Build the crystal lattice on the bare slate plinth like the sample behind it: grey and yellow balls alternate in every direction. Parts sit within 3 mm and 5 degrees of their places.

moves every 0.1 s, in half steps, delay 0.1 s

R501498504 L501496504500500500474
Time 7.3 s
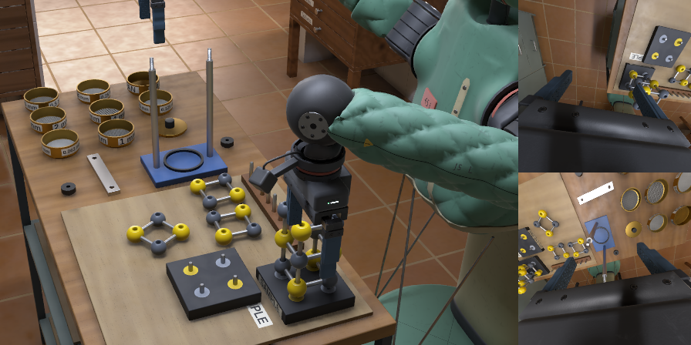C534 R452658615500600500467500594110e491623734 L523673469500600500467500594110e644640442

L498496511
L496496521
L491498538
L484498556500498500500
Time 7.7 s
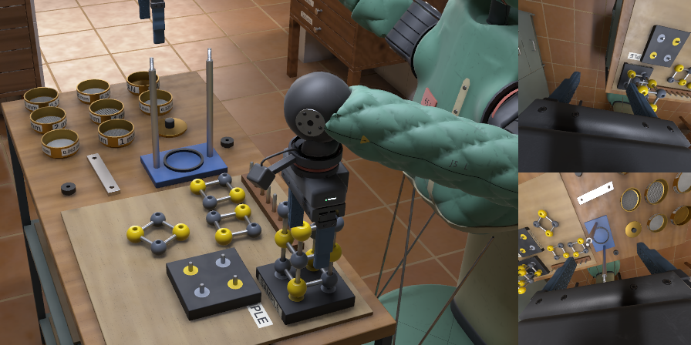C534 R452659615500600500467500594110e491623734 L521673473500600500467500594084e642639442

L479500571e456466513
L475504582500498500500e450460518
L472508595500496500500e441458520
L470512599e433460523
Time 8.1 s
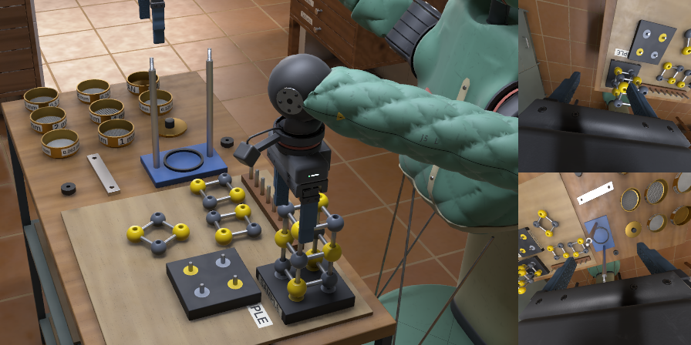C534 R452659615500600500467500594110e491623734 L516675490500600500464500593084e633631445

R502496502 L469516602500498502500e430460526
L471520601e426464527
L471522601500498500500e420464530
L469524602500496500500e417466534
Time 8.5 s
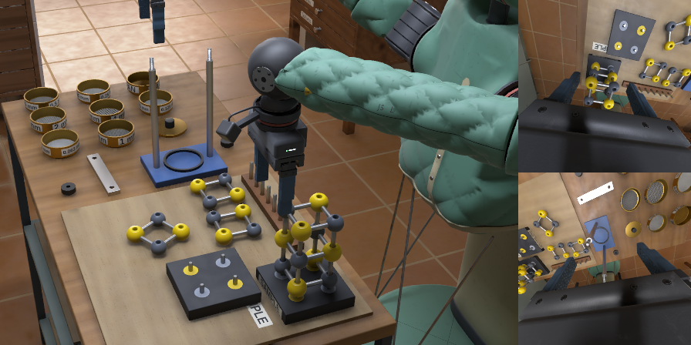C534 R452658615500600500467500594110e491623734 L509679512500600500463501593084e619622451

L469528602e415470537
L470528597e416472539
L470532597500498502500e412476541
L472536597500496502500e411480544
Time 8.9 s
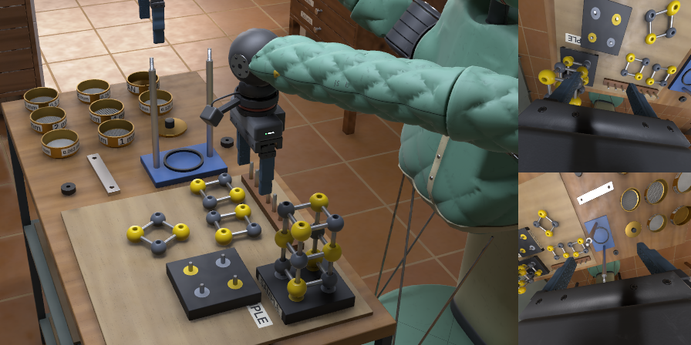C534 R452658615500600500467500594110e491623734 L501687534500600499461501592084e603615460

L472538597e408484549
L472540595502498500500e408490550
L471544591e408494552
L473548591500496502500e407498555
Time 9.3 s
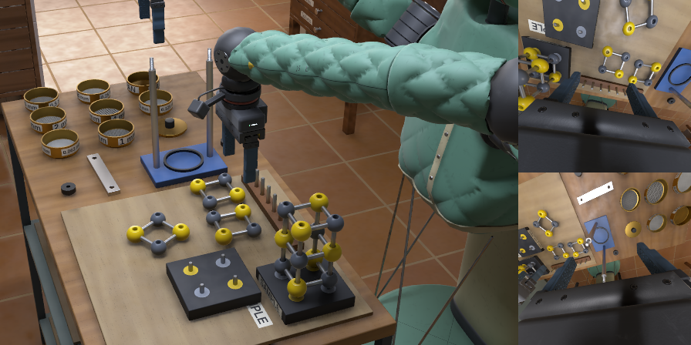C534 R452659615500600500467500594110e491623734 L495696555501600500459501591084e585611471

L474550589500496502500e407504557
L476554584e409510558
L476556578502498500500e413514558
L479556569
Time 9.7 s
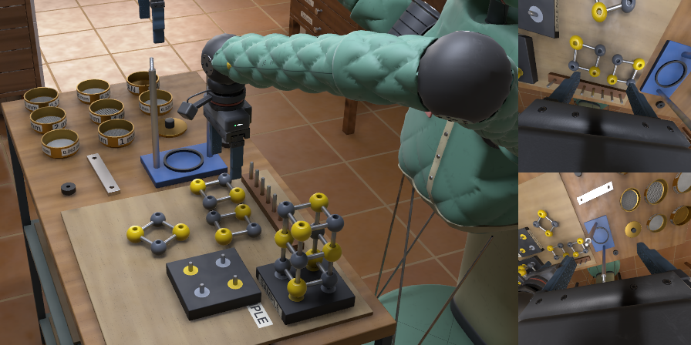C534 R452659616500600500467500594110e491623734 L489709573501600499457501590084e567610484

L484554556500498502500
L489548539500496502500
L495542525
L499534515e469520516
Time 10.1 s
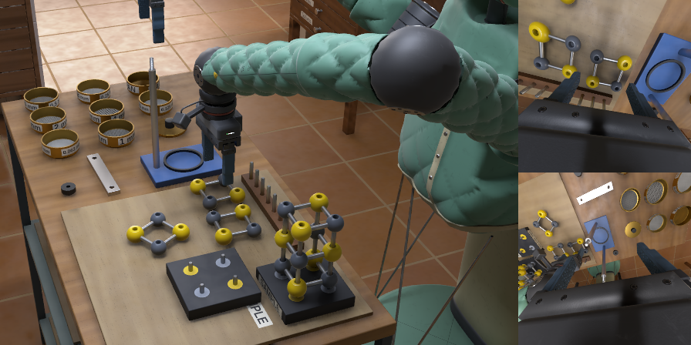C534 R452659616500600500467500594110e491623734 L485720583500600499455501589084e556614491

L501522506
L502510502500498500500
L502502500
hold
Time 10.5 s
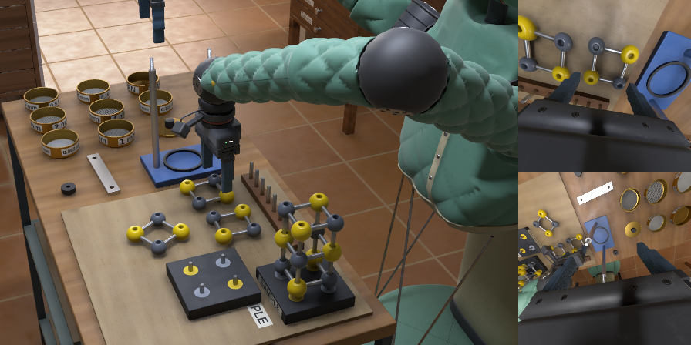C534 R452658616500600500467500594110e491623734 L485724584500600500455501589084e554615493

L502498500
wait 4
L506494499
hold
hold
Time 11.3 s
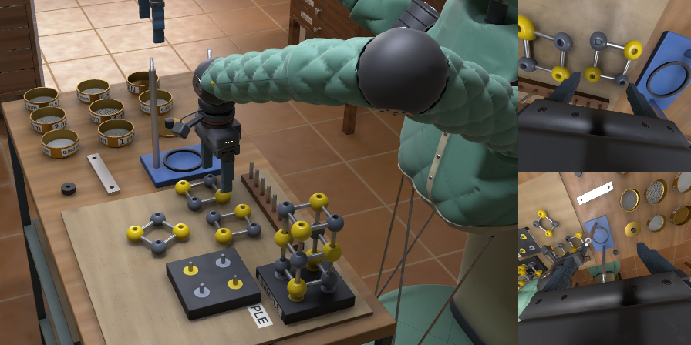C534 R452659616500600500467500594110e491623734 L485724584500600500455500589084e554614493

hold
L489482496
L478472492
L471488489
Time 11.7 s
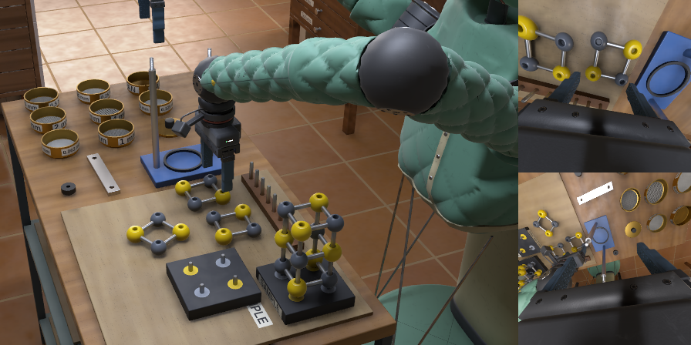C534 R452659616500600500467500594110e491623734 L484721584500600500455500589084e554614492

L469510490
L478516494e477518509
L493512497
L502504500
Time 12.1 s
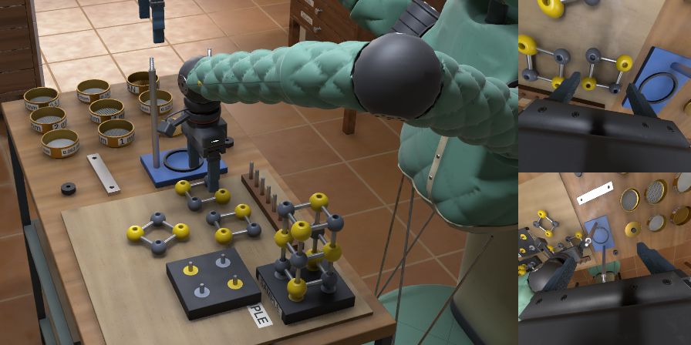C534 R452659616500600500467500594110e491623734 L478723582501600500455501589084e552616493

hold
hold
hold
L502508498
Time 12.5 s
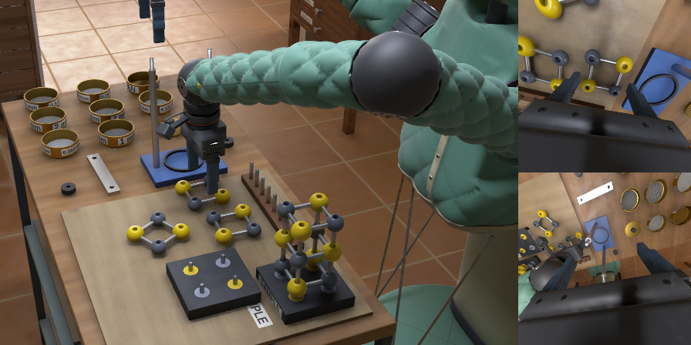C534 R452658616500600500467500594110e491623734 L478724582500600500455500589084e552616493

L502520500
L502528500
L502528500
L502524498500500502500
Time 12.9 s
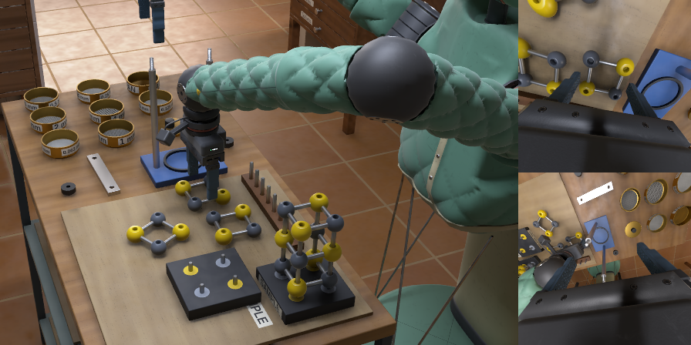C534 R452659616500600500467500594110e491623734 L478729582500600500455501589084e549619493

L504520497
L504512499
L502506500
Le489506508
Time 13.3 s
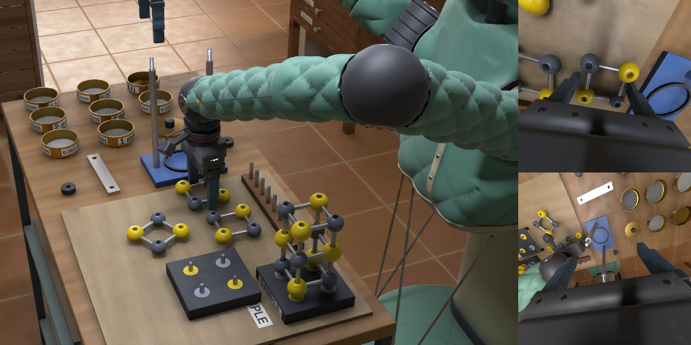C534 R452658616500600500467500594110e491623734 L478733582500600500455500589084e548621493

hold
hold
L502498500500500500460
L502498500500500500460
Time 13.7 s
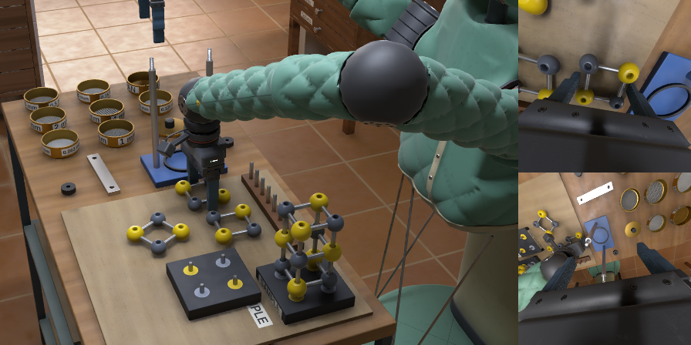C534 R452658616500600500467500594110e491623734 L478733582500600500455500589084e548620494

L504498499500500500460
L504496499500500500490
L502496500500500500490
L502496498500500500490
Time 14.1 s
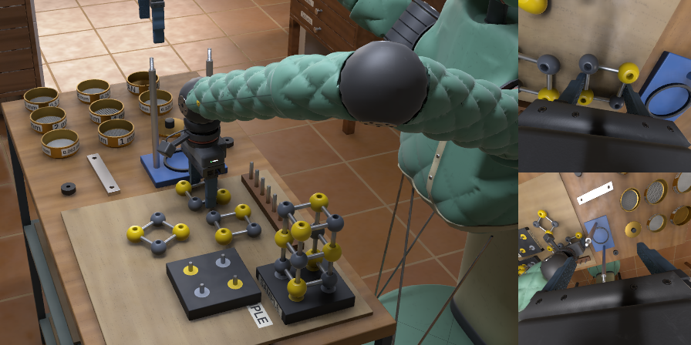C534 R452659616500600500467500594110e491623734 L478733582500600500455500589067e548620494

hold
hold
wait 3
L502484500
L502470498
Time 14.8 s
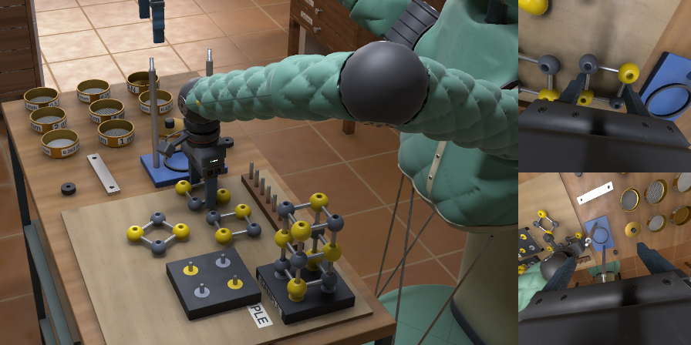C534 R452659616500600500467500594110e491623734 L478733582500600499455501589067e549620494

L505456485500502502500
L508446468
L509442443500502500500e540494464
L511448422e548498454
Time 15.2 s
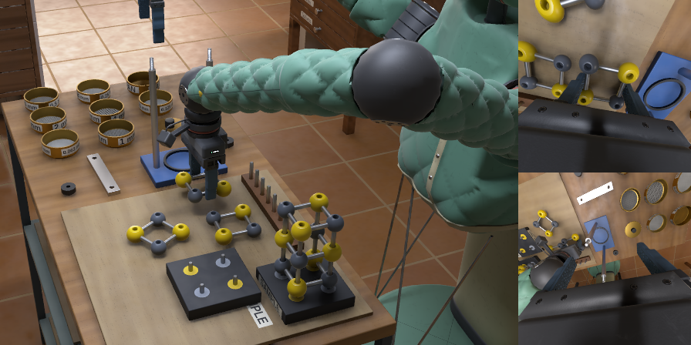C534 R452658616500600500467500594110e491623734 L479724578499600500456500590067e556617488

L513454408500502500500e554506443
L515462399500504500500e556512440
L514470395e558518442
L516476391e558522444
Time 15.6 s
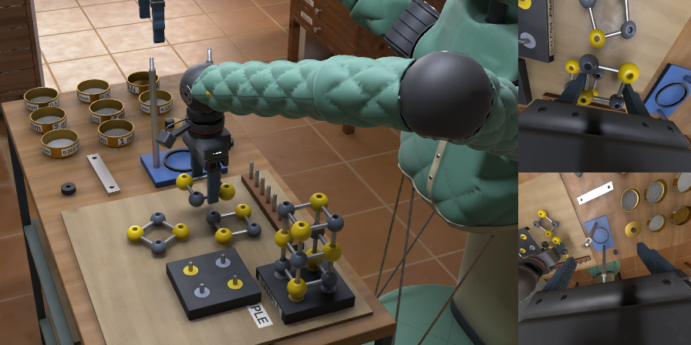C534 R452658616500600500467500594110e491623734 L481715557499600500458500591067e572617474

L516482391500502500500e555526447
L516488393e551528449
L515496399498502500500e544552445
L513502408498504500500e536566444
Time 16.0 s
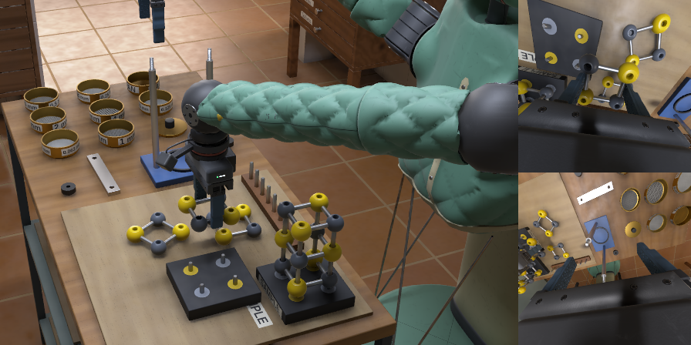C534 R452658616500600500467500594110e491623734 L484712534499600500459500591067e586624462

R502498500 L511510422
L511514439500502498500
L507516462
L504518479498502500500
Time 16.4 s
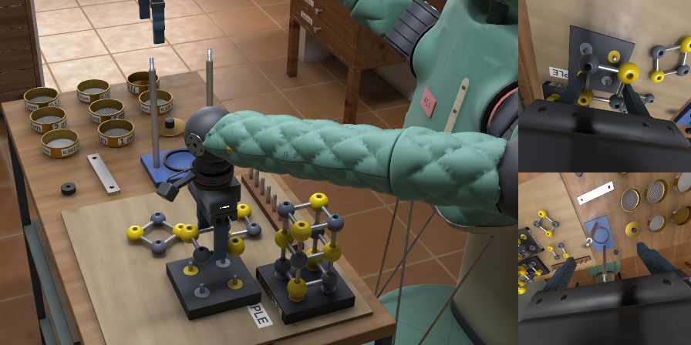C534 R452659615500600500467500594110e491623734 L486715518500600500461500592067e593632454

L502514491
L502506498
hold
hold
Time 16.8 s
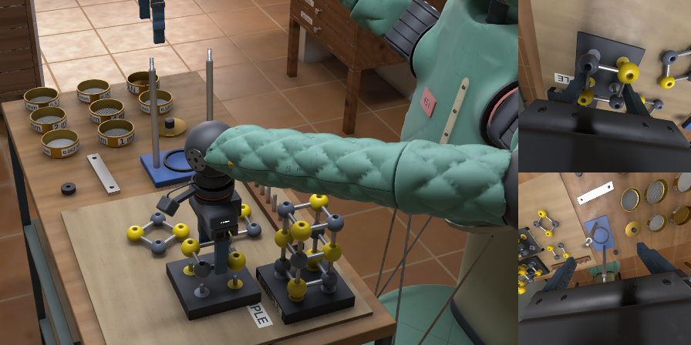C534 R452658615500600500467500594110e491623734 L487718515500600499461501592067e593633453

hold
hold
L500498502
L501498504
L501496504
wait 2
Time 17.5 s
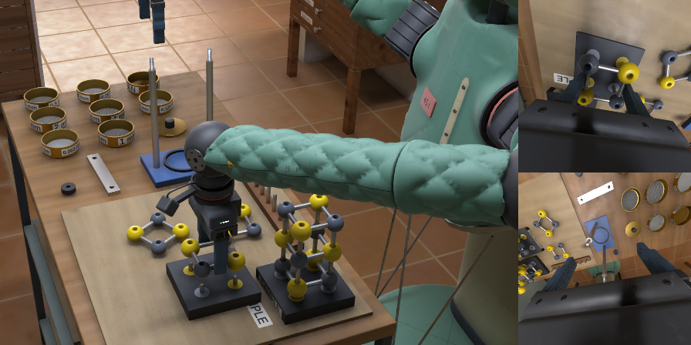C534 R452659615500600500467500594110e491623734 L486718516500600499461501592067e593633453

hold
L502502500
L502508500
L502512502
L502516502
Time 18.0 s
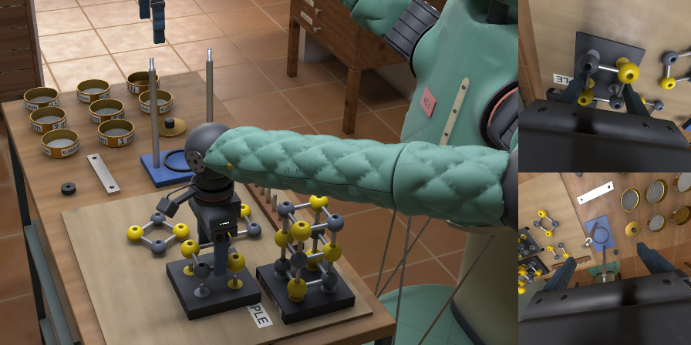C534 R452658615500600500467500594110e491623734 L486720516500600499461501592067e592634453

L502520502e482510503
L502518502e482510503
L500514502e484518499
L500510502e485528495
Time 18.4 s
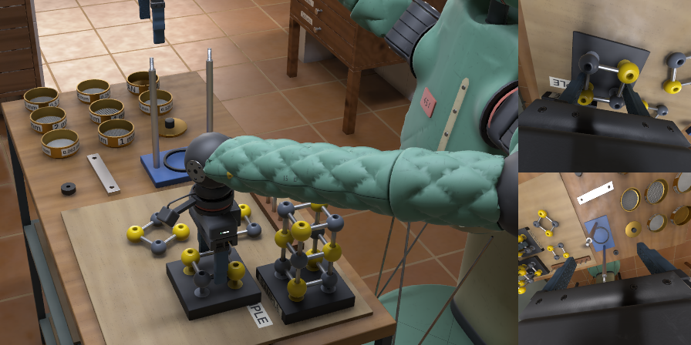C534 R452659615500600500467500594110e491623734 L486724516500600499461501592067e591636453

Le487520496
hold
L502496502
hold
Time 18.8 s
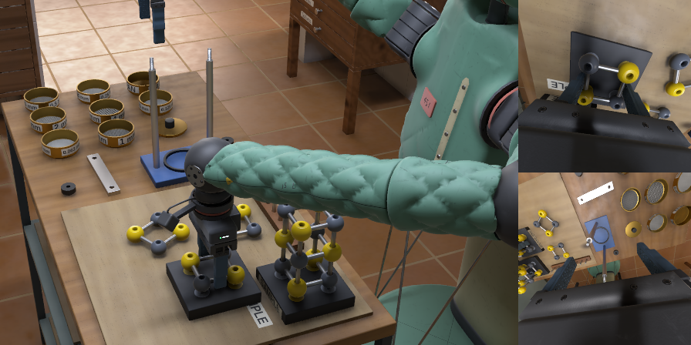C534 R452659615500600500467500594110e491623734 L486726516500600499461501592067e591638452

L502496502500500500515
hold
hold
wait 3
L500486502
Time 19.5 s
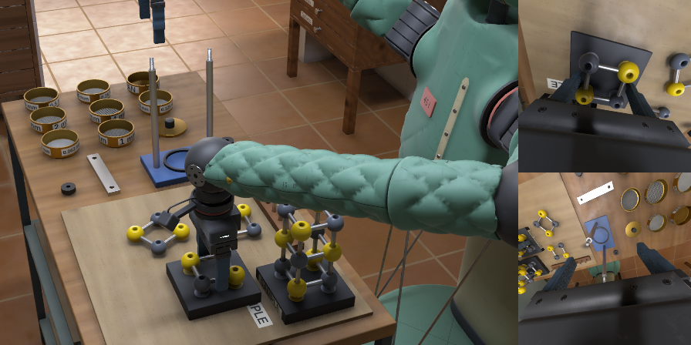C534 R452658615500600500467500594110e491623734 L486725516500600499461501592082e591638452

L500472502500502500500
L504458509500506500500
L506450521500508500460e492484512
L511452545500514500460e483478518
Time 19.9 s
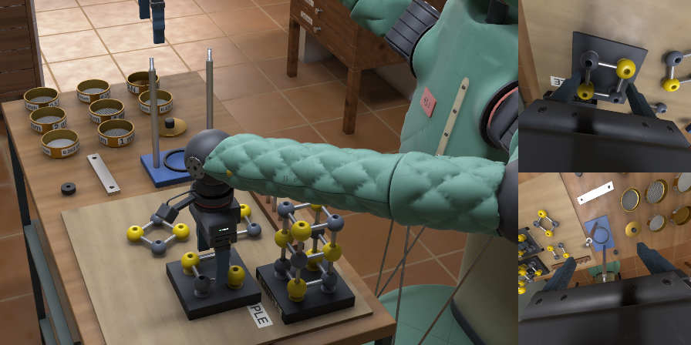C534 R452659615500600500467500594110e491623734 L487719517500600500464500593082e592635453

L515462568500520500460e472480522
L517470586500522500460e462480526
L518476592500522500467e455482529
L521480598500522500500e451482532
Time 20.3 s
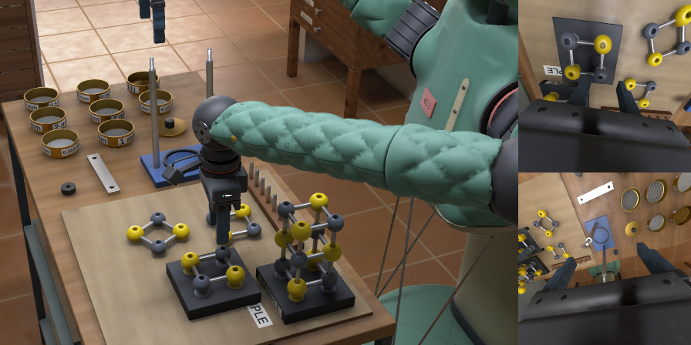C534 R452658615500600500467500594110e491623734 L490712532500600499478500598041e587629458

L521486598500522500500e450484534
L521490598500522500500e446486537
L521492596502522500500e444488539
L521494596502522500500e443490542
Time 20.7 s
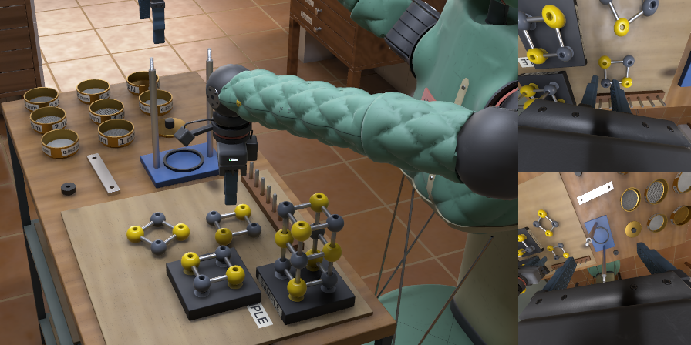C534 R452659615500600500467500594110e491623734 L493710551499600499493501600023e580626464

L521498598500522500500e438492547
L521502596500522500500e438494549
L521504596502522500500e438496549
L521508588502522500500e440500548
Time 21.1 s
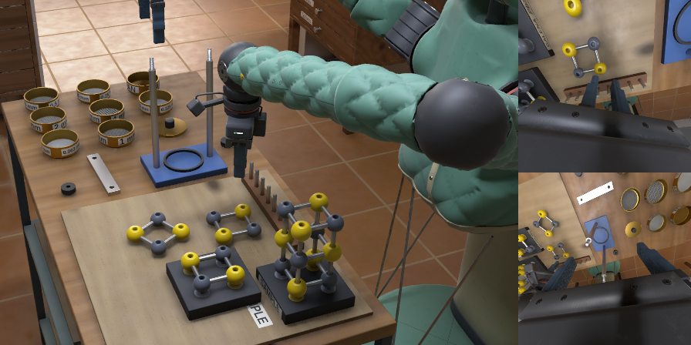C534 R452659616500600500467500594110e491623734 L498710575500600499512501599023e566621476

L520512580500522500500e444504546
L517516566500522500500e448512539
L512516551502520500500e457516529
L509518535502518500500
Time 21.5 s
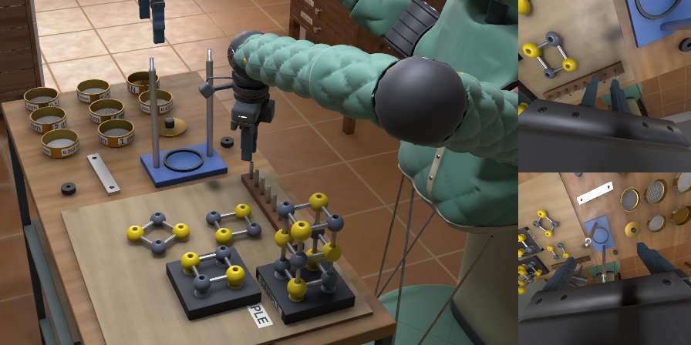C534 R452659616500600500467500594110e491623734 L501713592500600499528501596023e556621485

L508520519500516500500
L505514507500510500500
L502506502
L502500500500502502500
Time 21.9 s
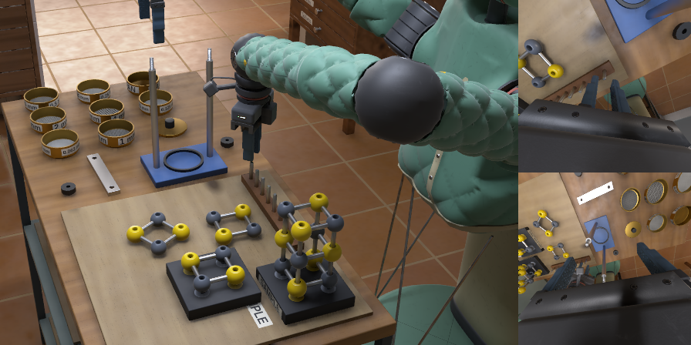C534 R452659616500600500467500594110e491623734 L502717596500600499537501593023e553623487

hold
hold
hold
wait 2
L503498495
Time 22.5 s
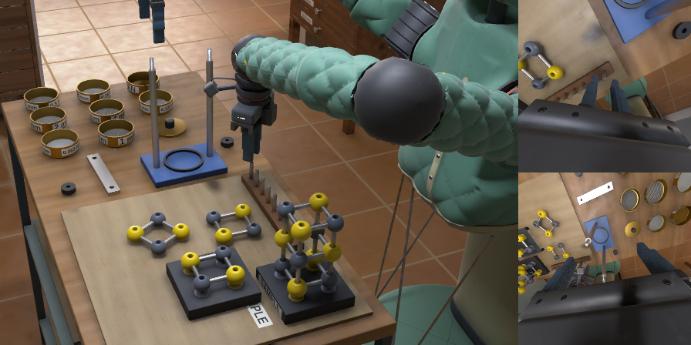C534 R452659616500600500467500594110e491623734 L502717596499600499538501593023e553623487

hold
hold
hold
L502508500
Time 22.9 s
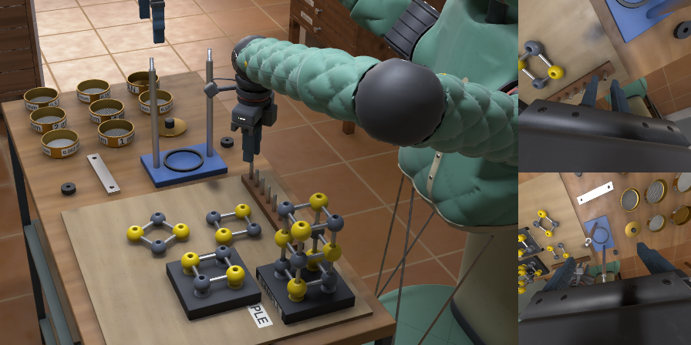C534 R452659616500600500467500594110e491623734 L502717595499600499538501593023e553623487

L504518499502500500500
L504524499
L502526500500500500500
L502522500e485514507
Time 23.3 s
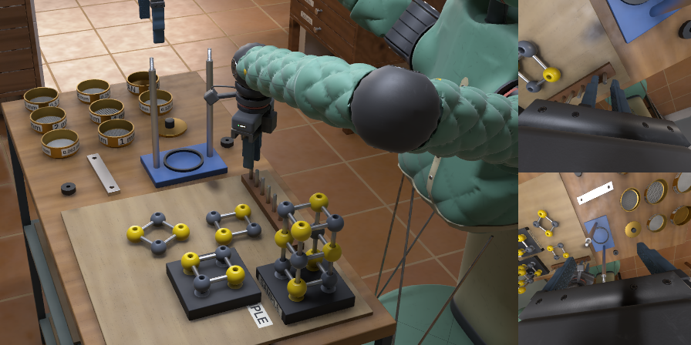C534 R452659615500600500467500594110e491623734 L502723595500600500538500593023e551626487

L502518500e489512504
L502510500
L504504499
L504500497
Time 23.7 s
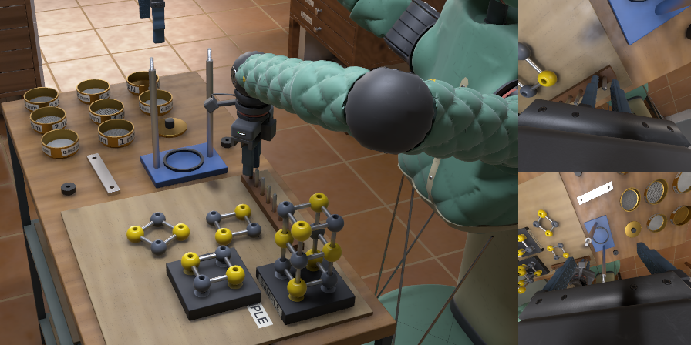C534 R452659616500600500467500594110e491623734 L502726595500600500538500593023e550626487

hold
L502498500
L502498500500500500477
hold
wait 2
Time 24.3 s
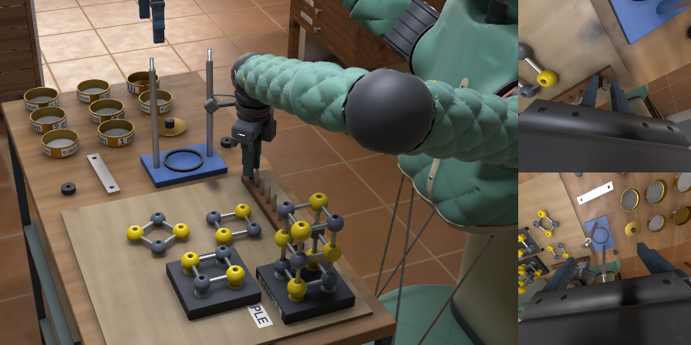C534 R452659616500600500467500594110e491623734 L502726595500600500538500593012e550627487

hold
hold
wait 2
L502484500
L502468500
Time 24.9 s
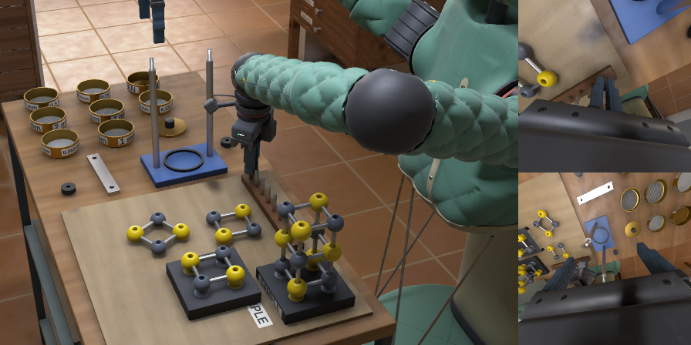C534 R452659616500600500467500594110e491623734 L502725595500600500538500593006e550626487

L502452498
L501438494e517482495
L497426476e531480482
L493426454e541490468
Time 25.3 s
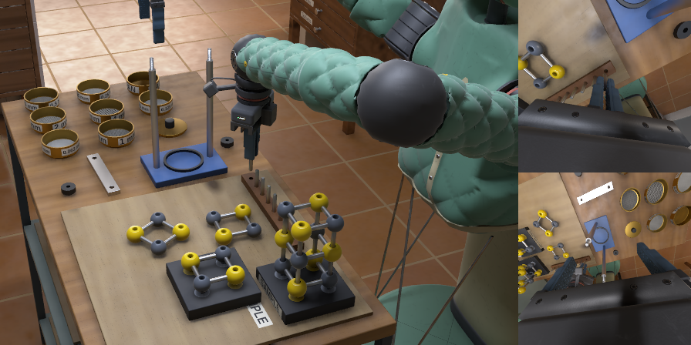C534 R452658616500600500467500594110e491623734 L502713593500600500538501593006e556621485

L489434431e548500456
L483444414e551510449
L479454400e552518445
L480466398e551522447
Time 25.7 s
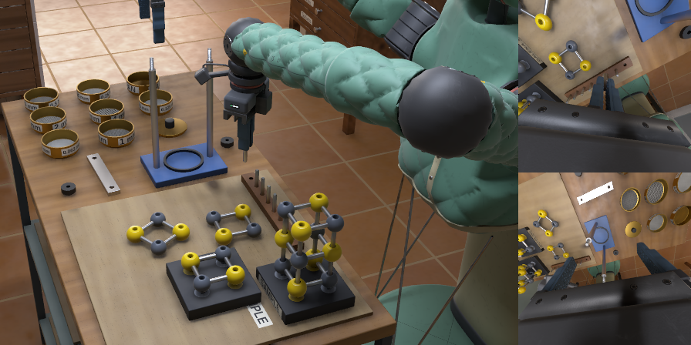C534 R452659615500600500467500594110e491623734 L498700575500600500538500593006e569622473

L480476398e546526452
L480482396e542528455
L479488394e541530457
L480494396e536532463
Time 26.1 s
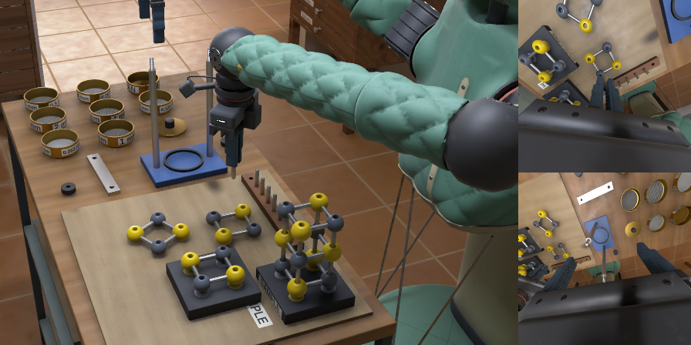C534 R452658616500600500467500594110e491623734 L493697552500600500538500592006e581626463

L479498394e534534465
L477502394e530534468
L477508394e523534473
L480514398e522534475
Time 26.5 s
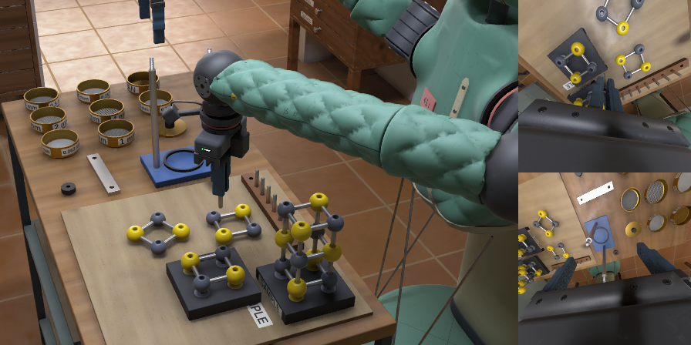C534 R452658615500600500467500594110e491623734 L488698529500600500538500593006e590633455

L482518406e516534479
L482522418e509532482
L485528432e502528487
L490532449
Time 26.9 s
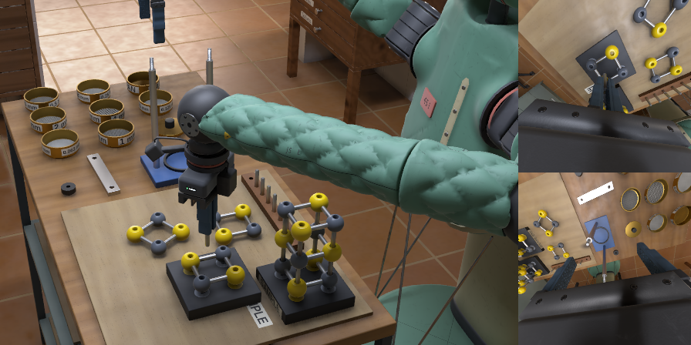C534 R452658615500600500467500594110e491623734 L484703511500600500538500593006e595639450

L494526469
L499522484
L501514496
L500508500
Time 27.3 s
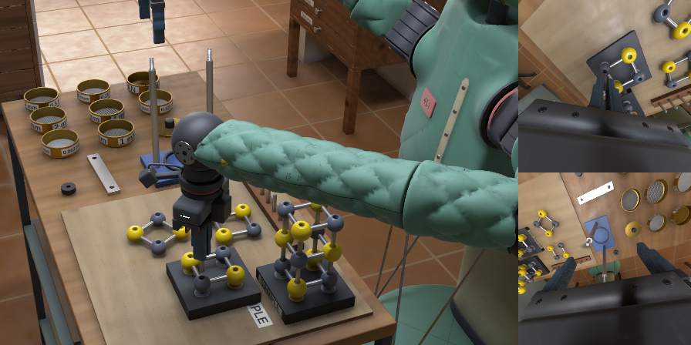C534 R452658615500600500467500594110e491623734 L483709505500600500538500593006e596642449

hold
hold
hold
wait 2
L503496506
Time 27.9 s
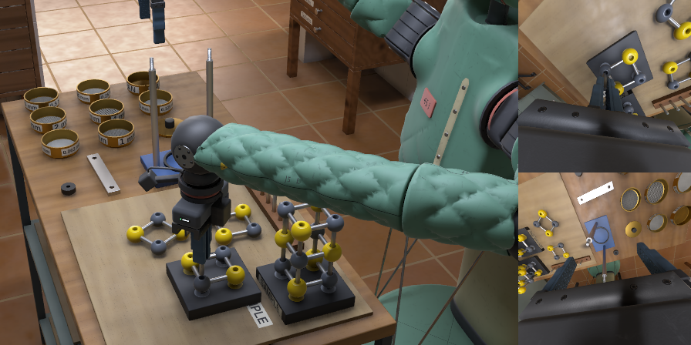C534 R452658615500600500467500594110e491623734 L482710505500600500538500593006e596643449

hold
L501496504
hold
hold
L502500502
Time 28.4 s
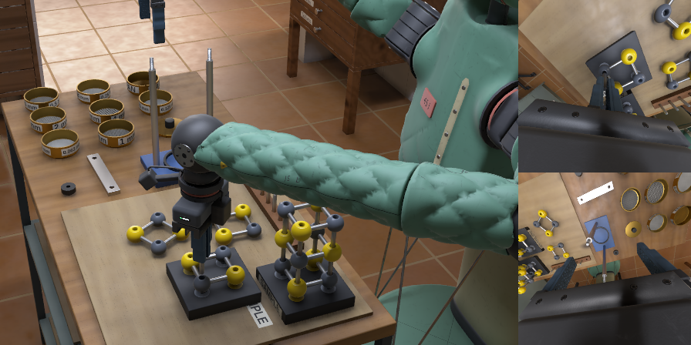C534 R452658615500600500467500594110e491623734 L482710506500600500538500593006e595643449

L502502502
L502506502
L502510502
L500512502
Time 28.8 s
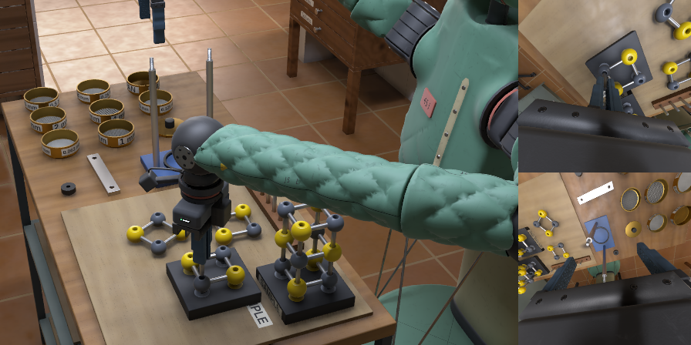C534 R452658615500600500467500594110e491623734 L483711506500600500538500593006e595644448

L500512502
L502510502e485502505
L502506502
hold
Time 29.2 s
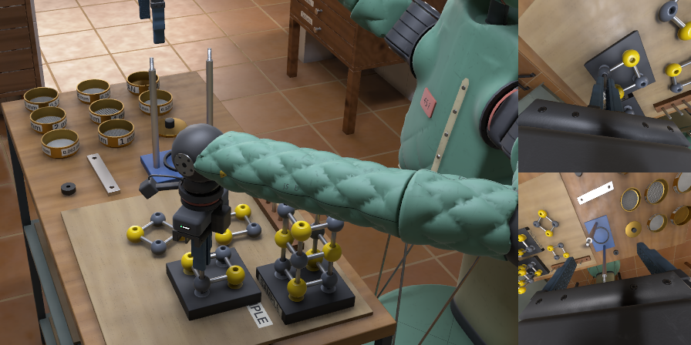C534 R452658615500600500467500594110e491623734 L483714506500600500538500593006e595644449

hold
hold
L502498502500500500517
hold
hold
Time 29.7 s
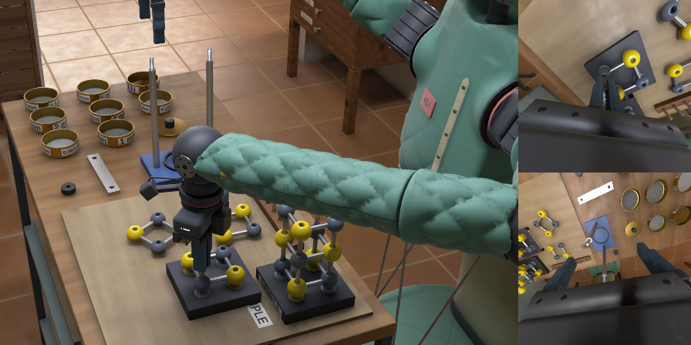C534 R452658615500600500467500594110e491623734 L483715506500600500538500593023e595644448

L500496502
hold
hold
hold
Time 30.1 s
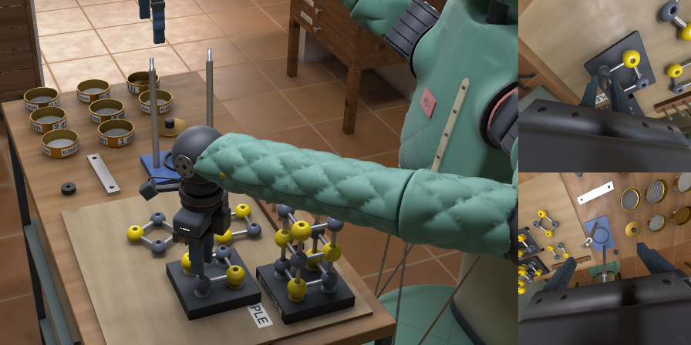C534 R452658615500600500467500594110e491623734 L482714506500600500538500593023e595644449

hold
hold
hold
hold
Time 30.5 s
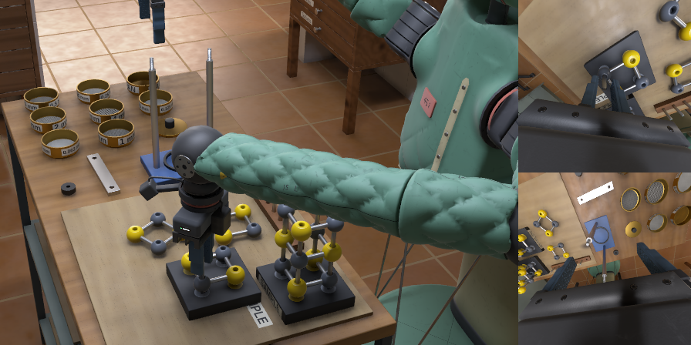C534 R452658615500600500467500594110e491623734 L482714506500600500538500593023e595644449

hold
hold
hold
L502484502
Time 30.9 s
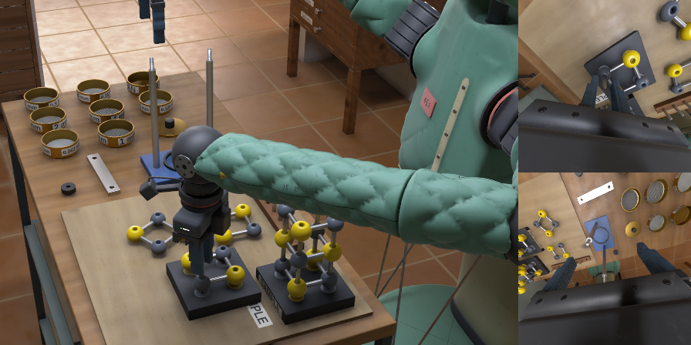C534 R452658615500600500467500594110e491623734 L482714506500600500538500593023e595644449

L503470504
L504456509
L506448521
L513456548e481478516
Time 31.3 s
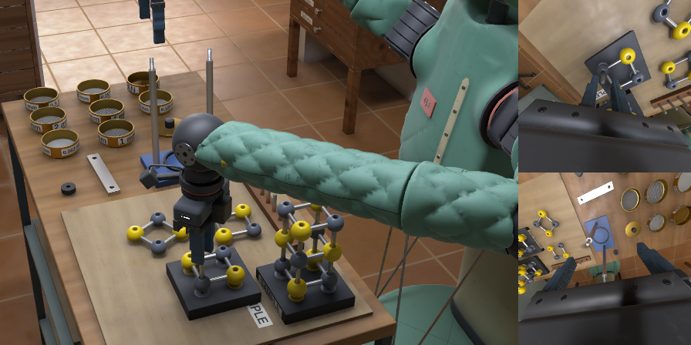C534 R452658615500600500467500594110e491623734 L483706508500600500538500593023e595641449

L521468577e474474521
L526482593e466478523
L528488601e460480524
L530496602e456482527
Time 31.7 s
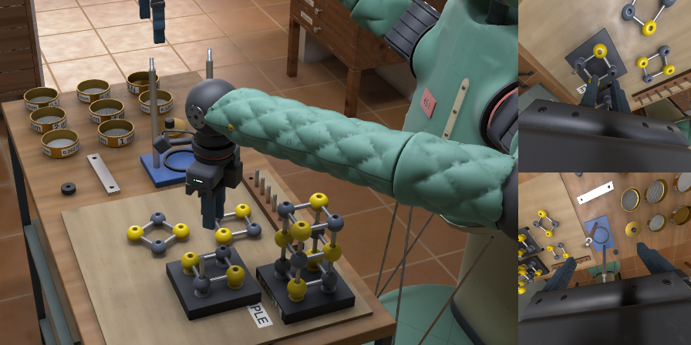C534 R452658615500600500467500594110e491623734 L488702526500600499538501593023e591635453

L530502604e453482530
L530504600e451484532
L530504600e448484535
L530510600e444486537
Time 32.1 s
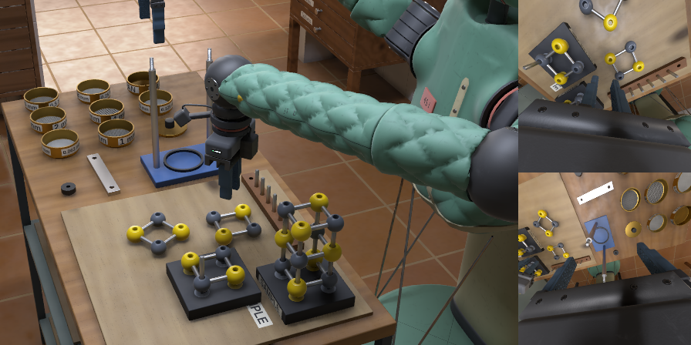C534 R452659615500600500467500594110e491623734 L494703549500600499538501593023e582630460

L530512600e441486542
L530516600e439488544
L527518599e438490547
L525520589e440494546
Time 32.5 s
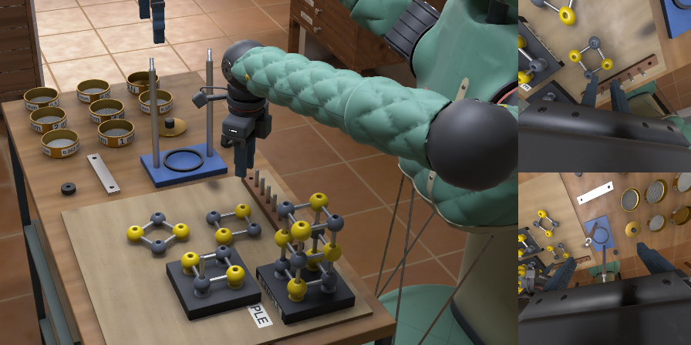C534 R452659615500600500467500594110e491623734 L500707571500600499538501593023e571625470

L524524581e442498546
L521526565e450504538
L518526551e457508531
L513524536e465512521
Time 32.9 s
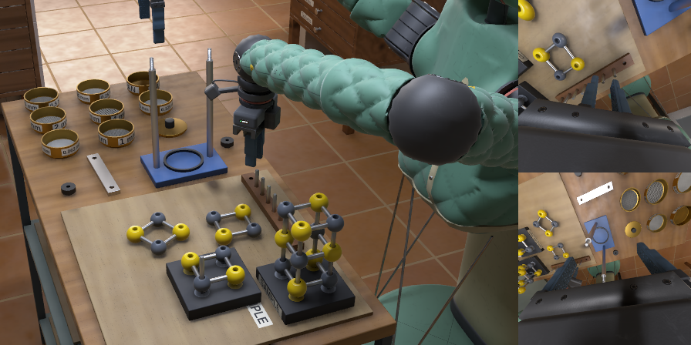C534 R452659616500600500467500594110e491623734 L504714586500600499538501593023e561624479

L508518519e476514511
L505512507e485514505
L502506502e490512502
L502502500
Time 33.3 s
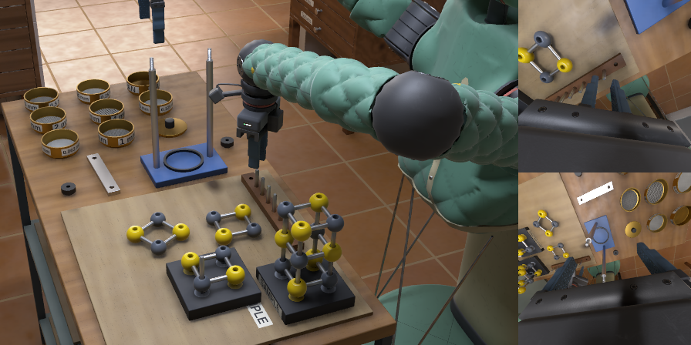C534 R452659616500600500467500594110e491623734 L505717589500600500538501593023e558624481

hold
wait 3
L503498495
hold
hold
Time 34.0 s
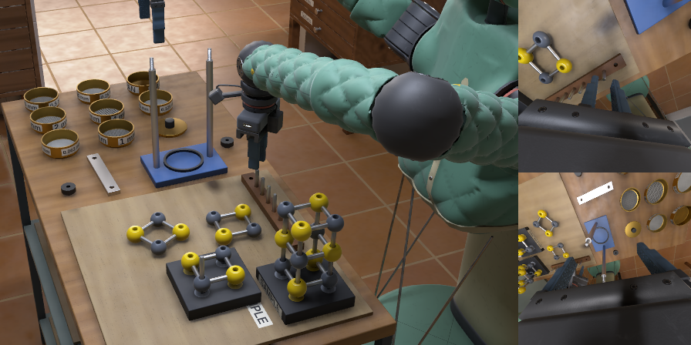C534 R452659616500600500467500594110e491623734 L505717588500600500538500593023e558625480

hold
L502508500
L504518499
L504524499
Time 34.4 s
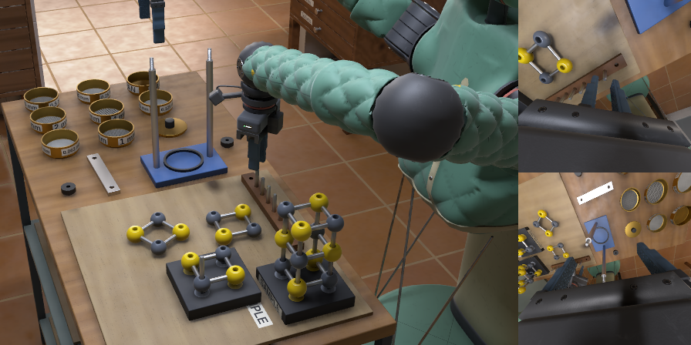C534 R452659616500600500467500594110e491623734 L505719588500600500538500593023e557626480

L502526500
L502524500
L502518500
L502510500
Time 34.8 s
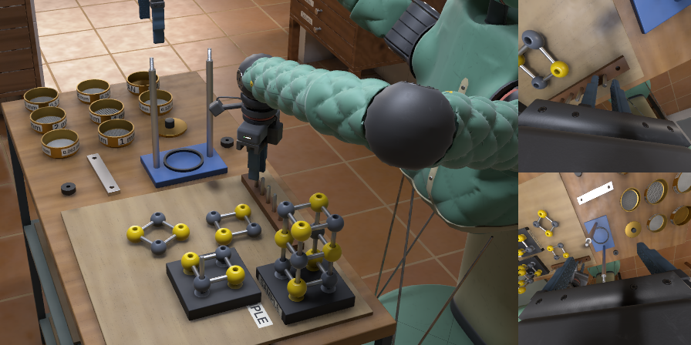C534 R452659616500600500467500594110e491623734 L505725588500600500538500593023e555629480

L504504497e494506501
hold
L502498500
hold
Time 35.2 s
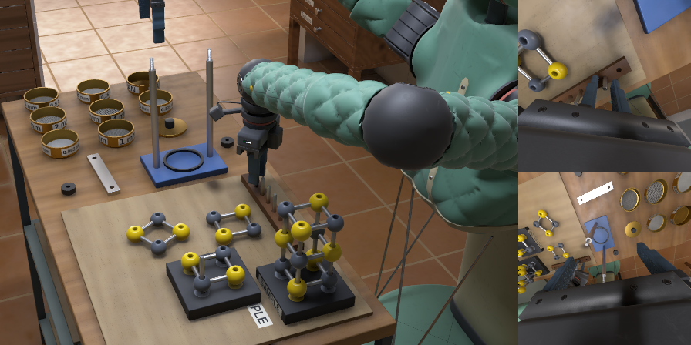C534 R452658616500600500467500594110e491623734 L505726588500600500538500593023e555628481

L502498500500500500477
hold
hold
hold
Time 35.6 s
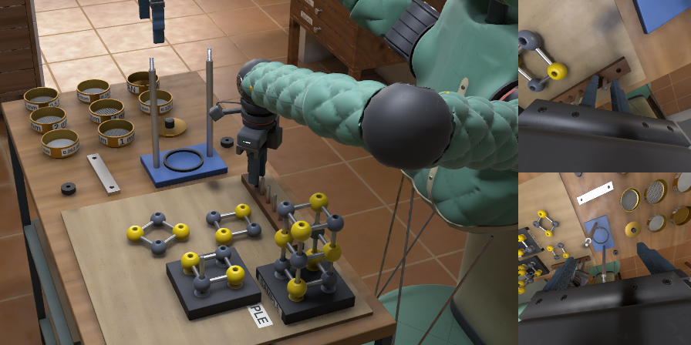C534 R452659616500600500467500594110e491623734 L505726588500600500538500593008e555628481

hold
hold
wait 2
L502484500
L502468500
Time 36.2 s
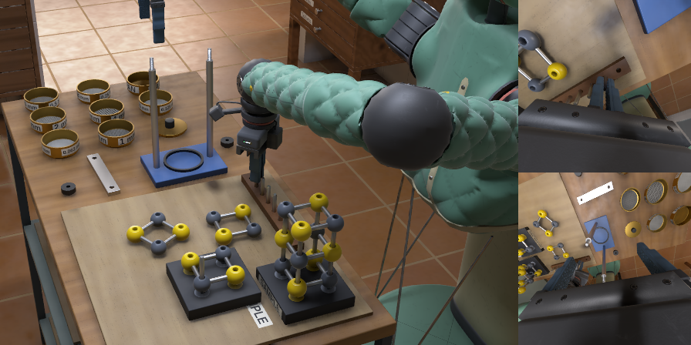C534 R452659616500600500467500594110e491623734 L505725588500600500538500593006e555628481

L501450496
L500436490e521484492
L490430469e531484482
L481430447e541494470
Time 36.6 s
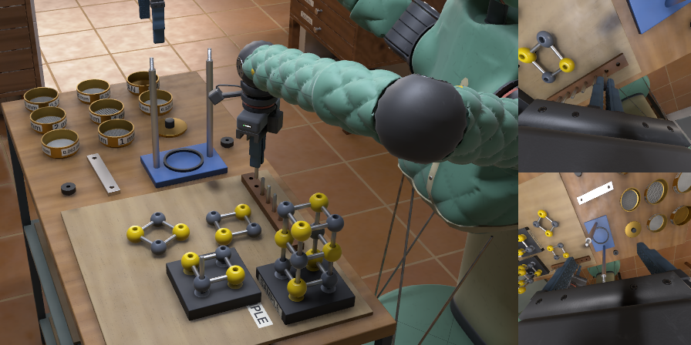C534 R452658616500600500467500594110e491623734 L504713585500600500538500593006e561623478

L471440424e545508459
L464452409e544518455
L463466401e540522456
L460476398e537524460
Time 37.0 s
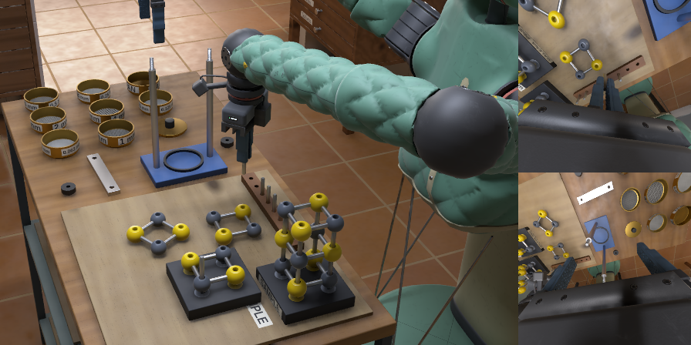C534 R452659615500600500467500594110e491623734 L496702567500600500538500592006e573625468

L459484396e534528463
L460492398e526530468
L460498398e521532471
L461502402e515532475
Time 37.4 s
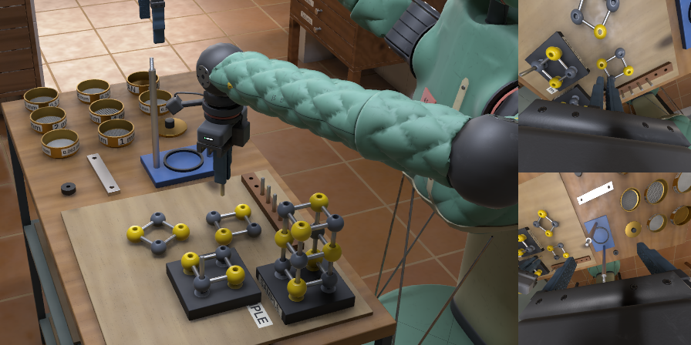C534 R452659615500600500467500594110e491623734 L487701544500600500538500592006e581631461

L464508407e508532480
L468514417e505530483
L474520430e500528488
L479522443e495524493
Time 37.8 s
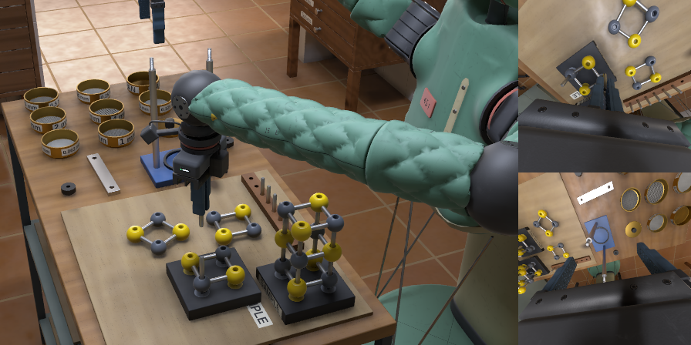C534 R452659615500600500467500594110e491623734 L479704525500600500538500593006e585636456

L487522464
L492520479
L497514493
L500506498
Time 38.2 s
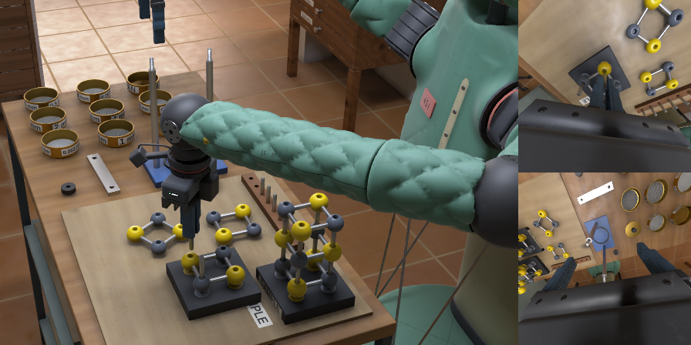C534 R452658615500600500467500594110e491623734 L477709519500600500538500593006e585639454

L502500502
hold
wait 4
L501496504
hold
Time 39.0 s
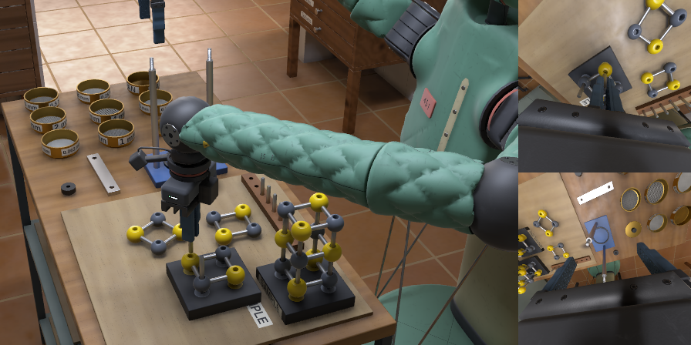C534 R452659615500600500467500594110e491623734 L477710519500600500538500593006e585639454

hold
hold
L502500502
L502504502
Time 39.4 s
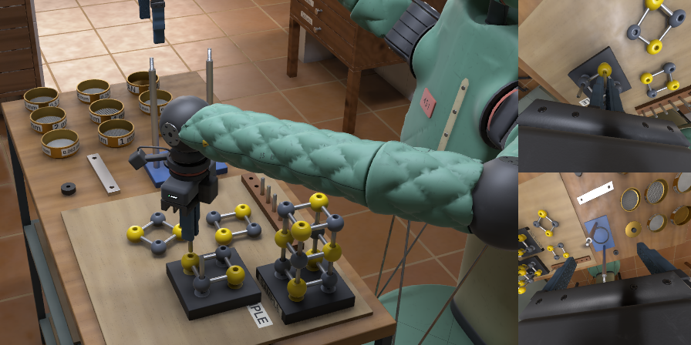C534 R452658615500600500467500594110e491623734 L477710520500600500538500593006e585639455

L502508502
L502512502
L502512502
L502512500
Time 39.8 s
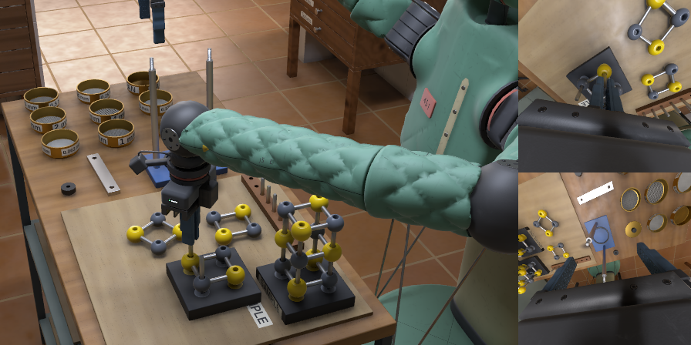C534 R452659615500600500467500594110e491623734 L477712520500600500538500593006e584641454

L502510502
L502506502
hold
hold
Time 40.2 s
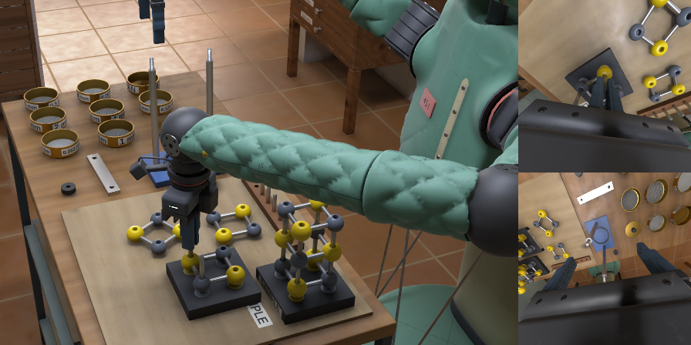C534 R452658615500600500467500594110e491623734 L477714520500600500538500593006e584642454

L502498502500500500517
hold
hold
hold
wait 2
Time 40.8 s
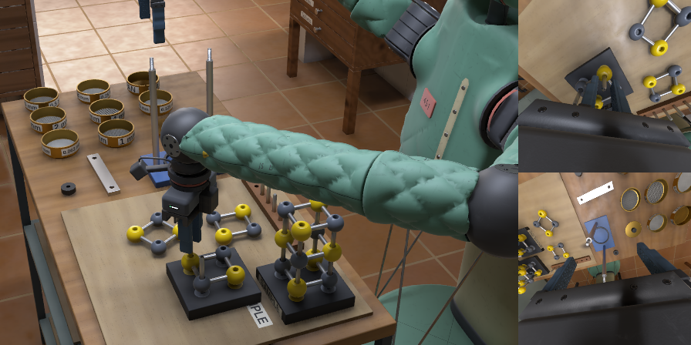C534 R452658615500600500467500594110e491623734 L477715520500600500538500593023e584642454

hold
hold
hold
hold
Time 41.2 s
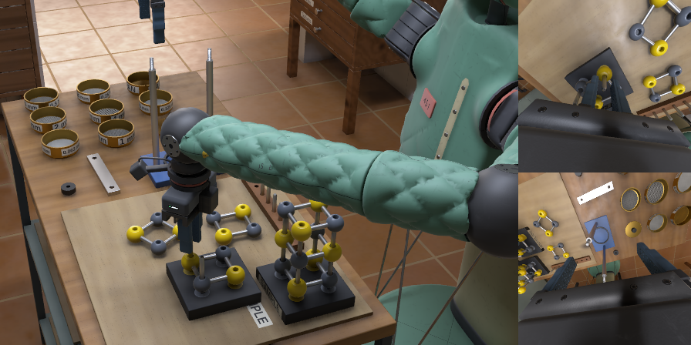C534 R452658615500600500467500594110e491623734 L477715520500600500538500593023e584642454

hold
hold
L500484502e491494506
L502470502e491490508
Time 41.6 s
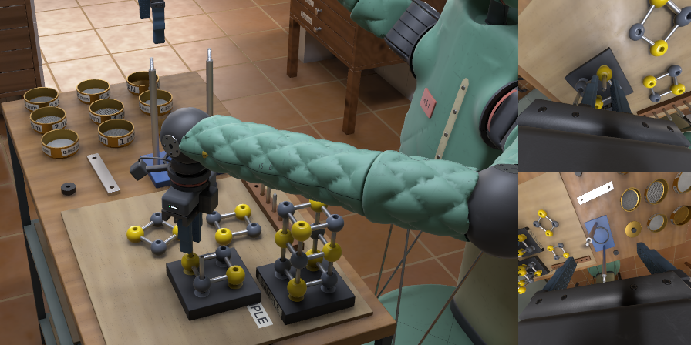C534 R452659615500600500467500594110e491623734 L477714520500600500538500593023e584641454

L505456507e493488507
L509450517e492486510
L522454541e489482514
L533468563e485482515
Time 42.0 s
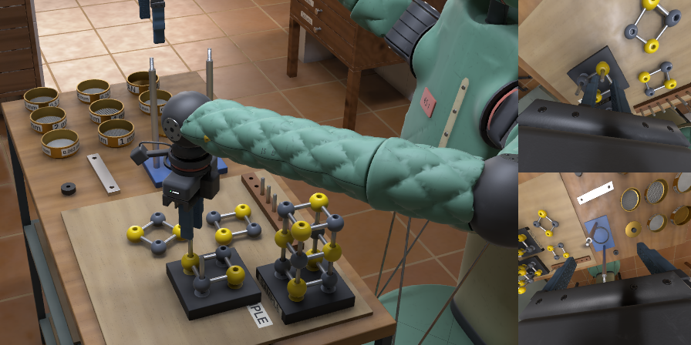C534 R452658615500600500467500594110e491623734 L478705522500600500538500593023e585636456

L540482580e479482518
L546490589e475484519
L546498589e472488522
L545504587e468488523
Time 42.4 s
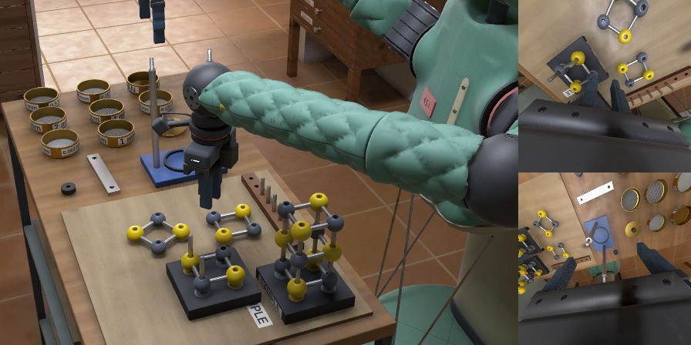C534 R452658615500600500467500594110e491623734 L487702540499600499538501593023e582631459

L548510589e464488525
L545512587e463488528
L547516587e459492530
L545518587e455492533
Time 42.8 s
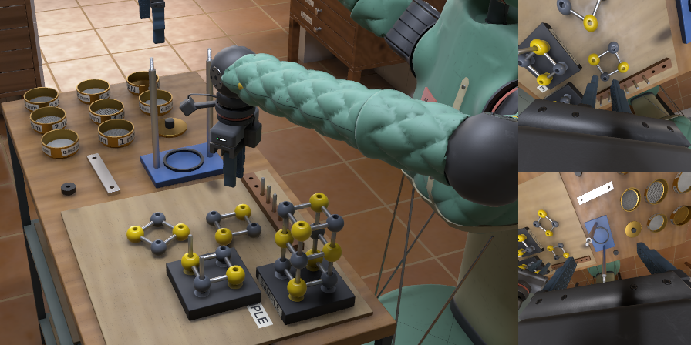C534 R452659615500600500467500594110e491623734 L497705559500600499538501593023e576627465

L542522579e454496533
L538526570e455500531
L531528557e458504526
L524526542e465508521
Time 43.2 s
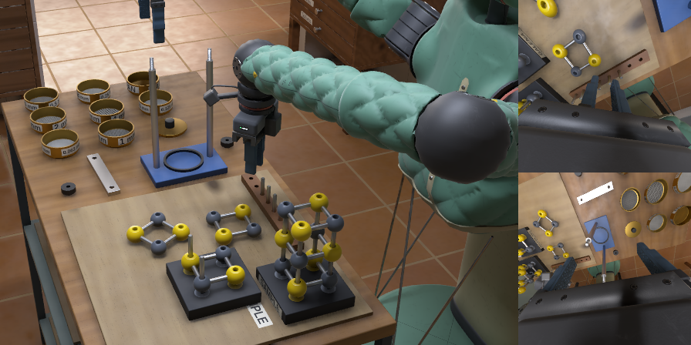C534 R452659616500600500467500594110e491623734 L505711576500600499538501593023e568625472

L517524527e472512514
L511522516e477514509
L505514507e484514503
L504508501e490512500
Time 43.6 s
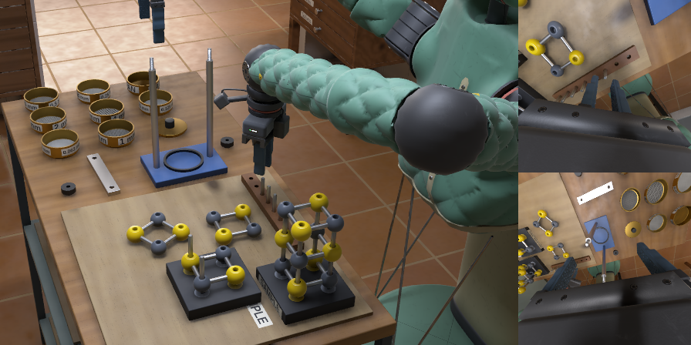C534 R452659616500600500467500594110e491623734 L508716582500600499538501593023e564626475

hold
hold
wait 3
L502498498
hold
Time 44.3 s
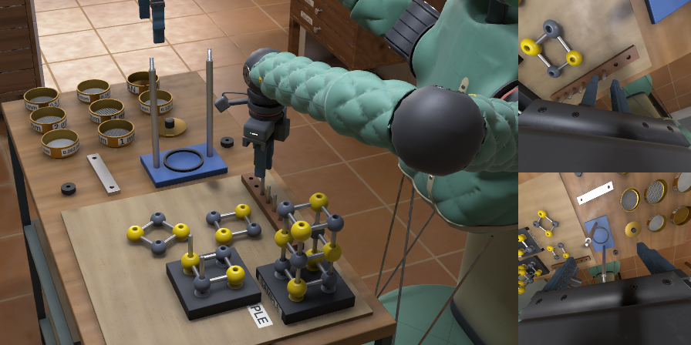C534 R452659616500600500467500594110e491623734 L508717582500600500538500593023e564626475

L502496498
hold
hold
L504508499
L504518499
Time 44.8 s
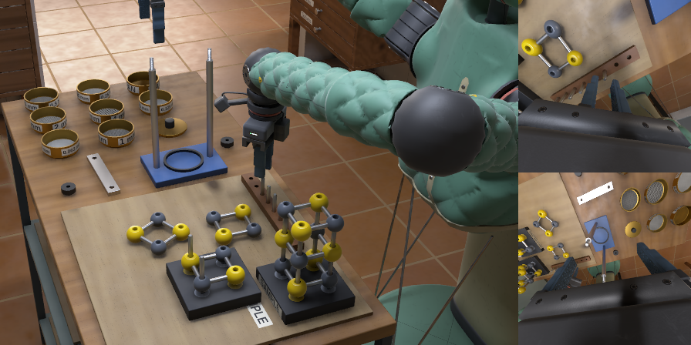C534 R452659616500600500467500594110e491623734 L508717581500600500538500593023e563626474

L502524500
L502526500
L504524497
L504518497
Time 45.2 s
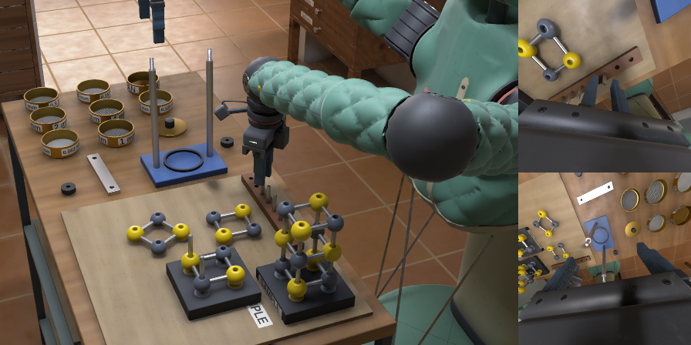C534 R452659616500600500467500594110e491623734 L508723581500600500538500593023e561630474

L504510499
L502506500
hold
hold
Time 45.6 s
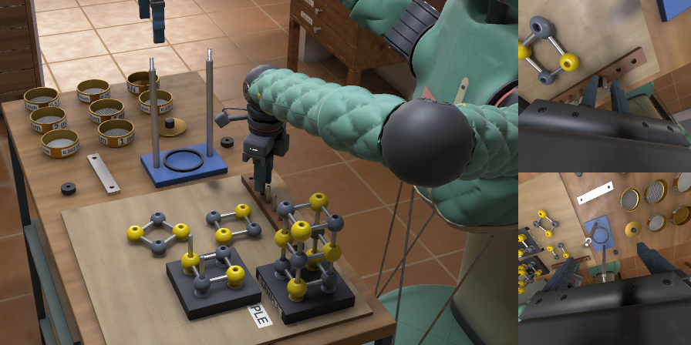C534 R452659616500600500467500594110e491623734 L508726581500600500538500593023e561631474

L502498500500500500477
hold
hold
hold
hold
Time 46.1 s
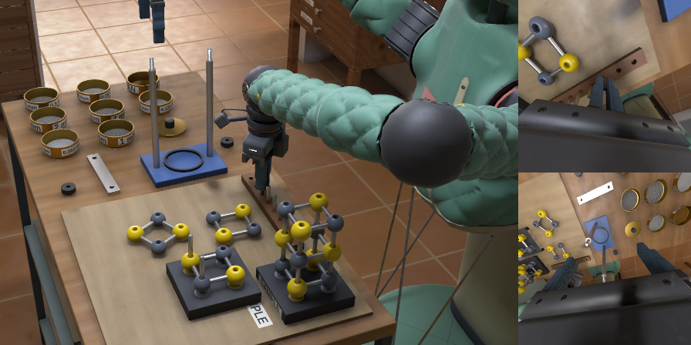C534 R452659616500600500467500594110e491623734 L508726581500600499538500593006e561631474

hold
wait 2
L504484499e502496502
L504468499e508490498
L502450498e512486498
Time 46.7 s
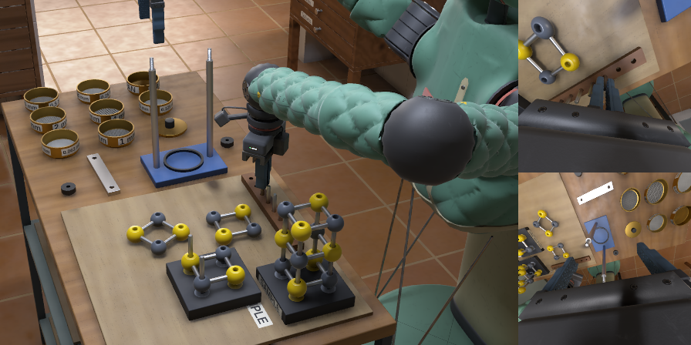C534 R452659616500600500467500594110e491623734 L508723581500600500538500593006e562629474

L501436494e519482494
L499426476e533486483
L495420454e547490470
L491430431e555502459
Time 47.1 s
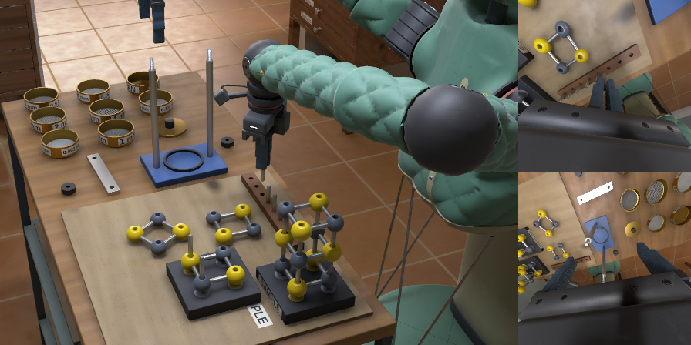C534 R452659616500600500467500594110e491623734 L507708576500600500538500593006e570624471

L486442409e562512451
L484462399e558522452
L486476395e554528455
L483486393e552534455
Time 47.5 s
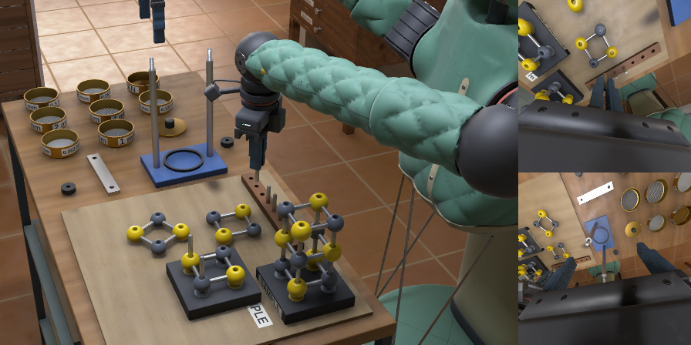C534 R452659615500600500467500594110e491623734 L504699555500600500538500593006e585627460

L483492389e551536458
L483502391e544538463
L486508395e539538468
L485516401e531536472
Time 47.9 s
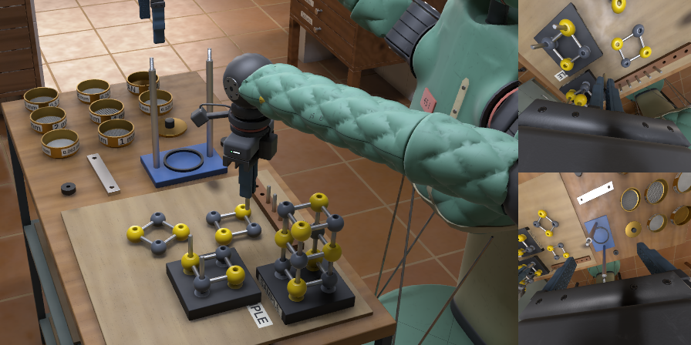C534 R452659615500600500467500594110e491623734 L500700531500600500538500593006e598635451

L488520415e522534477
L489524431e513530483
L492526447e508526488
L495524464e500522492
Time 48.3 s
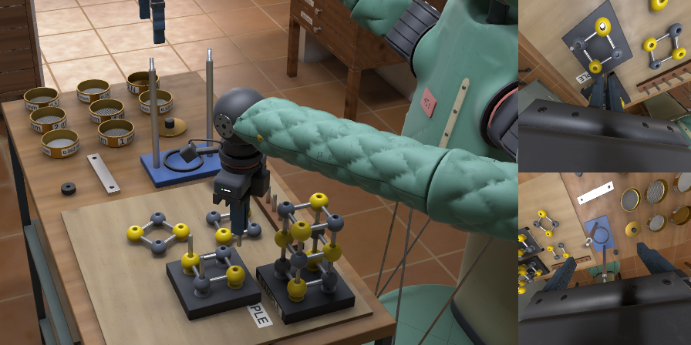C534 R452659615500600500467500594110e491623734 L497705514500600500538500593006e604641447

L498520480e493514497
L498514492
L500508500
hold
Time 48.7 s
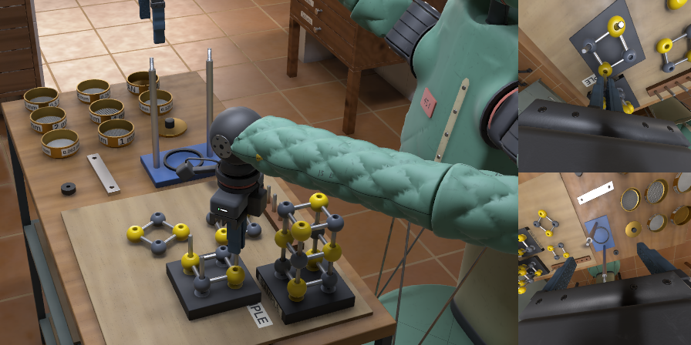C534 R452658615500600500467500594110e491623734 L497709511500600500538500593006e604643446

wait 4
L501496504
hold
hold
hold
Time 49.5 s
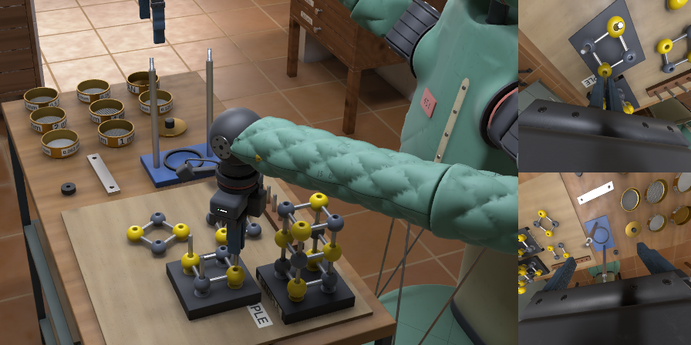C534 R452658615500600500467500594110e491623734 L496709512500600500538500593006e604643446

L503500504
L503504504
L500508502
L500510502
L502512502
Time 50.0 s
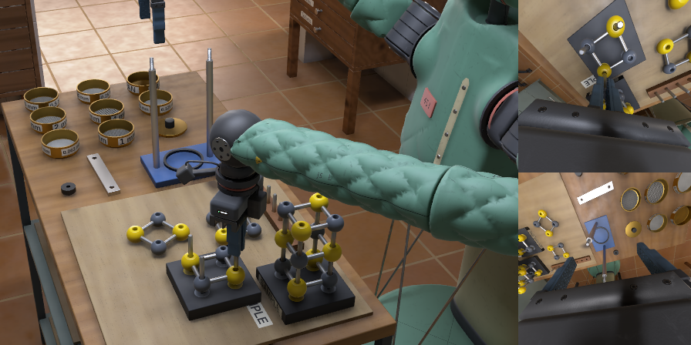C534 R452658615500600500467500594110e491623734 L496711512500600500538500593006e604644446

L502512502
L502508502
L502506502
hold
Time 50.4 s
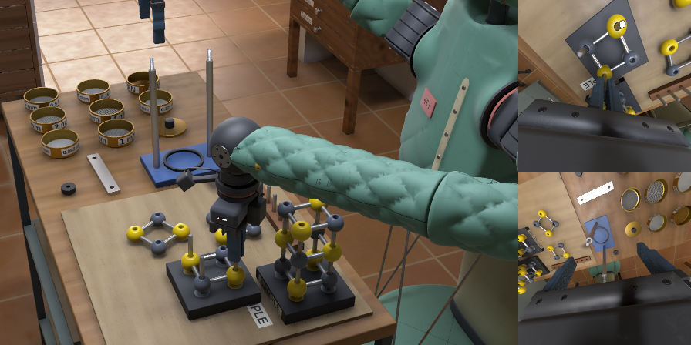C534 R452658615500600500467500594110e491623734 L496714512500600500538500593006e604645445

hold
hold
L503498504500500500517
hold
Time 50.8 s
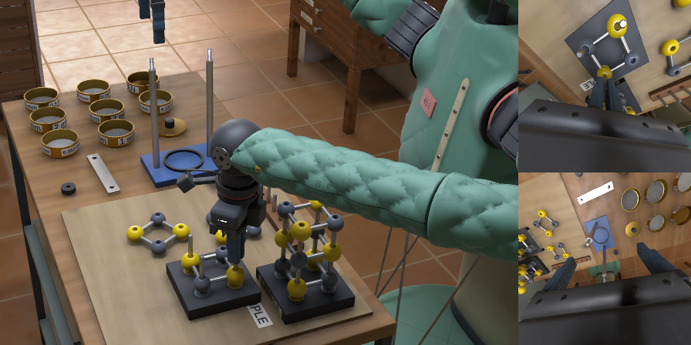C534 R452658615500600500467500594110e491623734 L496714512500600500538500593015e603645445

L500496502
hold
hold
hold
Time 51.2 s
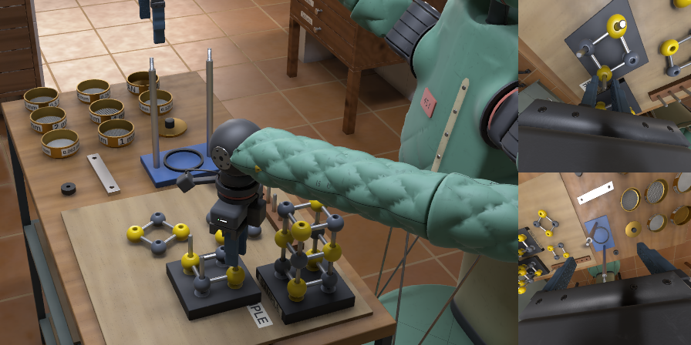C534 R452658615500600500467500594110e491623734 L496714512500600500538500593023e603645445

hold
hold
hold
hold
hold
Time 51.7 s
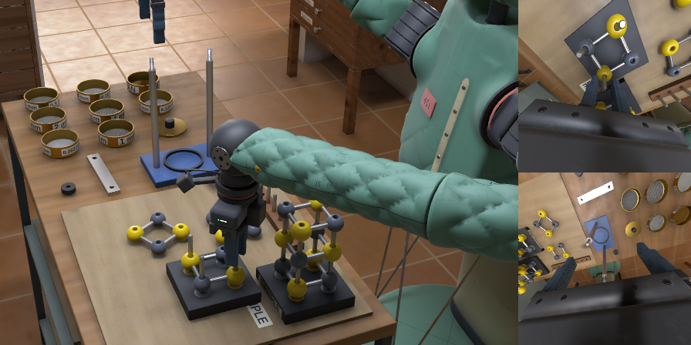C534 R452658615500600500467500594110e491623734 L496714512500600500538500593023e603645445

hold
hold
L502484502
L503470504
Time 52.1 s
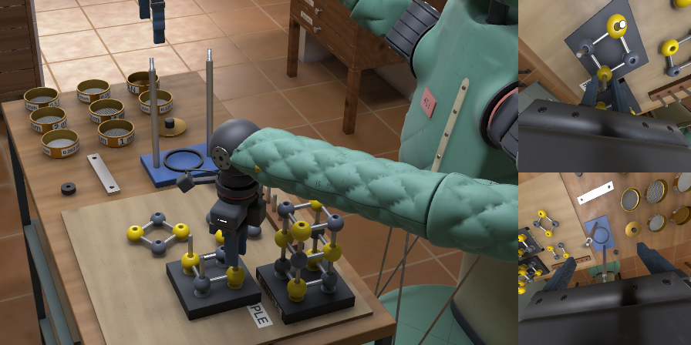C534 R452658615500600500467500594110e491623734 L496714512500600500538500593023e604645445

L504454511e491482508
L507446523e488474512
L512452551e477474517
L520470580e463476521
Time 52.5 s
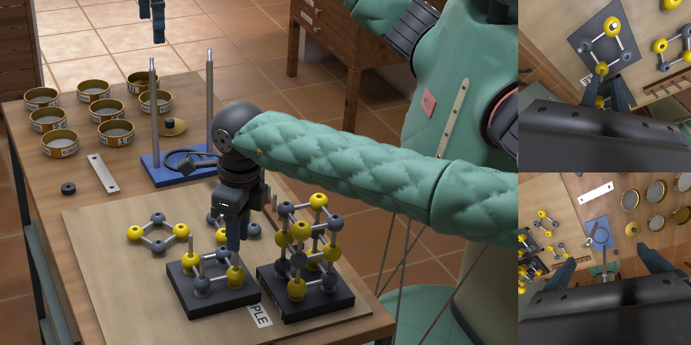C534 R452658615500600500467500594110e491623734 L497705515500600500538500593023e603640447

L523484599e454474525
L524496603e448476528
L525504605e443478531
L527508607e437480535
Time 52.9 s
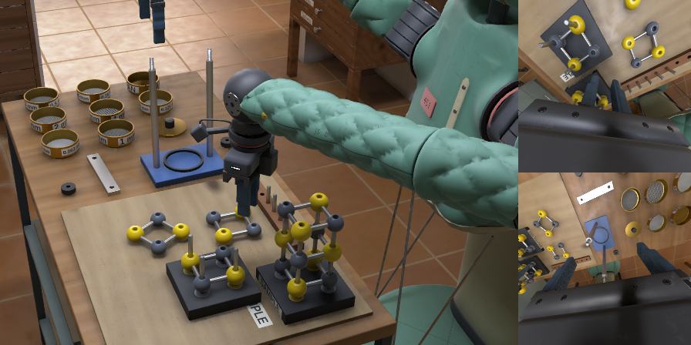C534 R452659615500600500467500594110e491623734 L502703536500600499538501593023e594633453

L526514605e436482537
L526520601e432484540
L523524597e431488542
L521526586e436494539
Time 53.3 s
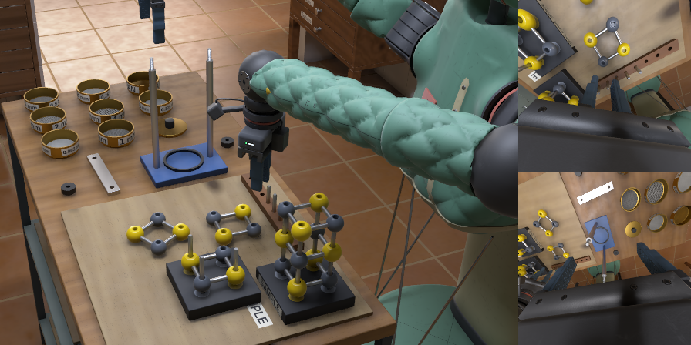C534 R452658615500600500467500594110e491623734 L507707559500600499538501593023e581628462

L520530570e443500533
L514530552e452504528
L511528535
L508524521
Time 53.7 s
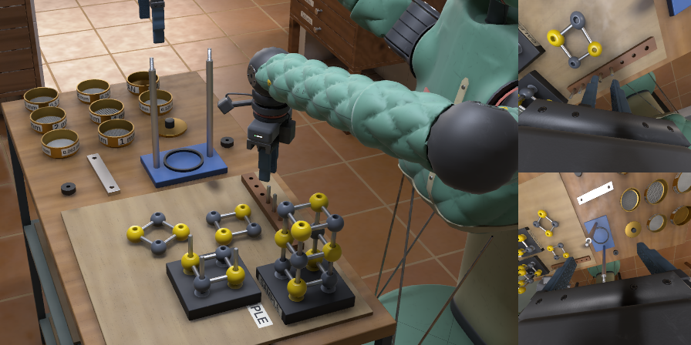C534 R452659616500600500467500594110e491623734 L510714573500600499538501593023e572627468

L504514509
L502508502
hold
hold
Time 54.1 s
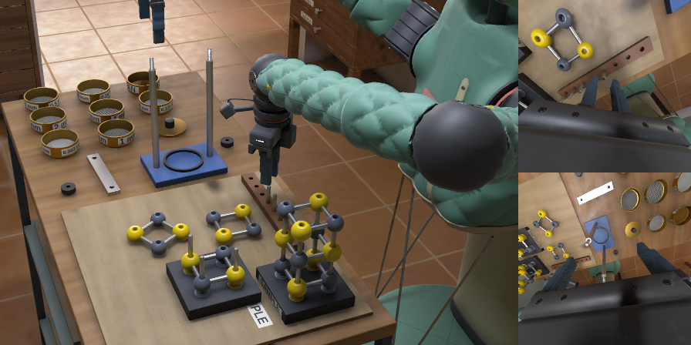C534 R452659616500600500467500594110e491623734 L511717575500600500538500593023e570628469

L502496500
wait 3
L502498498
hold
L504498497
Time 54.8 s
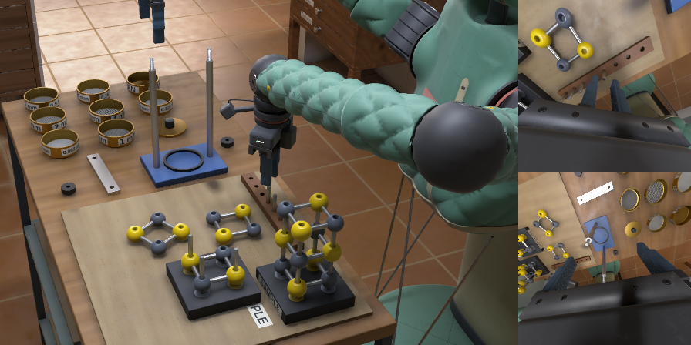C534 R452659616500600500467500594110e491623734 L511717575500600500538500593023e570628469

hold
hold
hold
L502508500
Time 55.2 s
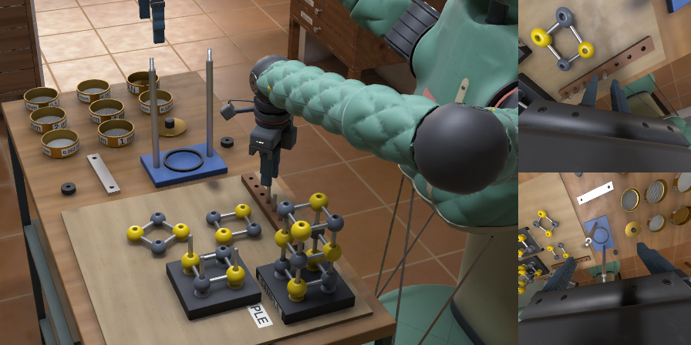C534 R452659616500600500467500594110e491623734 L511717574500600500538500593023e570629468

L502518500
L502524500
L502526500
L502524500e486514501
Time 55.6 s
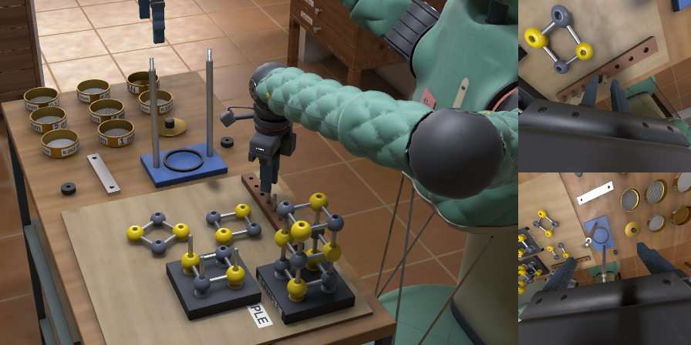C534 R452659615500600500467500594110e491623734 L511722574500600500538500593023e568631468

L502518500e488510502
L502510502
L502504500
L502500500
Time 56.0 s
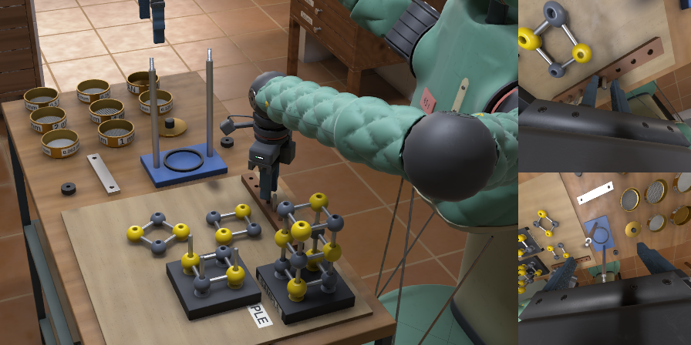C534 R452659616500600500467500594110e491623734 L511726575500600500538500593023e567632469

L502498500500500500477
hold
hold
hold
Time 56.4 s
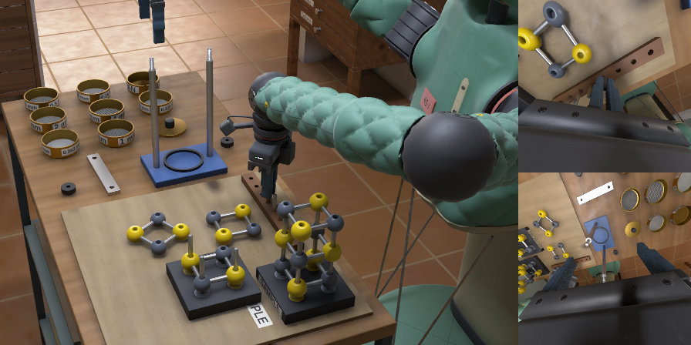C534 R452659616500600500467500594110e491623734 L511726575500600500538500593006e567632469

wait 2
L502486500
L502472500
L502456500
L501442496
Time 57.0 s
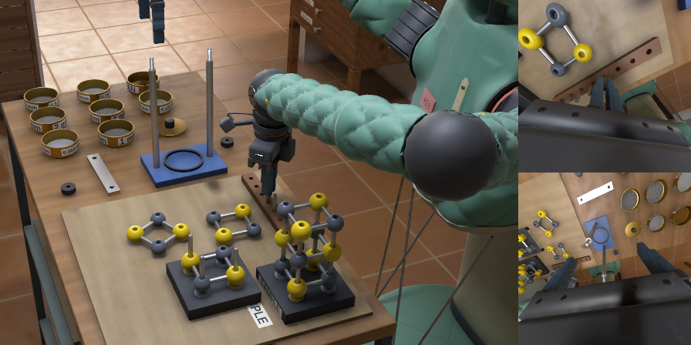C534 R452659615500600500467500594110e491623734 L511722575500600500538500593006e569630468

L496432480e527482491
L489428463e535486483
L479438443e540500474
L469454425e541514468
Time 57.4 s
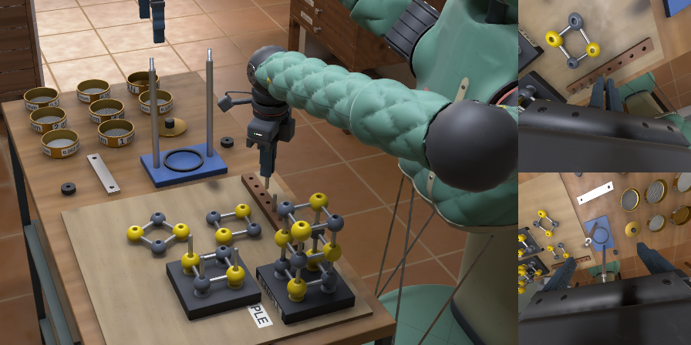C534 R452658616500600500467500594110e491623734 L509708569500600500538500593006e577627465

L467468413e540520466
L466480411e533524469
L464490409e527528472
L464498409e524530475
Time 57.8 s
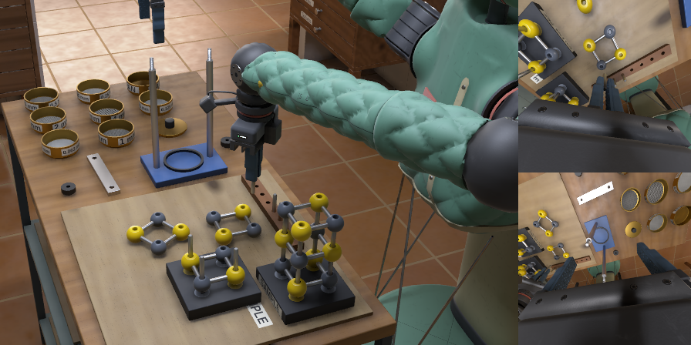C534 R452659615500600500467500594110e491623734 L501702550500600500538500593006e587631457

L467504415e518530478
L471510422e511530482
L476516437e504526487
L480518451e498522490
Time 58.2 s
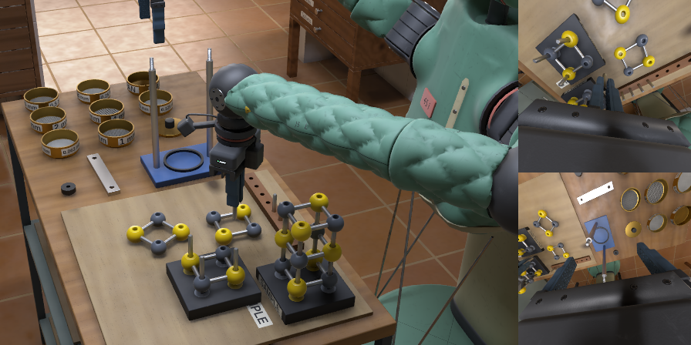C534 R452658615500600500467500594110e491623734 L494704532500600500538500593006e592636453

L488518470e493518495
L492516481
L496512491
L500504498
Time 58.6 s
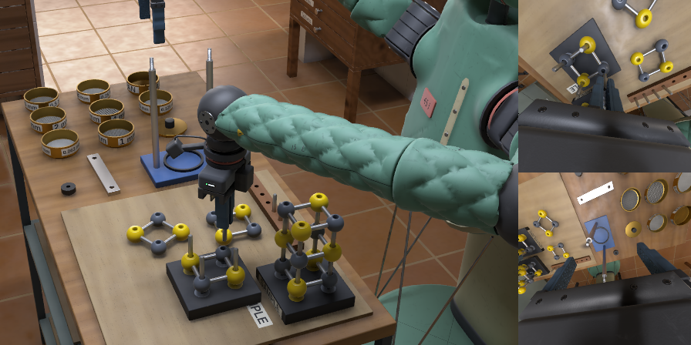C534 R452659615500600500467500594110e491623734 L491709525500600500538500593006e592639451

L502500502
hold
L502498502
hold
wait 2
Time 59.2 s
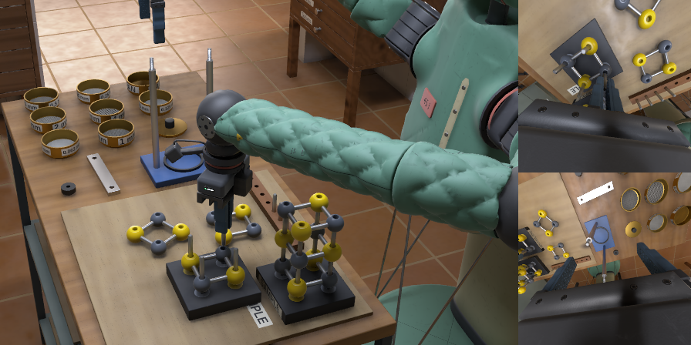C534 R452659615500600500467500594110e491623734 L491709525500600500538500593006e592639451

L503496504
hold
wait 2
L500500502
L500504502
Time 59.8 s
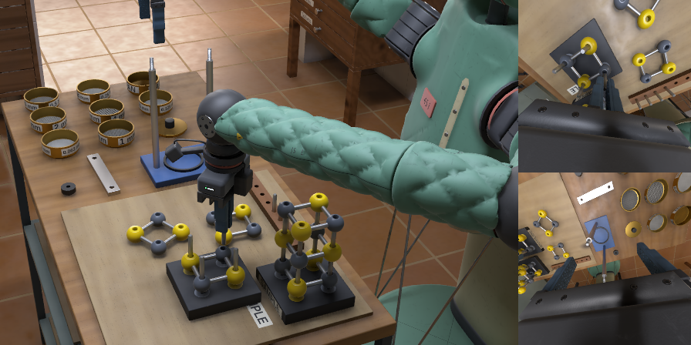C534 R452658615500600500467500594110e491623734 L491709526500600500538500593006e592639451

L500508502
L500510502
L502512502
L502512502
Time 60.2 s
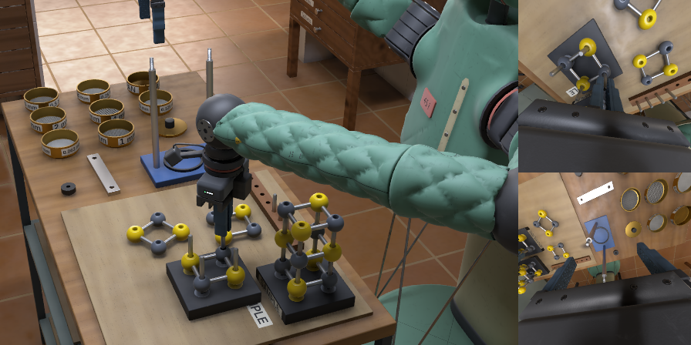C534 R452659615500600500467500594110e491623734 L491712526500600500538500593006e591640451

L502510502
L500506502
hold
L502498502
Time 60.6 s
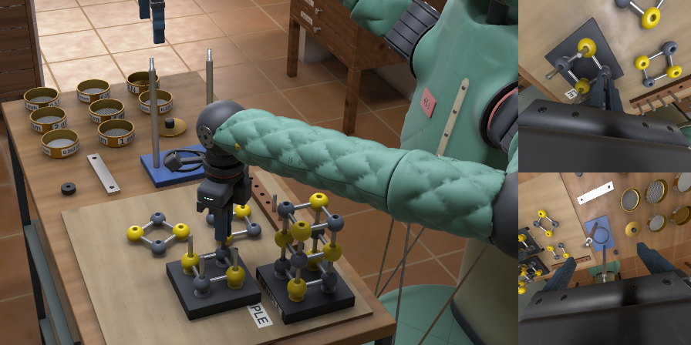C534 R452659615500600500467500594110e491623734 L490714526500600500538500593006e591641451

hold
hold
L502498502500500500517
hold
hold
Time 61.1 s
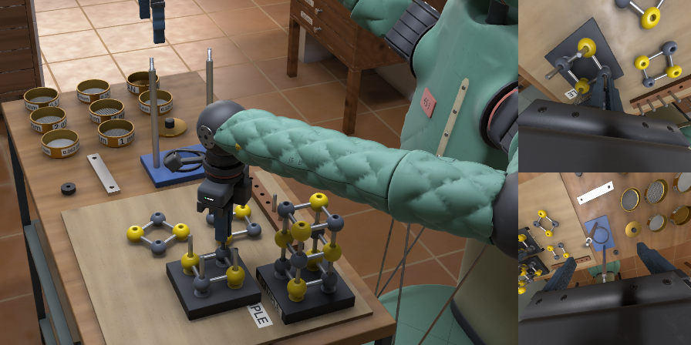C534 R452658615500600500467500594110e491623734 L491714526500600500538500593006e591641451

hold
L500496502
hold
hold
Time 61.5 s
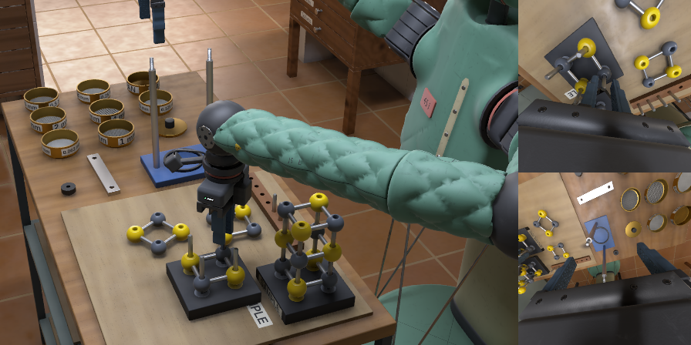C534 R452658615500600500467500594110e491623734 L490714526500600500538500593023e591641451

hold
hold
hold
hold
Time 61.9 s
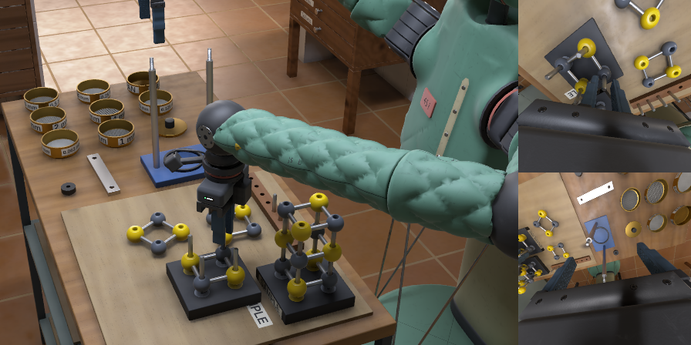C534 R452658615500600500467500594110e491623734 L490714526500600500538500593023e591641451

hold
hold
hold
hold
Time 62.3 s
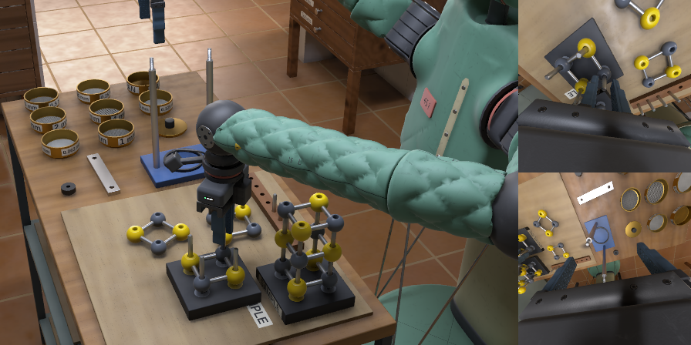C534 R452658615500600500467500594110e491623734 L490714526500600500538500593023e591641451

L502496502
L502486502
L502476502
L502462502500504500500e495486507
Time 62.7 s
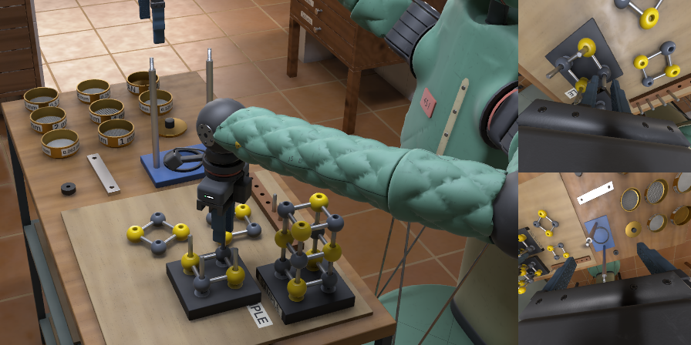C534 R452659615500600500467500594110e491623734 L491712526500600500538500593023e592641451

L503452506500508500540e494482509
L505452526500520500540e482486514
L507462548500530500540e471488518
L508490564500534500540e459496520
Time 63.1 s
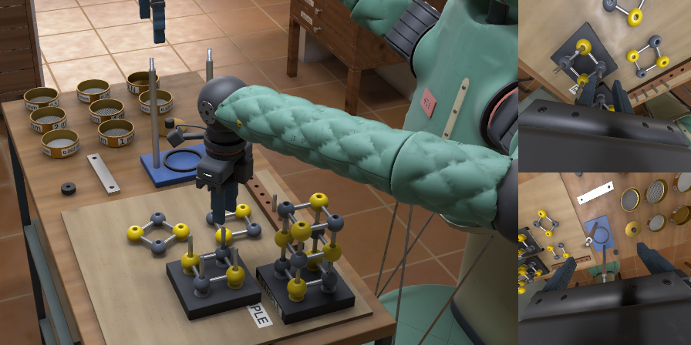C534 R452658615500600500467500594110e491623734 L491703531500600500550500586051e591636453

L510518573500536500533e447504522
L511538575500536500500e443512523
L510546571500536500500e443516521
L510550561500536500500e445522521
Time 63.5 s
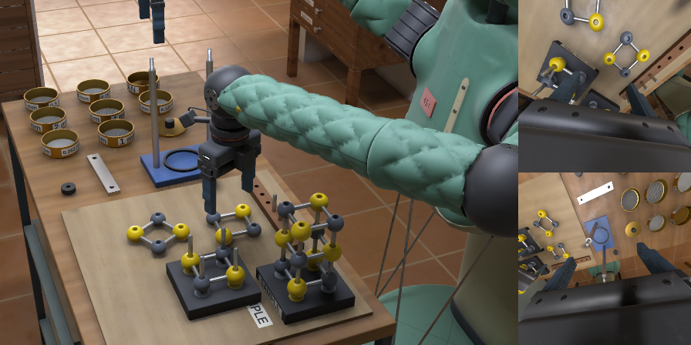C534 R452659615500600500467500594110e491623734 L493710546500600500572500570084e581637457

L508548553500536500500e450526516
L508544541502534500500e458526514
L506536529502534500500
L505530517500530500500
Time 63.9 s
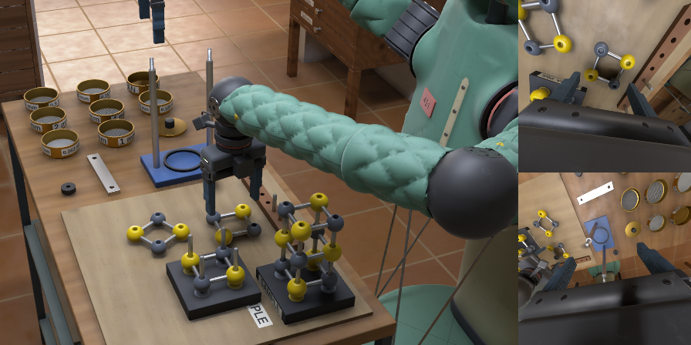C534 R452659615500600500467500594110e491623734 L494720556500600500588500548084e573641460

L504522509500524502500
L501512506500514502500
L502506502500508500500
hold
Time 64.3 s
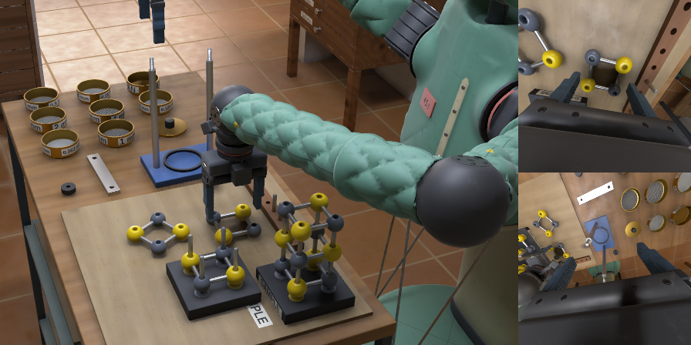C534 R452658615500600500467500594110e491623734 L494724557500600500593500536084e571643460

hold
hold
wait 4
L502508500
L502518500
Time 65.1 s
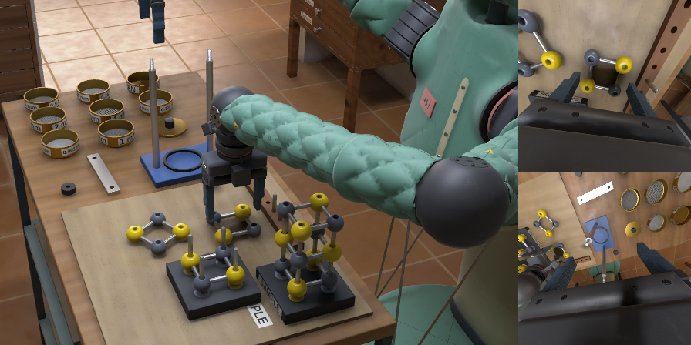C534 R452658615500600500467500594110e491623734 L494725557500600500593500536084e571644460

L502526500
L502528500
L502526500e488514502
L502518500
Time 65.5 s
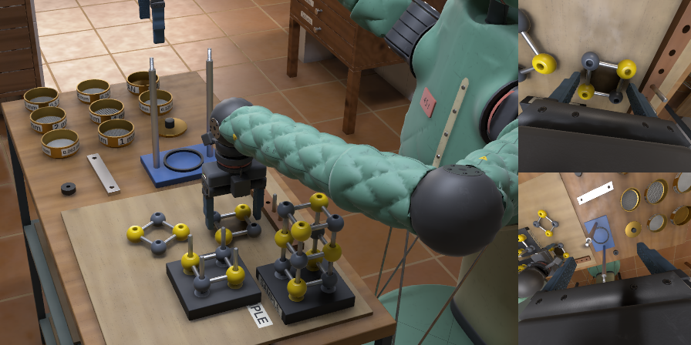C534 R452659615500600500467500594110e491623734 L494731557500600500593500536084e570647460

L502510502
L502504502
L502500500
hold
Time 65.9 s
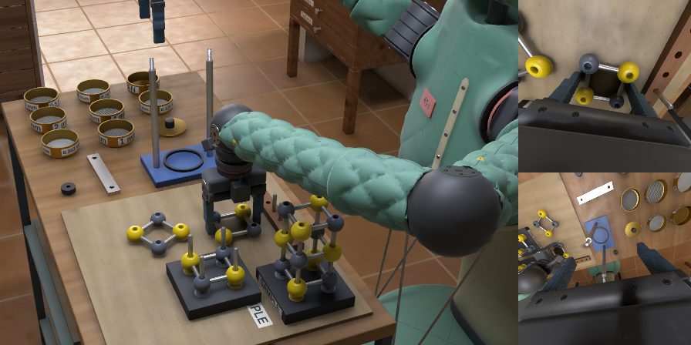C534 R452658615500600500467500594110e491623734 L494733557500600500593500536084e569647460

L502498500500500500460
L502498500500500500460
L502498500500500500460
L502498500500500500490
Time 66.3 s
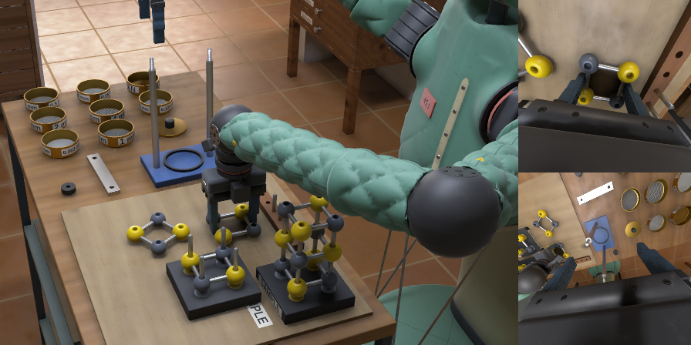C534 R452659615500600500467500594110e491623734 L494733557500600500593500536067e569647460

L502498500500500500490
L502498502500500500490
hold
hold
L502498500
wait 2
L502484500
L502470500
L502450498
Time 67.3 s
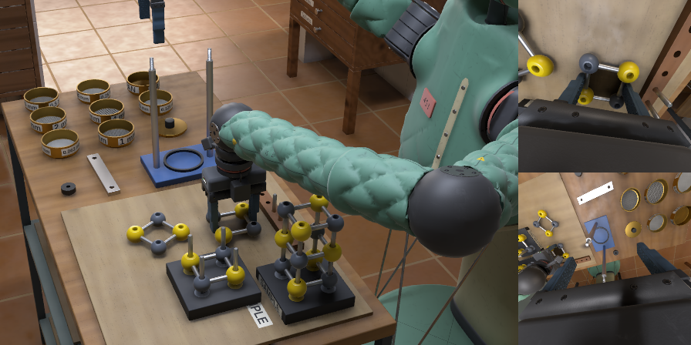C534 R452659615500600500467500594110e491623734 L494731557500600500593500536067e570647460

L501434494e510480500
L499422484500498500500e518472499
L496414470e526474495
L492414451e536482487
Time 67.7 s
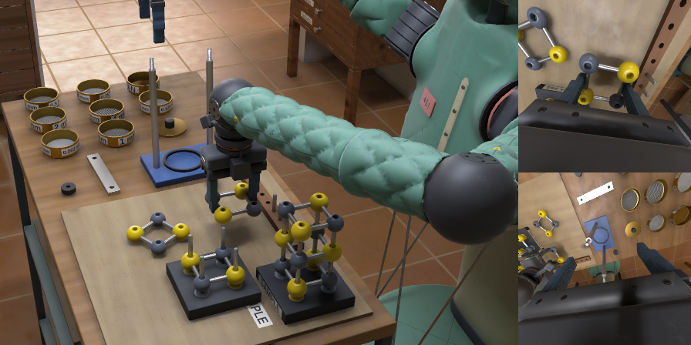C534 R452659616500600500467500594110e491623734 L494715553500600500593500537067e576640459

L489420431e541490482
L486436415e542500477
L486454407e538510476
L486476405500498500500e534520475
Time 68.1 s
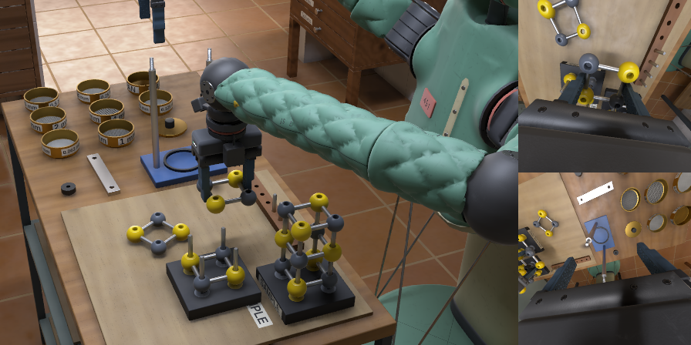C534 R452658615500600500467500594110e491623734 L490701536500600500593500537067e587639454

L485492411e525520481
L488504427
L491512443
L495518462498498500500
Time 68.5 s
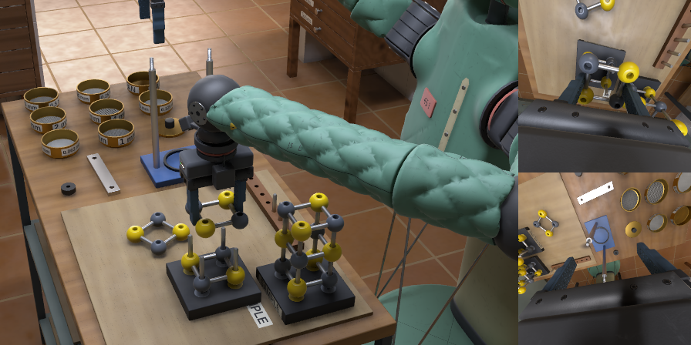C534 R452659615500600500467500594110e491623734 L487702519500600501593500538067e593643449

L498518478
L498512490
L500506498
hold
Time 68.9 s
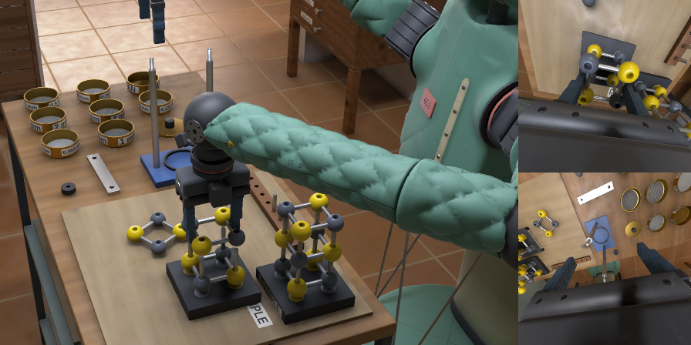C534 R452658615500600500467500594110e491623734 L487705515500600500592500538067e594645448

hold
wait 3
L501496504
hold
hold
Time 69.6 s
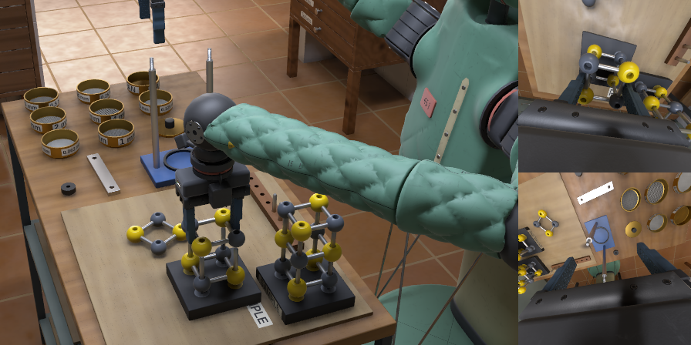C534 R452658615500600500467500594110e491623734 L487705516500600500592500538067e594645448

hold
L502500502
L502504502
L502508502
L502510502
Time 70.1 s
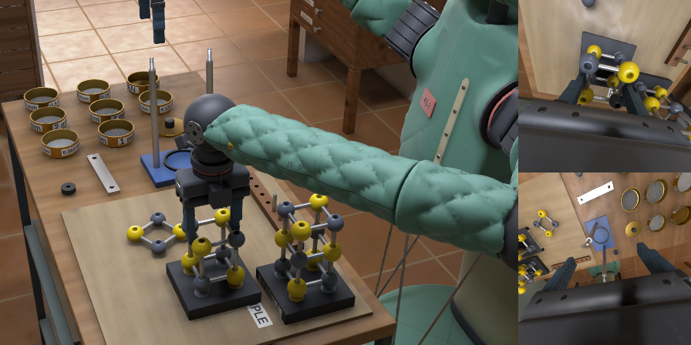C534 R452658615500600500467500594110e491623734 L487707516500600500592500538067e594646448

L500510502e487502505
L500510502
L502508502
L502506502
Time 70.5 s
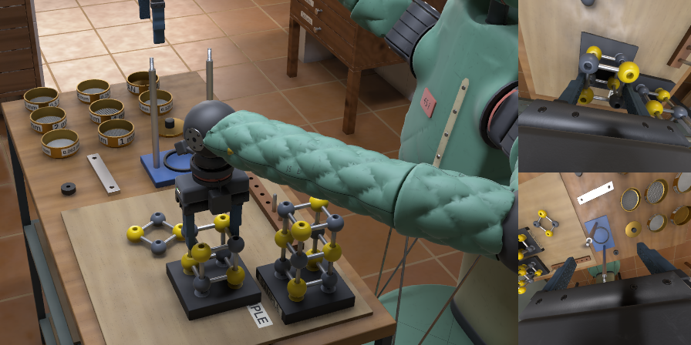C534 R452658615500600500467500594110e491623734 L487710516500600500592500538067e593646448

L502502502
hold
hold
hold
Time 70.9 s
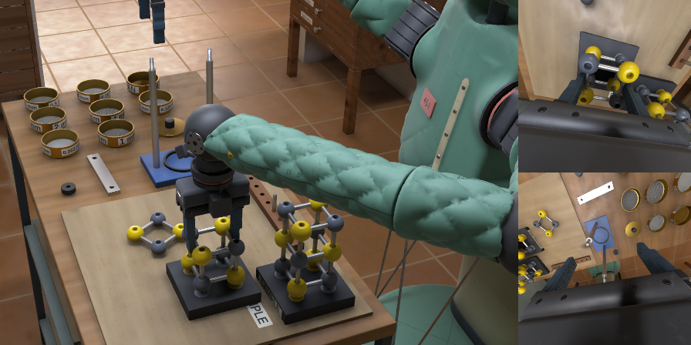C534 R452658615500600500467500594110e491623734 L487710516500600500592500538067e593646448

hold
L500496502500500500515
hold
hold
L502498502
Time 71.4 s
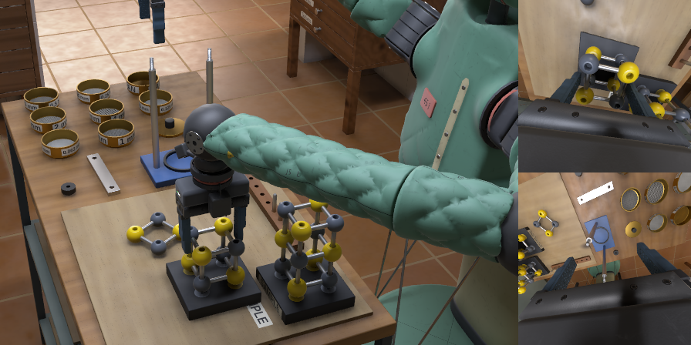C534 R452658615500600500467500594110e491623734 L487710516500600500592500538082e593646448

hold
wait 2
L502484502
L502470502
L505454505500498500500
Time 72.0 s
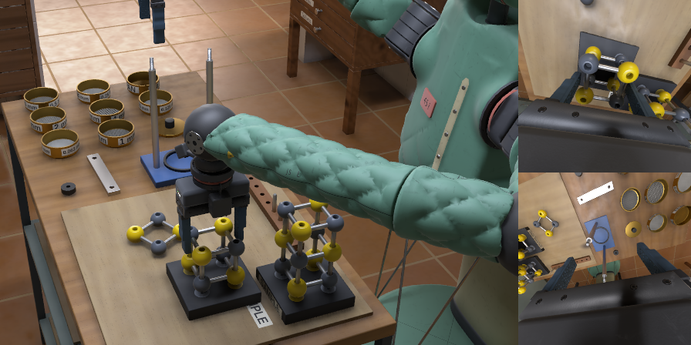C534 R452659615500600500467500594110e491623734 L487709516500600500592500538082e594646448

L509446517500494500460e492480510
L520452541500490500460e487474515
L535468565500488500460e485476515
L542488581500486500463e480482514
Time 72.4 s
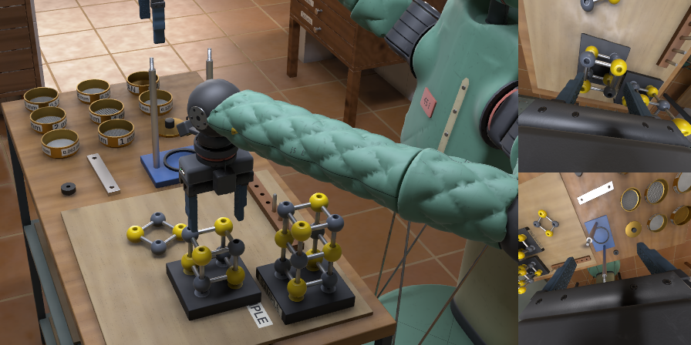C534 R452658615500600500467500594110e491623734 L490700522500600500590500543049e594640450

L548502590500486500500e475484517
L548514589500486500500e469488518
L545520587500486500500e465490519
L545526587500486500500e459490522
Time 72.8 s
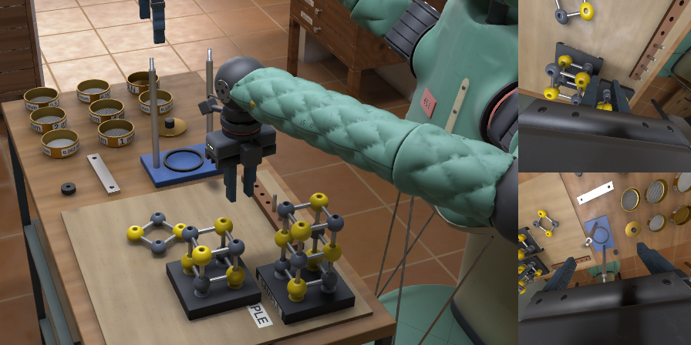C534 R452658615500600500467500594110e491623734 L500701541500600500585500553023e589636454

L547532585502486500500e459494522
L544534579502486500500e458496523
L538534570500486500500e456496525
L532534559500484500500e458500523
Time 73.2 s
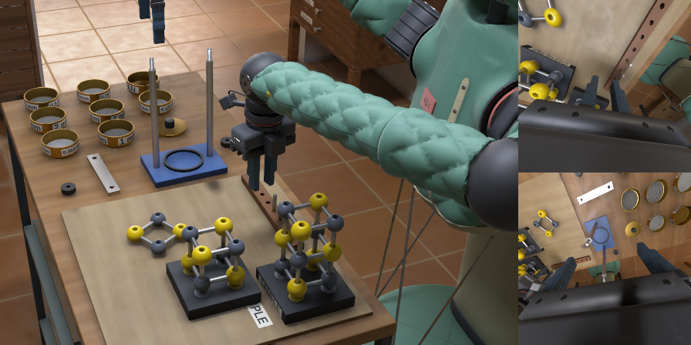C534 R452658615500600500467500594110e491623734 L509709558500600500579500562023e581633459

L525530544502486500500e465504517
L518526529502488500500
L512520518500490500500
L508514509500494500500
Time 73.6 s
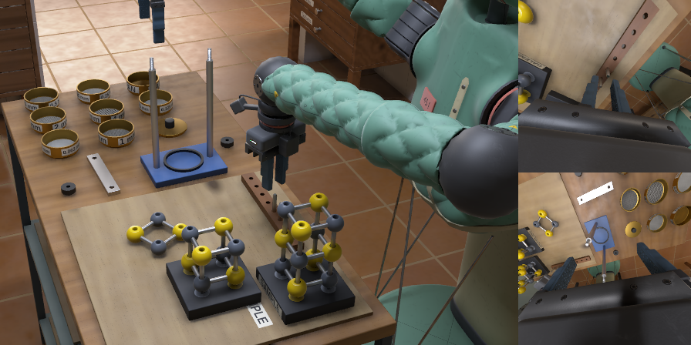C534 R452659615500600500467500594110e491623734 L513715567500600500572500570023e576633462

L503506504
L502502500
hold
hold
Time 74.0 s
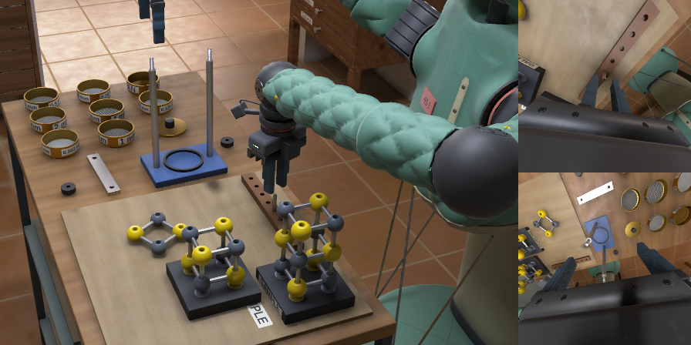C534 R452659615500600500467500594110e491623734 L514717568500600500571500571023e576633462

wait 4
L502498498
hold
hold
hold
L504508501
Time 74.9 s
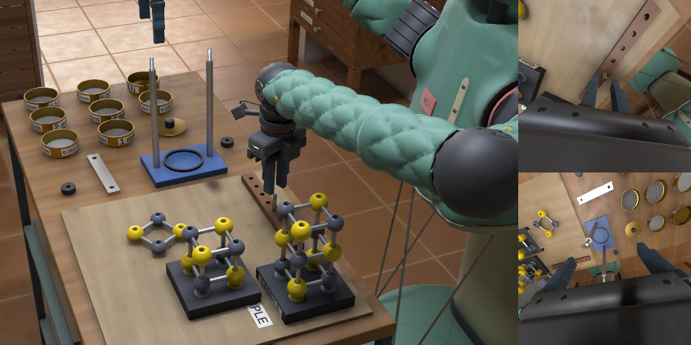C534 R452659615500600500467500594110e491623734 L514717567500600500571500571023e576634462

L504518501
L502524500
L502524500
L502522500
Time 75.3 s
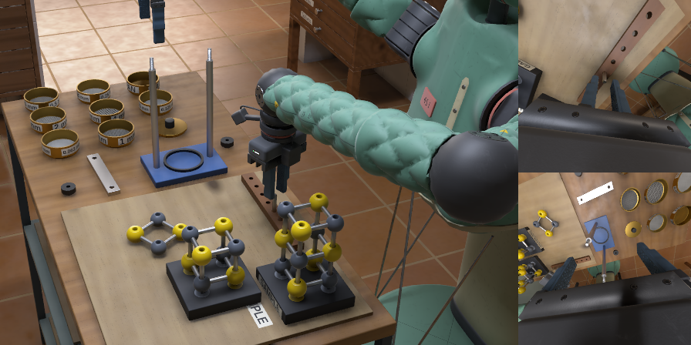C534 R452659615500600500467500594110e491623734 L514721568500600500571500571023e575635462

L502516500e490510502
L502510502
L502504502
hold
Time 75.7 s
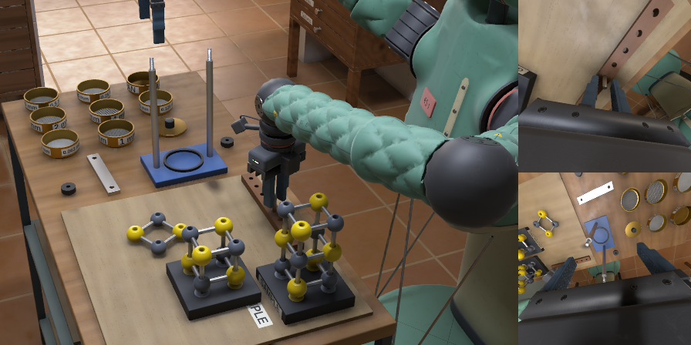C534 R452659615500600500467500594110e491623734 L514726568500600500571500571023e573637462

hold
L502498500500498500477
hold
hold
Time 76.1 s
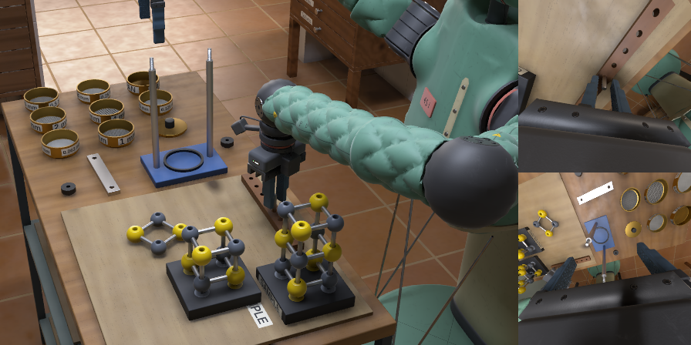C534 R452659615500600500467500594110e491623734 L514726568500600500570500571013e573637462

hold
hold
hold
L502484500
L502470500
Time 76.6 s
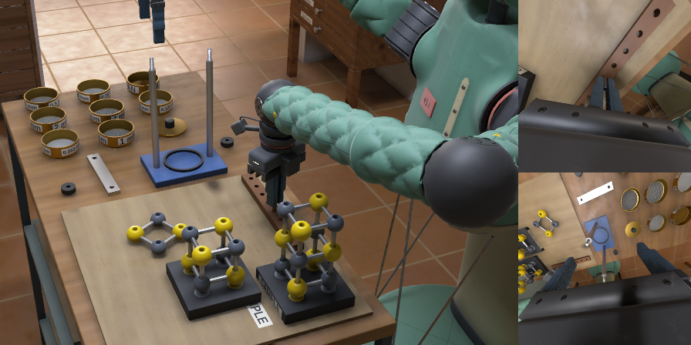C534 R452659615500600500467500594110e491623734 L514726568500600500570500571006e574637462

L502452498
L499438494e516482499
L490426478e526480495
L482424459e534488487
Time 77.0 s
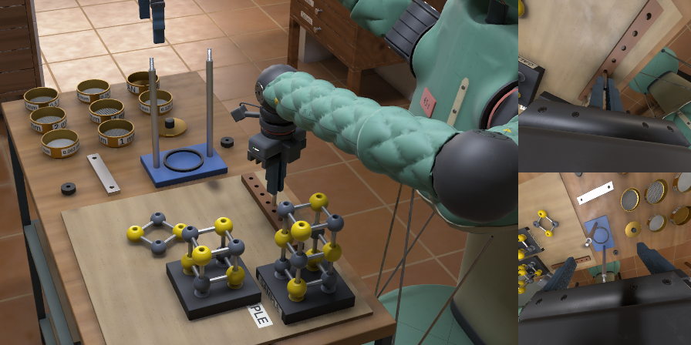C534 R452659615500600500467500594110e491623734 L513715566500600500570500571006e579632461

L472426438e539498480
L465436425e537506479
L459446416e533510479
L457452413e529512480
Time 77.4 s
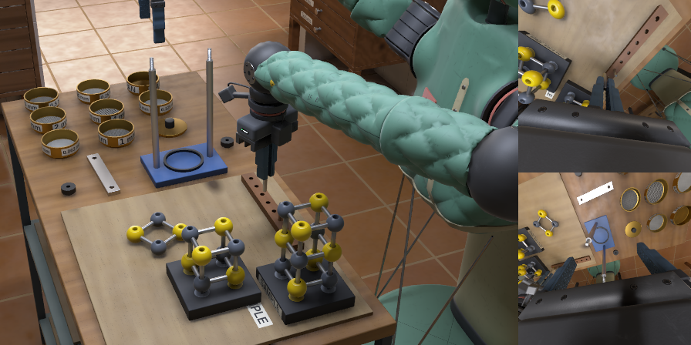C534 R452658615500600500467500594110e491623734 L506700552500600500570500571006e589632456

L456458409e523514483
L456466409e517516484
L455474407e510518488
L453478407e508518488
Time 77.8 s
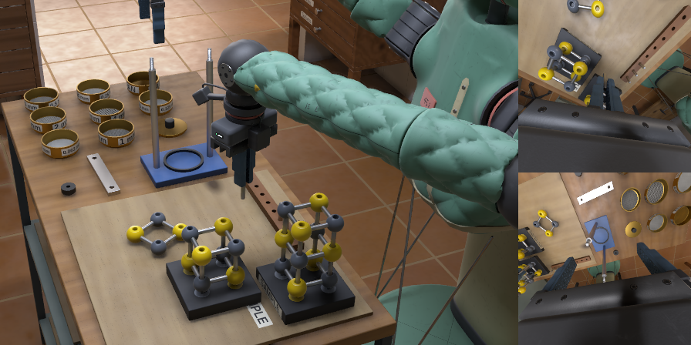C534 R452658615500600500467500594110e491623734 L496692532500600500570500571006e595634452

L456486411e500518492
L460492420e495516495
L467500433e491516498
L474508448e489516498
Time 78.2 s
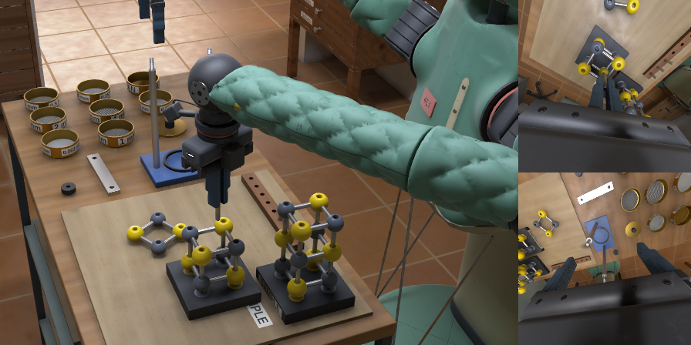C534 R452659615500600500467500594110e491623734 L487690513500600500570500571006e597637450

L483514465
L490516480
L496514491
L500506498
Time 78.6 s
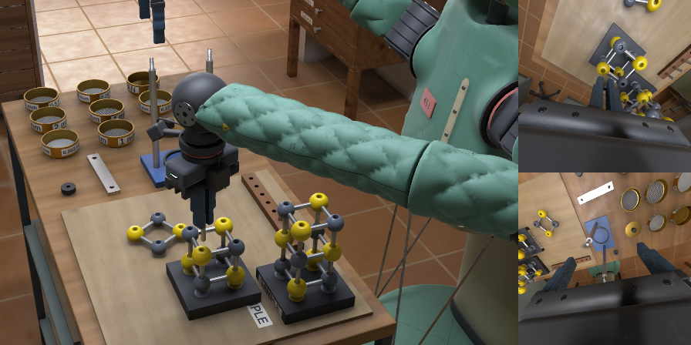C534 R452658615500600500467500594110e491623734 L483693506500600500570500571006e597640449

L500500502
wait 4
L503496504
hold
L503496504
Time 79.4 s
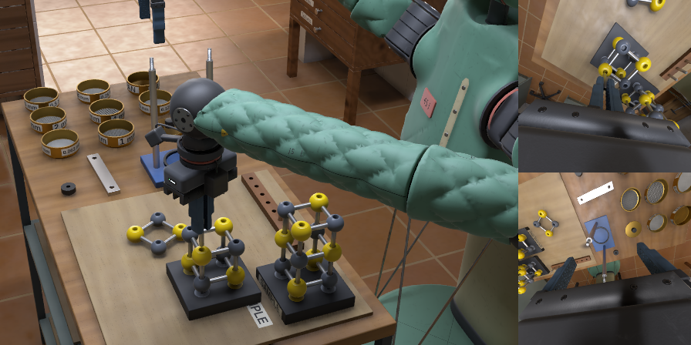C534 R452658615500600500467500594110e491623734 L483694506500600500570500571006e596640449

hold
hold
L500500502
L500504502
L501508504
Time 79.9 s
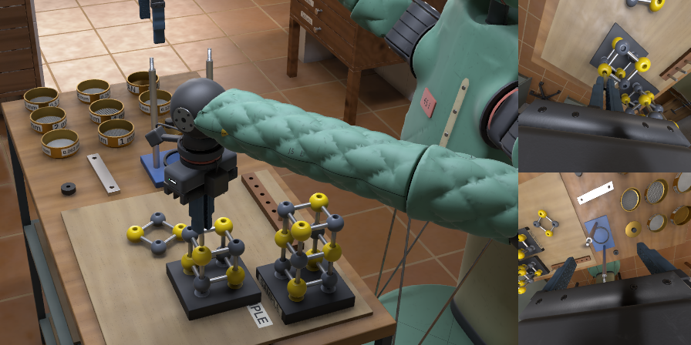C534 R452658615500600500467500594110e491623734 L483695506500600500570500571006e596640449

L502512502
L502512502
L502512502
L502508502
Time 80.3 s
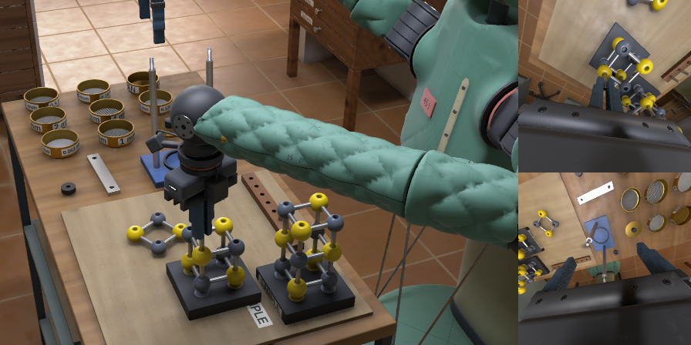C534 R452658615500600500467500594110e491623734 L483698506500600500570500571006e596642449

L500506502
hold
hold
hold
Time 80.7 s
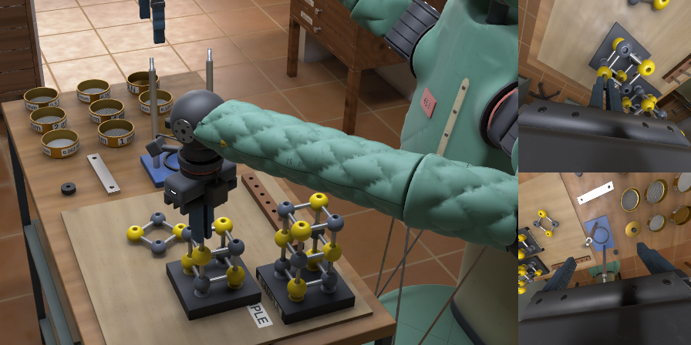C534 R452658615500600500467500594110e491623734 L483699506500600500570500571006e596642449

L502498502500500500516
hold
hold
hold
hold
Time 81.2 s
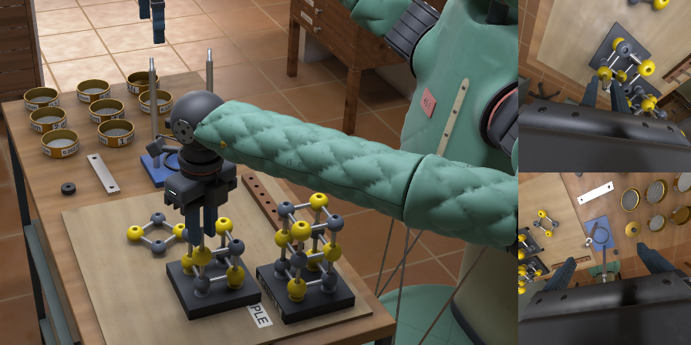C534 R452659615500600500467500594110e491623734 L483700506500600500570500571022e596642449

hold
hold
L502484502
L502470502e491488508
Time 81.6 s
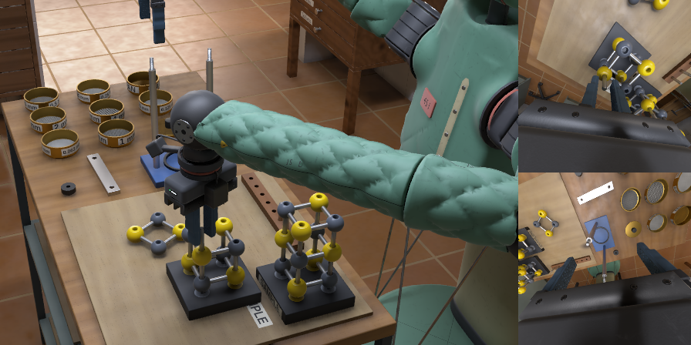C534 R452658615500600500467500594110e491623734 L483699506500600500570500571022e596642449

L503454506e492482510
L509446515e490482510
L524456538e492484510
L538474562e493486507
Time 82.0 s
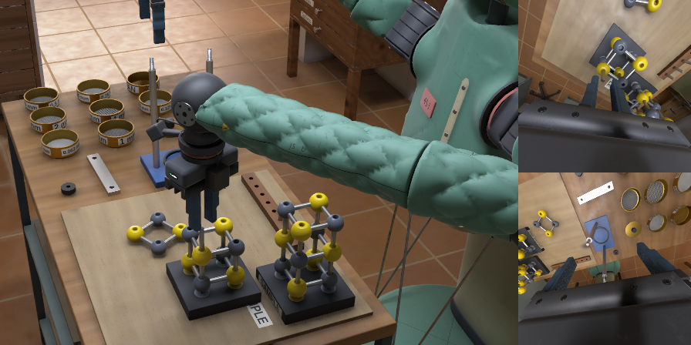C534 R452658615500600500467500594110e491623734 L484690508500600500570500571022e597637450

L547494576e491490508
L551510582e489494506
L553524583e485498507
L553530583e481498508
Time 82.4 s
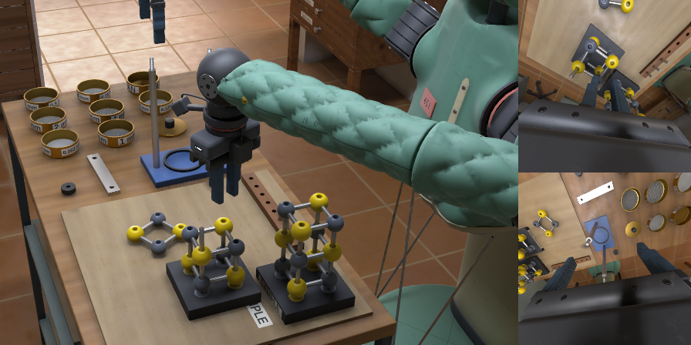C534 R452658615500600500467500594110e491623734 L494690525500600499570500571022e597635451

L551534582e475500509
L550538580e471502510
L550542578e469502510
L547546574e465504511
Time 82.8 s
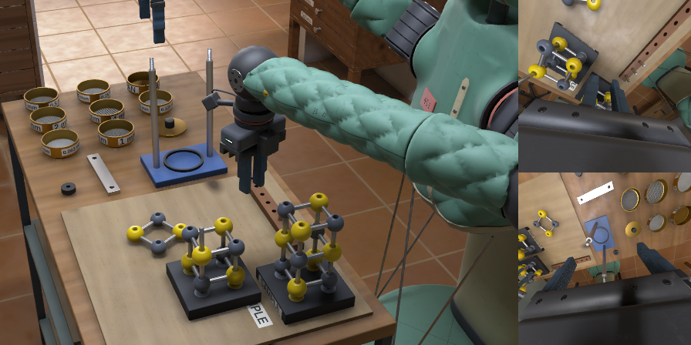C534 R452658615500600500467500594110e491623734 L505699542500600499570501571022e593634453

L544546569e462504514
L538544560e462506514
L532544549e464508513
L525540536
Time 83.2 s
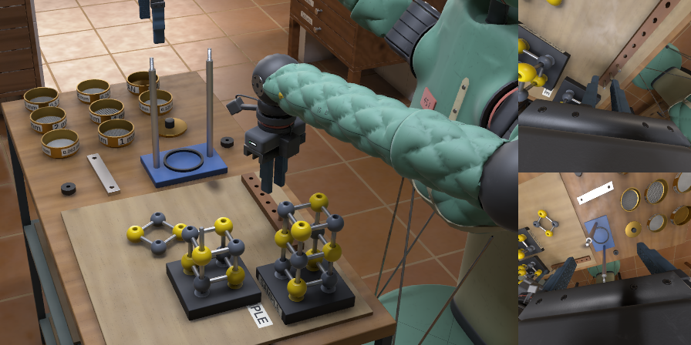C534 R452659615500600500467500594110e491623734 L514709556500600499570500571022e586634456

L517532523
L511524514
L505514507
L502506502
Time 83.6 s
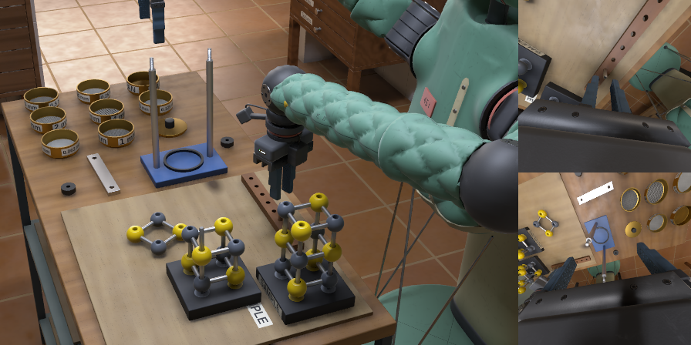C534 R452659615500600500467500594110e491623734 L517716561500600500570500571022e583635457

L502502500
hold
hold
hold
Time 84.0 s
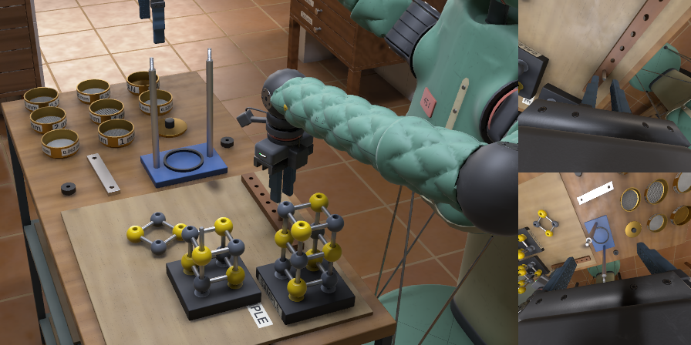C534 R452659615500600500467500594110e491623734 L517717561500600500570500571022e583636457

hold
hold
L502498500
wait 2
L502506500
L502518500
L502524500
L502526500e488514500
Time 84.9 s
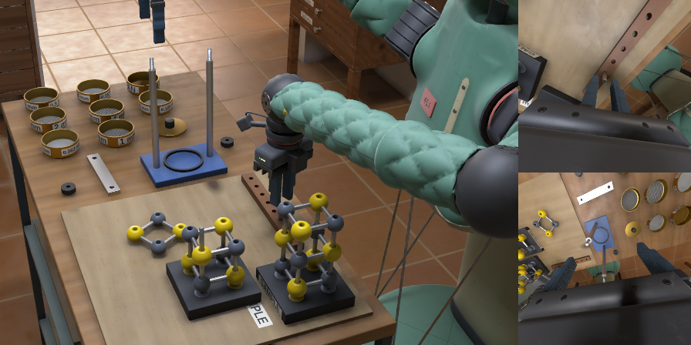C534 R452659615500600500467500594110e491623734 L517721561500600500570500571022e582638457

L502522502e488512500
L502516502e488512500
L502510502
L502506500
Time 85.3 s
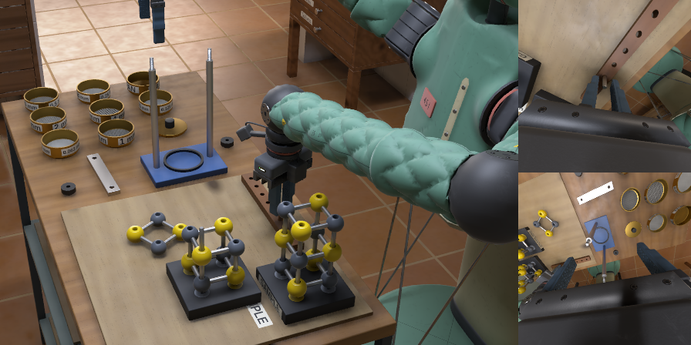C534 R452658615500600500467500594110e491623734 L517725561500600500570500571022e580639457

hold
hold
L502496500500500502478
hold
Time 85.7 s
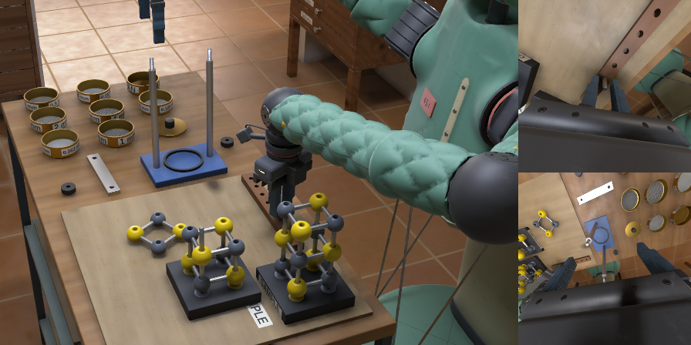C534 R452659615500600500467500594110e491623734 L517726560500600500570500571022e581639457

hold
L500498502
hold
hold
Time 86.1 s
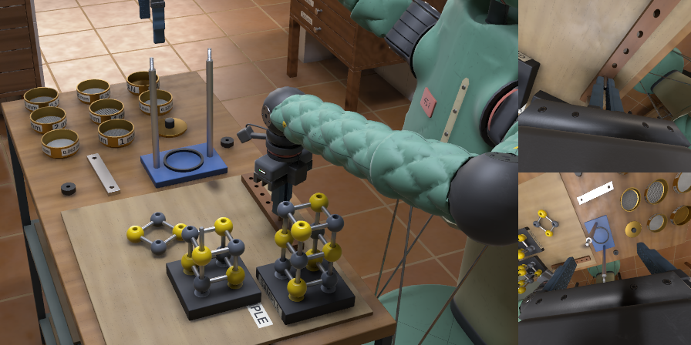C534 R452659615500600500467500594110e491623734 L517726561500600500570500571006e581639457

hold
L502486500
L502470500
L499452496
L492442491e513482502
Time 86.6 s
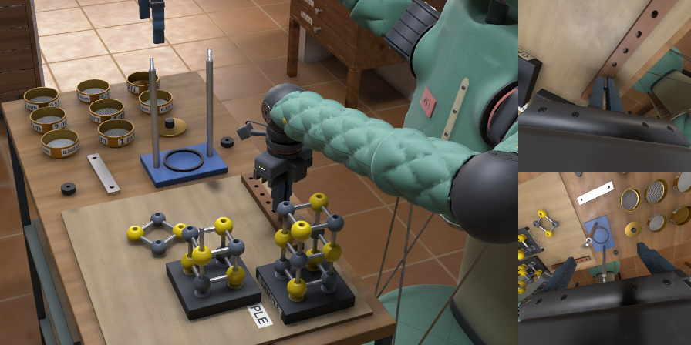C534 R452659615500600500467500594110e491623734 L517722560500600500570500571006e582638456

L477436474e516484499
L459432459e517492495
L449436445e515498495
L441436438e511498496
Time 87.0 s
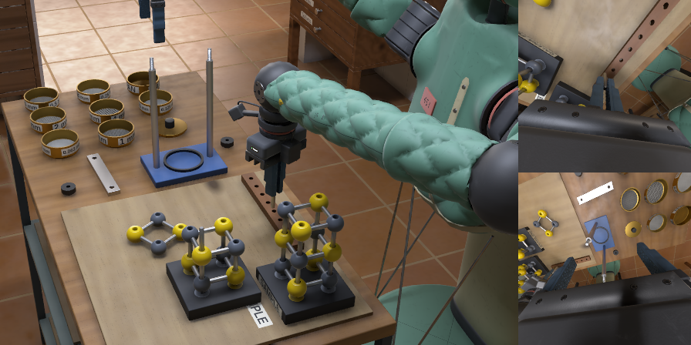C534 R452658615500600500467500594110e491623734 L510708554500600500570500571006e588634455

L438440435e504498499
L436446435e496500501
L436450433e491504504
L434454431e487504505
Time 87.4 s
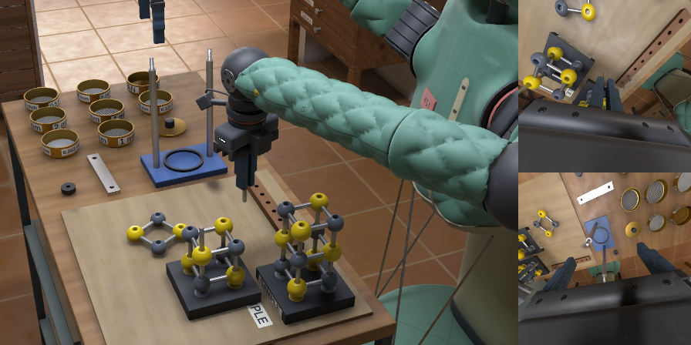C534 R452658615500600500467500594110e491623734 L496696539500600500570500571006e590633455

L438464435e483506505
L441474438e477506509
L449490449e475510507
L460504461e474514505
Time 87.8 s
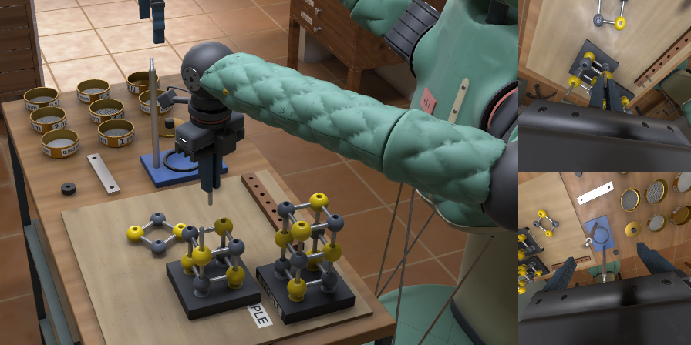C534 R452659615500600500467500594110e491623734 L482690525500600500570500571006e588634455

L475516474e476516505
L489520486e480514504
L497514496
L500506500500500500500
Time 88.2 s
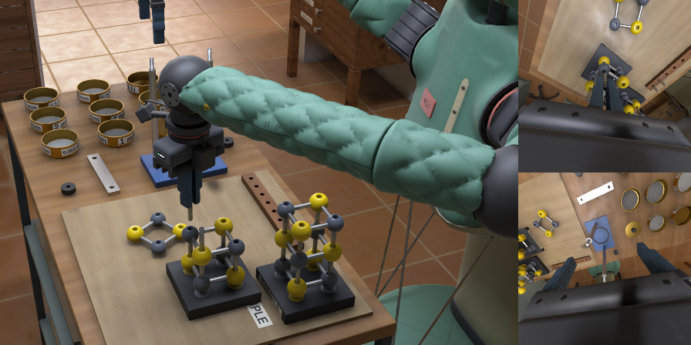C534 R452659615500600500467500594110e491623734 L477693520500600500570500571006e586636455

L502502502
hold
hold
hold
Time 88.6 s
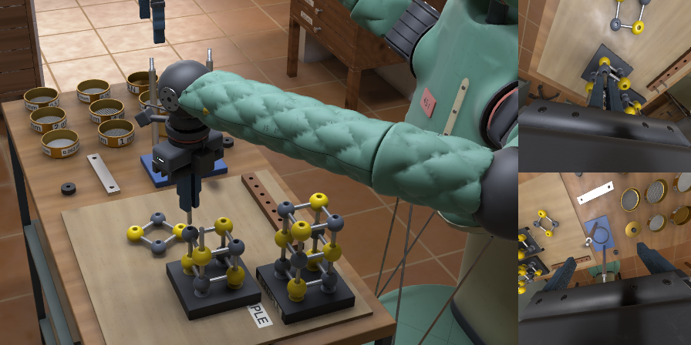C534 R452659615500600500467500594110e491623734 L477694520500600500570500571006e586636455

L502500502
L502504502
L502508500
L502510500
L502512502
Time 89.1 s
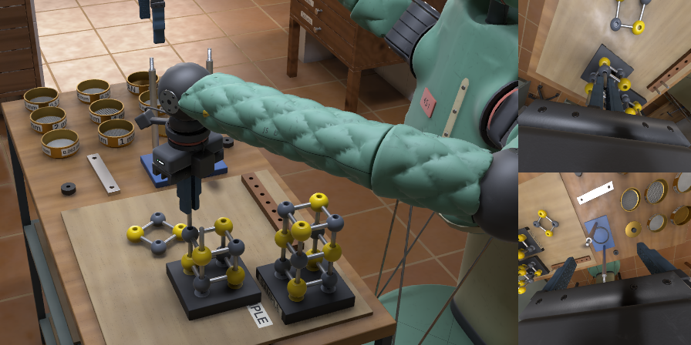C534 R452658615500600500467500594110e491623734 L477696520500600500570500571006e586637455

L502512502
L502508502
L502506502
hold
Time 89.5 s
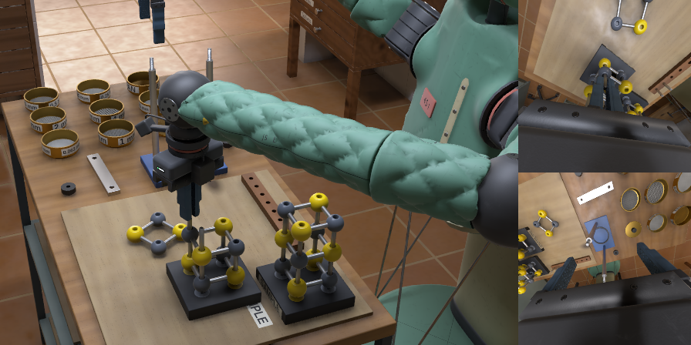C534 R452659615500600500467500594110e491623734 L477699520500600500570500571006e586639454

hold
hold
L502498502500500500516
hold
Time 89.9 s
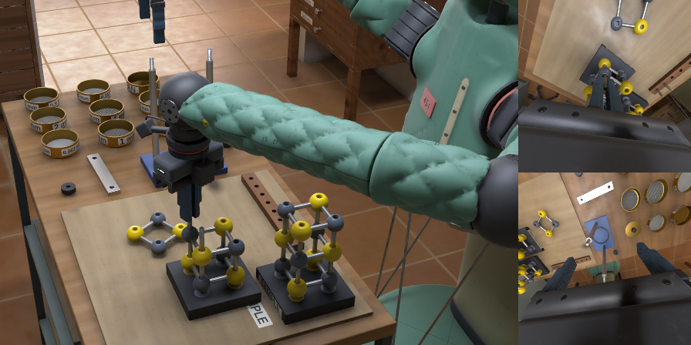C534 R452658615500600500467500594110e491623734 L477699520500600500570500571008e586639454

hold
hold
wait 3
L502484502
L502470502
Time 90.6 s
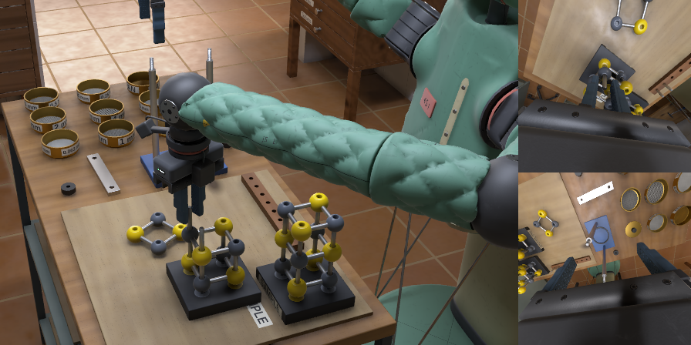C534 R452659615500600500467500594110e491623734 L477698520500600500570500571022e586638454

L505454503e492486510
L512446510e496480511
L534458528e505484505
L558480548e510494498
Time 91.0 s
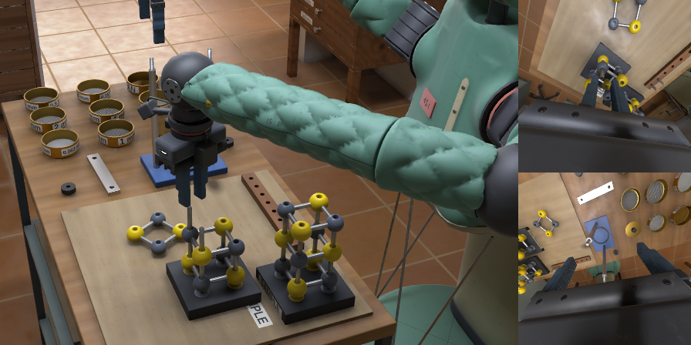C534 R452659615500600500467500594110e491623734 L480689523500600500570500571022e588634455

L572504555e513500493
L577524558e511504494
L577538558e507508495
L575544559e503510493
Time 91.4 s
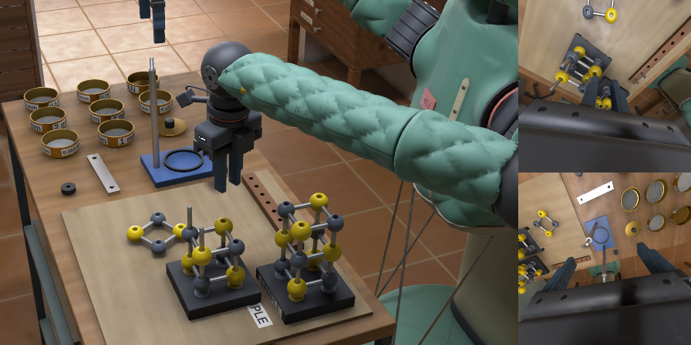C534 R452659615500600500467500594110e491623734 L496694535500600500570500571022e593634453

L570546558e497512494
L570550554e491514498
L562550549e489514498
L558550546e486514501
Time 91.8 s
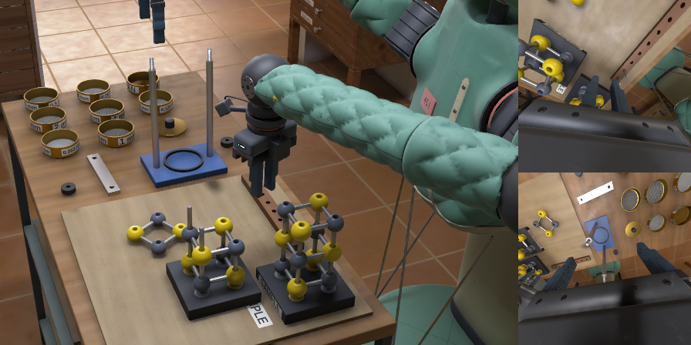C534 R452659615500600500467500594110e491623734 L511705547500600500570500571022e593635452

L546544536e484514501
L536540528
L524532518
L516524511
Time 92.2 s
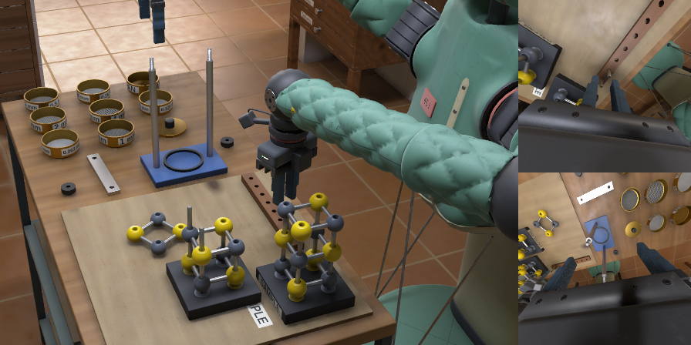C534 R452658615500600500467500594110e491623734 L519715553500600500570500571022e591637452

L509514506
L505506503
hold
hold
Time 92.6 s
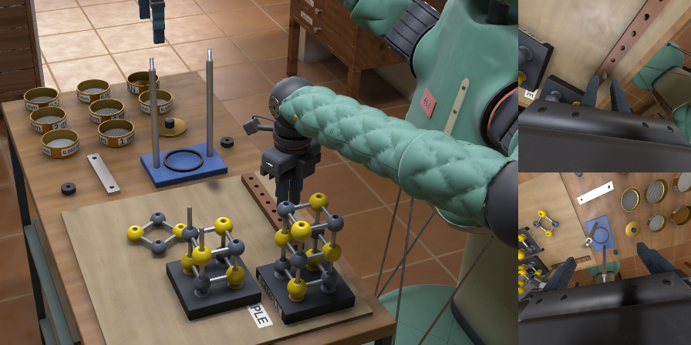C534 R452659615500600500467500594110e491623734 L520717554500600500570500571022e591638452

hold
L500508502
L500518502
L502524502
L502524500e486510503
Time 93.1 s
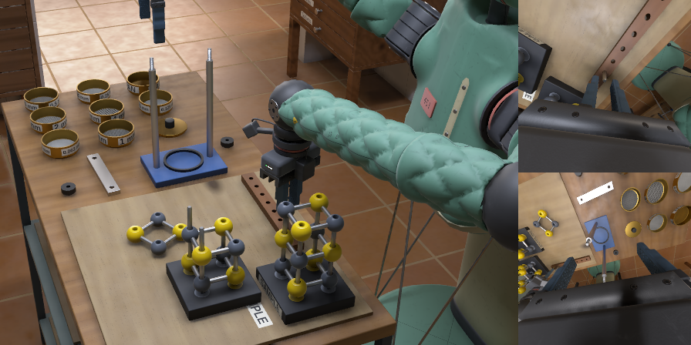C534 R452659615500600500467500594110e491623734 L520720554500600500570500571022e589640452

L502522500
L502518502
L502512502
L502506502
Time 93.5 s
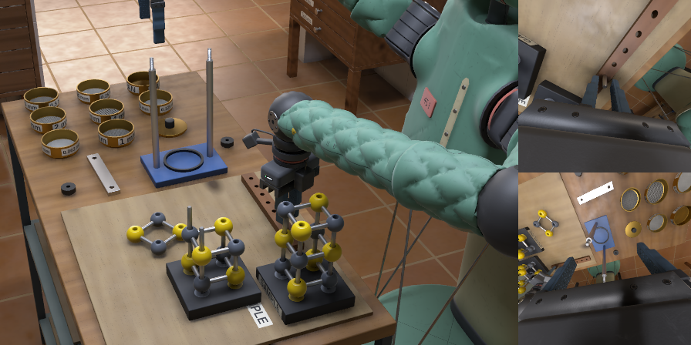C534 R452659615500600500467500594110e491623734 L520725554500600500570500571022e588642452

hold
hold
L502496500500500500478
hold
hold
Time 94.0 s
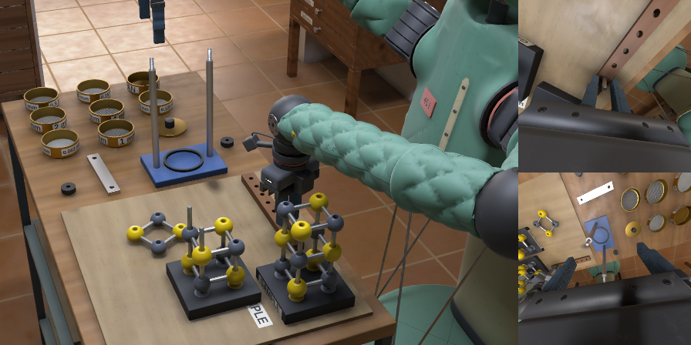C534 R452659615500600500467500594110e491623734 L520726554500600500570500571022e588642452

L500498502
hold
hold
hold
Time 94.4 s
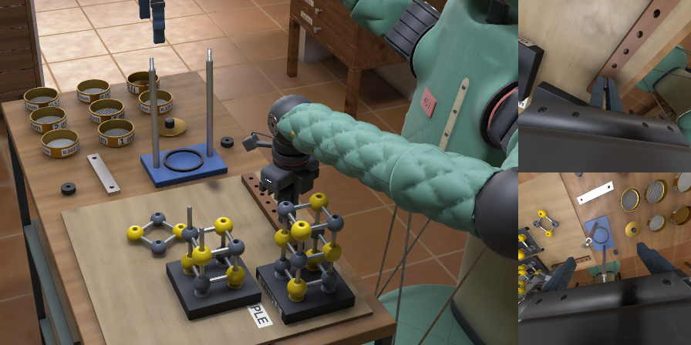C534 R452659615500600500467500594110e491623734 L520726554500600500570500571006e588642452

hold
L502484500
L502470500
L500450498
L497436494e511480504
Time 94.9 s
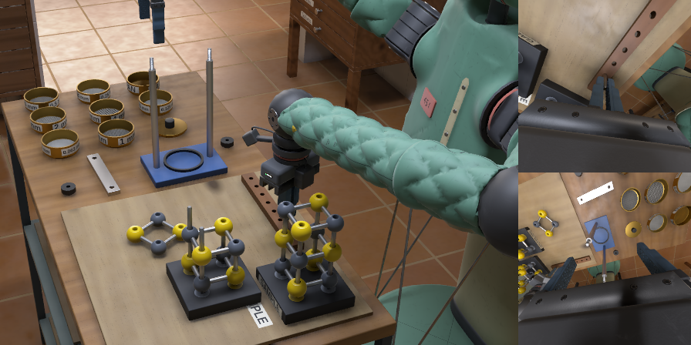C534 R452659615500600500467500594110e491623734 L519720553500600500570500571006e590640452

L489428476e522480500
L477424458e531488492
L467426437e533496490
L461436424e528502488
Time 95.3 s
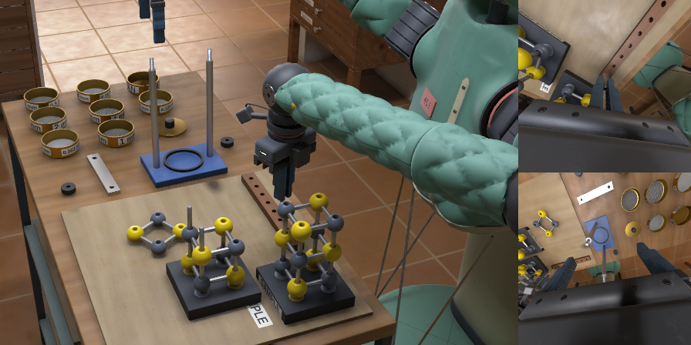C534 R452658615500600500467500594110e491623734 L514704545500600500570500571006e598636450

L455444417e522506490
L453450415e517510491
L456462419e509510494
L458470422e503510495
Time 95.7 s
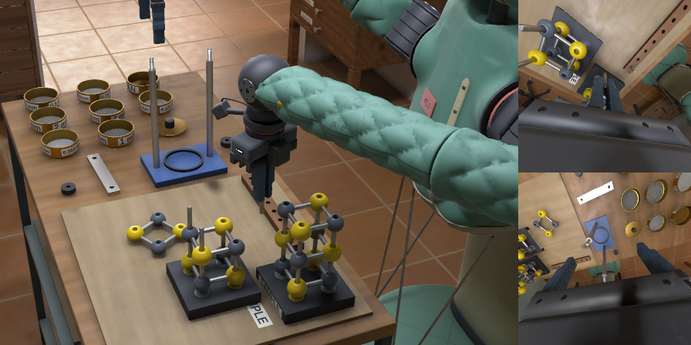C534 R452659615500600500467500594110e491623734 L504694526500600501570499571006e604637448

L464480432e497510496
L471492445e493510497
L478502461
L485508476
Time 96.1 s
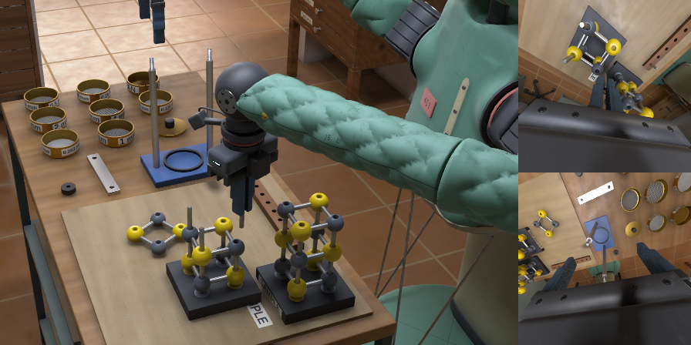C534 R452658615500600500467500594110e491623734 L497692514500600500570499571006e605639447

L494508489
L500504498
L502500502
hold
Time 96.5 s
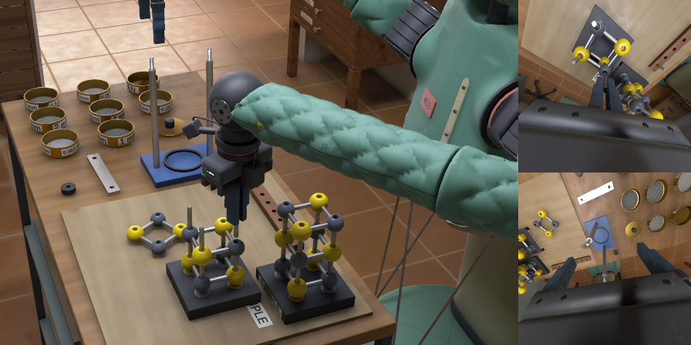C534 R452658615500600500467500594110e491623734 L497694512500600500570500571006e605640446

L500498502
hold
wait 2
L503496504
hold
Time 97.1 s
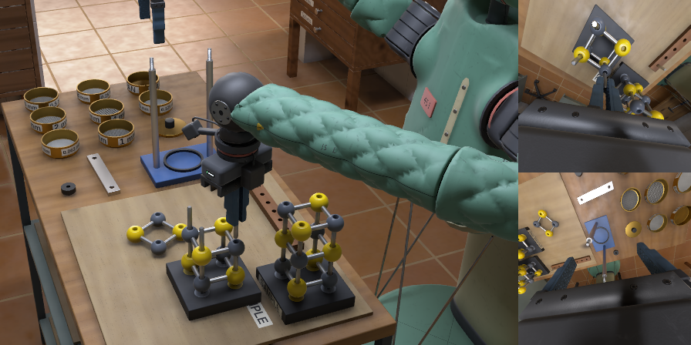C534 R452659615500600500467500594110e491623734 L496694512500600500570500571006e605640446

L501496504
hold
hold
L502496502
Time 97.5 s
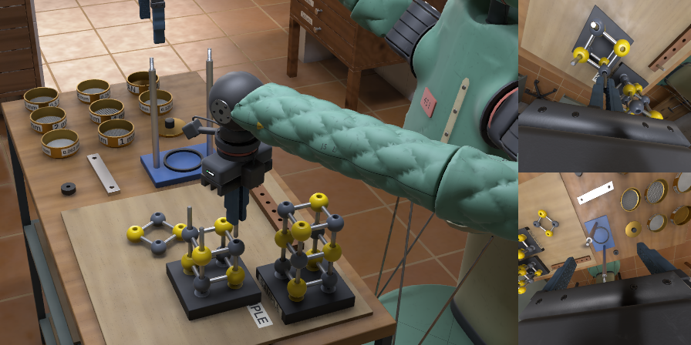C534 R452658615500600500467500594110e491623734 L496694512500600500570500571006e605640446

L502498502
L502500502
L502506502
L502510502
L502512502
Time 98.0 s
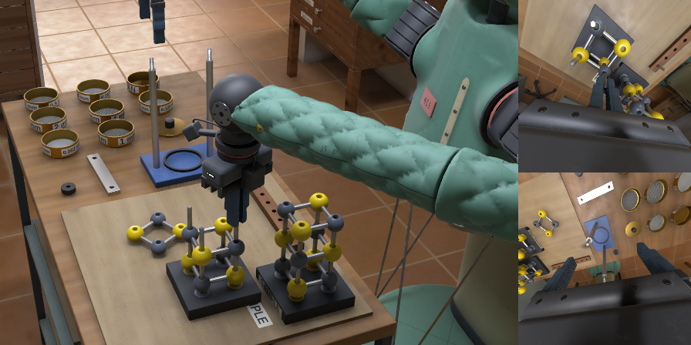C534 R452658615500600500467500594110e491623734 L496696512500600500570500571006e605641446

L502512502
L502510502
L502508502
L500504502
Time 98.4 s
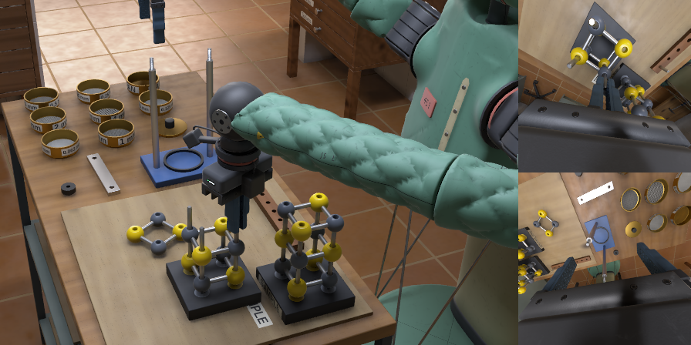C534 R452658615500600500467500594110e491623734 L497699512500600500570500571006e605643446

hold
hold
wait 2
L502498502500500500516
hold
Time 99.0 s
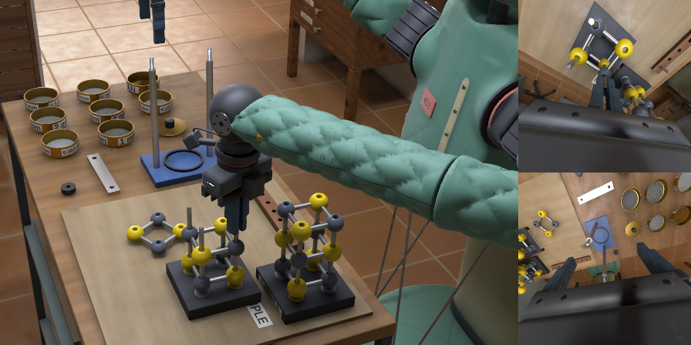C534 R452658615500600500467500594110e491623734 L496699512500600500570500571006e605643446

hold
hold
hold
hold
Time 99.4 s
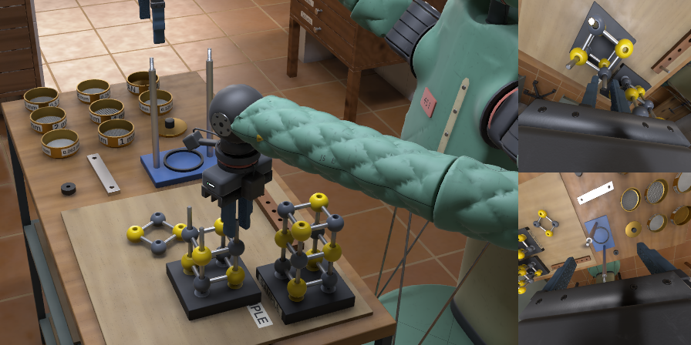C534 R452658615500600500467500594110e491623734 L497699512500600500570500571022e605643446

L500482502
L503468504e491486508
L506454509e494480509
L514450518e494482509
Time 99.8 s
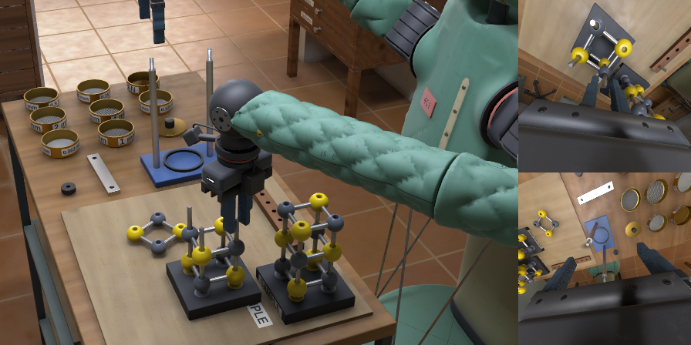C534 R452659615500600500467500594110e491623734 L497695512500600500570500571022e605640447

L530466541e493486507
L547490564e493490505
L558514576e489494506
L560530580e487500505
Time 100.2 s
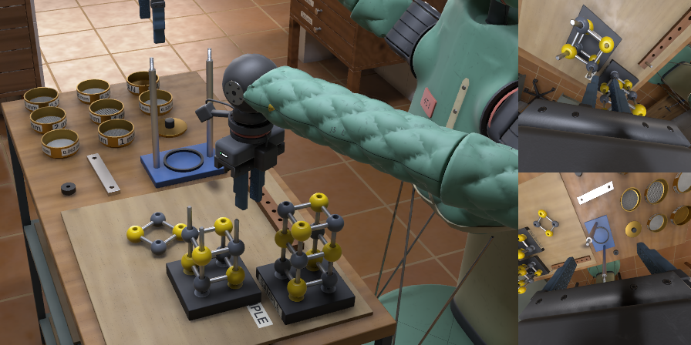C534 R452658615500600500467500594110e491623734 L504690522500600500570500571022e606637447

L558544580e480504504
L555552575e476506505
L549558566e473508505
L541558555e470512504
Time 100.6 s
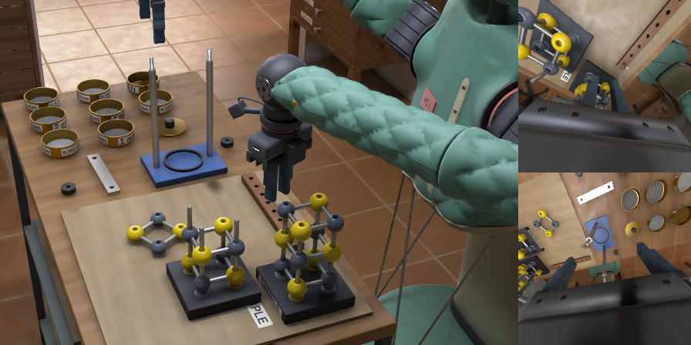C534 R452659615500600500467500594110e491623734 L516701538500600500570500571022e603637448

L531556543e470512504
L522550528
L513538516
L508528509
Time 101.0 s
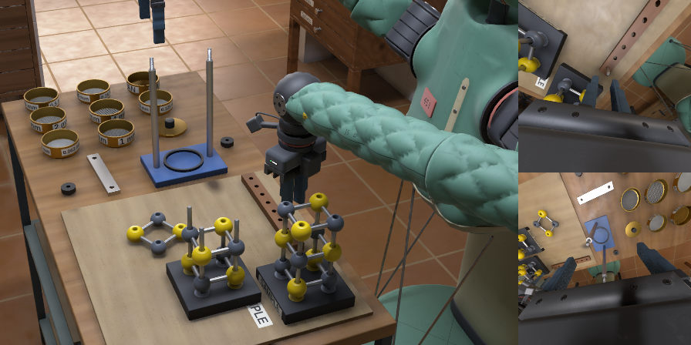C534 R452659615500600500467500594110e491623734 L522713546500600500570500571022e599640449

L505518503
L502510502
hold
hold
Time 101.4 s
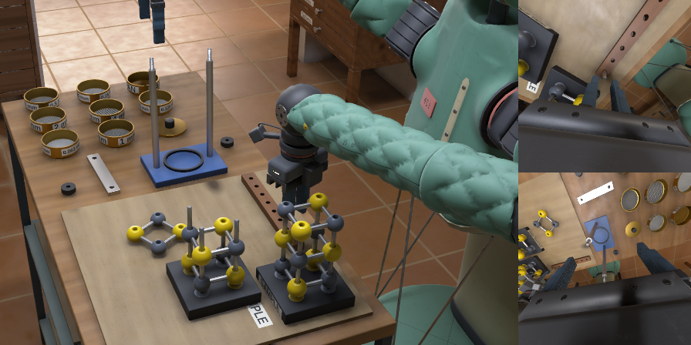C534 R452658615500600500467500594110e491623734 L522717547500600500570500571022e598641448

hold
L502506502
L502518502
L502524502
L502526500
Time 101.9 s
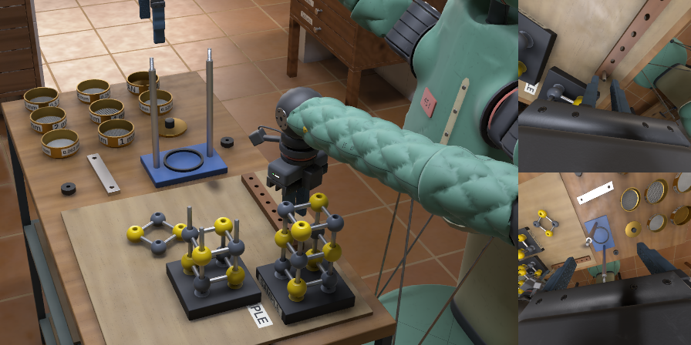C534 R452658615500600500467500594110e491623734 L522720547500600500570500571022e597643448

L502522502
L502516502e488506502
L502510502
L500504502
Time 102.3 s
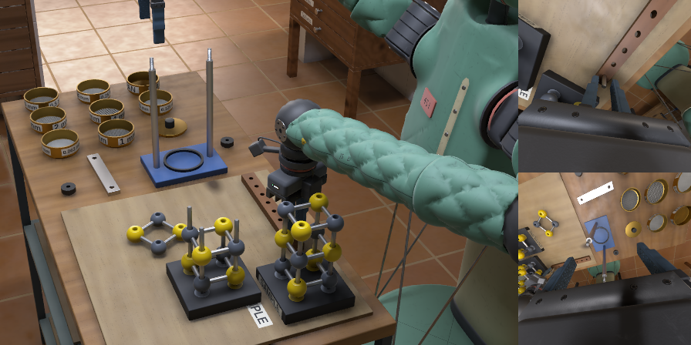C534 R452659615500600500467500594110e491623734 L523725547500600500570500571022e596644448

L500502502
hold
hold
L502496500500500500478
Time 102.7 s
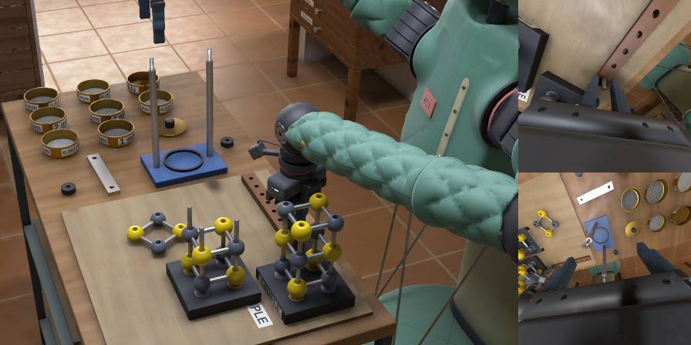C534 R452659615500600500467500594110e491623734 L522726547500600500570500571022e596644448

hold
hold
hold
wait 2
L502486502
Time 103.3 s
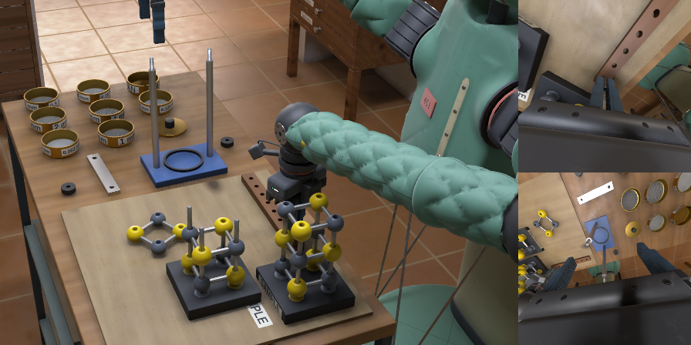C534 R452658615500600500467500594110e491623734 L522726547500600500570500571006e596644448

L502474502
L500460500
L495446497
L482438489e505478505
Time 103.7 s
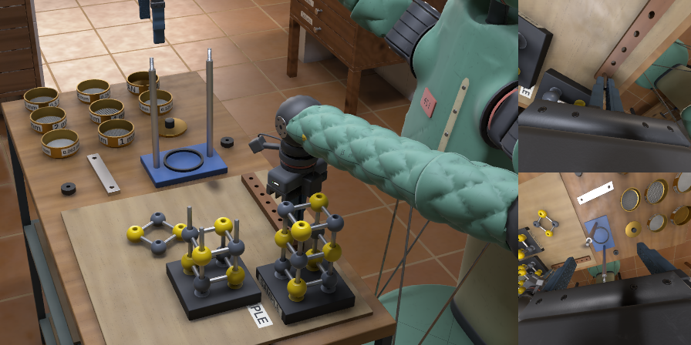C534 R452658615500600500467500594110e491623734 L522719547500600500570500571006e598642448

L465436478e502478508
L451436469e495486507
L444438462e489490508
L439442459e485490509
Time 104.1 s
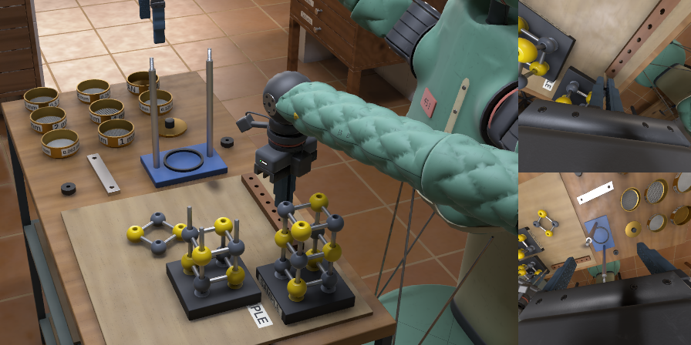C534 R452658615500600500467500594110e491623734 L514706541501600500570499571006e599638449

L439446459e482490510
L441452460e478492510
L444460464e476496511
L451472469e477500509
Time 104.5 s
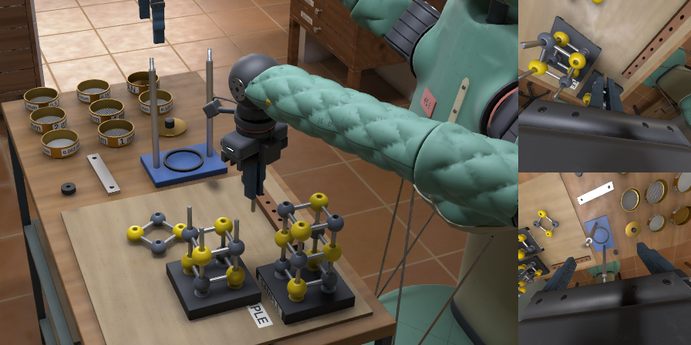C534 R452658615500600500467500594110e491623734 L500695532501600501570499571006e597635451

L458482473e475502509
L470492479
L481502487
L491506494
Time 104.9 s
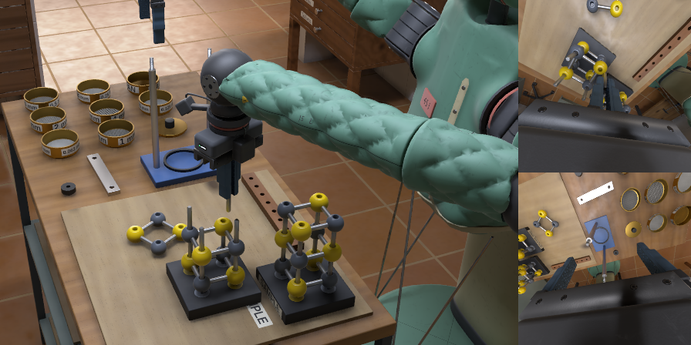C534 R452659615500600500467500594110e491623734 L492693526501600500570499571006e594635452

hold
L502500502
hold
hold
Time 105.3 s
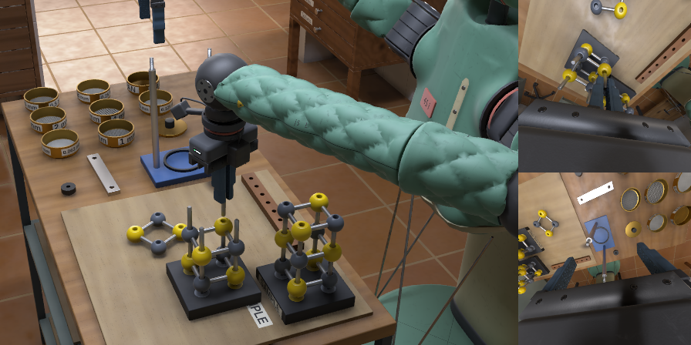C534 R452658615500600500467500594110e491623734 L491694526500600500570500571006e594636452

L502498502
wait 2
L502500502
L502504500
L502508500
L502512502
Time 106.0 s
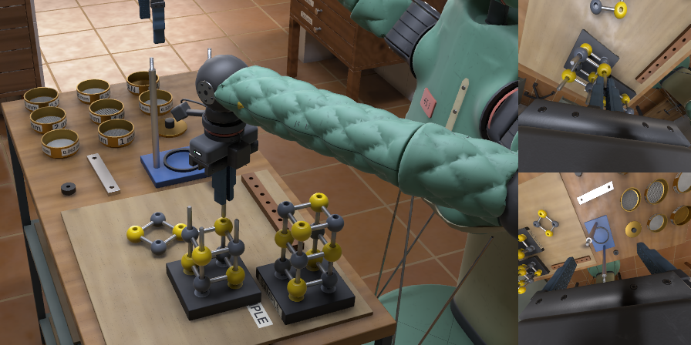C534 R452658615500600500467500594110e491623734 L491695526500600500570500571006e594637452

L500512502
L500512502
L502510502
L502506502
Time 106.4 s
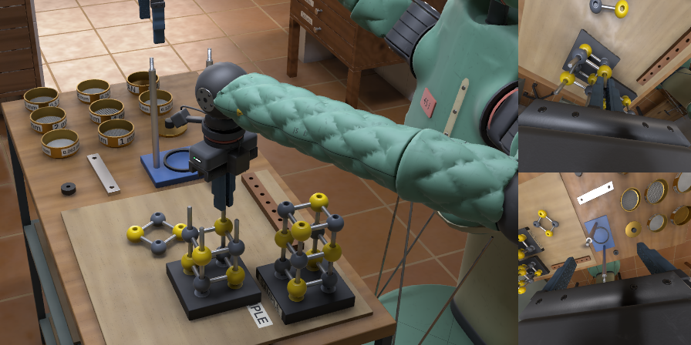C534 R452659615500600500467500594110e491623734 L491698526500600500570500571006e593638451

hold
hold
hold
L502498500500500500516
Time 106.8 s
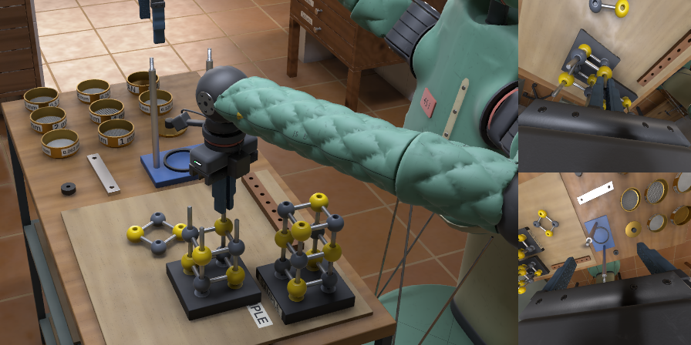C534 R452658615500600500467500594110e491623734 L491699526500600500570500571006e593638451

hold
hold
hold
L500496502
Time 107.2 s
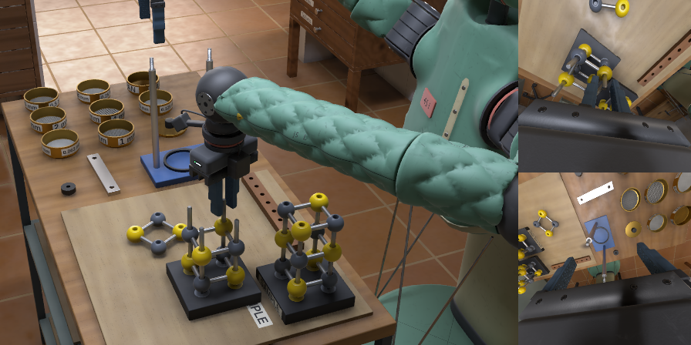C534 R452658615500600500467500594110e491623734 L491699525500600500570500571022e593638451

hold
hold
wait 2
L502486502e493492505
L502472502
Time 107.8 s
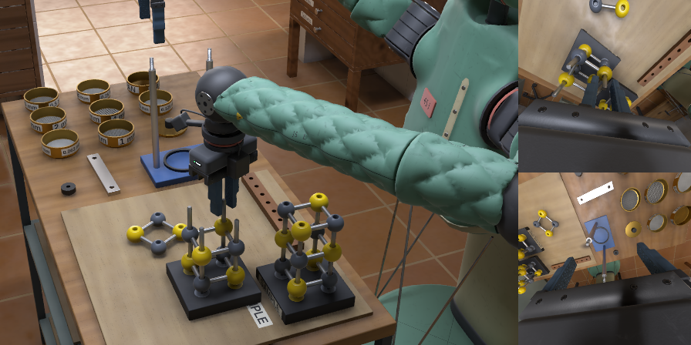C534 R452659615500600500467500594110e491623734 L491699526500600500570499571022e593637452

L501456504
L495450507500500500540
L476456521500498500540
L452472538500496500540e438480537
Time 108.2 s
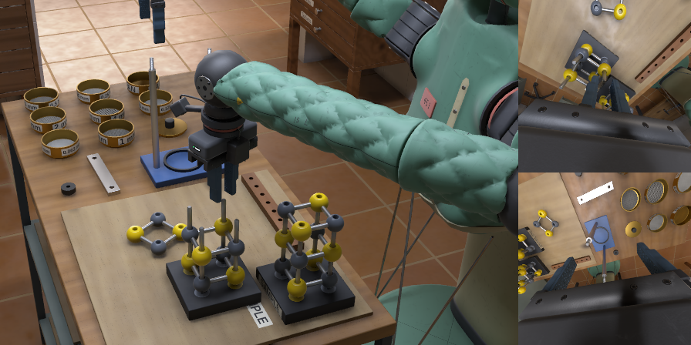C534 R452658615500600500467500594110e491623734 L489690527500600500570500571022e591634454

L438502549498496500540e421486544
L435530551498496500540e417500543
L437548551500496502540e415512543
L442556546500496502523e422518540
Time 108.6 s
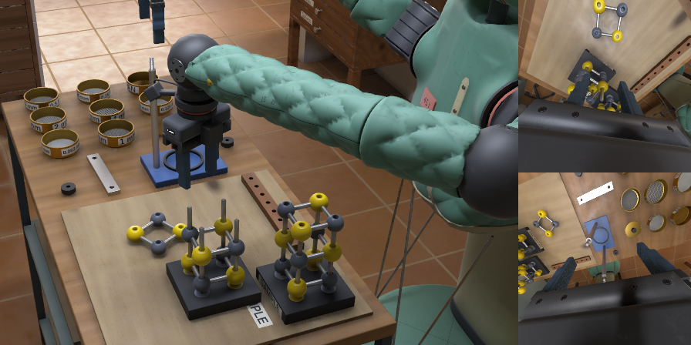C534 R452659615500600500467500594110e491623734 L476693537501600500568500574072e576632463

L448562539500496502500
L452568536500496502500
L461572532500496500500e436536529
L470568524500494500500e448532524
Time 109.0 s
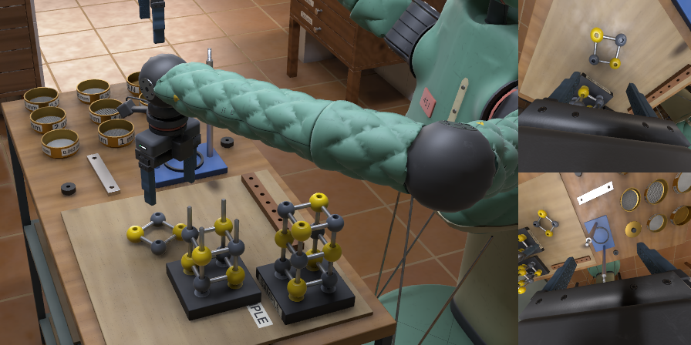C534 R452658615500600500467500594110e491623734 L464707545500600500566500576084e562637469

L481560516e461532518
L489548508500496502500e471532510
L495536505500496502500e477528507
L500526502e481522506
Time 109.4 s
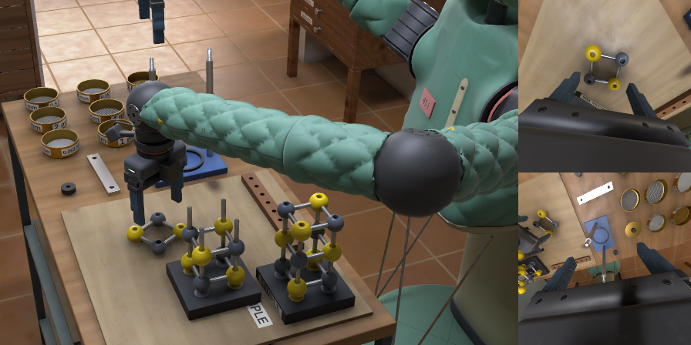C534 R452659616500600500467500594110e491623734 L459720549500600500563500578084e557641472

L502518500500498500500e487516505
L502508500
hold
hold
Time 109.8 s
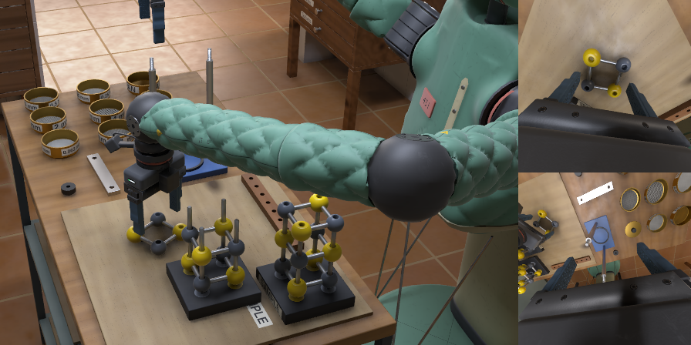C534 R452659616500600500467500594110e491623734 L459724549500600500562500579084e556642472

hold
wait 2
L503496495
hold
hold
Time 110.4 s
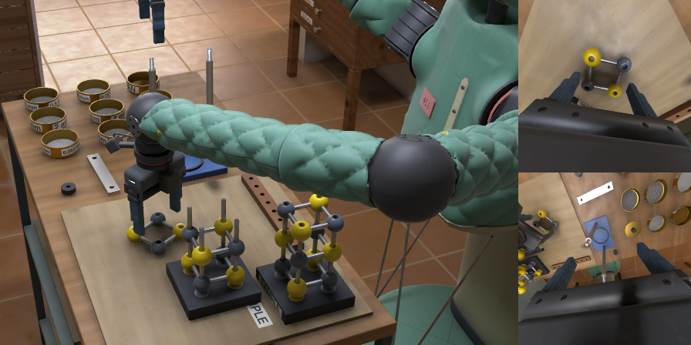C534 R452659616500600500467500594110e491623734 L460724548500600500562500579084e557642471

hold
L502508502
L502520502
L502526500
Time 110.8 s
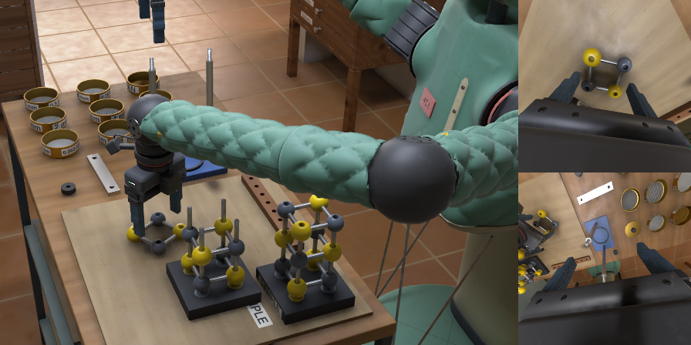C534 R452659616500600500467500594110e491623734 L460726549500600500562500579084e556644471

L502526500
L502526500
L502520500
L502512500
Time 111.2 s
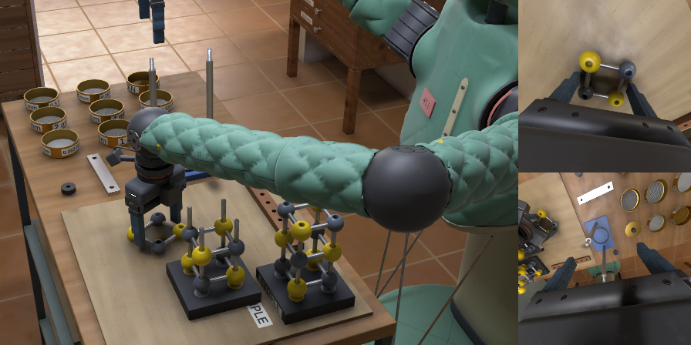C534 R452659615500600500467500594110e491623734 L459732549500600500562500579084e555647471

L502504500
hold
L504498499500500500460
L504498499500500500460
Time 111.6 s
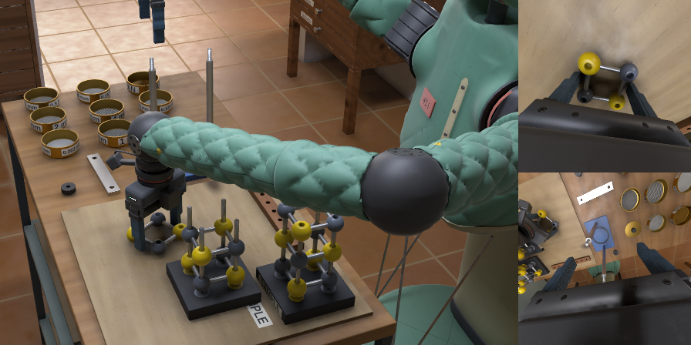C534 R452659616500600500467500594110e491623734 L459733549500600500562500579078e555647471

L502498500500500502460
L502498500500500502490e491504506
L502498500500500500490
L502498500500500500490
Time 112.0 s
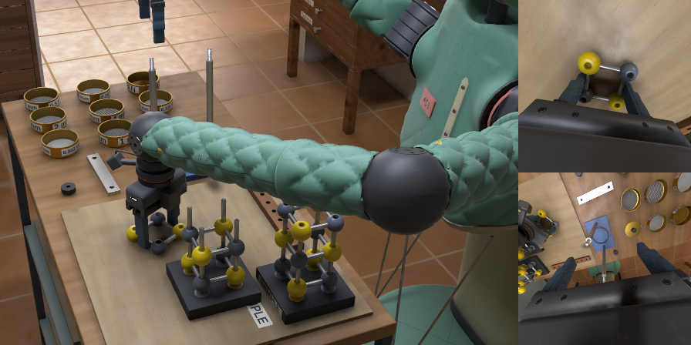C534 R452658616500600500467500594110e491623734 L460733549500600500562500579067e555647471

hold
hold
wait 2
L502486500
L502472500500502500500
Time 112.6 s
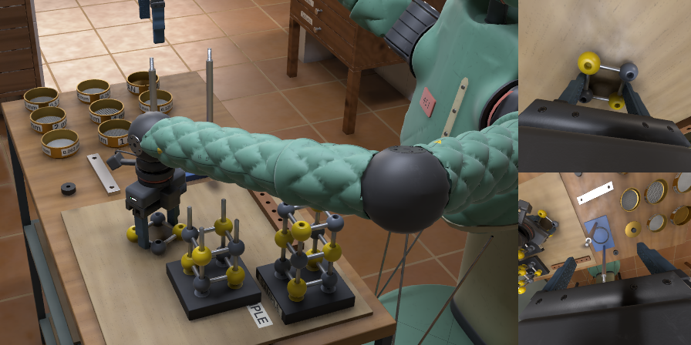C534 R452659616500600500467500594110e491623734 L459733549500600500562500579067e555646471

L504454499500506500500
L504440497500510500500e503482506
L505426495500512500500
L507414495500514500500
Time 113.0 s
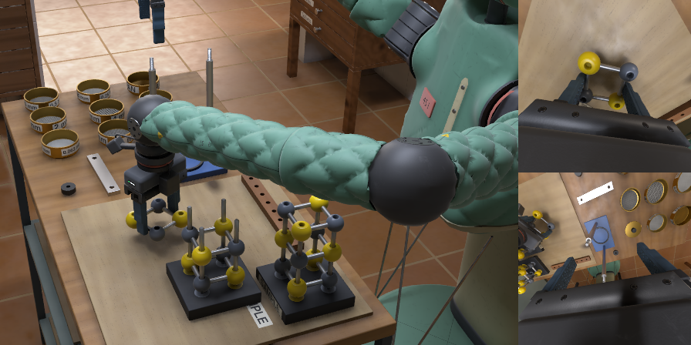C534 R452659616500600500467500594110e491623734 L460720548500600500567500574067e558641471

L512408488500516500500e514478499
L517406482500516500500e520474496
L524408475500514500500e525476491
L530408466500516500500e532480486
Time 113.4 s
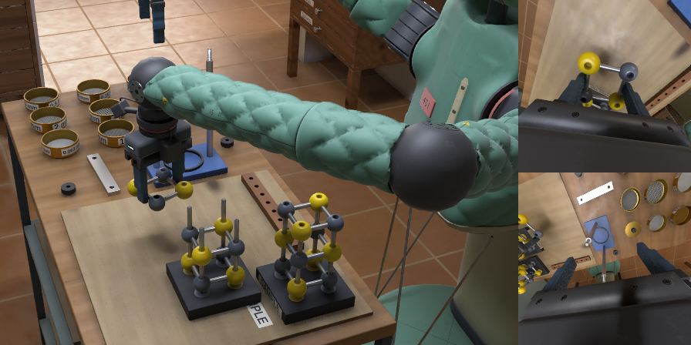C534 R452658616500600500467500594110e491623734 L463701544500600500575500566067e565634469

L536420456500516500500e539486480
L545430447500514500500e546494473
L553446439500514500500e552504465
L558462434500516500500e557512460
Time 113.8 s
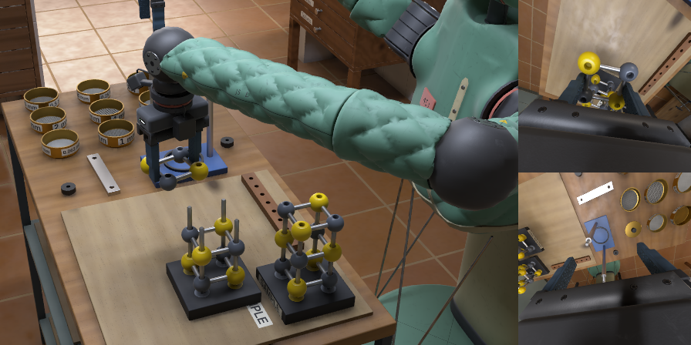C534 R452659615500600500467500594110e491623734 L472686533500600500582500557067e578631462

L558482432500516500500e556520461
L553500439500514498500e548524464
L543512449500514498500e537528470
L533520461500516500500e528528476
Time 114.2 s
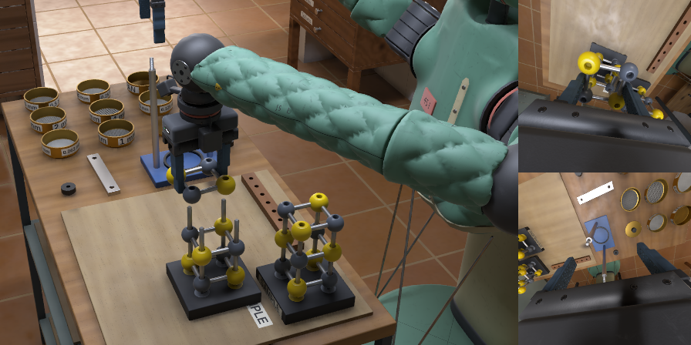C534 R452658615500600500467500594110e491623734 L484685520500600500589500546067e591636453

L522522475500514500500
L514518487498510500500
L507512497498506500500
L504504499
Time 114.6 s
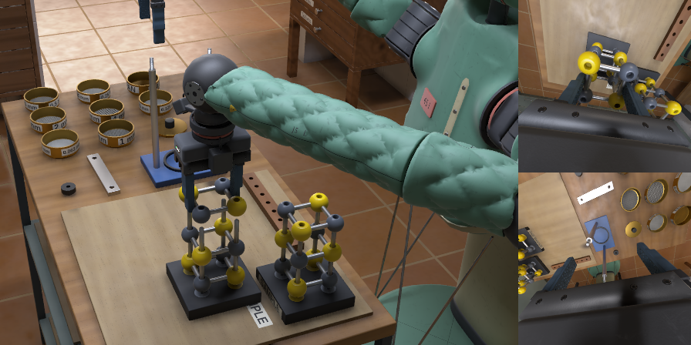C534 R452658615500600500467500594110e491623734 L487690516500600500592500539067e595639450

L502500502500502500500
hold
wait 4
L501496504
hold
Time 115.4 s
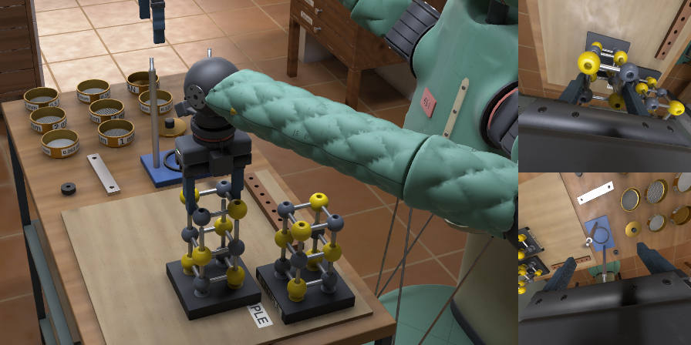C534 R452658615500600500467500594110e491623734 L487691516500600500592500538067e595640450

L501496504
hold
hold
L502500500
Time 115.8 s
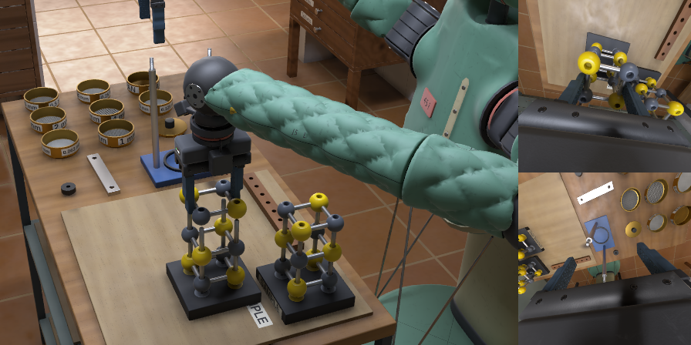C534 R452658615500600500467500594110e491623734 L487691516500600500592500538067e595639450

L502504500500498500500
L502508502
L502510502
L502510502
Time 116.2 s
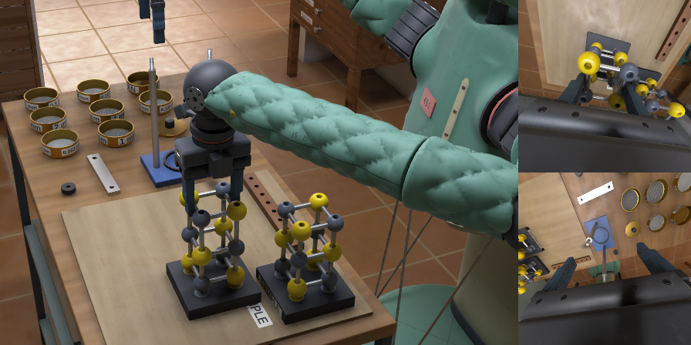C534 R452658615500600500467500594110e491623734 L487692516500600500592500539067e595641450

L502510502
L502508502
L500506502
hold
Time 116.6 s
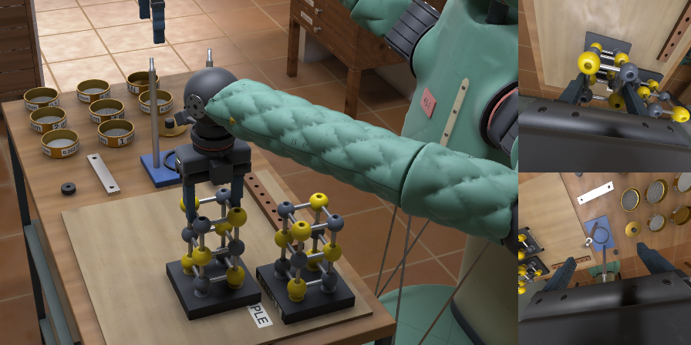C534 R452658615500600500467500594110e491623734 L487695516500600500592500539067e595642449

hold
hold
L502498502500500500515
hold
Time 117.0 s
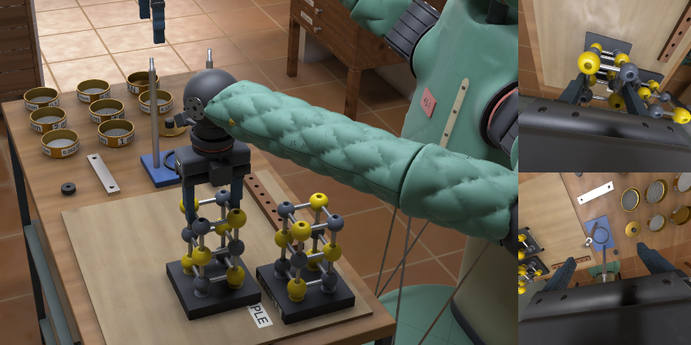C534 R452658615500600500467500594110e491623734 L487696516500600500592500539067e595642449

hold
hold
hold
hold
L502484502e491494506
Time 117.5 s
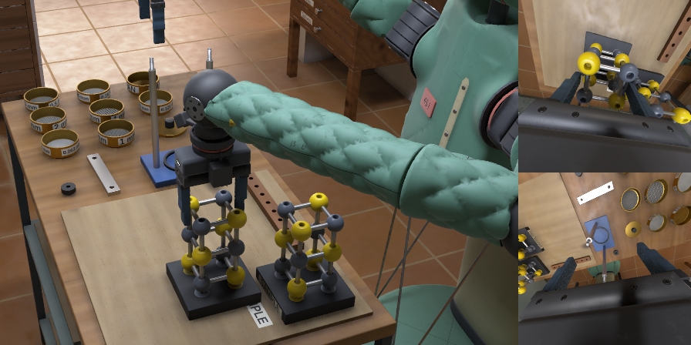C534 R452659615500600500467500594110e491623734 L487696516500600500592500539082e595642449

L502470502e491488508
L504454501e493486507
L508444498e497486507
L524432487e515486501
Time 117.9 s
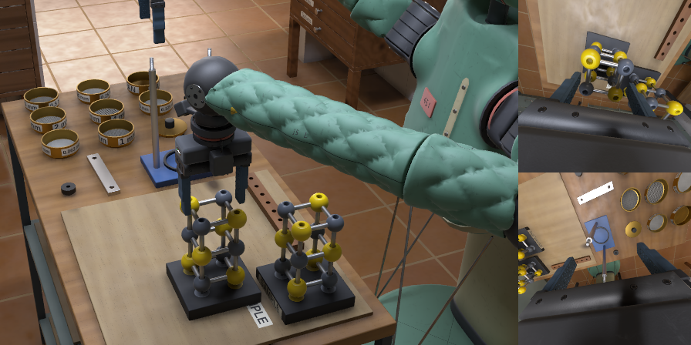C534 R452658615500600500467500594110e491623734 L487687515500600500592500539082e596638450

L540430476e531488494
L555440469
L561452466
L555464469
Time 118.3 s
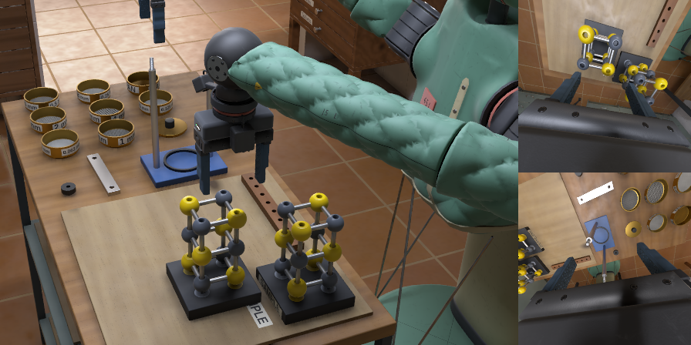C534 R452658615500600500467500594110e491623734 L498675509500600500592500539082e607637447

L546468473
L531476482
L520480490e510494500
L512482498e500494502
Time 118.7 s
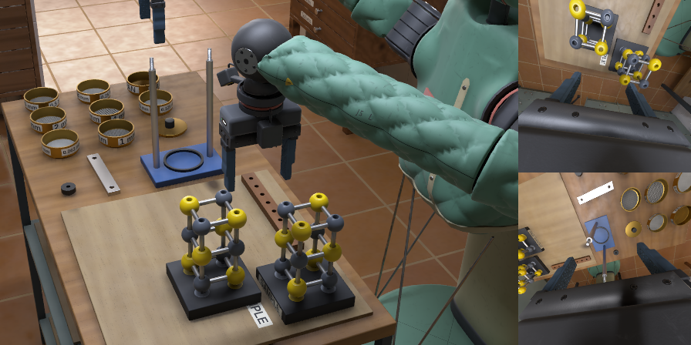C534 R452659615500600500467500594110e491623734 L505669504500600500592500539082e615638445

L506486501e492498502
hold
hold
hold
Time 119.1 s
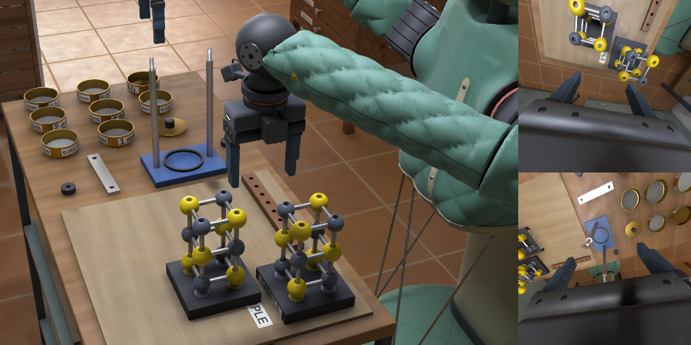C534 R452659615500600500467500594110e491623734 L506668504500600500592500539082e615637445

hold
hold
hold
hold
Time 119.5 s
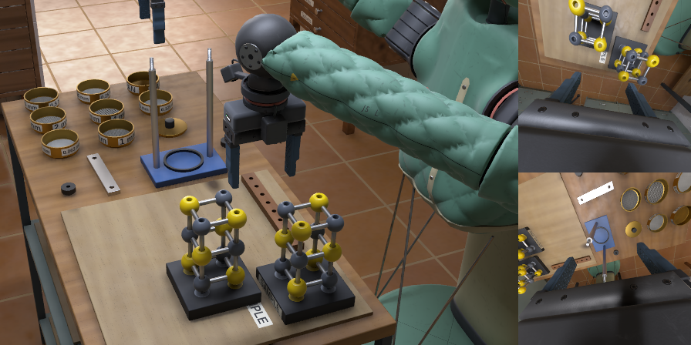C534 R452658615500600500467500594110e491623734 L506668504500600500592500539082e615637445

hold
hold
hold
hold
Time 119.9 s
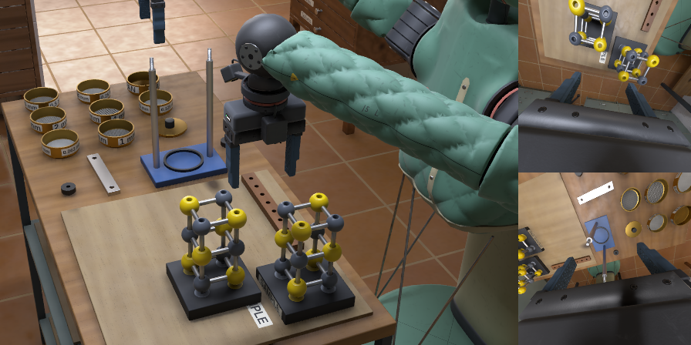C534 R452658615500600500467500594110e491623734 L506668504500600500592500539082e615637445

done
